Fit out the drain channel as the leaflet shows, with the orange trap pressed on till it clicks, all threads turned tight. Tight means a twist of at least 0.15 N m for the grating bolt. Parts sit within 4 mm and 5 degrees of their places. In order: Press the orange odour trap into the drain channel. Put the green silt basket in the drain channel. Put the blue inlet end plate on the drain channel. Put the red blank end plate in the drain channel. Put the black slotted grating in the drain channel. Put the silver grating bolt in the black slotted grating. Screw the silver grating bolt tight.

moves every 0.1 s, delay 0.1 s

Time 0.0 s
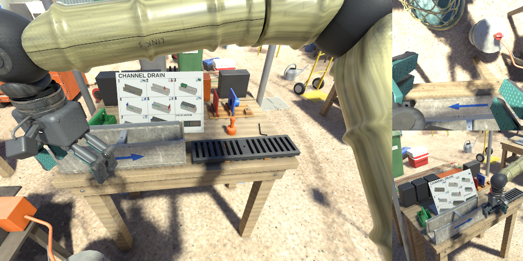C540 R441575312500600501403499526112e560512330

hold
B503500504
B510500515
B520501530
R499501502 B529501545
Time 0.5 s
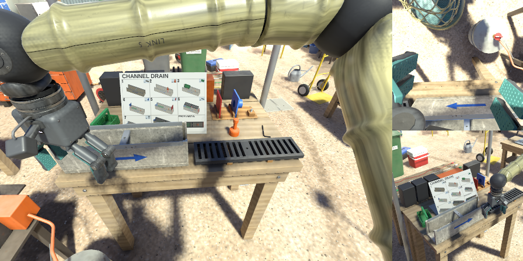C540 R441575312499600501403499526112e561512329

B536502555
B542502564
R499500500 B546503569
B547503571
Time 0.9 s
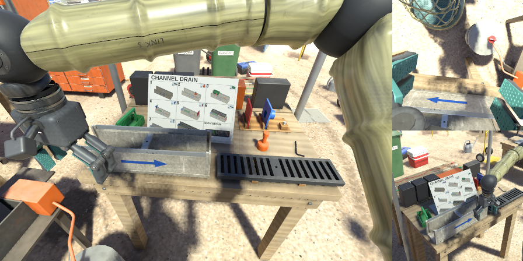C540 R441575312500600501403499526112e562512326

B546503569
B542503563
B536502554
B529501542
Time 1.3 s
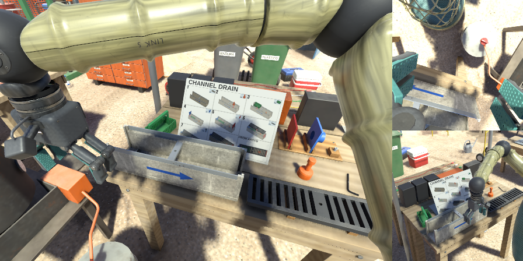C540 R441575312500600500403500526112e561512326

B520501530
B510501516
R501499499
R501499498
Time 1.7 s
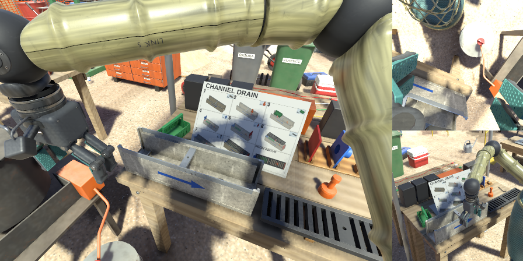C540 R441575312500600500403500526112e559512329

hold
hold
hold
hold
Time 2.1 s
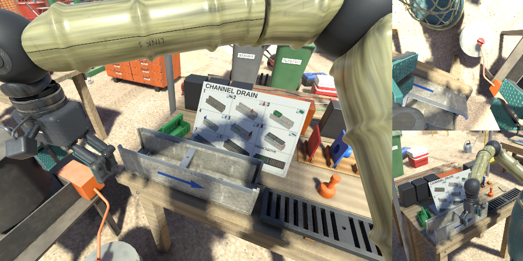C540 R441575312500600500403499526112e560512329

hold
hold
R512502503500500500460 B500500500
R527504505500500500460
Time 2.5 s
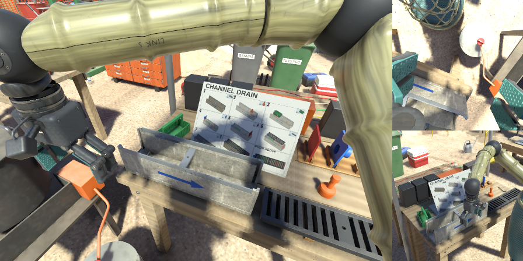C540 R441575312500600501403499526112e560512329

R542506508500501500460
R550508510500501500460
R552509511500501500479
R553509511
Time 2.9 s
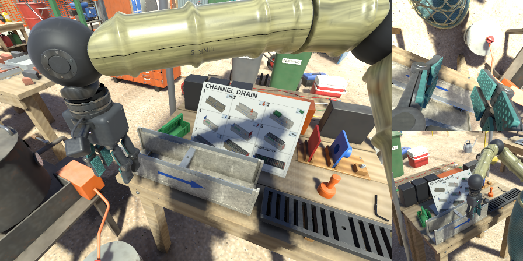C540 R460578315499600501404499527052e576515329

R554509511500501499500
R554509511500502499500
R554509511
R554509511499501499500
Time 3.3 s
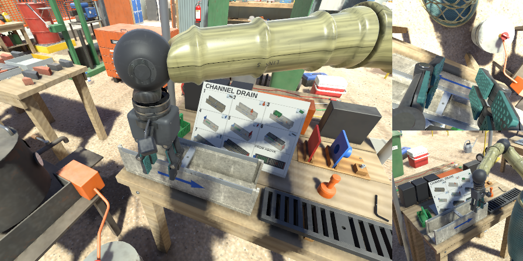C540 R483582320499600501404499529050e601521325

R553509511
R553509511500501499500
R553509511500502499500e550520475
R553509511e548522473
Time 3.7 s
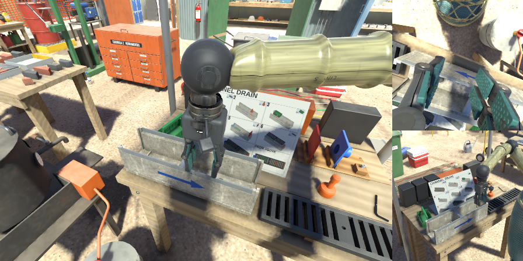C540 R507587325499600500405499530050e624529315

R554510511500501499500
R553509512
R553509511500501499500
R553510511500502499500
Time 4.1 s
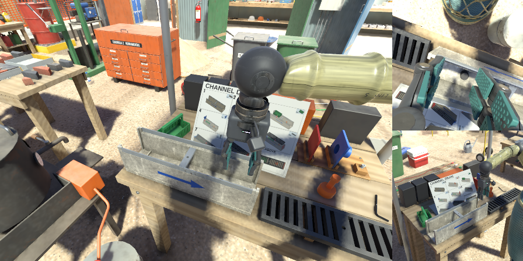C540 R530591329499600500405499532050e645538302

R553510511e537522463
R553509512e534523463
R553510512500501499500e530521463
R552511512500502499500
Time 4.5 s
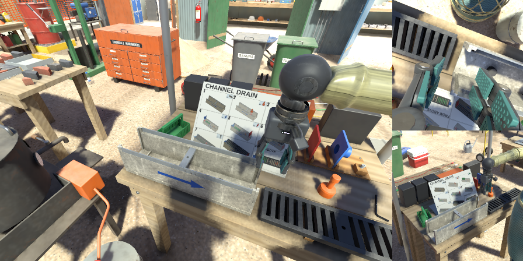C540 R554595334499600500406499533050e661548285

R552511511
R553512511
R553512512500501499500
R552513512e517518467
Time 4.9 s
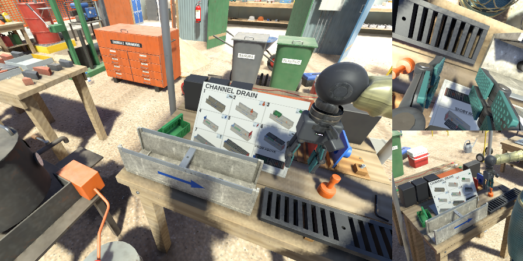C540 R577601338499600500406499535050e671555269

R551514512501502499500e514520470
R551516511e511516472
R549517511
R544518510500501500500
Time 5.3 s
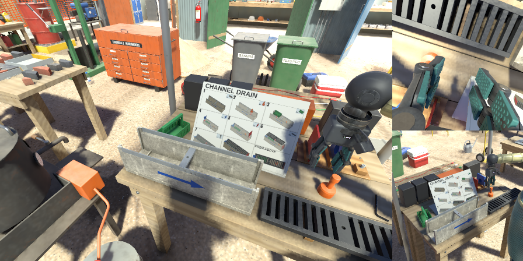C540 R600607343500600500407500537050e678563255

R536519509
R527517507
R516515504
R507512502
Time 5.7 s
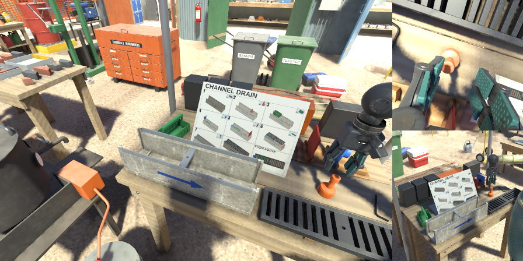C540 R615616346499600500407499538050e680567246

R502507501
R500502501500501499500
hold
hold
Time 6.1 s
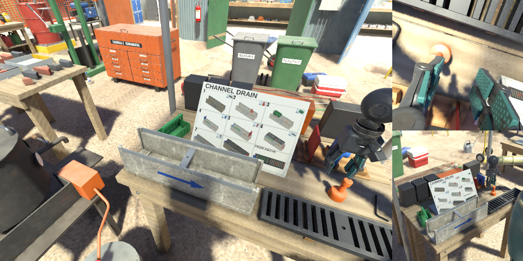C540 R616618346500600500408500539050e680568246

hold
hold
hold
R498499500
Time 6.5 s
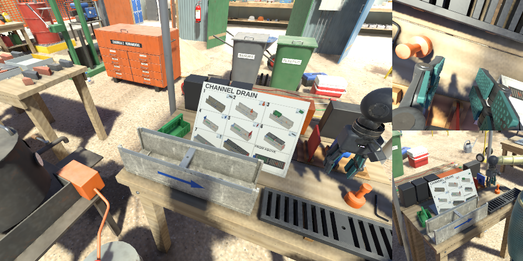C540 R616618346500600500408500539050e680568246

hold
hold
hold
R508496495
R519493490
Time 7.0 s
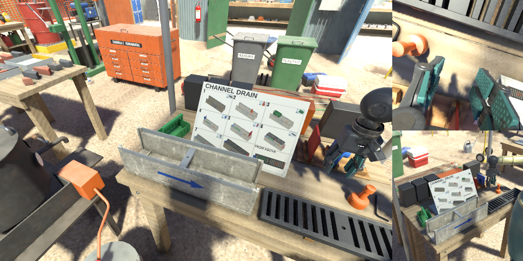C540 R616618346500600500408500539050e680568246

R529490485
R534489482e506507467
R535491482
R533495483
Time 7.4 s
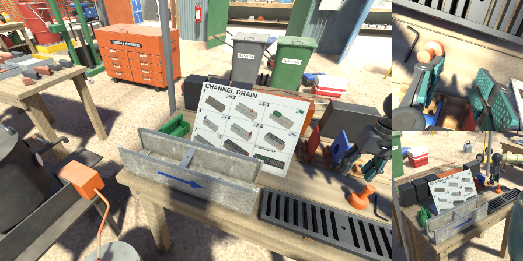C540 R627614340500600500408500538050e682569235

R526503487
R518509491
R509511495
R503510498
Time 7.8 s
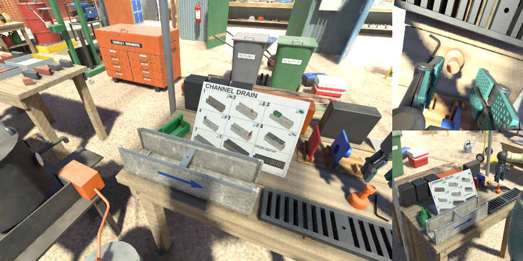C540 R639615334500600500408500538050e683572224

R500506499
hold
hold
hold
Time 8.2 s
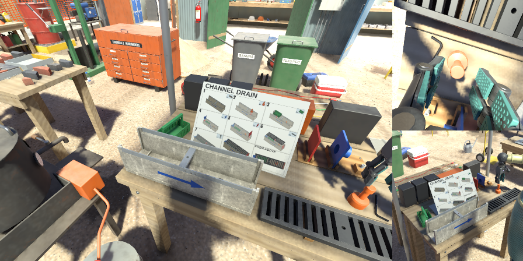C540 R640618333500600500408500538050e684572223

R499508502
R499518503
R500524502
R500524501
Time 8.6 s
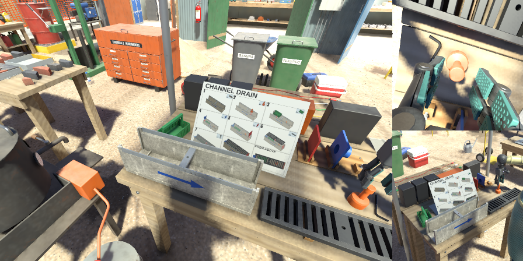C540 R640623334500600500408500538050e684573223

R499521500
R499518500
R499513500
R499508500
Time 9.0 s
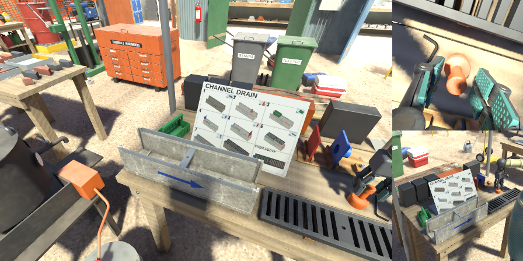C540 R640632334500600500408500538050e684575223

hold
hold
R500500500
R500500500
hold
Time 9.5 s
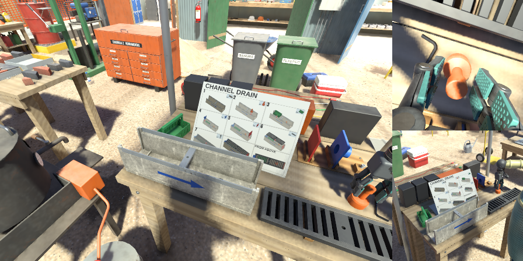C540 R640634335500600500408500539050e684575223

hold
R499499500500500500460
R499499500500500500460
R499500500500500500460
R499500500500500500468
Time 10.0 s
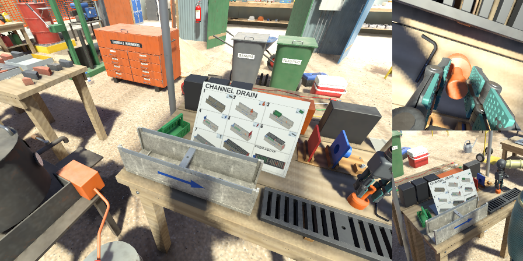C540 R640634335500600500408500539022e684575223

hold
hold
R499496500
R499491500
R497483500
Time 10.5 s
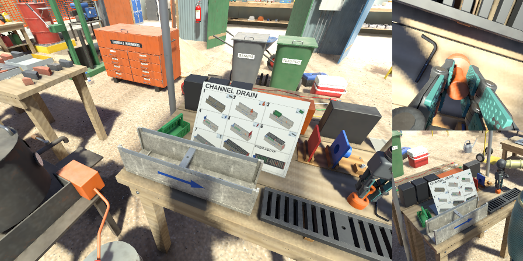C540 R640633334500600500408500539021e684575223

R493475501
R484469503e500495508
R473467504e499493516
R463468505e498490523
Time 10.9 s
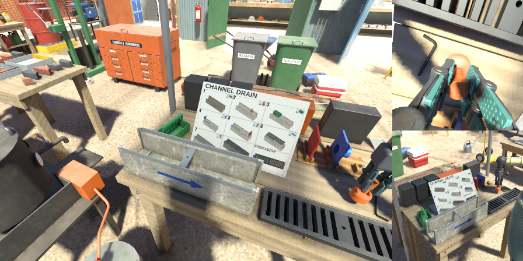C540 R637624335500600500408500538021e683573225

R456470506
R453474506
R450478506
R449480507
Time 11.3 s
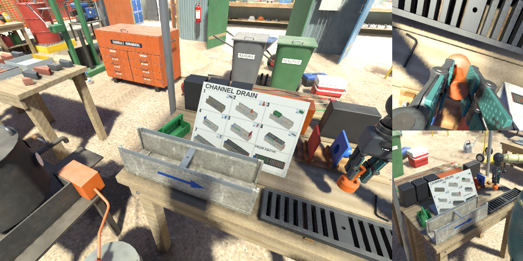C540 R619611337500600500408500538021e682568237

R449481507e490488539
R449482507
R448485507
R447485507
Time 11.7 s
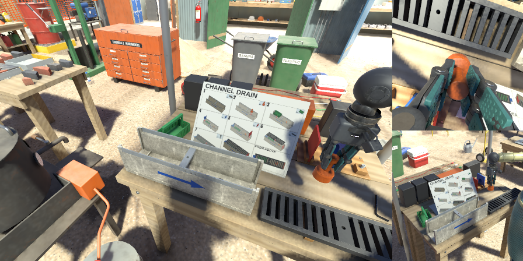C540 R597603340500600500408500539021e678561254

R447486506
R448487507e479485542
R447488507e476486543
R447489507e474485542
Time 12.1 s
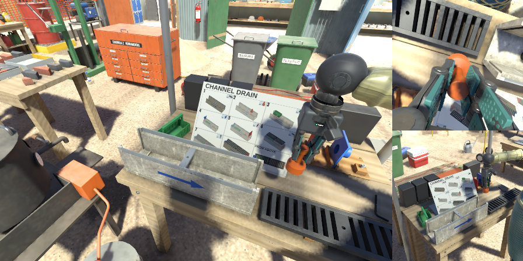C540 R574597344500600500408500539021e669553273

R447489507e471484541
R447489507e468484541
R447491507e467485539
R446493507e464484538
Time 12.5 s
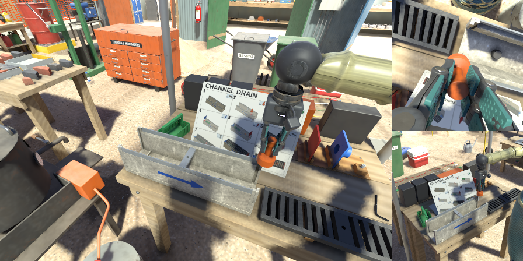C540 R551592347500600500408500539021e656546292

R446495507e462487537
R450500506e464492534
R457507505e468497529
R469517504
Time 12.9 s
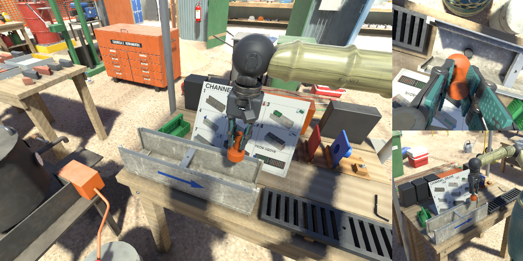C540 R528590350500600499408501539021e640540308

R484528502
R495533501
R500532500
R501527499
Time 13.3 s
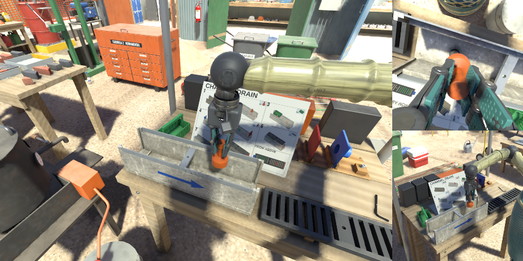C540 R519600351500600500408500539021e633544315

R500519500
R500511500
R500504500
hold
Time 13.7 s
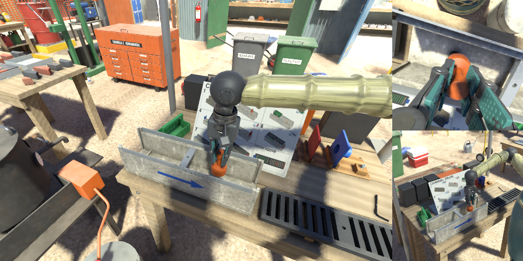C540 R520610351500600500408500539021e634548316

hold
hold
R502511498501500500500e502510501
R504523496
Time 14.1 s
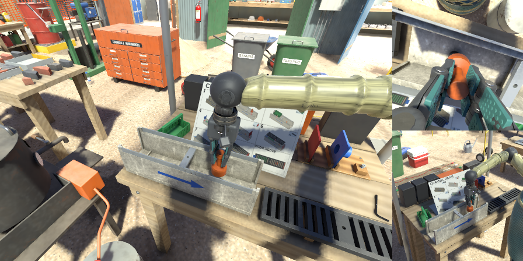C540 R520610351500600500408500539021e634548316

R504527497501500500500
R503524498501500499500
R501519498
R500513498
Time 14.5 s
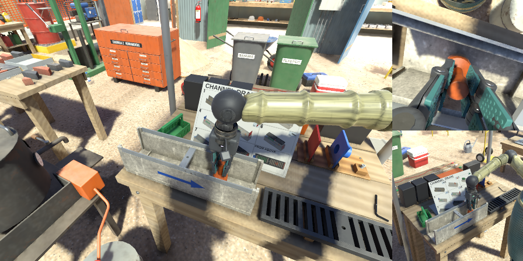C540 R521621350501600501408500539021e635554316

R500510499
R500509500
R500509500
R500508500
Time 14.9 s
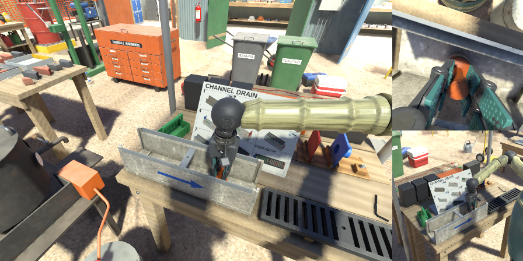C540 R521626350501600501408500538021e635556317

hold
R499501500
hold
hold
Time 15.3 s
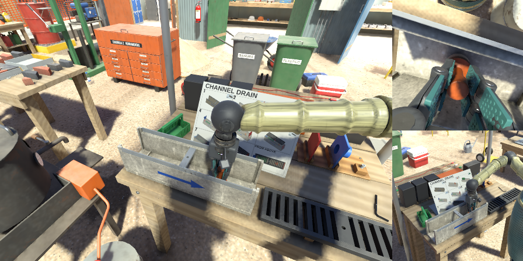C540 R521628350501600502408500538021e635557317

R500503500
R500506500
R500507500
R499510500
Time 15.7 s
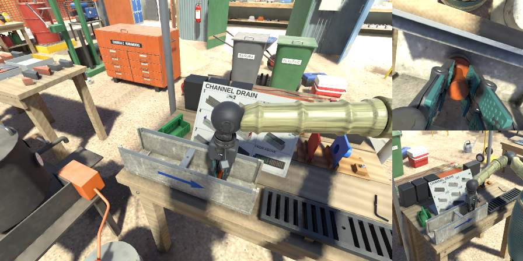C540 R521629350501600502408500538021e635558318

R499513500
R500516500
R499516499e503512501
hold
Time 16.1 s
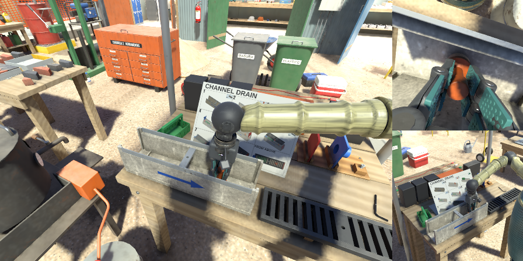C540 R522629351501600502408500539021e635558318

hold
R498511498
R498507498
R498504498
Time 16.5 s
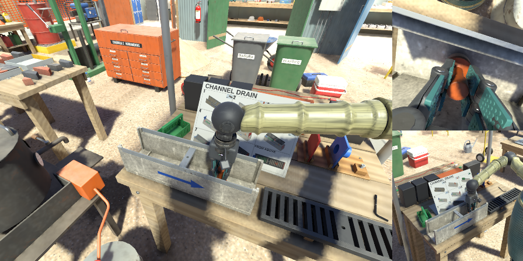C540 R522629350501600502408500539021e636558318

R498501498
R498500498
R498498498
hold
hold
R499499499500500500500
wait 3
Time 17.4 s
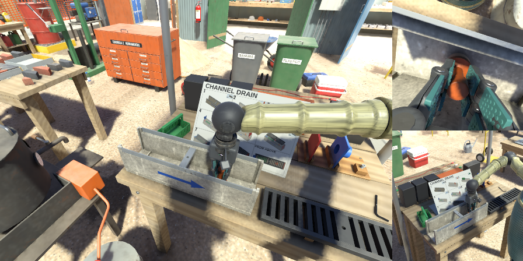C540 R522629350501600502408500539021e636558317

R500500500
hold
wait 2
R499500499500500500525
hold
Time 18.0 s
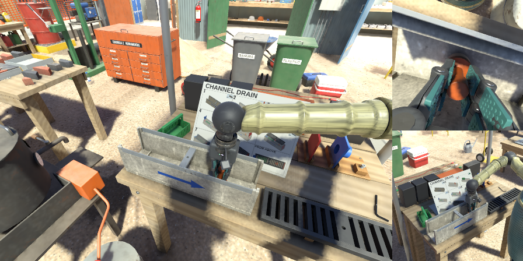C540 R522629350500600502408500539021e636558317

hold
hold
R500497500
R499485500
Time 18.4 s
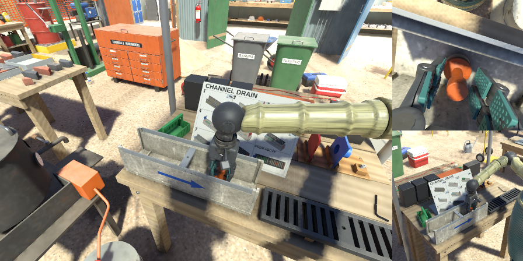C540 R522629350500600502408500539046e636558317

R499471499
R499459499
R498454502e498477495
R494462509e492482501
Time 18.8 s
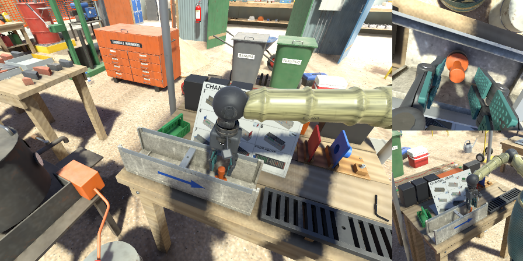C540 R522615350500600502408499539046e636552315

R488474517500501499500e486488508
R480483530500503499500
R473489540499503500495
R470494545499503500500
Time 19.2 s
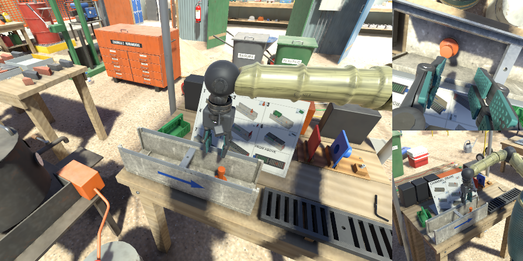C540 R515604360501600502409500541046e630545319

R469498546500503500500
R469500546501503500500
R469501546501503501500
R469503547501504501500e460508521
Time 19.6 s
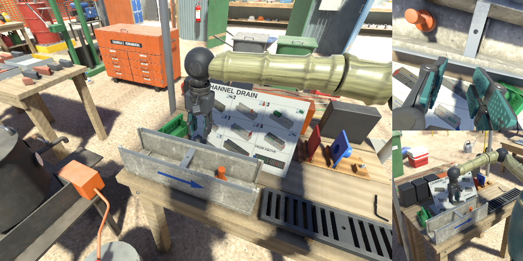C540 R502603380501600500411501545041e613544329

R469504547501504500500
R469505546501503500500
R469505546501503500500
R470507546501503500500
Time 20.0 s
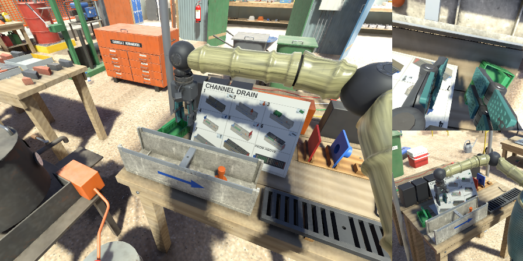C540 R489604400500600500413501549041e594547338

R470509545501503501500
R471512543501503501500
R474514539501503500500
R480516531502503500500
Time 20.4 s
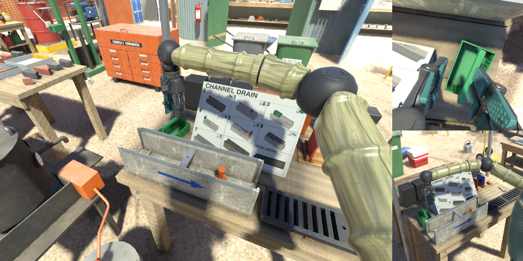C540 R477607419500600499415501553041e573552344

R485517523502502500500
R492515513
R496512506501501500500
R499507502
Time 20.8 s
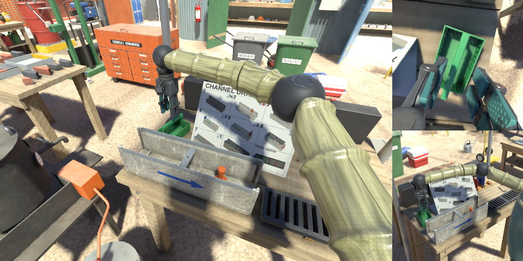C540 R471614427500600500417500555041e560557346

hold
hold
hold
R500500500
hold
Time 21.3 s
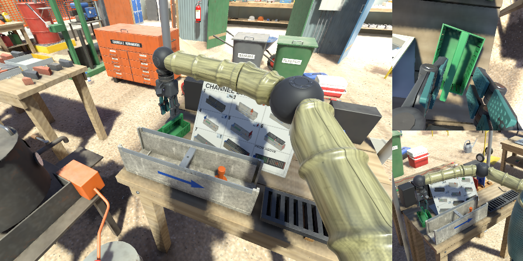C540 R471615428500600500417500556041e559558347

hold
R501501500
hold
R500500500
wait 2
R502507499500501500500
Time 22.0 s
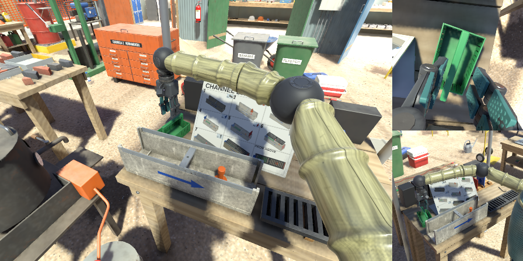C540 R472615428500600500417500556041e560558347

R505518499500502500500
R505526499
R503527499500501500500
R501523499
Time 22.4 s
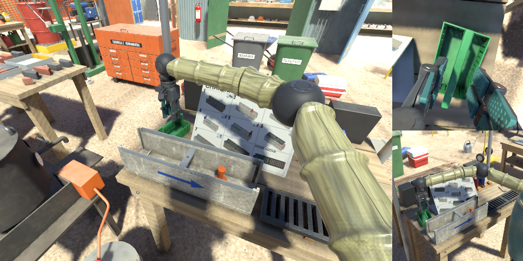C540 R473622428500600500418500557041e562561347

R500515500
R500508500
hold
hold
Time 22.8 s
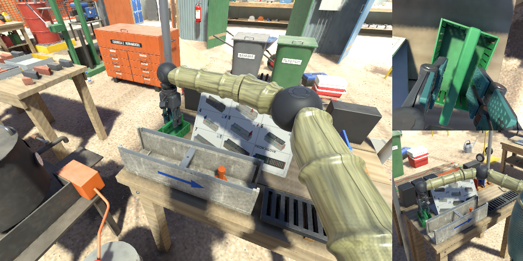C540 R473629428500600500418500558041e562565348

hold
hold
R500500500500500500467
hold
hold
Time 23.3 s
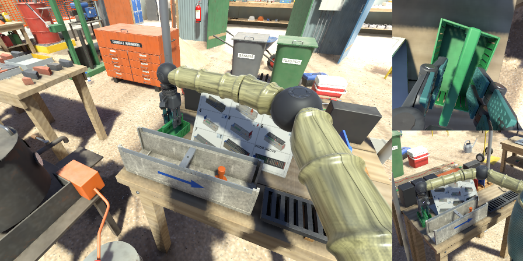C540 R473630428500600500418500558038e562565348

hold
hold
hold
R500498499
R500493499
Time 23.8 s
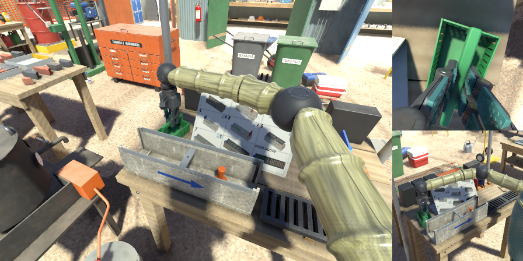C540 R473630428500600500418500558013e562565348

R500485500
R500476500
R500467499
R500456496
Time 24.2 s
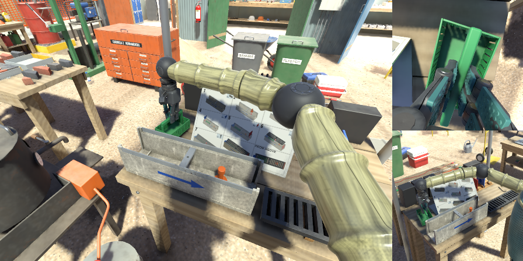C540 R473622427500600500418500558013e562562347

R499450492
R498447487
R498450482500502500500
R498460481500508500500
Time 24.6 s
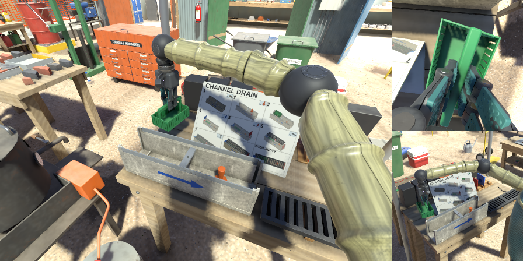C540 R473601423500600501419500558013e563551345

R497472480499514500500
R496480480499518500500
R497484479500519500500
R497485477500519500500
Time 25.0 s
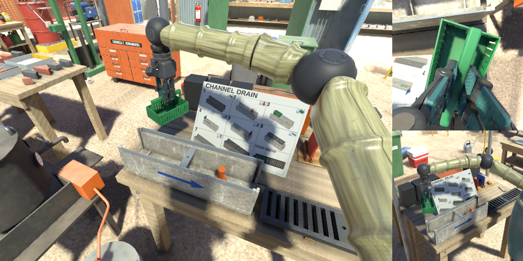C540 R471589414500600500433500574013e566542342

R497488476500519500500
R496492476499519500500
R496494475499519500500
R497495474500519499500
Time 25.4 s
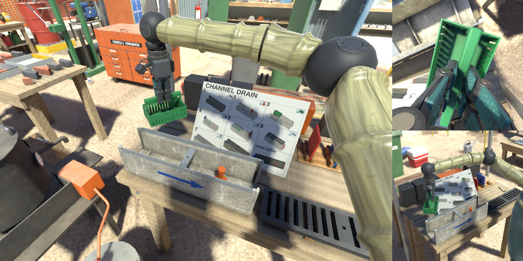C540 R470585404500600500457500590013e570536340

R497496473500519499500
R496497473499519500500
R496499475499519500500e507493496
R496500475500519500500
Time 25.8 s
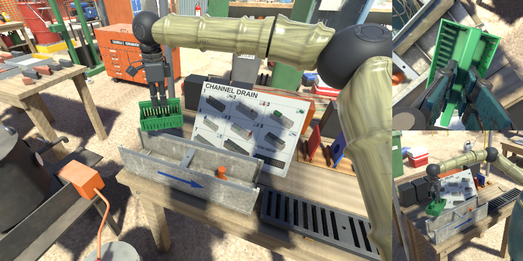C540 R468584392500600500485500599013e573530337

R496501474500520500500
R496502473500519500500
R496505474500519500500
R497509477500519500500
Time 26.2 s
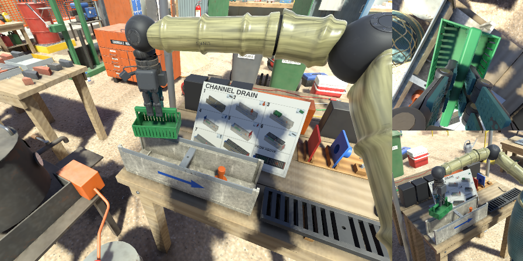C540 R466585381500600501514499599013e576526335

R497514481499518500500
R498520488499513500500
R499524494500507500500
R500520498500503500500
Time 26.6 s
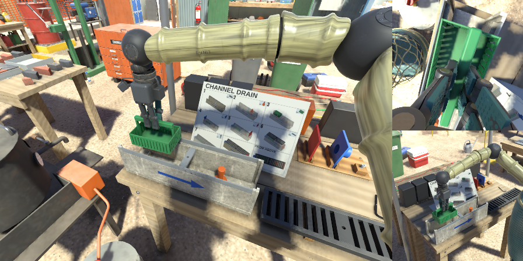C540 R465593374500600500537500593013e577524334

R500514499
R500507499
hold
hold
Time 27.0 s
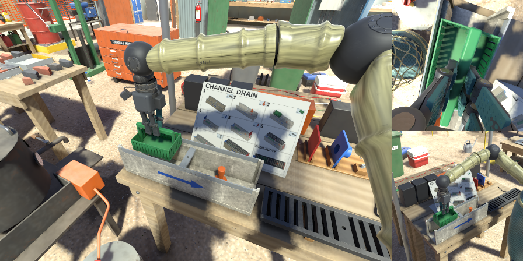C540 R465598374500600500538500592013e577526335

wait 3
R500501501
R499503501
R499504500
R500504500
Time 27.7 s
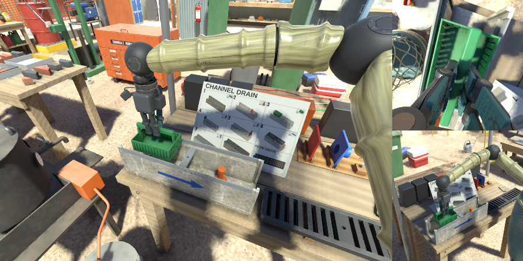C540 R465599374500600500538500592013e577527335

R500504499
R500504500
R500504500
R500504500
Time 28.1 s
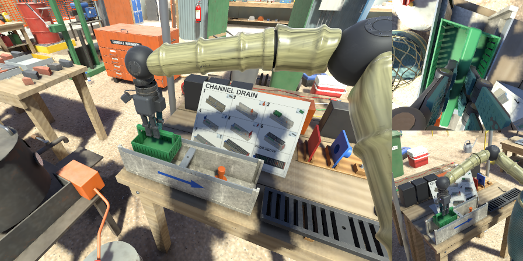C540 R465601374500600500538500592013e577527335

hold
hold
R500501500
R500510499
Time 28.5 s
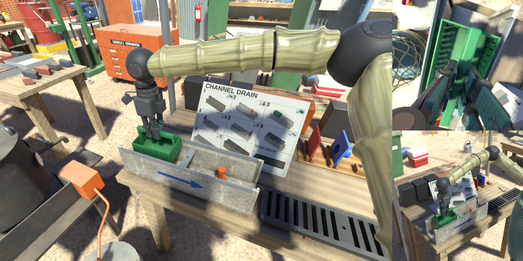C540 R465602374500600500538500592013e577528336

R500520499
R500529500
R500533500
R500530499
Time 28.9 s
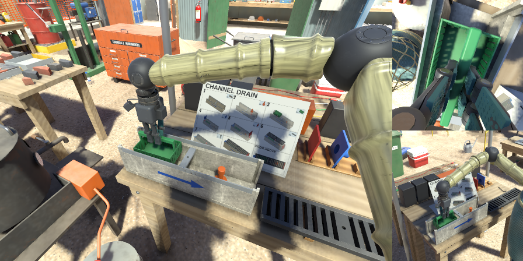C540 R465610374500600500538500592013e576532337

R499524499
R499516499
R500510500
R500506500
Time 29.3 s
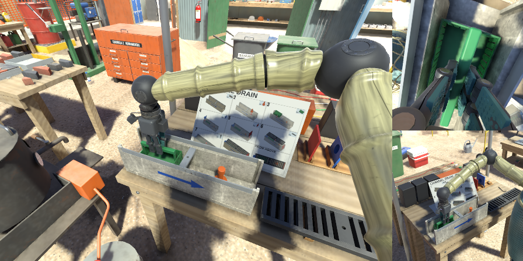C540 R465621374500600500538500592013e576537339

R500505499
R500505499
R500504500
R500502500
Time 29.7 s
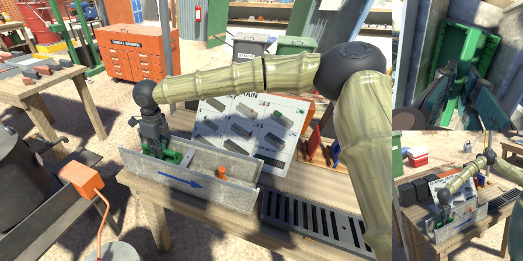C540 R465624374500600500538500592013e575538340

hold
R500500500500500500500
hold
R500501500500500500523
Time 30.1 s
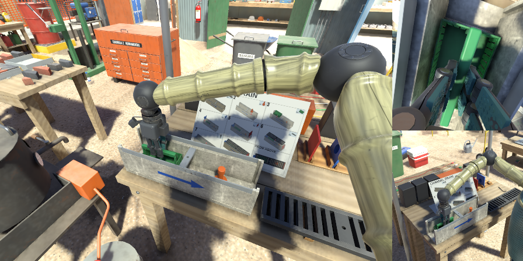C540 R465625374500600500538500592013e576538340

hold
hold
hold
R499497500
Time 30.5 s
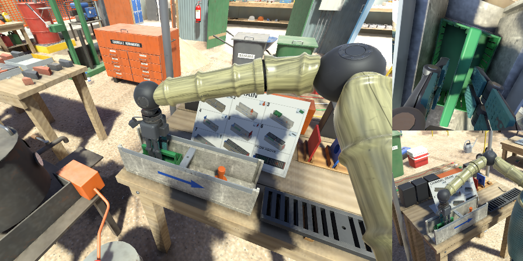C540 R465625374500600500538500592036e576539340

R500487500
R500475500
R501463499
R503458499500499500500
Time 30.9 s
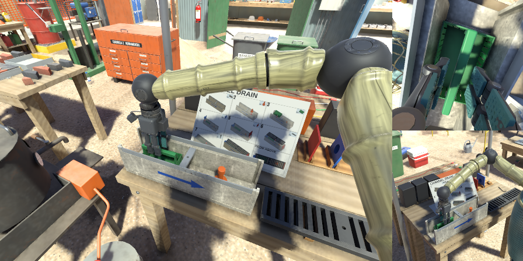C540 R465618374500600500538500592036e576536339

R513463498500496500500
R527473495500492500504
R540480492500489500500
R548485490499488500500
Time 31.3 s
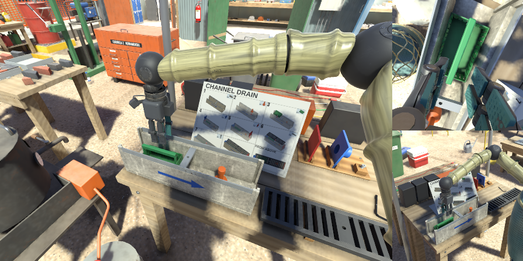C540 R473603372499600501530499595040e583529334

R551489490499488499500e549502484
R552493489500487499500e550505482
R553495489500487500500
R553497489499488500500
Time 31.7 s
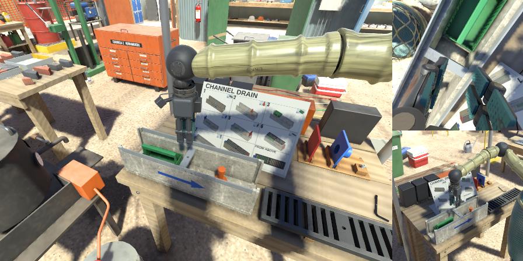C540 R495599367500600501511499599040e604529327

R553498489499488499500
R552499489499487499500
R553499489499487499500
R554500490499487499500e544513471
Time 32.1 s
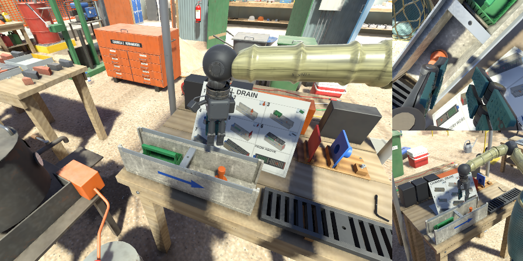C540 R518597362499600501492499600040e625531316

R554500492500487500500e543515469
R553500494500488500500e540514468
R553500494499488499500e537513467
R553500496499487499500e534514467
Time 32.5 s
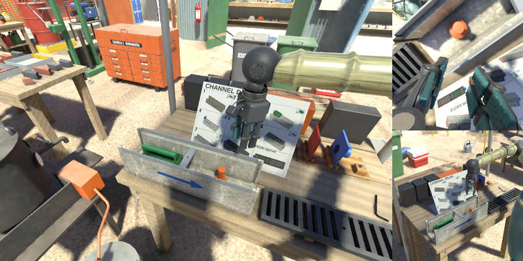C540 R541598359499600501474499597040e644538302

R553500499500487499500e532514466
R553499501500488499500e529513467
R553499502500488499500e526514468
R553499504499488500500
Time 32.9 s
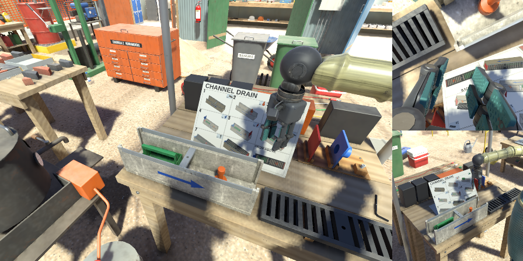C540 R565597358500600501456499590040e658544287

R553500507499487500500
R553500509500487499500
R551500512500488499500
R550499514500488499500
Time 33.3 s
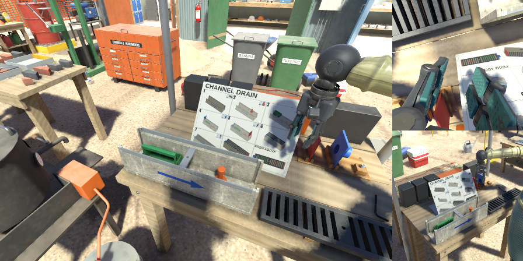C540 R588597361499600500439500580040e667549274

R550499517500487499500e509511486
R550499520500487499500
R549500521500488500500
R548501522501488500500
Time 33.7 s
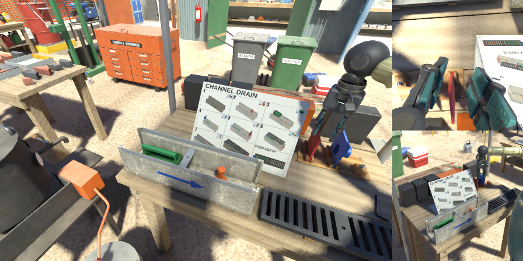C540 R610597368499600499425500566040e671553267

R547503522501488499500
R547504522501488499500
R544507522500488499500
R541509520500489499500
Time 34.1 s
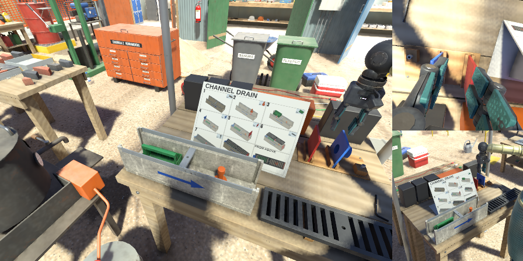C540 R632599377499600500414499552040e673556266

R532512516501491499500e500509504
R523515512501492499500
R513515507501495499500
R505512504501497499500
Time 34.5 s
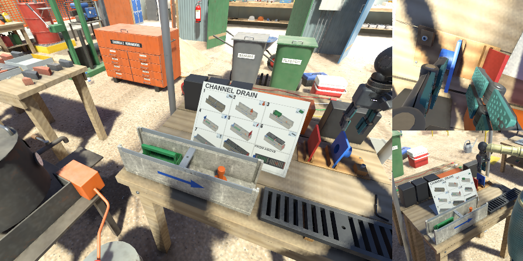C540 R645604383500600500408500540040e672559267

R501506501
R499501500500500500500
hold
hold
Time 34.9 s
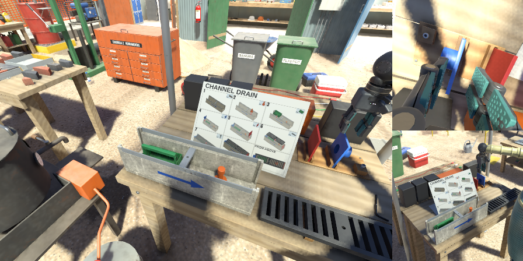C540 R646607384500600500408500538040e673560267

hold
hold
R498498500
hold
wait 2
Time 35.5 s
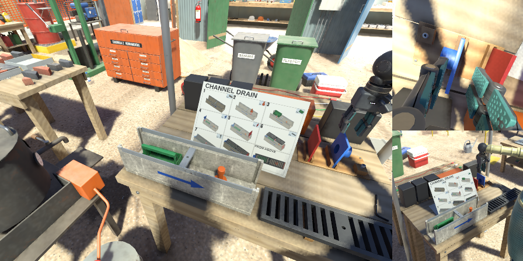C540 R646606384500600500408500538040e673560267

R500512501
R500525501
R500530501
R500528500
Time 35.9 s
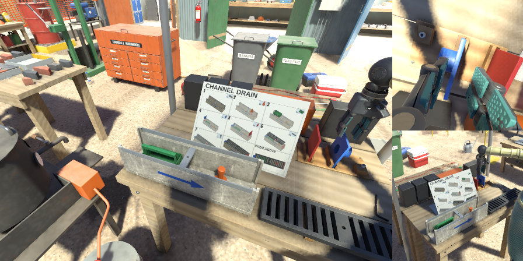C540 R646613384500600500408500538040e673561268

R499520500
R498513499
R499506499
hold
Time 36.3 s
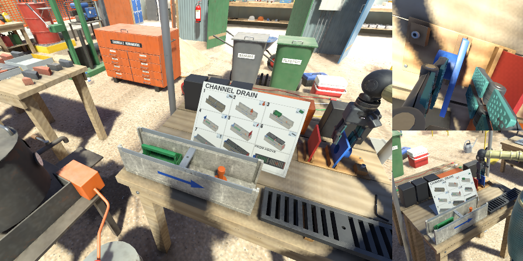C540 R646622384500600500408500538040e673564268

hold
R499499500500500500460
hold
hold
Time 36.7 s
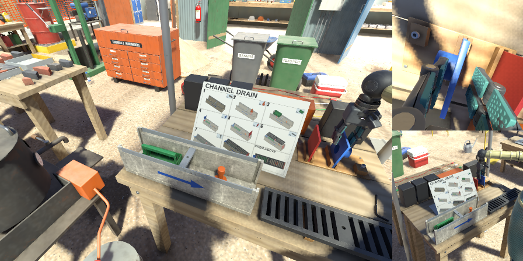C540 R646622384500600500408500538034e673565267

hold
hold
hold
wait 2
R499492500
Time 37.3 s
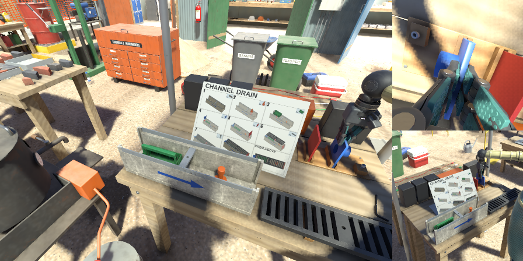C540 R646622384500600500408500538007e673565267

R499484500
R499478500e499496502
R499475500
R499468500500504499500
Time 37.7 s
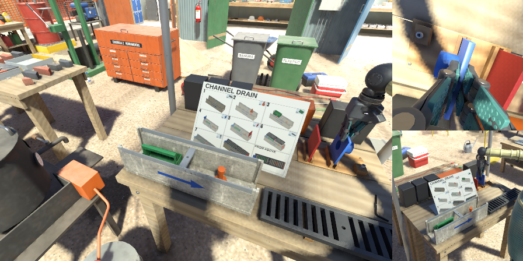C540 R646615384500600500408500538007e673564268

R498461500500509499500
R493457498500514500500
R486460495500516500500
R474467491500518500500
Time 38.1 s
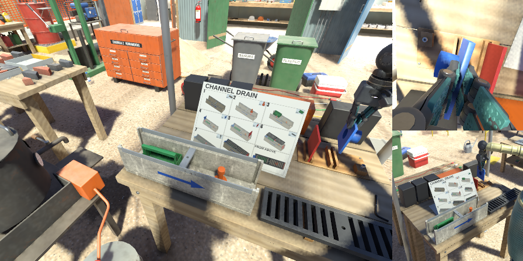C540 R644599383500600500415500552007e672558268

R463473487500520500500
R455480483500520500500e498492500
R452486481500521500500
R452491481499521500500
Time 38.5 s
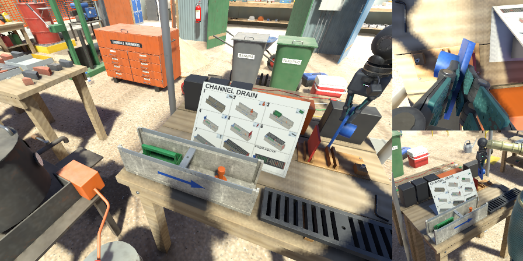C540 R628588377500600501434500575007e671552267

R451493482499521500500
R449495484499521500500
R448496486500520501500
R448496488500520501500e491491514
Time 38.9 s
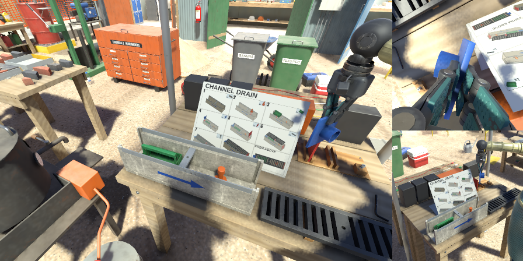C540 R606586370501600500461500592007e669547269

R448496491500521500500e488490519
R447497494500521500500
R446497496500521501500
R446496498500521501500
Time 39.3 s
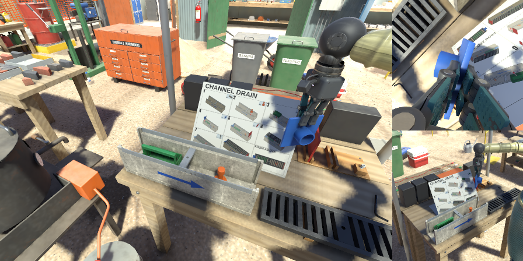C540 R584585367501600500491500600007e664542277

R447495499500521500500
R447496501500521500500e474484528
R447496502500521500500
R448496503500520501500
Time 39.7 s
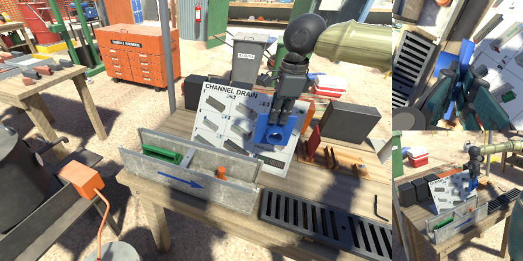C540 R561583367501600500523500597007e653534289

R448495503501520501500
R448495504501521500500
R447496505500521500500e463483527
R447496506500521500500e462485526
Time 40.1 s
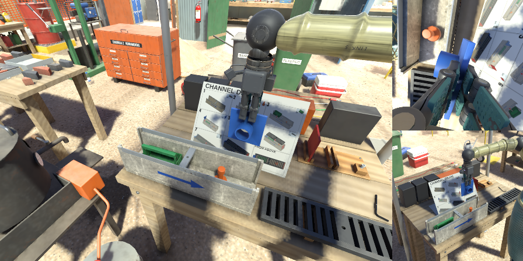C540 R538581369501600500552500586007e639525300

R448496507500521500500
R449496507501521501500
R448496507501521501500
R448496508500521500500
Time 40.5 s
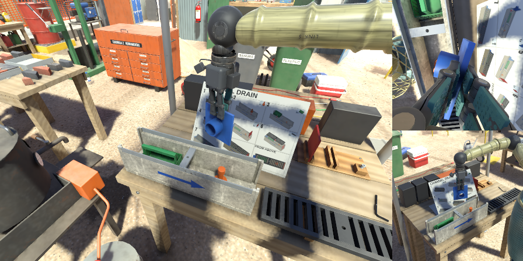C540 R516579372500600500576500565007e621518311

R448496509500520500500
R448496508501520500500
R449496508501521500500e453490514
R449497508501521500500
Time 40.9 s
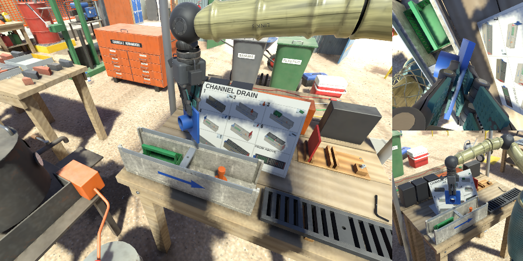C540 R493578376501600499592500539007e600511319

R448498509501521500500
R448498508501521500500
R448499507501521501500
R449501508501520501500
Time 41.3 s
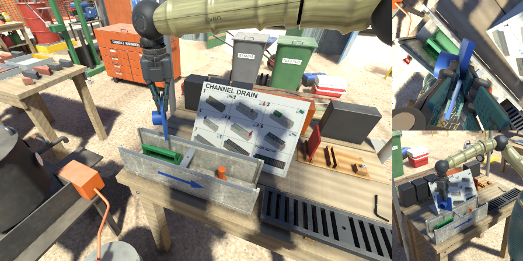C540 R471577380501600499600499507007e578507324

R450502509500520500500
R451504508500520500500
R455506507501518500500
R463509506501516500500
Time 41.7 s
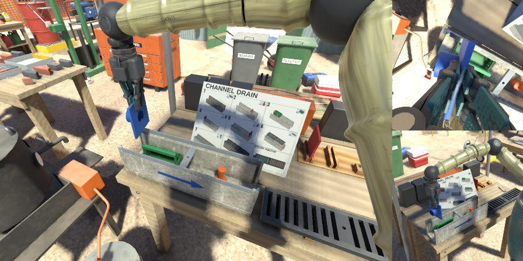C540 R449578383500600499597499477007e555507326

R473511505501513500500
R484512503501508501500
R494511501
R500507500
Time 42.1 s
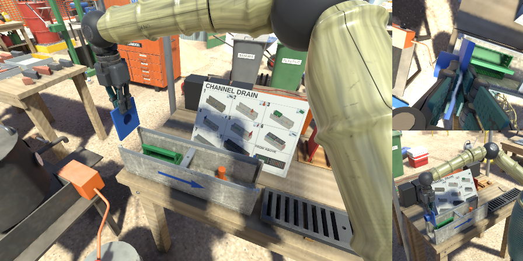C540 R438583385500600500592500462007e542509327

R501502500500500500500
hold
hold
hold
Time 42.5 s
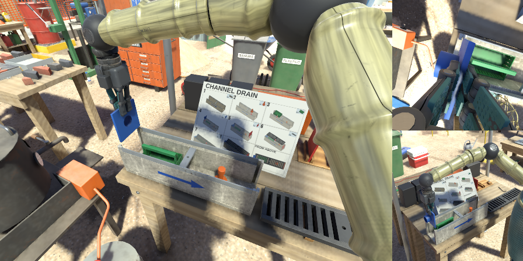C540 R438585385500600500592500462007e542509327

hold
R501500500
R502500499
hold
hold
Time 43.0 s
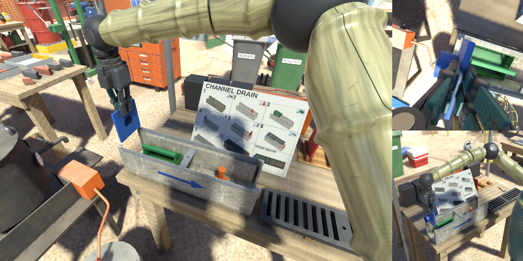C540 R439585385500600500592500462007e542509327

hold
hold
R499501500
R499503500
R499504499
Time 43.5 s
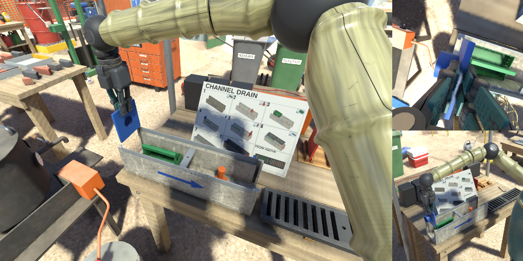C540 R439585385500600500592500462007e542509327

R499505499
R499505499
R500505499
R500505500
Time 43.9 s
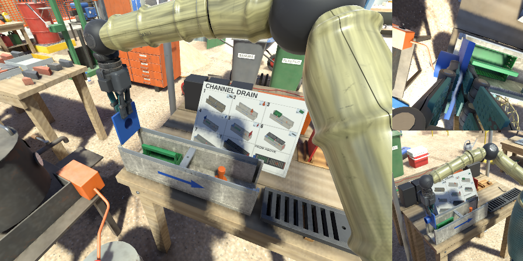C540 R438587385500600500592500462007e541510328

R500505500
R499505500
R499505500
R499505500
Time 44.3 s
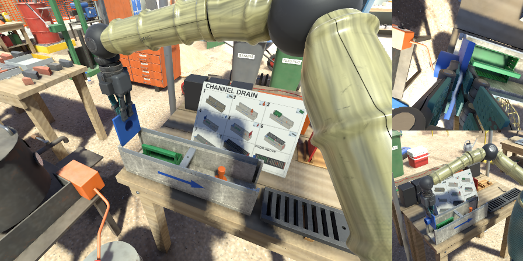C540 R438590385500600500592500462007e541511328

R500505500
R500505499
R500505499
R499505500
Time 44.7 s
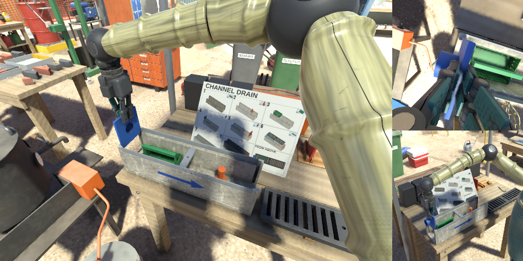C540 R438592385500600500592500462007e541512329

R499505500
R500504500
hold
hold
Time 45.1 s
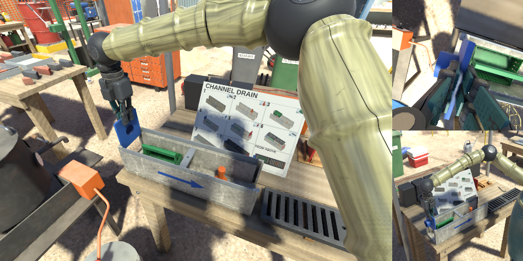C540 R438595385500600500592500462007e541513329

hold
R500510500
R500522499
R500529499
R500529500
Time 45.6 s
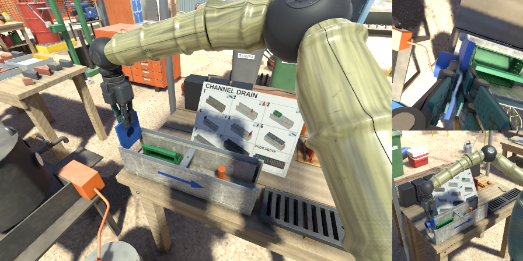C540 R438599385500600500592500462007e541515331

R500530499
R500529499
R500524499
R500518500
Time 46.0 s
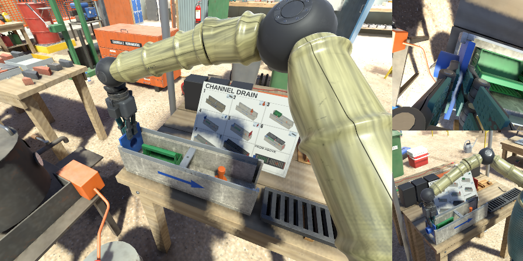C540 R438612385500600500592500462007e540520333

R500511500500500500500
R500507500
R499503499
hold
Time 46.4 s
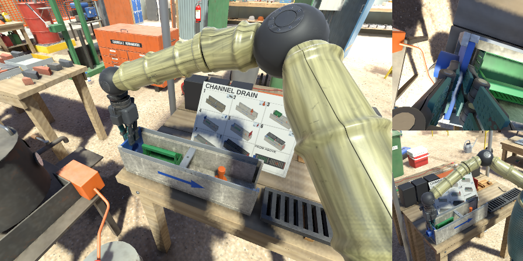C540 R438618385500600500592500461007e539523335

hold
R500501500
R500500500500500500500
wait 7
R500500500500500500525
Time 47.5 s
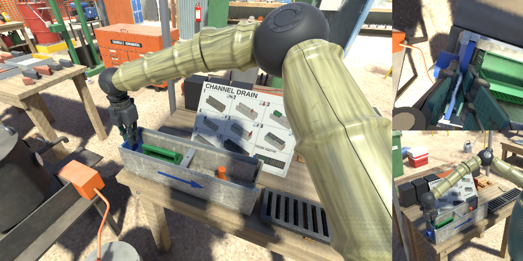C540 R438618385501600501592500462007e539522334

hold
hold
hold
hold
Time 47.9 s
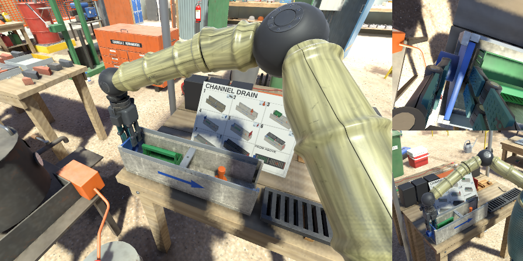C540 R438618385501600501592500462032e539522334

R500492500
R500480500
R504470500
R512467500499500500500
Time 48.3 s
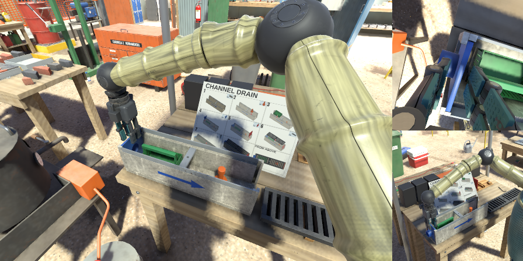C540 R438613385501600501592500462032e540521333

R525468502
R540472503500500500507
R549476503
R553480502
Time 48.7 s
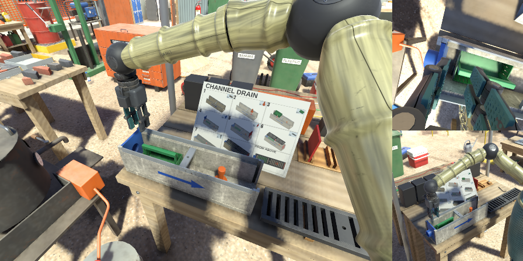C540 R451600386500600501592500462040e550513330

R553483503
R554485503
R555486503
R555486503
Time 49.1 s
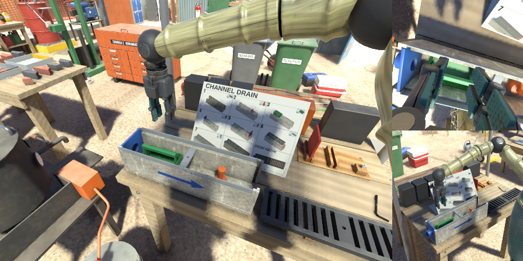C540 R475592386500600501592500462039e571508326

R554487503
R554487503
R554488503
R555489503
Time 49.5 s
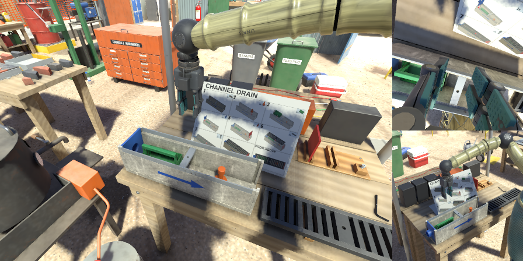C540 R498587388500600501592500462039e591506319

R554490503499500500500
R554489503
R555489503
R555490503
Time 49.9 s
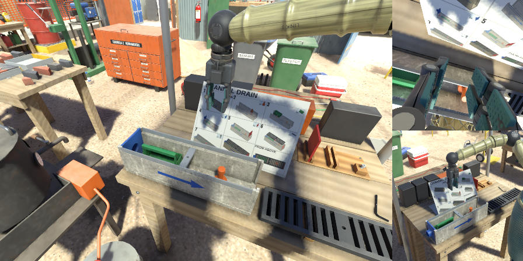C540 R522582388499600500592501462039e608506311

R554491503
R554491503
R555491503
R555491503
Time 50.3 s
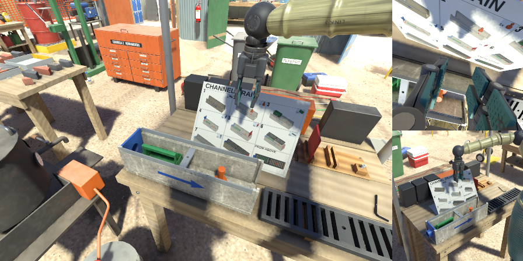C540 R546578390499600501592501462039e623507301

R555491503
R554492503
R555493503500501499500
R555495503e523511483
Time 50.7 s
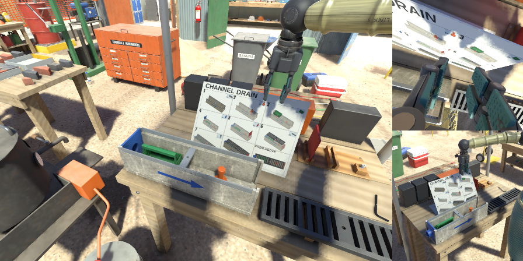C540 R571575391500600500592501462039e635510292

R555496503
R555498504
R555499503
R554502503
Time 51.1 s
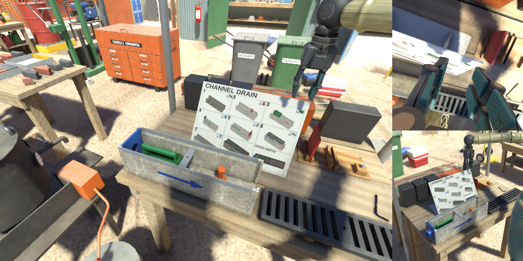C540 R595573392500600500592500461039e645515284

R553507503
R552513503
R542521502
R529529501
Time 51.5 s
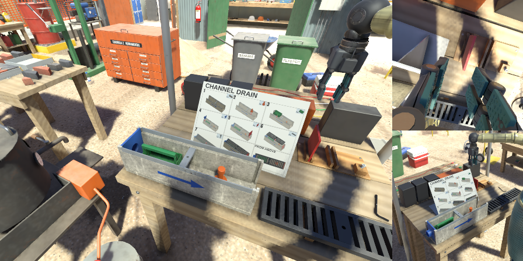C540 R618577393500600500592500461039e652520279

R515538501
R505545500
R499544500e507519505
R498538500500500500500
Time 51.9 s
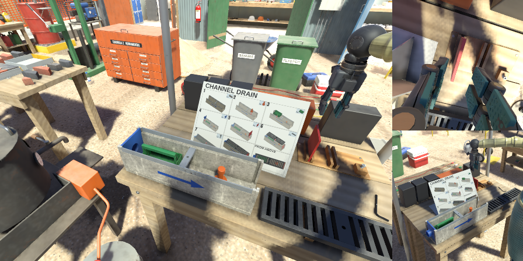C540 R625595393500600500592500461039e657527278

R499529499
R499519499
R499510500
hold
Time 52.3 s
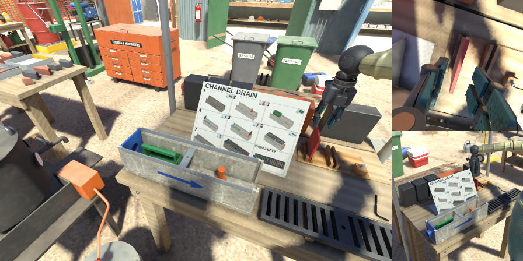C540 R624606393500600500592500461039e658533280

R499500500
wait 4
R499499500
hold
hold
R499502500
R500512499
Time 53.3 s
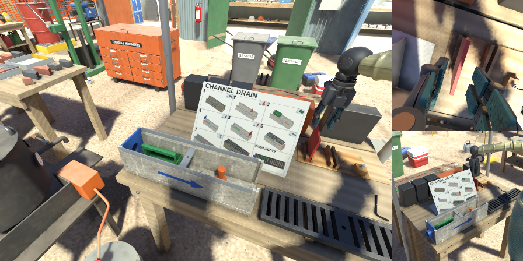C540 R624607393500600500592500461039e659533280

R501523499500499500500
R501529500
R500528500
R499520499500499500500
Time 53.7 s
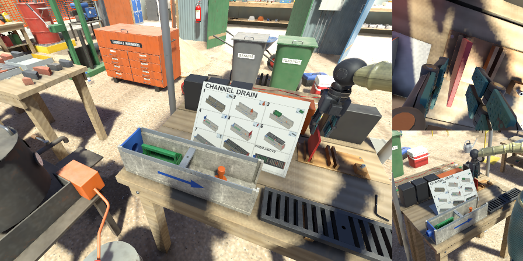C540 R625617393500600500592500462039e659536281

R499512499
R499506500500500500500
hold
hold
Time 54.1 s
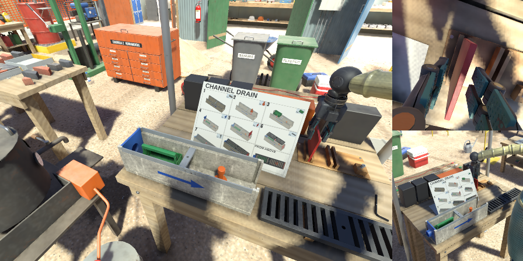C540 R625622393500600500593500462039e660538282

R500499499500500500461
hold
hold
hold
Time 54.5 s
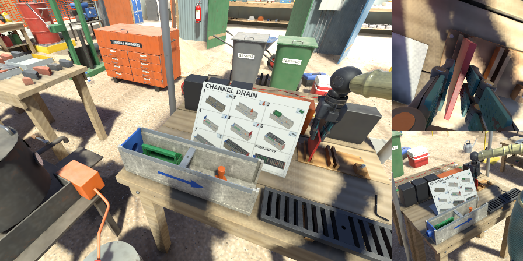C540 R625622393500600500593500462009e660538282

hold
hold
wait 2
R499492500
R499484500
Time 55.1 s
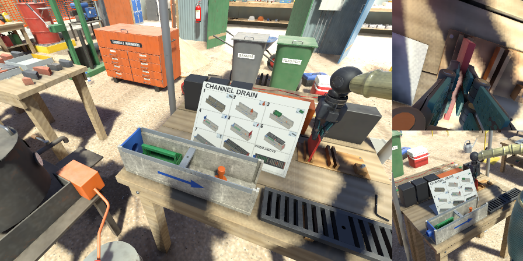C540 R625622393500600500593500462007e660538282

R499477500
R499474500
R497466498
R494459493
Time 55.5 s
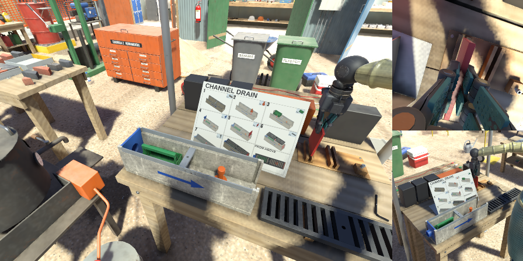C540 R625612393500600500593500462007e659535280

R488457483
R481461472
R475469464e507488475
R472477459e509491474
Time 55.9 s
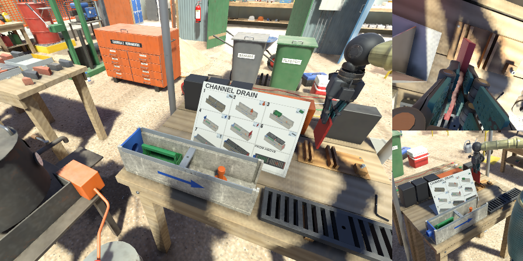C540 R618594384500600500593500462007e659527274

R470483456e508492474
R468487455e507493476
R464489457
R462489461
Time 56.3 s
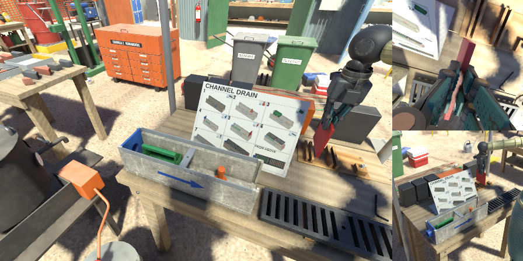C540 R605588365500600501593500462007e663524262

R458489464
R454489468
R451489473
R449490478e485483511
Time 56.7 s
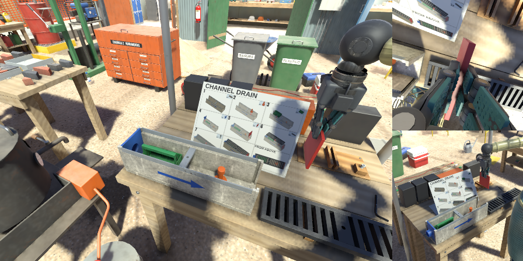C540 R586583351500600500593500462007e662519258

R447491482e481482516
R446491486e477479520
R447494488e475479522
R450498489e475481522
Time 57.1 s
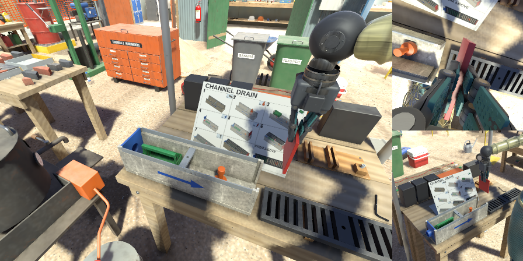C540 R564579343500600500593500462007e654510263

R459504492e478486519
R469510494e483492517
R482513496e491499513
R492513499e497502508
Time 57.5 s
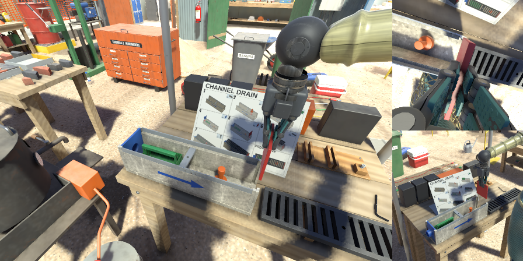C540 R548582340500600500593500462007e645503272

R498508500e499502504
Re500501501
hold
hold
R499501500
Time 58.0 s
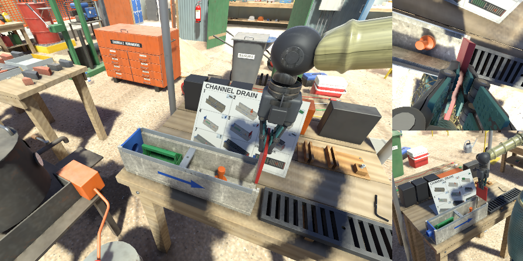C540 R547584340500600500593500462007e644504274

R499503499
R498505499
R498505500
R498505500
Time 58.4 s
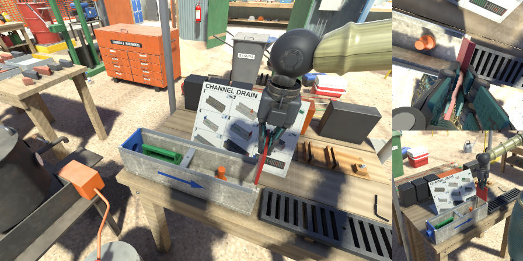C540 R547586340500600500593500462007e644504274

R499505500
R499504500
R500504500
R500505500
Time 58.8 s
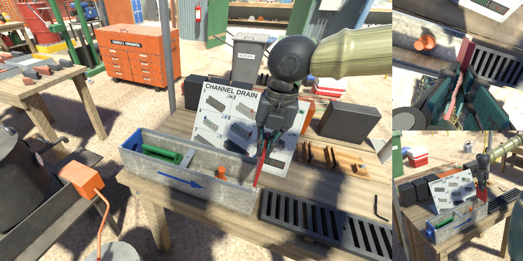C540 R546588340500600500593500462007e643504275

R500505500
R500505499
R500505499
R500505500
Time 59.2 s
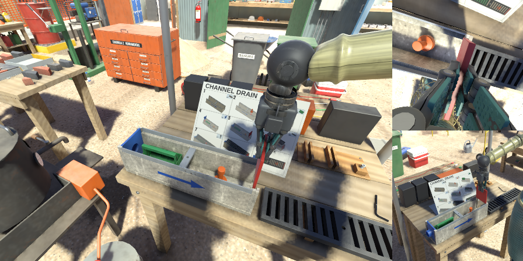C540 R547591340500600500593500462007e644505276

R500505500
R500505499
R500505499
R500505500
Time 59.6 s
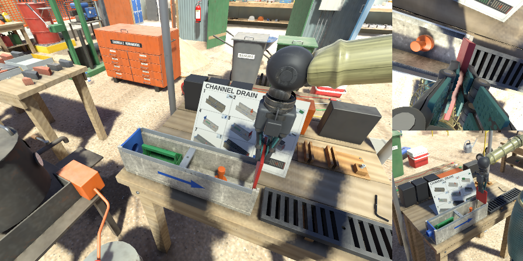C540 R547593340500600500593500462007e644506276

R500505500
R499503500
R499501500
hold
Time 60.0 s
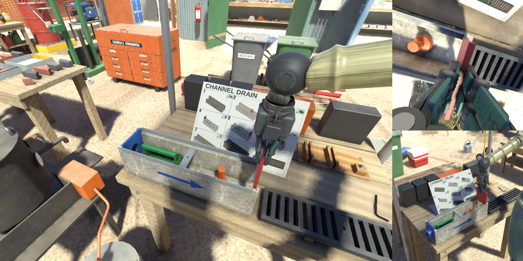C540 R547595340500600500592500462007e644506277

hold
R499510500
R499522500e502511509
R499529500
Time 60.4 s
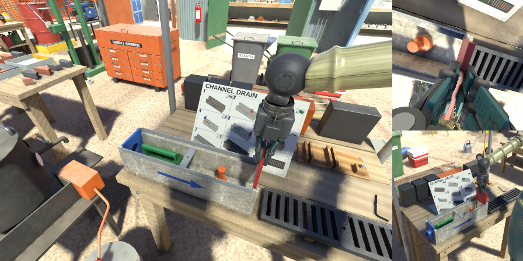C540 R547597340500600499592500462007e643507278

R499530500
R499530500
R499528500
R498524500
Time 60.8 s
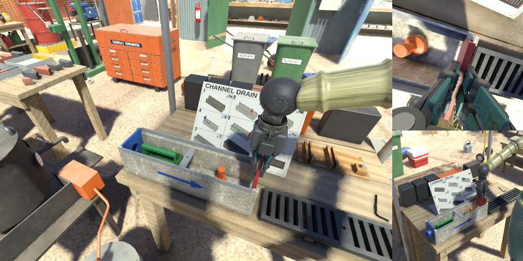C540 R547610340500600499592500462007e643511283

R498518500
R498512500
R498508500
hold
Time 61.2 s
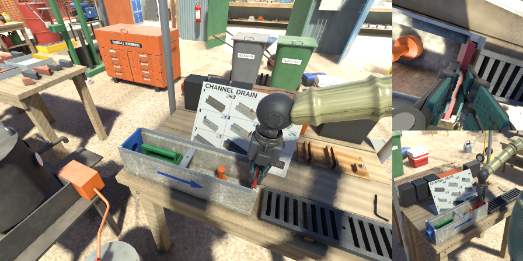C540 R547618340500600500592500462007e643514287

hold
R499499500500500500500
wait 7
R499499500500500500525
R500500500
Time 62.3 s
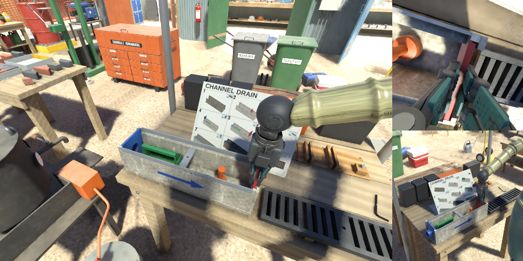C540 R547619339500600499592500462007e643514287

hold
hold
R499499500
R499492500
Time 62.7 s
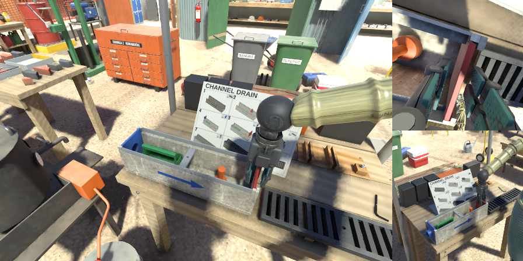C540 R547619339500600499592500462032e643514287

R498481501
R501474499
R506473497500499500500
R517480492
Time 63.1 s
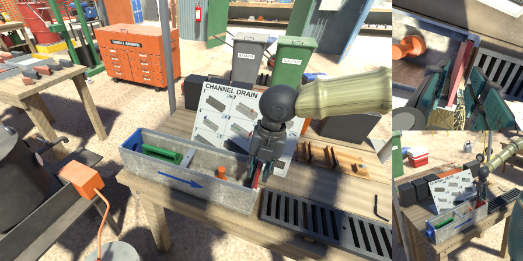C540 R548611339500600500592500462032e644512284

R531491486500500500540
R540501481500501500540e534517461
R545508478500500500540
R546512478500500500540
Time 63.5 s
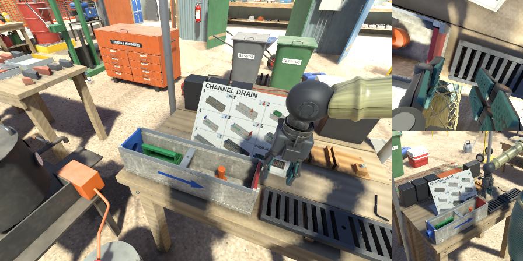C540 R561608333499600500592501462063e654514270

R546513478499500499518
R546515478
R545517478500500499500
R545519478e527539452
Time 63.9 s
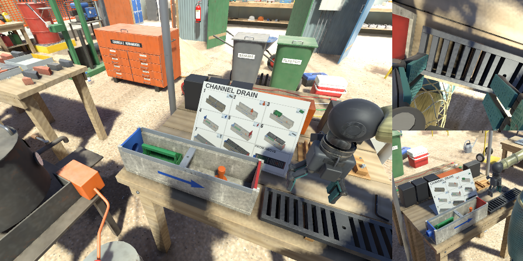C540 R582614323499600500593501462092e668526249

R545521478e524543452
R541523480e519542455
R537524483
R530524486
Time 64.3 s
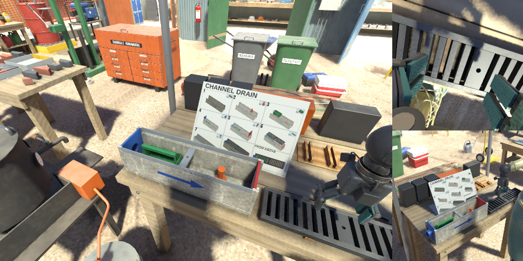C540 R600624314499600500593501462092e678544228

R522524490
R513521494
R506516497
R501509499
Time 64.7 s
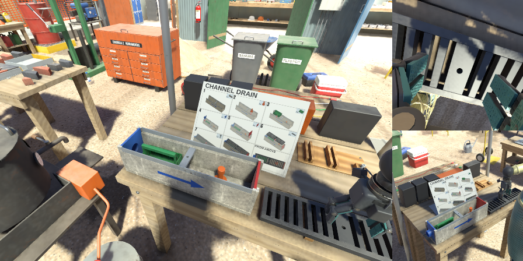C540 R608633310499600500592501462092e682556217

R500503499
hold
hold
R499501501
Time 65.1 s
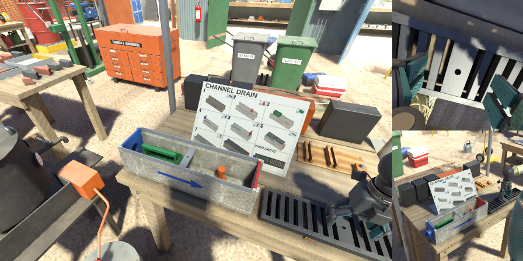C540 R609635309500600500592500462092e682557217

R499506502
R500511503
R500512502
R500511501
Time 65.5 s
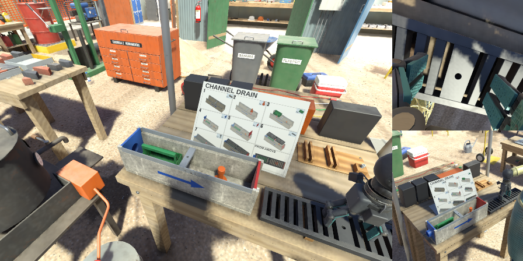C540 R609638310500600500593500462092e682557218

R500508500
R500505500
hold
R499502500
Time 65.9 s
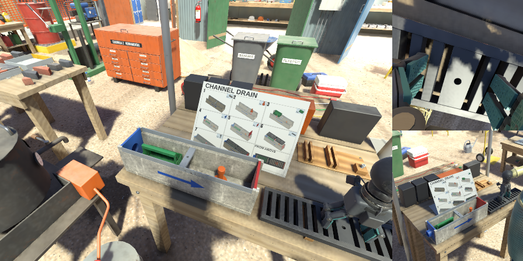C540 R609641310500600500593500462092e682557219

R499502500
hold
hold
R500501500500500499497
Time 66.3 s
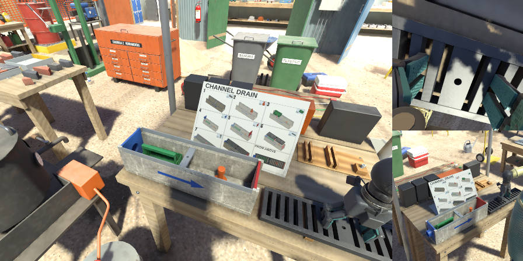C540 R609642310499600500592501462092e682558219

hold
hold
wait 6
R499499501499500499490
hold
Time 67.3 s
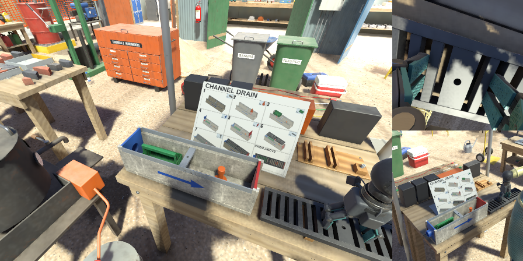C540 R609642310500600500592500462090e682558218

hold
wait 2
R499498500
R499496500
R500493500
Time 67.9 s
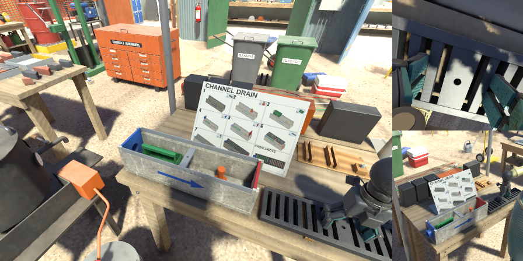C540 R609642310500600500592500462090e682557219

R500490500500500500500
R499482500
R499475500
R499462500
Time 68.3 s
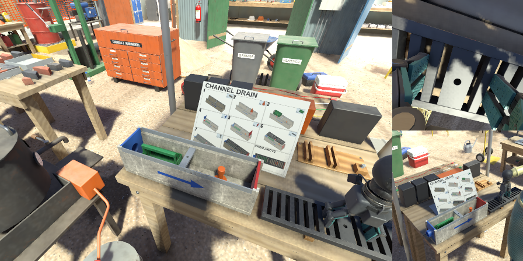C540 R609639310500600500592500462090e682557218

R498453500
R498448500
R498449501499500500500
R493453503e497485505
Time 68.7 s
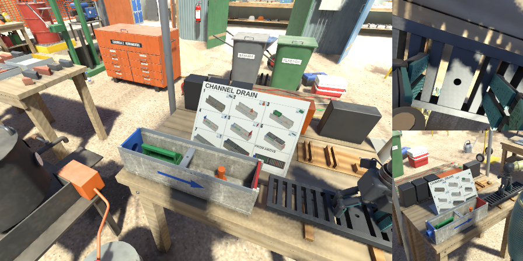C540 R609621310500600500592500462090e681553215

R484459506e495478513
R471470509500500501500e490466524
R461478513499500501500
R455486515
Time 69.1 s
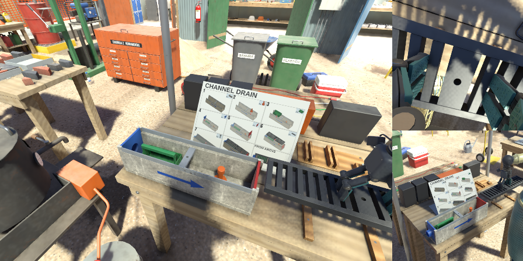C540 R602605312499600499592501461090e678543220

R452491517
R451493518500499501500
R452493519
R453493520499499501500e473472548
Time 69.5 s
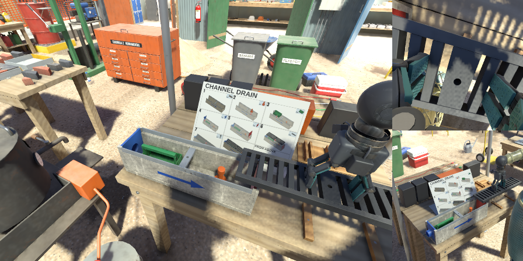C540 R583601320498600498592501461090e670525240

R453492521499499501500
R453493521
R453493521
R453492521500499501500
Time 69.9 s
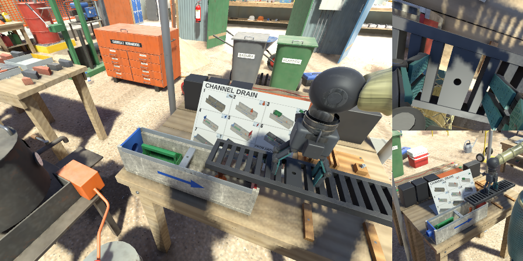C540 R563599328497600497592501461090e657512260

R453492521
R453493522500500502500e466489540
R453493522
R454493522499500501500
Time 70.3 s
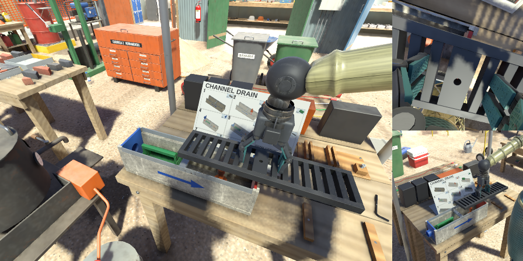C540 R543597338496600496592502462090e641505279

R454494521499499501500
R453494522
R453495522500500502500
R453496522
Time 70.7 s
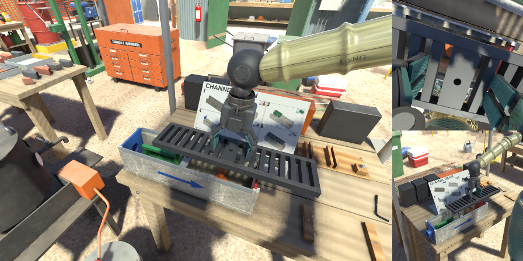C540 R523596347495600495592502462090e624501294

R454498522
R455500521500499501500e463506530
R458503519e466509528
R467508516500500502500e471508522
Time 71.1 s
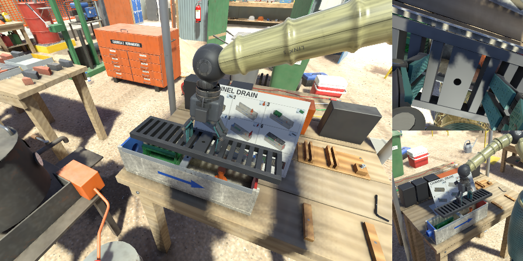C540 R504596357494600494592503462090e607501307

R475510512e478508517
R486510507e487507511
R494509503
R499504501
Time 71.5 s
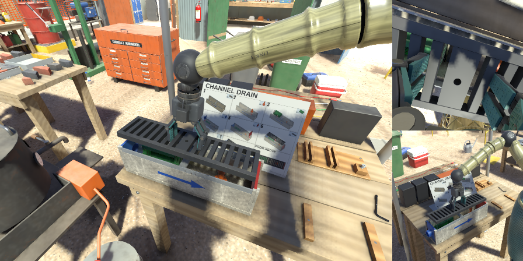C540 R492601362493600493592504462090e597505315

hold
hold
hold
R500498499499500500500
R500500499
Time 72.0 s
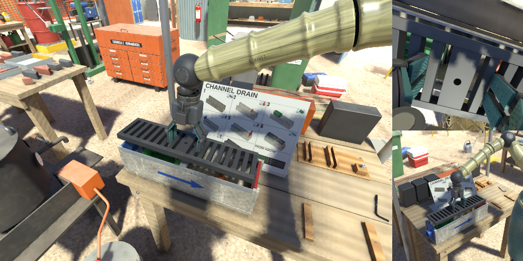C540 R492603363493600494592504462090e597505316

R500502499
R500502500
R500502499
R500502499
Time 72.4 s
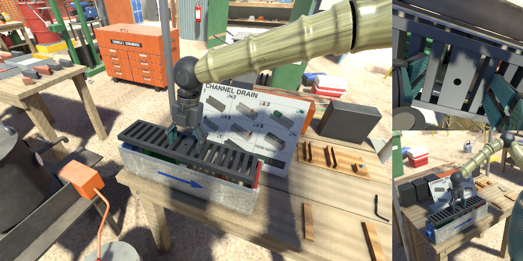C540 R492605363493599493592504462090e597506317

R500501500
R501500501
R501499501
R501499501
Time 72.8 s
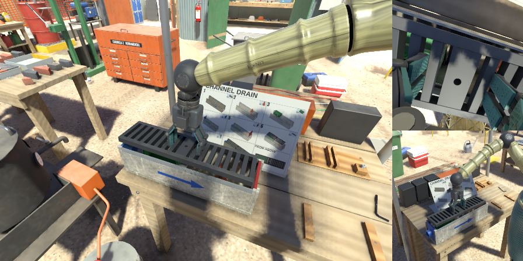C540 R492607363493599493592504462090e596507317

R501498501
R501498501501500499500
R500499500503500499500
R500500498504499498500
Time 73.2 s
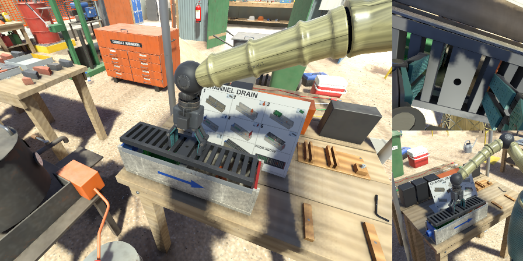C540 R493608363493600493592504461090e596507318

R501500497504499498500
R501500498504500499500
R502500498503500499500
R502500497
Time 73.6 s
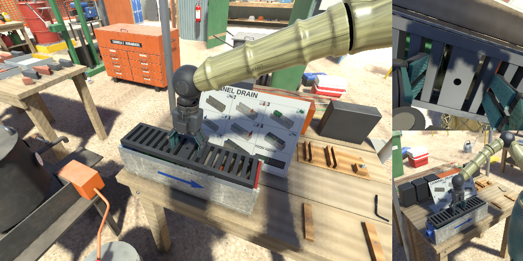C540 R493610363495600500592504462090e594504316

R501500498
R500501499
R501502499500500499500
R500502499
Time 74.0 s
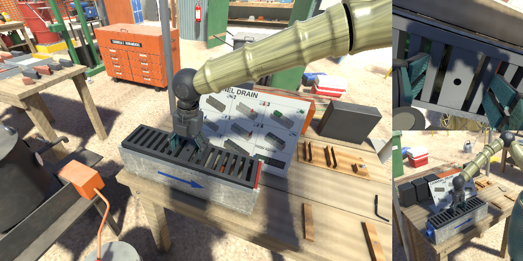C540 R493611362497600500592503462090e594504316

R500502499500500499500
R499502500500500499500
R499501500499500498500
R498501500499500498500
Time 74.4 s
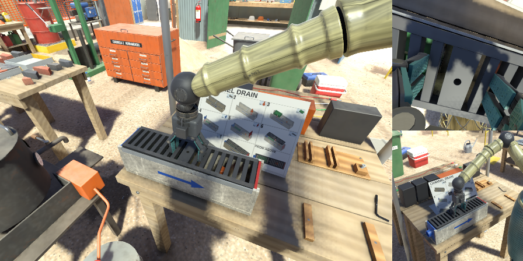C540 R493614362498600500592502462090e592504317

hold
R500498499
hold
hold
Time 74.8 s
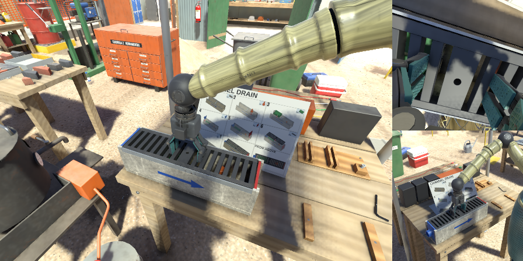C540 R493615362500600500592500462090e590504318

R500497499500500500500
R500500499500500500510
hold
R500500500
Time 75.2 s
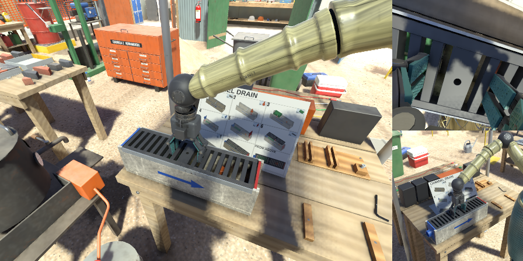C540 R493615362500600499592500462091e590505318

R499498500501500501500
R497496501
R497494501501500502492
R497492501
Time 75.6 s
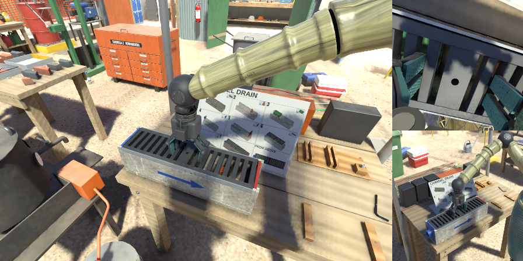C540 R493615362501600499592499462097e590504318

R499493501
R500497500501500502500
hold
hold
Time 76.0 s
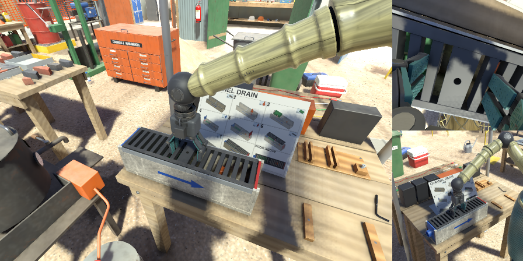C540 R493614362501600499592499461090e590504318

hold
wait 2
R500499500
R500499500502500503500
R500499500502500505500
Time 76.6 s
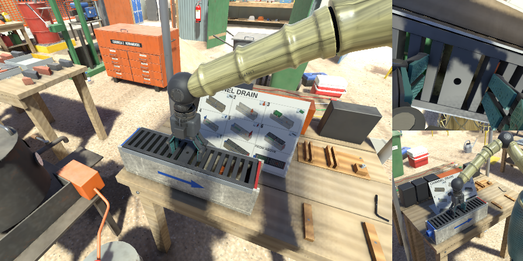C540 R493614362501600499592498461090e590504318

R500499499502500506500
R499500499503500507500
R500501500503500507500
R500503500502500505500
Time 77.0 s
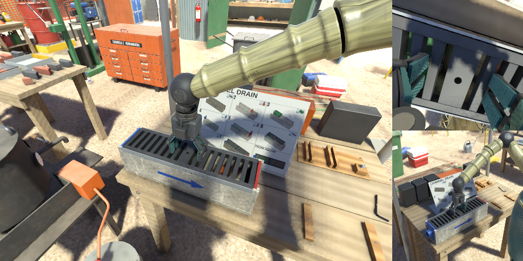C540 R493614362497600502592503461091e592504317

R500504500
R499504500500500502500
hold
hold
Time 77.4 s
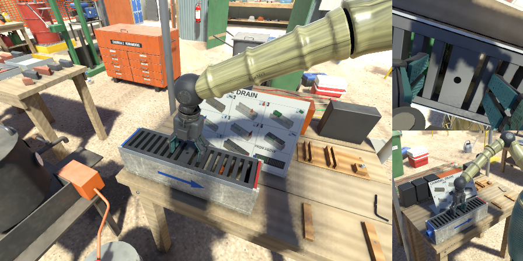C540 R493614363494600503592507461091e595504317

R500500500498500497500
R500497500496500493500
R499497500
R500498499499500498500
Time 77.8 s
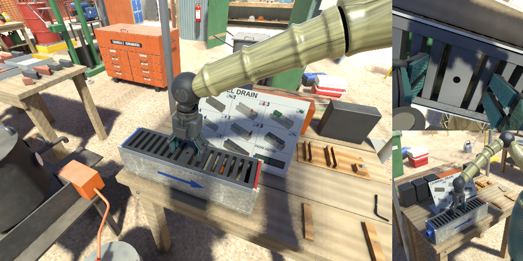C540 R493613362499600500592501461091e591504317

hold
R500500500
hold
hold
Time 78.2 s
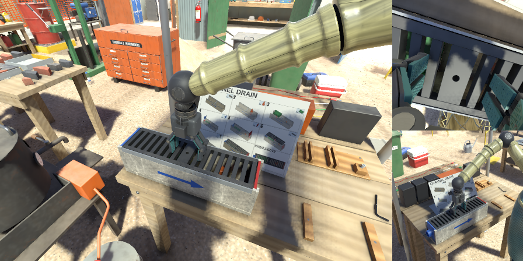C540 R493613362500600500592500461091e590503317

hold
hold
R500501500
hold
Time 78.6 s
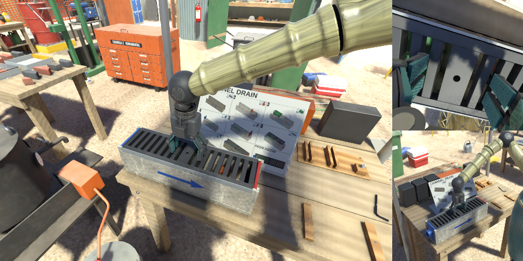C540 R493613362500600500592500461091e590503317

R500500500
hold
R500493500500500500460
R500482500500500500460
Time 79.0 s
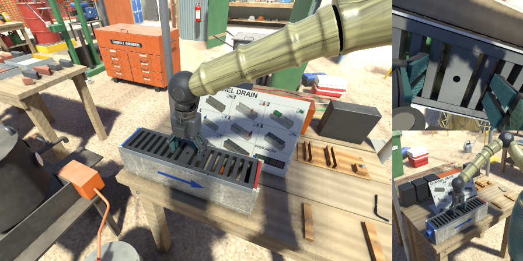C540 R493613362500600500592499461091e590504317

R507476499500498500460
R519478498500494500460
R533484498500491500479
R545491498500489500500
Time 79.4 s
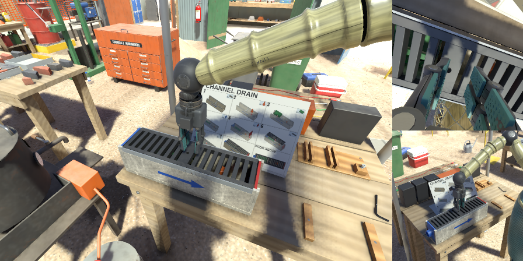C540 R499604362500600500594500467031e596501313

R551496497500487500500
R553500496500487500500
R553502496499487500500
R552504497499487500500
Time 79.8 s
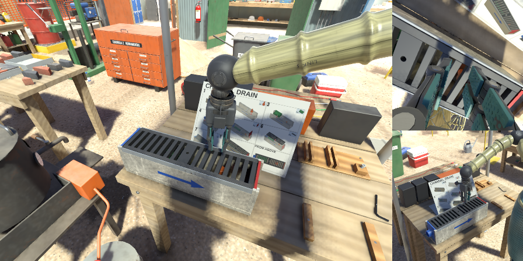C540 R521602360500600500599500485029e615504304

R552505496500487500500
R553505497500487499500
R553506496500487499500e540519474
R552506497500488499500e539521473
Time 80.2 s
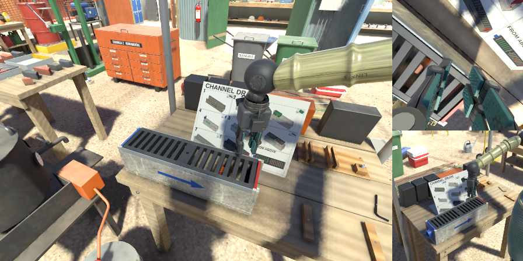C540 R544605359500600500600500505029e635511294

R552507498500488500500
R552507498499487500500
R552506499500487499500
R552506500500487499500
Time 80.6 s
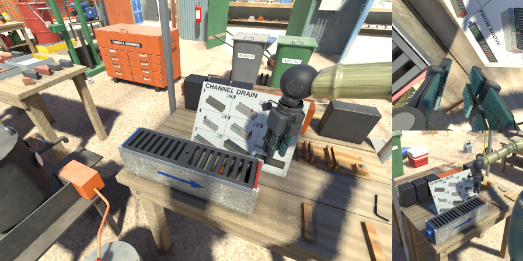C540 R567608357499600500597501524029e651520281

R552506501500487499500
R552506501500487499500
R552506502500487499500
R552506503500487500500e519520475
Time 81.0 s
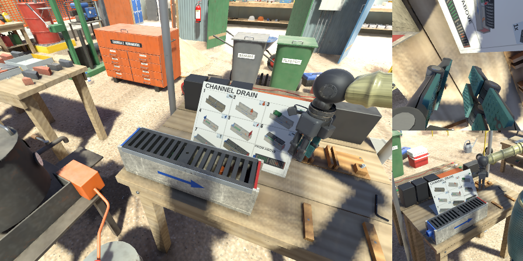C540 R590611357500600500590500543029e663529268

R551506505500487500500e518521477
R552506506500488499500e515519479
R552507506500488499500
R551506507500487499500
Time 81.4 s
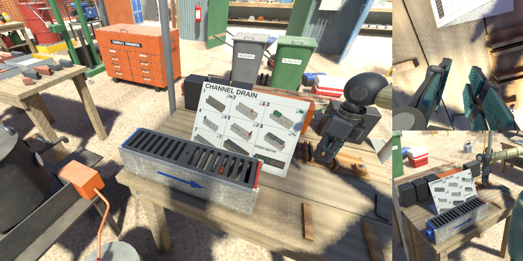C540 R613614359500600500581500559029e671538257

R551506508500487499500
R551507509500487499500
R551508510500487500500
R550509510500487500500
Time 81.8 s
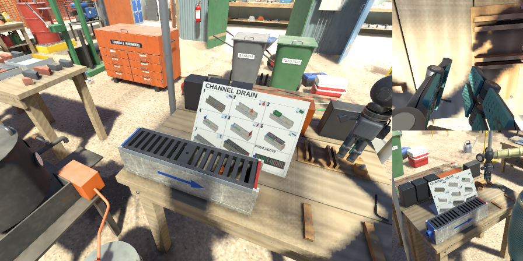C540 R636617362500600500567500574029e675544251

R548511509500488499500
R544513508501488499500
R537515507501489499500
R529517506500492499500
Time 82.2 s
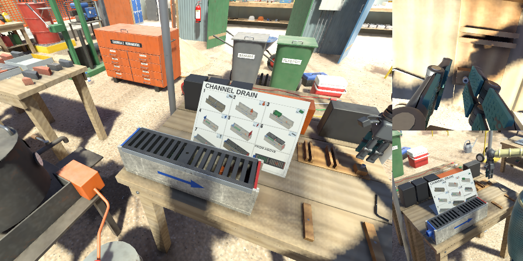C540 R657622365499600500552500585029e676548249

R519516505500494499500
R509514502500496499500
R502509500
R500502500501499500500
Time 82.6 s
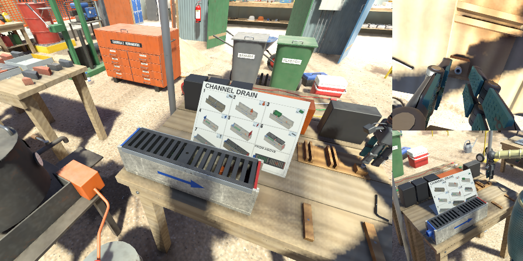C540 R664629367500600499545501589029e677551250

R499499501
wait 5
R499499500
hold
hold
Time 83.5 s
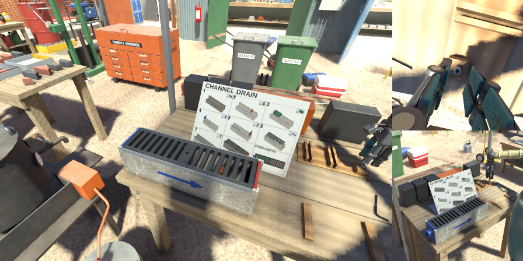C540 R664630367500600500545500590029e677551250

R498506500
R498513500e501507502
R499516500e501507502
R499514500e501506502
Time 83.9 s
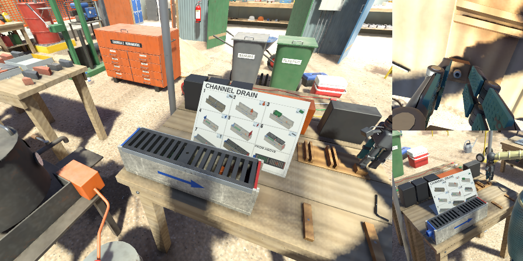C540 R664633367500600500545500589029e677553250

R499510500
R499506499
R499503499
hold
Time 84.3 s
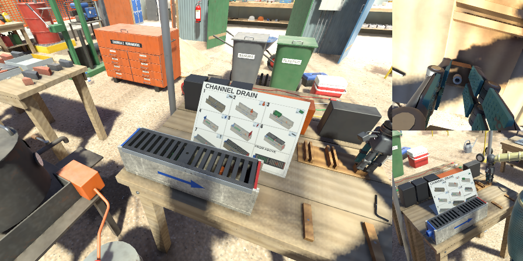C540 R664638367500600500545500589029e677555251

hold
R499499500500501500470
hold
hold
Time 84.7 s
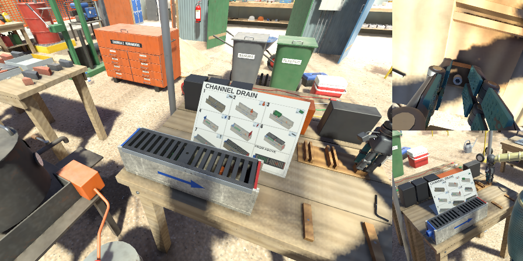C540 R664638367500600500545500589020e677555251

hold
hold
hold
R500493500
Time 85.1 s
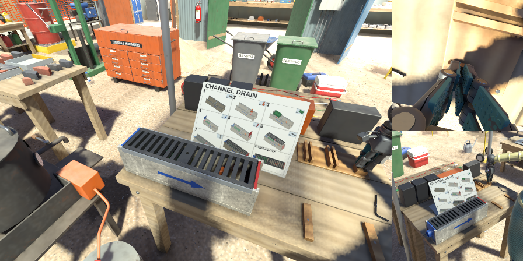C540 R664638367500600500545500589006e677555251

R500486500
R499481500
R497479500500499499500
R491474500499493500500
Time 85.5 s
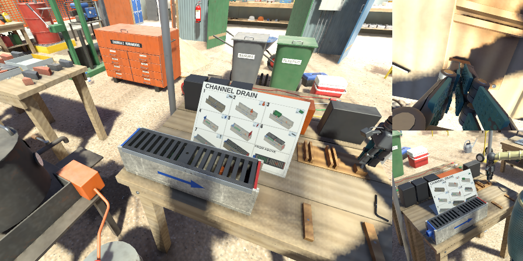C540 R664632367500600500545500589006e677553250

R482470500499487500500
R472470499500483500500
R465473499500482500500
R461478499500481500500
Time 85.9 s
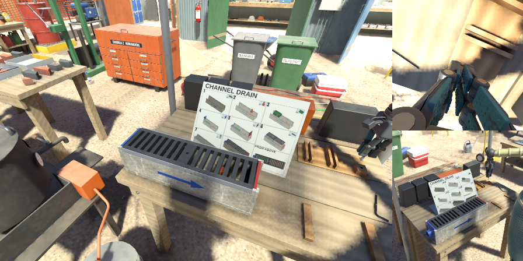C540 R655620367500600500526500596006e676549249

R460481499500481500500
R459483499499481501500
R457485499499481501500
R456487499500481501500
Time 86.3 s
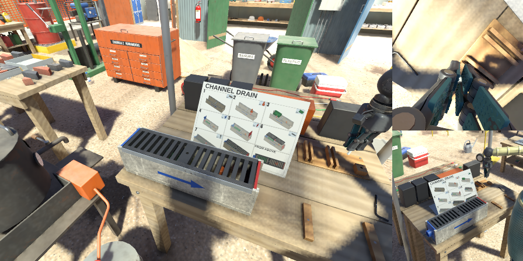C540 R637612366500600500498500600006e674544252

R457488498500481500500e494494512
R457488498500481500500
R456490499499480501500
R456490499499481501500
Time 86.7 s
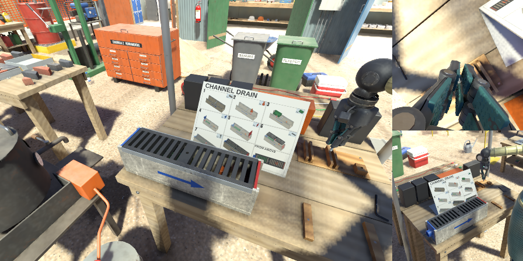C540 R619606366501600500469500595006e671540258

R456491498500481501500
R456491498500481501500
R457492499500481501500
R456493499500481500500
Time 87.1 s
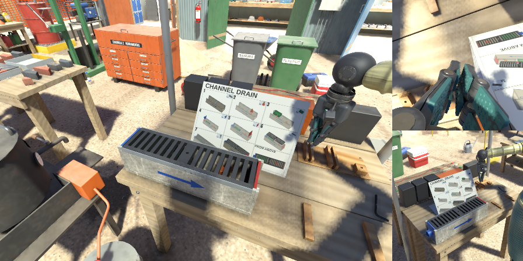C540 R600603365500600500443500582006e667536266

R456493498500481500500
R456493498500481501500e486494522
R455493499500481501500e485494523
R456494499500481501500e483494524
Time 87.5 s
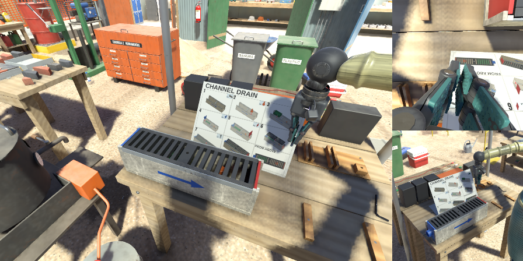C540 R581599365500600500422500562006e661532275

R456494498500481501500e482494524
R456494498500481500500e481494525
R456494498500481500500e479493526
R456495499500481501500
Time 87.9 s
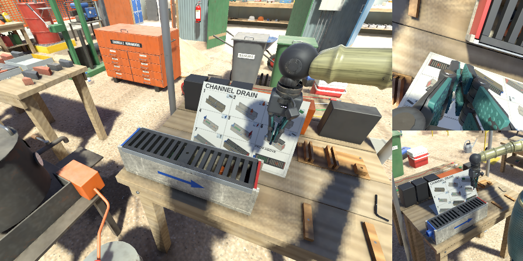C540 R561597364501600500407500537006e653529286

R455496499500481501500
R456496499500481501500
R456495498500481500500
R456495498500481500500
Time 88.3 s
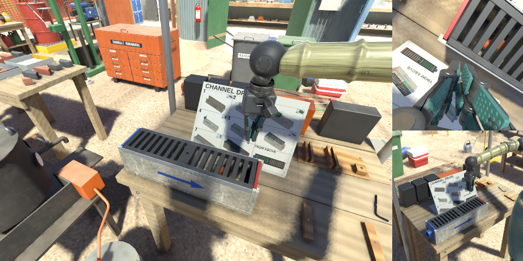C540 R542595364500600500400500509006e643526297

R456497498500481501500
R455498498499481501500
R456499499500481500500
R455499499500481500500
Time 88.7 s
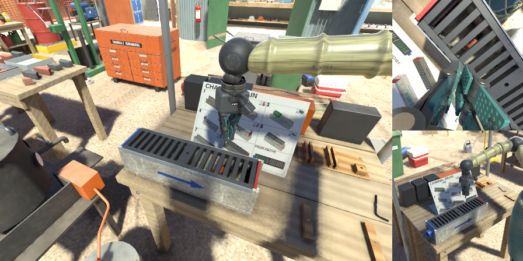C540 R523594363500600500402500480006e630525308

R455500498500481501500
R456503498500481501500
R458506499500481501500
R463510499500483501500
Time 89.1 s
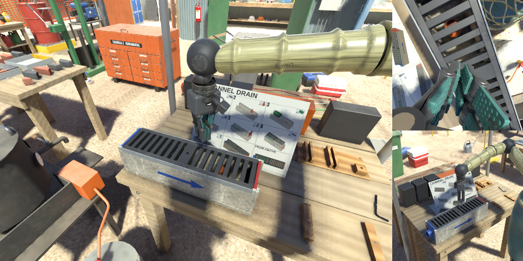C540 R503595363500600499412500452006e616525319

R471512498500486501500
R483514498500491500500
R493513499501496500500
R498508500
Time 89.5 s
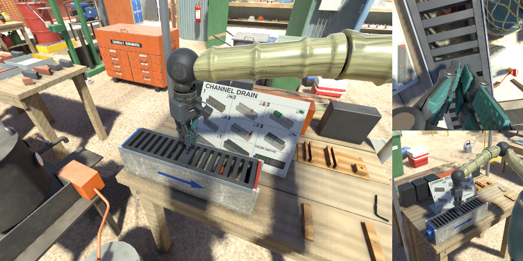C540 R493600363500600499422500437006e606529326

hold
hold
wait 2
R501500500
hold
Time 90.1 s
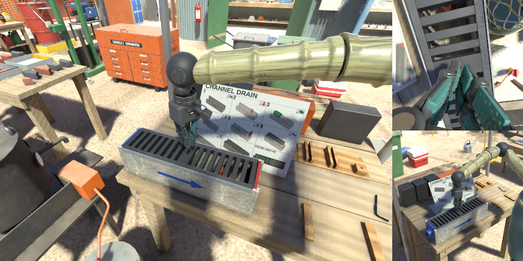C540 R493602363500600500422500437006e606530327

hold
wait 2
R500502499
R499505498
R499506499
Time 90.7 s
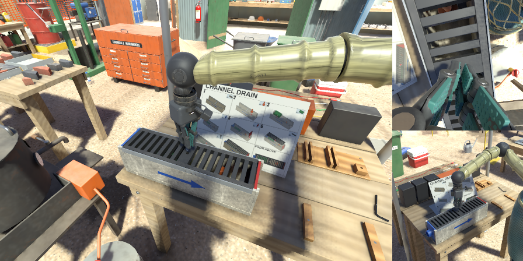C540 R493602363500600500422500437006e606530327

R499505499
R500505499
R500505500
R500505500
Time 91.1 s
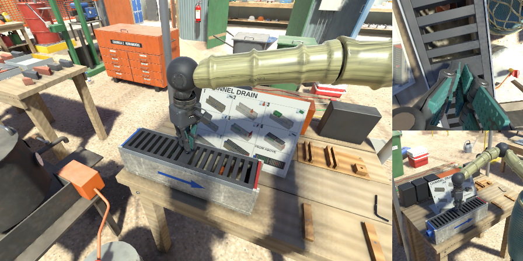C540 R493605362500600500422500437006e606531327

R500505500
R500505500500499500500
R500505500
R500505500
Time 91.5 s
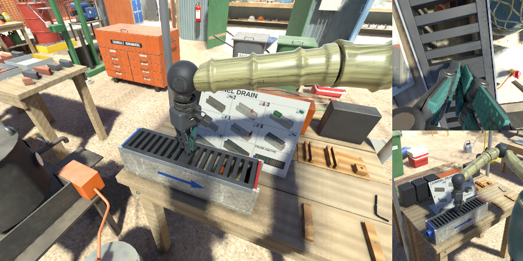C540 R493607362500600500422500437006e606532328

R499505499
R499505499
R500506500
R500506500
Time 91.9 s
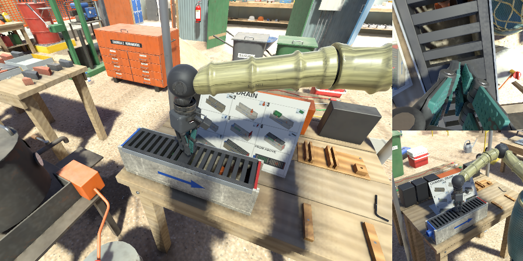C540 R493609362500600500423500437006e606533328

R500505500
R500505500
R499500500
hold
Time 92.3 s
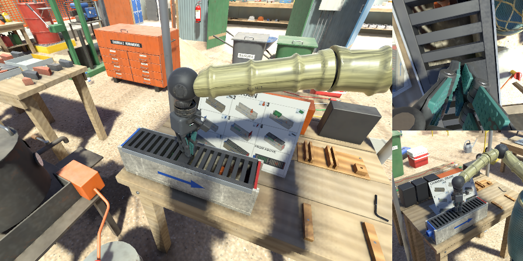C540 R493611362500600500423500437006e606534329

hold
hold
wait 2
R499500500500522500500
R499500500500544500500
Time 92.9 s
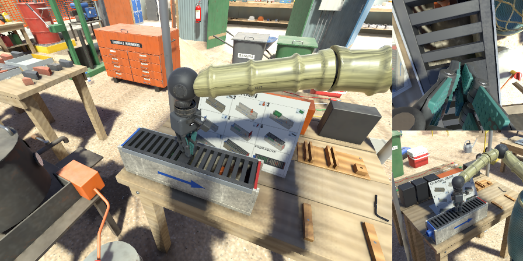C540 R493611362500600500420500440006e606534329

R499500500500552500500
R499500500500552500500
R499500500500552499500
R499500500500552499500
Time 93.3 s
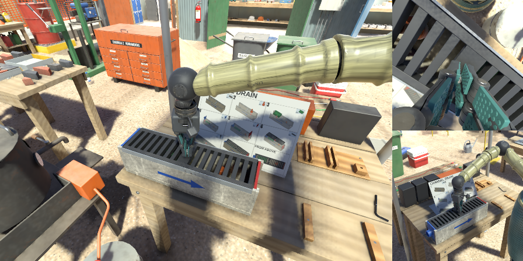C540 R493611362500600500401500513006e603526326

R499500500500553499500
R499501500501554499500
R499501500501555499500e485472489
R499501500500555499500
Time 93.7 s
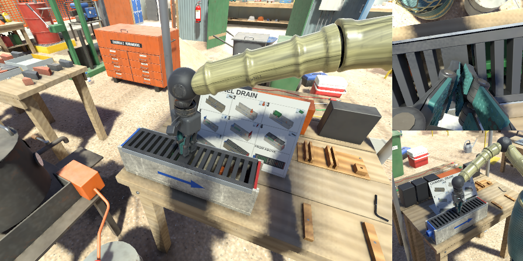C540 R493611362500600500440500580006e599516323

R499501500500555499500
R499501500501555499500e479470486
R499501500501555499500
R499501500500555499500e474470485
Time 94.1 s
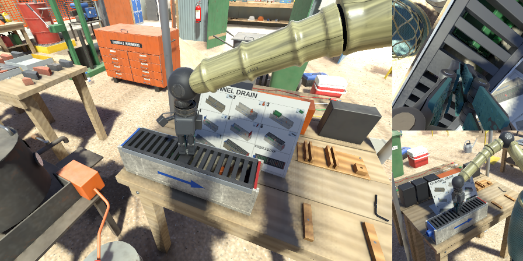C540 R493611362500600500519500598006e592504318

R500501500500555499500
R500502499500555498500
R500502499500555498500e467472482
R500502499500554499500
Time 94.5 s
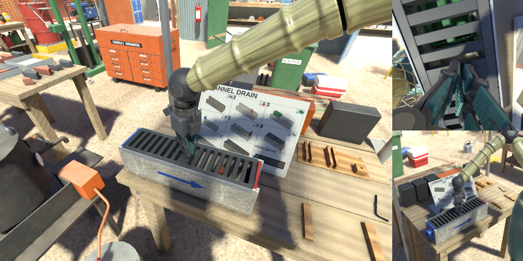C540 R493611362500600500585500553006e582492311

R500502499500555499500e461474480
R500502499500555498500
R500502499500554498500
R500502499500555498500e456481480
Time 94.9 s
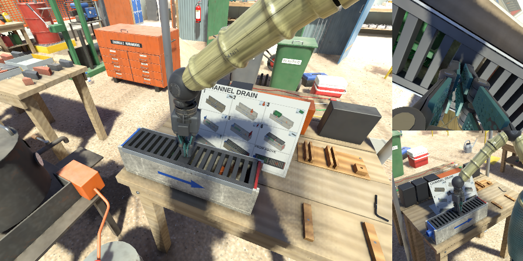C540 R493610362499600500596501473006e566481302

R500502499500555498500e452482479
R500503499499553498500
R500503499499523499500e493500499
R500502499500480499512e540517521
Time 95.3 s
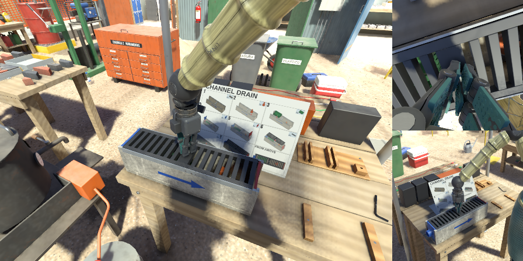C540 R493611363500600500551500414006e550474294

R500502499499453500500
R500502499499445501500
R500502499499444501500
R500502499499443501500e540528523
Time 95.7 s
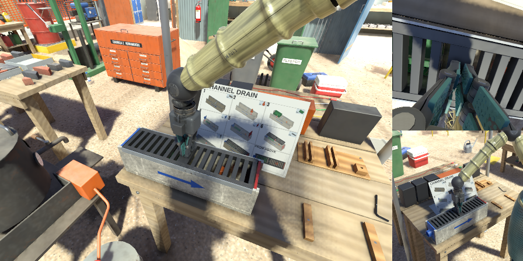C540 R493610362501600500593499463006e566481302

R500502499499443502500
R499502500499444501500
R499499501499445501500e530529519
R499499500499445501500
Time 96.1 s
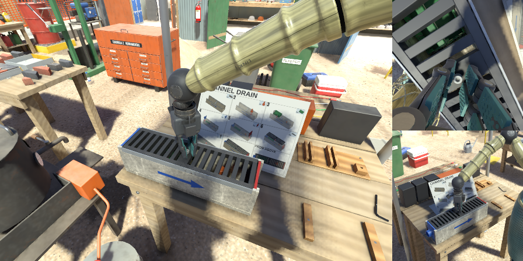C540 R493611362501600500590499544018e582493311

R500500500499445501500
R500500500500445501500
R500500500500445501500e518526512
R499500500500445500500
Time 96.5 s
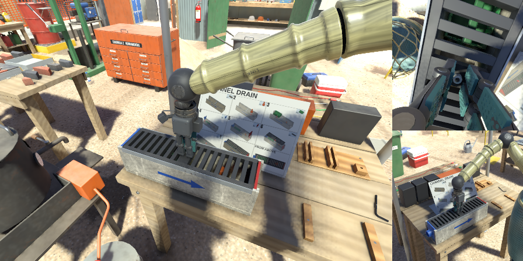C540 R493611362500600500528500596018e593506318

R499500500500446500500
R500500500500445500500
R500500500499445501500
R499500500499445501500
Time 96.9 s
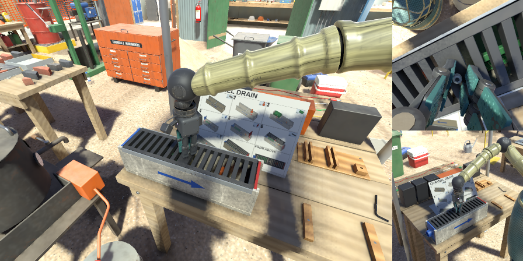C540 R493611362500600500448500585018e600517323

R499500500500446500500
R500500499500448500500
R500500500500448500500
R500500500500447501500
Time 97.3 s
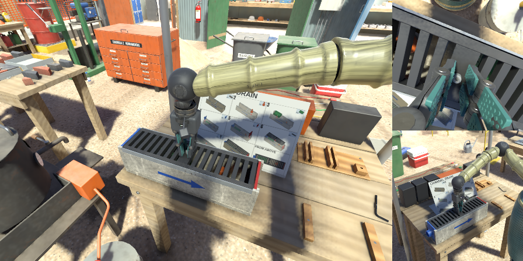C540 R493611362500600500402500522018e604528327

R499500500500448501500
R499500500500448500500
R500500500500456500500
R500500500500476500500
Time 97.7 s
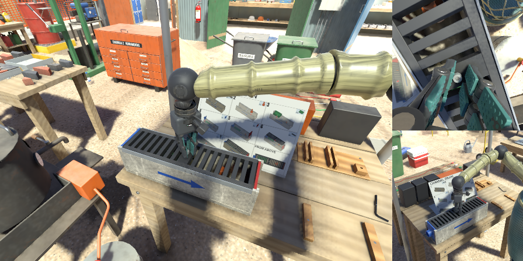C540 R493611362500600500415500447018e607537329

hold
R499500499500499500500
hold
hold
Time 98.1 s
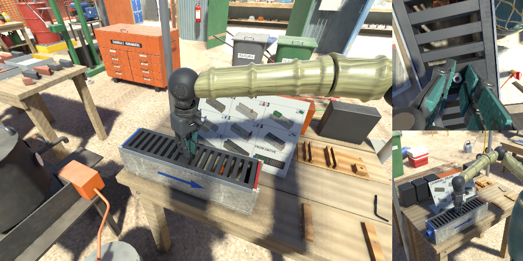C540 R493611362500600500423500437018e607539330

R500500500500522500482
R500500500500544499500
R500500500500552499500
R499500500500552500500
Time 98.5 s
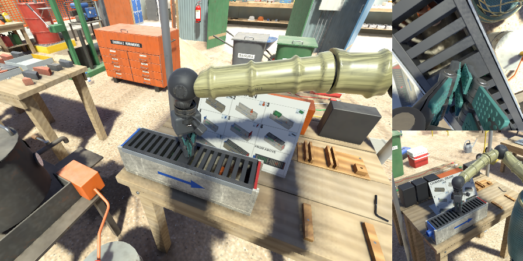C540 R493611362500600500403500474004e606536329

R499501500500552500500
R499501500500552499500
R499501500500553499500
R499501500500553500500
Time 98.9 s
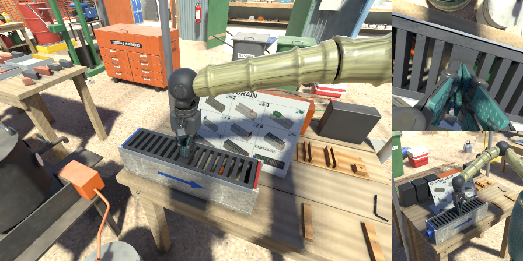C540 R493611362500600500413500550003e603527327

R499501500501553500500
R499501500500553499500
R499501500500554499500
R499502500500555499500e483471488
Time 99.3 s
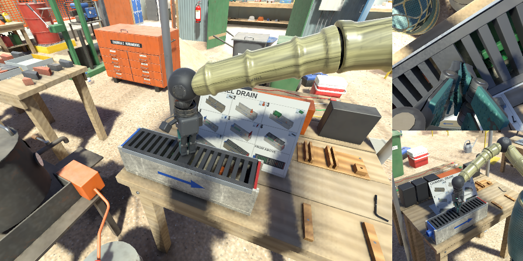C540 R493611362500600500475500597003e600517323

R499502500500555499500
R499502500500555499500
R499502500500555499500
R499502500500555498500
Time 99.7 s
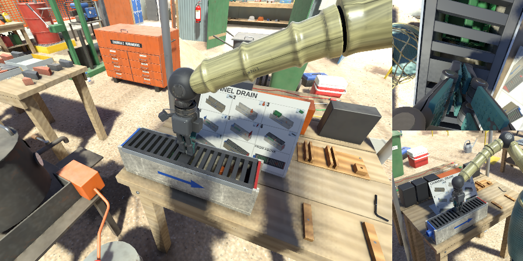C540 R493611362499600500555501584003e593505318

R499502499500555498500
R500502499500555498500e469470483
R500502499500555499500
R500503499500555499500
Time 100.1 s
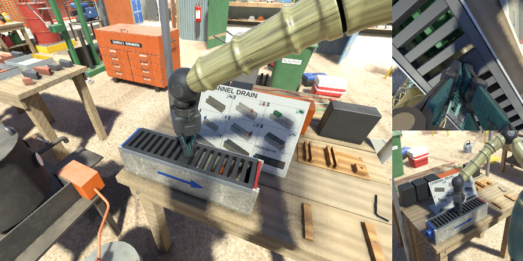C540 R493611362499600500599501516002e582493311

R500503499500555498500e461473481
R500503499500555498500
R500503499499555498500e456477479
R500503499500554498500
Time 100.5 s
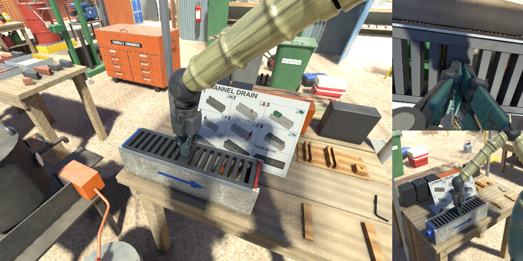C540 R493611363499600500579501438002e568482303

R500503499500526498500e488496496
R500503499500484499500
R500503500499456501512
R500503499499446501500
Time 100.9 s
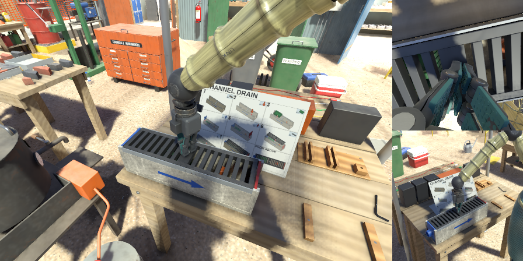C540 R493611362500600500569500428002e563479300

R500503500499444501500
R499501500499444501500
R500499500500444501500
R500499500500445501500e527527517
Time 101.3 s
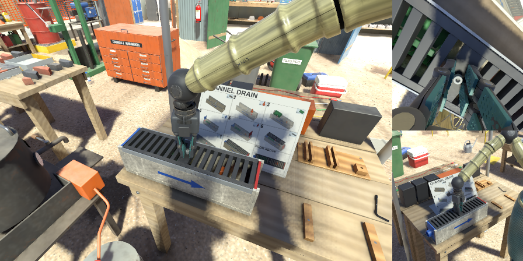C540 R493611362500600500600500503018e579491310

R499500500500446500500
R499500500500445500500
R500500500499445501500
R501500500499445501500
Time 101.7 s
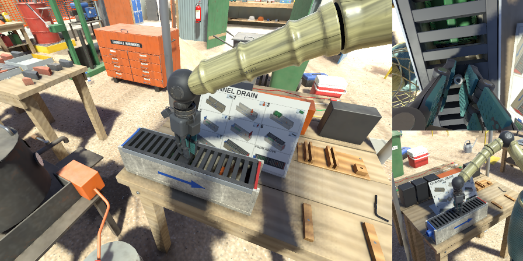C540 R493611362500600500565499576018e591503317

R500500500500446500500
R499500500500446500500
R499500500500445500500
R500501500500445501500
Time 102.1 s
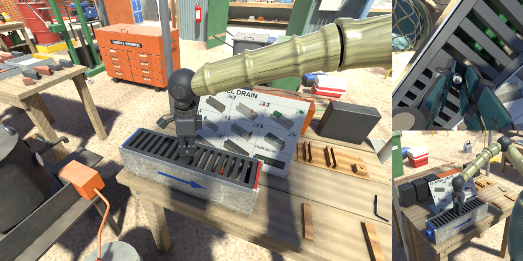C540 R493611362500600500489500599018e599516323

R500500500499446501500
R499500500499447500500
R499500500500447500500
R499500499500448500500
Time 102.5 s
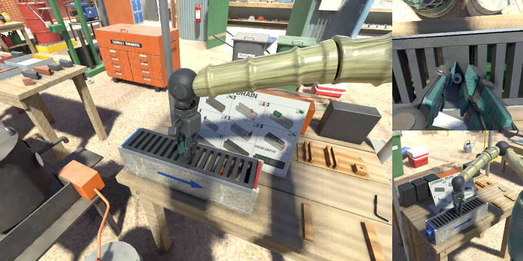C540 R493611362500600500421500561018e603527326

R500500500500448500500
R500500500500448501500
R500500500500448501500
R500500499500448500500
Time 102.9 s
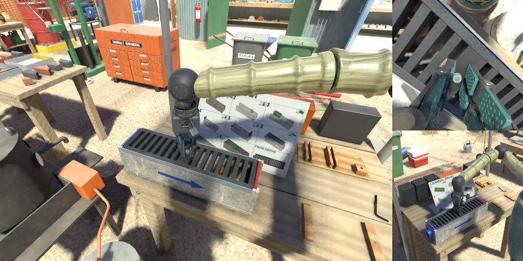C540 R493611362499600500401499487018e606535329

R499500500500453500500
R499500500500472500500
R499500500500490500500
hold
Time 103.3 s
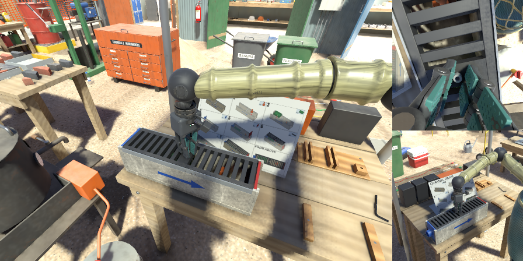C540 R493611362500600500422500437018e608541331

hold
R500501500500522500482
R500501499500544499500
R500499499500552499500
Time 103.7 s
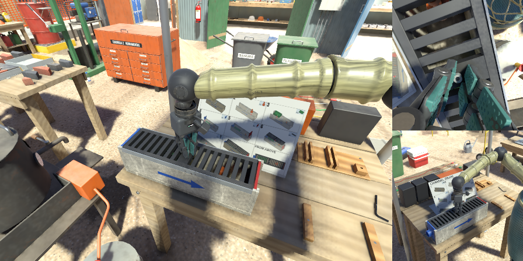C540 R493612362500600500410500455010e607540330

R499499500500552500500
R499499500500552500500
R499499500500552500500
R499499500500553499500
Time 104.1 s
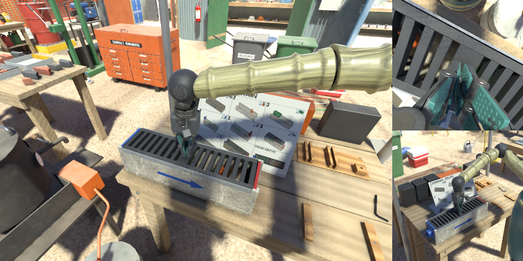C540 R493612362500600500405500531005e605532328

R499499500500553499500
R499499500501553499500
R499499500501554499500
R499499500501554499500
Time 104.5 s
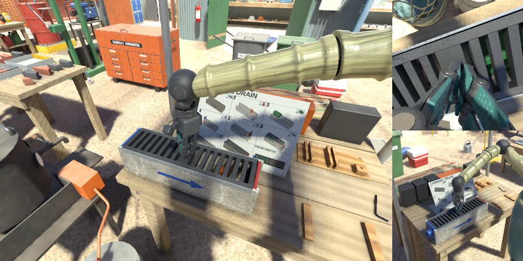C540 R493612362500600500457500590005e602523325

R499499500501554499500
R499499500500555499500
R499499500500555499500
R499500500500555499500
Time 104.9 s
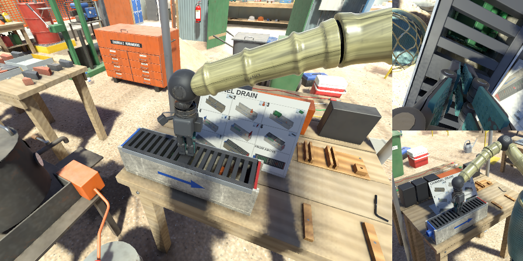C540 R493612362500600500536500593005e597513321

R499500500500555499500
R499500500500555498500e475468484
R499500499500555498500
R499500499500555498500
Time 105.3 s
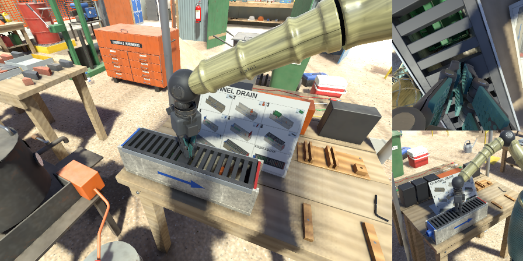C540 R493612362499600500593501536005e589500316

R500500499500555498500
R500500499500554499500
R500500499500555498500e463472480
R500501499500555498500
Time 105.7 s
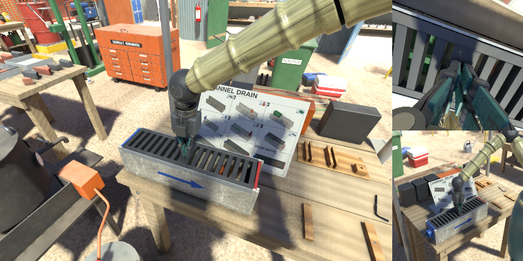C540 R493612362499600500590501456005e577489308

R500501499500554498500
R500501499500526499500
R500501499500482499512e508506506
R500500499500453500500
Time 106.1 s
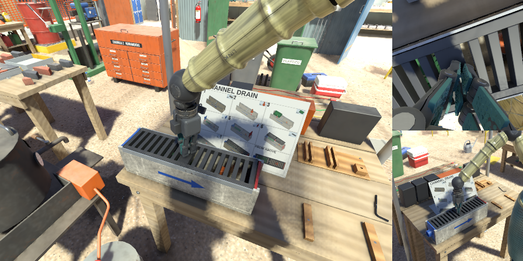C540 R493612362499600500557500418005e565480302

R500500500500445500500
R500500500499444500500e533527520
R499500500499444500500
R499500500500445501500
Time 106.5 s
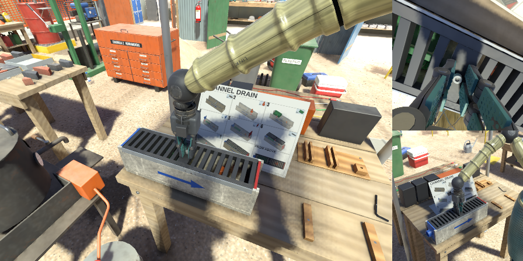C540 R493612362500600500599499485018e577489309

R500500500500446501500
R500500500500445501500
R499500500500445501500
R499500500499446500500e518526513
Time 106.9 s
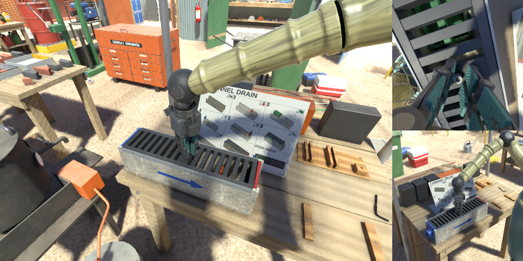C540 R493611362500600500578500562018e590502316

R500500500499446500500
R499500500500445501500
R500500500500445501500
R500500500500445500500
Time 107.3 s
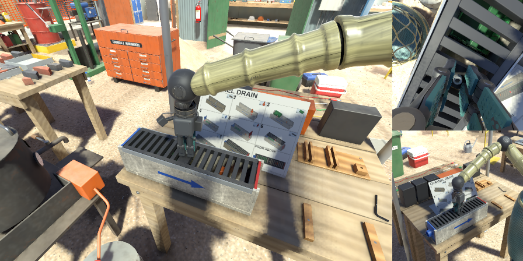C540 R493612362500600500508500600018e598514322

R499500500500445500500
R499500500500446500500
R500500500499447500500
R500500500499448500500
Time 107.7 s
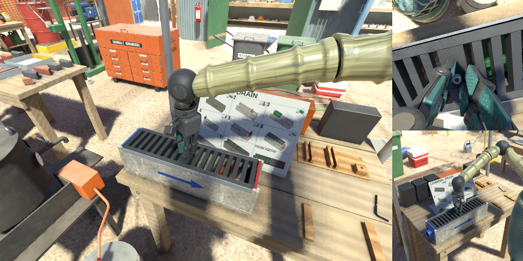C540 R493612362500600500432500574018e603525326

R499500500500448501500
R500500500500448501500
R500500499500448500500
R500500500500448500500
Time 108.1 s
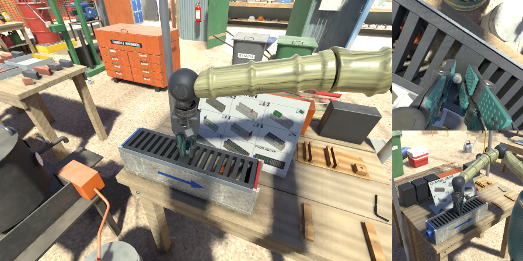C540 R493611362500600500400500505018e606534329

R499500500500447500500
R499500500500454500500
R500500500500474500500
hold
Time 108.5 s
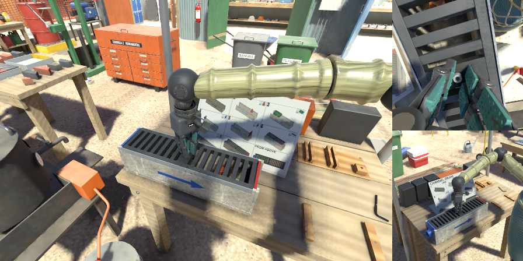C540 R493612362500600500421500439018e607541331

hold
R499500499500522500482
R499500499500544500500
R499500500500552500500
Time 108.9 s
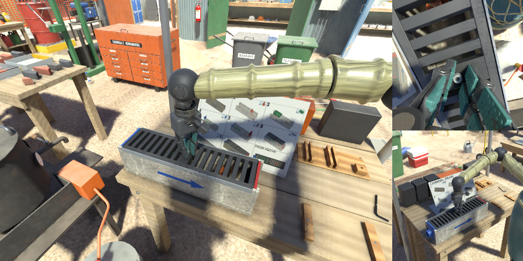C540 R493612362500600500410500456013e607541330

R499500500500552500500
R499500500500552499500
R499500500500552499500
R499500500500552500500
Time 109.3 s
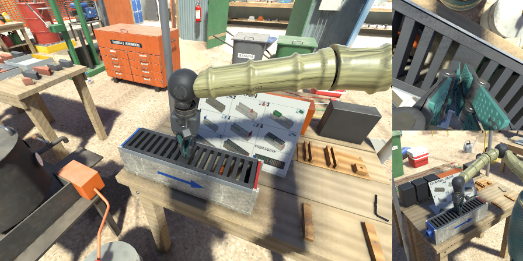C540 R493612362500600500405500532006e605533328

R499500500500553500500
R499501500500552499500
R499501500501552499500
R499501500501553499500
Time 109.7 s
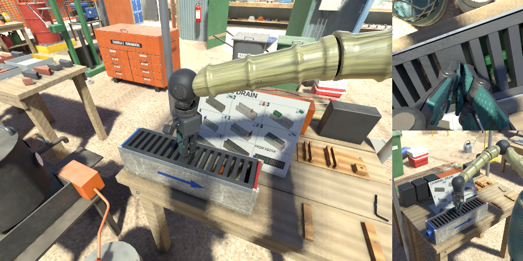C540 R493612362500600500455500589006e602524326

R499501500500554499500
R499501500500554499500
R499501500500555499500
R499501500501555499500
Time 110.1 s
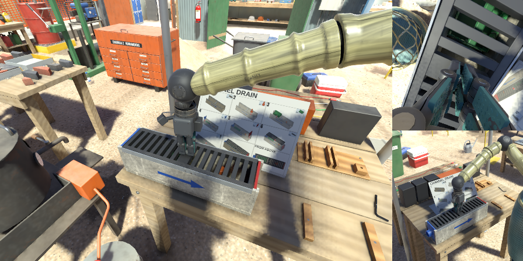C540 R493612362500600500534500594006e597513322

R499501500501555499500
R499501500500555499500
R499501500500555499500
R500502500500555499500
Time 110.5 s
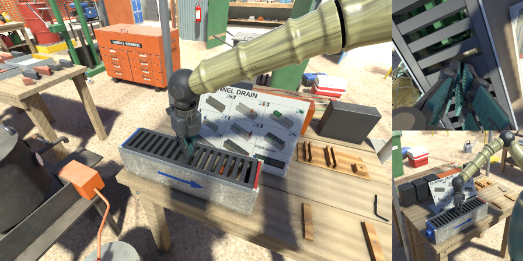C540 R493611362500600500592500538006e590502316

R500502499500555499500e470470483
R500502499500555498500
R500502499500554498500
R500502499500555498500
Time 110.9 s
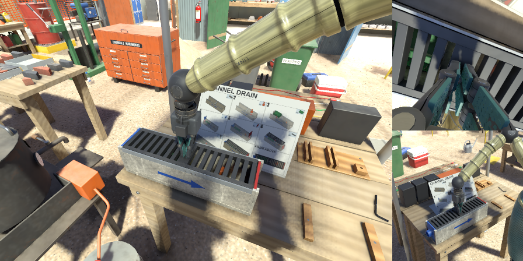C540 R493612362499600500591500458006e578490309

R500502499500555498500
R500502499500530499500
R500502499500486499500e504505504
R500502499500455500512
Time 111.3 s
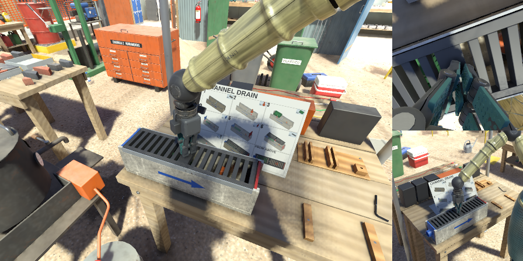C540 R493612363500600500555500417006e567481303

R500502500499445501500
R499502500499444501500e534528522
R499501500500444501500
R499500499500445500500
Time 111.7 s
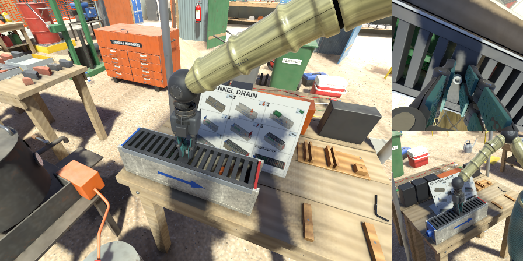C540 R492612362500600500598500482018e579491310

R500500500500445500500
R500500501499445501500
R500500501499445501500
R500500500500445500500
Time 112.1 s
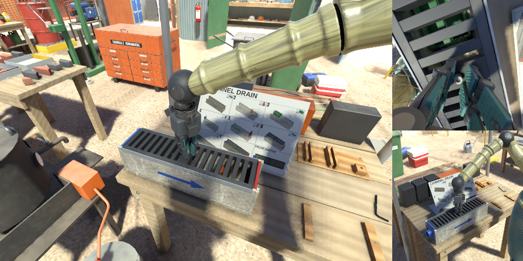C540 R493612362500600500580500560018e591503317

R499500499500445500500e514525511
R499500500500446500500
R500500501500445501500
R500500500499446501500
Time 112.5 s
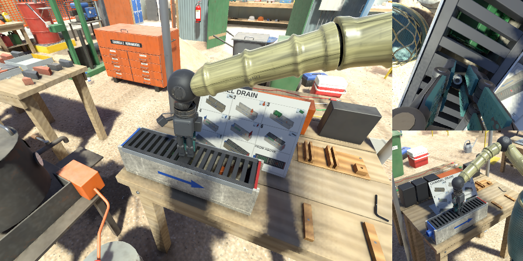C540 R493612362500600501510499599018e598515322

R500500500499447500500
R499500500500448500500
R499500499500448500500
R500500499500447500500
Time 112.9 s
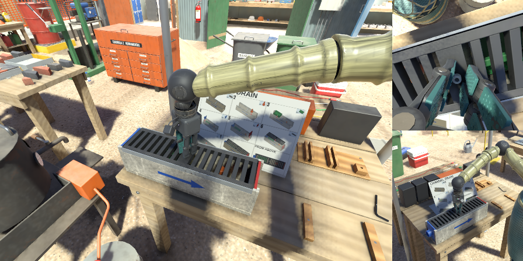C540 R493612362500600500436500577018e603526326

R500500500500447501500
R499500500499448501500
R500500500500449500500
R500500500500448500500
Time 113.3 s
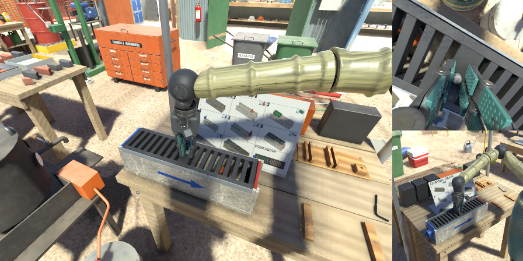C540 R493612362500600500400500508018e606535329

R499500500500447500500
R499500500500451500500
R499501500500470500500
R500500499500489500500
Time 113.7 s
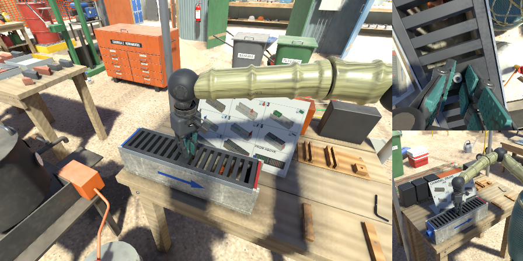C540 R493612362500600500420500440018e607542331

hold
R500500500
R500500500500504500482
R499500500500522500500
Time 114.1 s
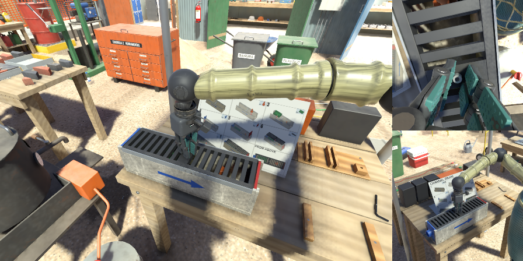C540 R493612362500600500422500437018e608543331

R500500500500542500500
R499500500500551500500
R499499500500552499500
R499499500500552499500
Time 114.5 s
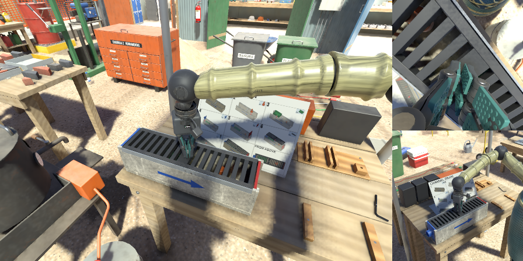C540 R493612362500600500400500493005e607538330

R499499500500552500500
R499499500501552500500
R499500500500552499500
R499500500500553499500
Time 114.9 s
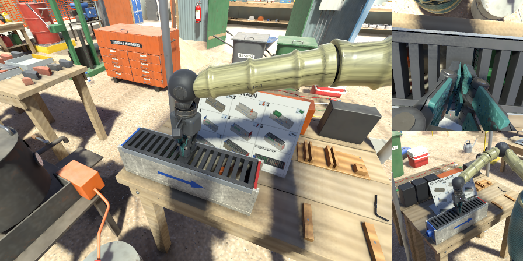C540 R493612362500600500425500566004e604529327

R499500500501552499500
R499500500501553499500
R499500500500554500500
R499500500500554499500
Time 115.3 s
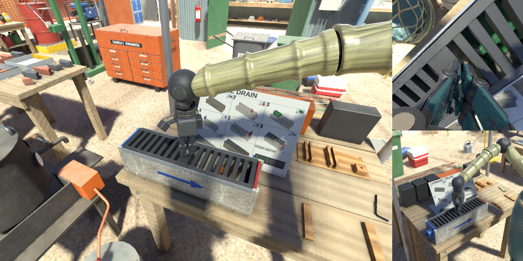C540 R493612362500600500494500600004e600519324

R499500500500554499500
R499500500501555499500
R499500500501555499500
R499500500500555499500
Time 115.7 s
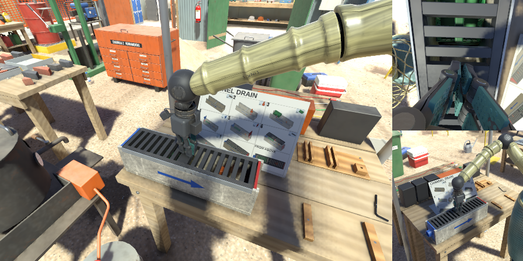C540 R493612362500600500569500572004e594508320

R499500500500555499500
R500500499500555499500
R500500499500555498500
R500501499500555498500
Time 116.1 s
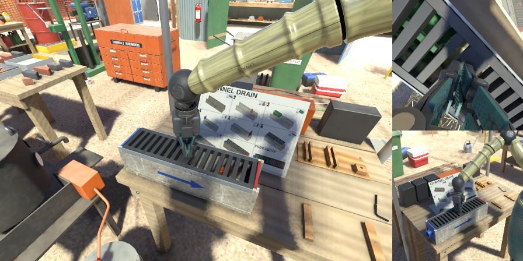C540 R493612362499600500600501498004e586497314

R500501499500555498500
R500501499500555499500
R500501499500554499500e461474480
hold
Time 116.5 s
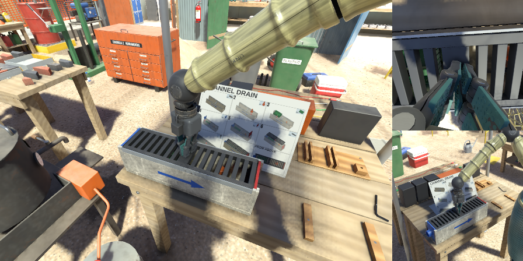C540 R493612362499600500566500425004e573486306

R500501499500486499500
R500500499500455500512
R500500499499445501500
R500501500499444501500
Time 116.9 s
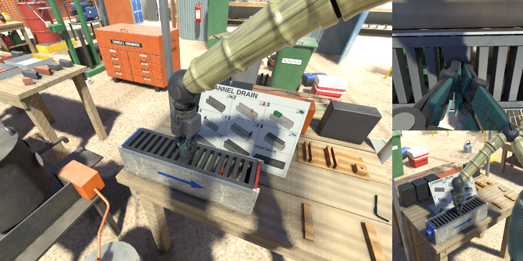C540 R493612362500600500582500443009e572485306

R499502501499444501500e531531520
R499500501499444501500
R500500499499444500500
R500500500500445500500
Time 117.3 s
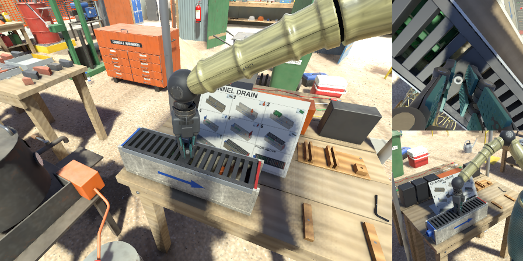C540 R493612362500600500597500523018e586498314

R500500500500446501500
R500500500499446501500
R500500500499445501500
R499500500500445501500e513524510
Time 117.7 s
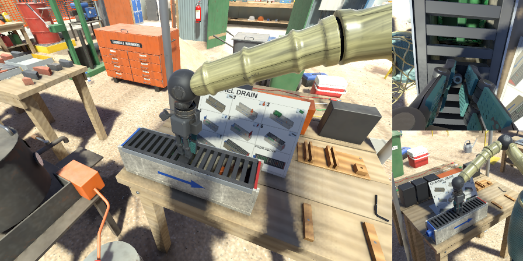C540 R493612362500600500549500587018e596511321

R499500500500445500500
R499500499500446500500
R500500500500447501500
R500500500500448501500
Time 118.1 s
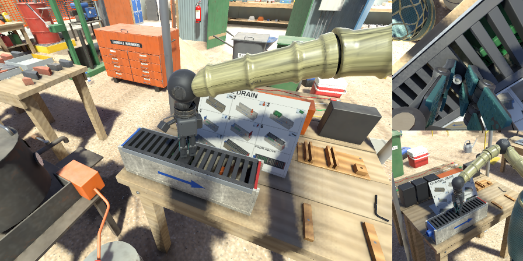C540 R493612362500600500470500595018e601521325

R500500500500447500500
R499500500500447500500
R499500500500448500500
R500500500500448500500
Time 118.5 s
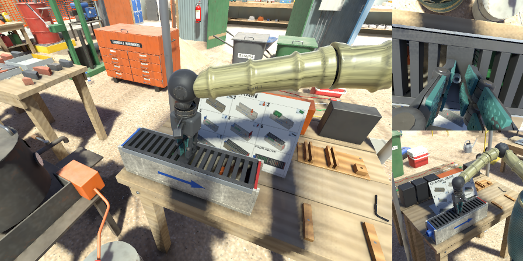C540 R493612362500600500411500545018e605531328

R500500500500448500500
R500500500499448500500
R499500500499448500500
R499500500500452500500
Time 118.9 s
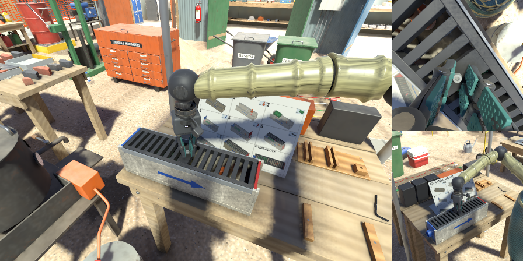C540 R493612362500600500405500469018e607539330

R500500499500470500500
R500500499500489500500
hold
hold
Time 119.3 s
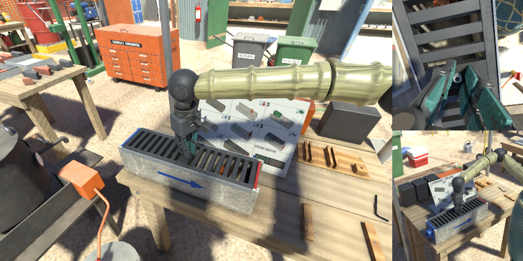C540 R493612362500600500423500437018e608543331

R500500500500522500482
R500500500500544500500
R499500499500552500500
R499500500500552499500e496485496
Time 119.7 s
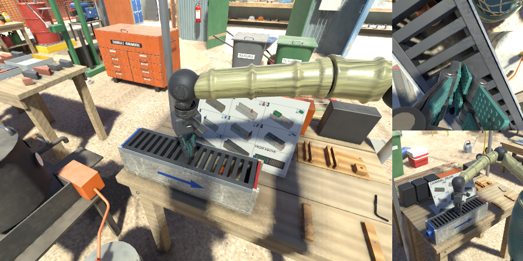C540 R493612362500600500404500474004e607540330

R499500500500552499500
R499501500500553500500
R499501500501552500500
R499501500500552499500
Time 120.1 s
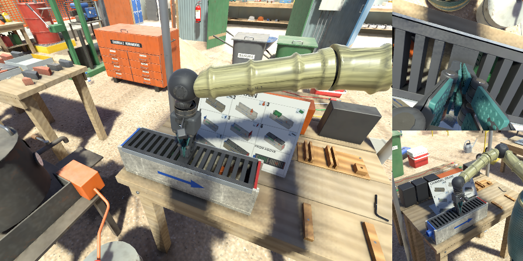C540 R493612362500600500413500550003e605532328

R499501500500552499500
R499501500500553499500
R499501500501553499500
R499501500501554499500
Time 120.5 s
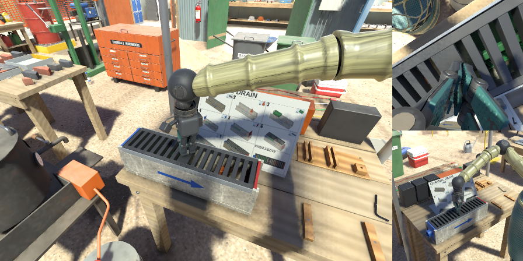C540 R493612362500600500474500597003e602523325

R499501500500554499500
R499501500500555499500
R499501500500555499500
R499501500500555499500
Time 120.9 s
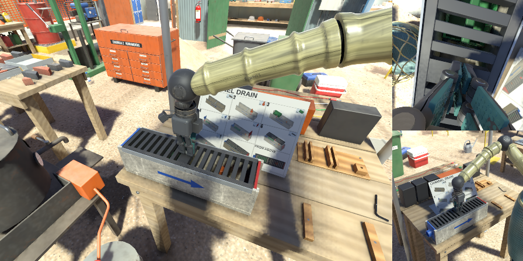C540 R493612362500600500553500585003e597513321

R499501500500555499500
R499501500500555498500
R499501500500555498500
R500501499500555499500
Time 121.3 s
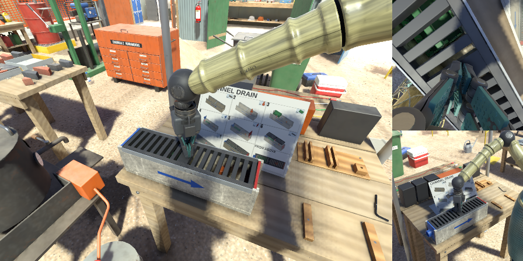C540 R493611362500600500598500518002e589501316

R500501499500555499500
R500500500500495500500e502502501
hold
hold
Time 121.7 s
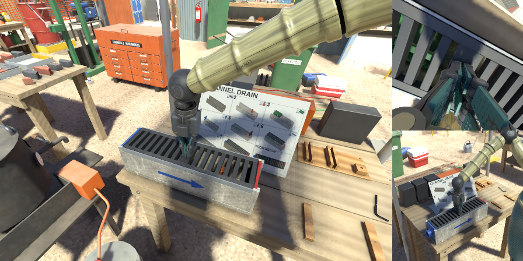C540 R493611362500600500599500487003e583494312

hold
hold
R500500500500508500500
R500500500500518500500
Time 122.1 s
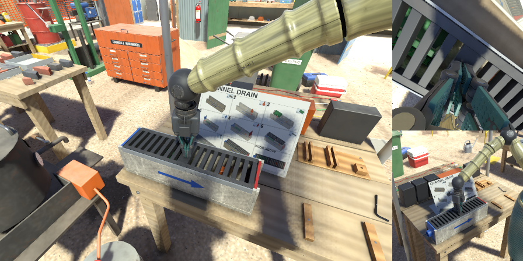C540 R493611362500600500599500490003e585496313

R500500500500522499500
R500501500500522499500
R500501500500520499500
R500501500500517500500
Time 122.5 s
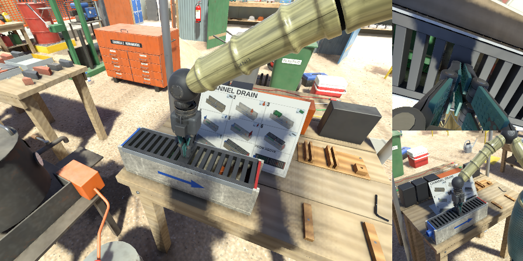C540 R493611362500600500592500461004e581492310

R500501500500511500500
hold
hold
R500500500500509500500
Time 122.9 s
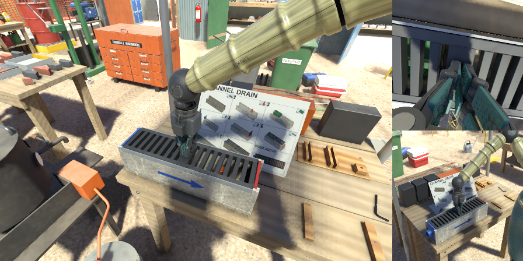C540 R493611362499600500587500450004e578489309

R500499500500516500500
R500499500500518499500
R500499500500518499500
R500499500500517500500
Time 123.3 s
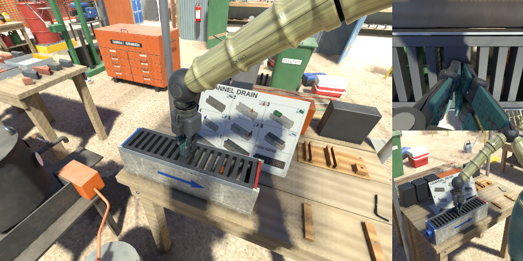C540 R493611362500600500575500434005e575487307

R500499500500514500500
R500499500500509500500
hold
hold
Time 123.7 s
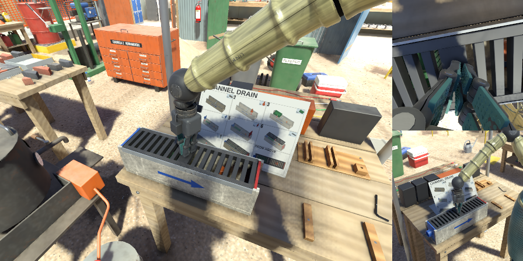C540 R493611362499600500565501424005e573485306

R500499500500502499518
hold
hold
hold
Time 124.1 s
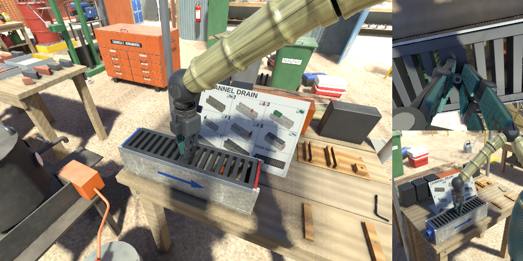C540 R493612362500600500564500424020e572485305

R500495500
R500486500
R500473500
R501462497
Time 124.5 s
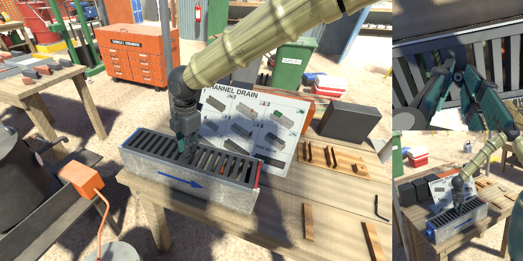C540 R493608362500600500564500423022e572484304

R500457494499500500540
R500458488499500500540
R500463482500500500540
R500471480500500500540e514490482
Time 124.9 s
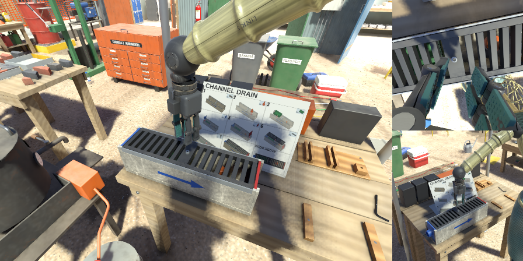C540 R493590358500600500564500423050e577478296

R500479480500500500540e519498491
R501488485499500500540e515501495
R501492490499500500540e507499495
R499496494500500500540e502498497
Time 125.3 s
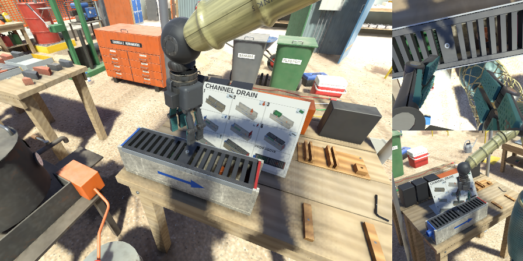C540 R493582351499600500564500423072e583475290

R499499497500500500530
hold
hold
hold
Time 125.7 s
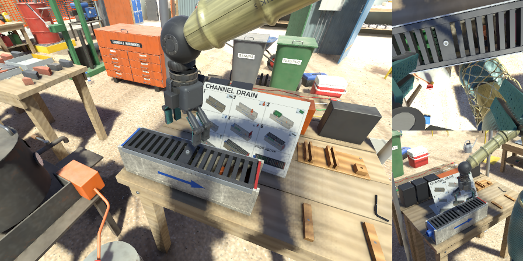C540 R493581350500600500564500423112e584475289

R499499500
hold
hold
hold
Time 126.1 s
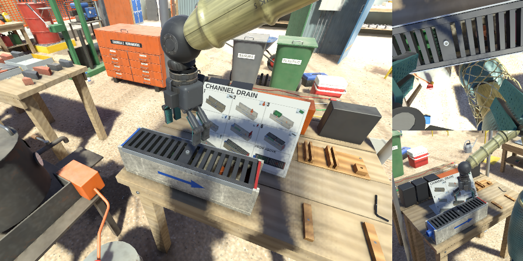C540 R493581350500600500564500423112e584475290

hold
hold
hold
hold
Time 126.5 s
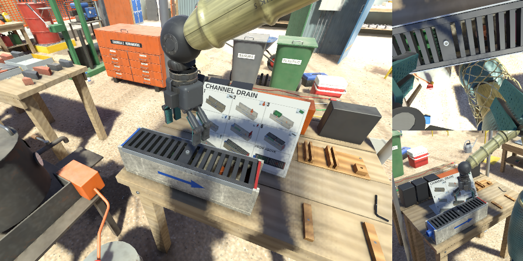C540 R493581350500600500564500423112e584475290

hold
hold
hold
hold
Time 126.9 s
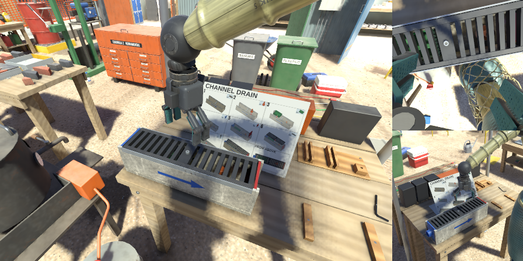C540 R493581350500600500564500423112e584475290

done
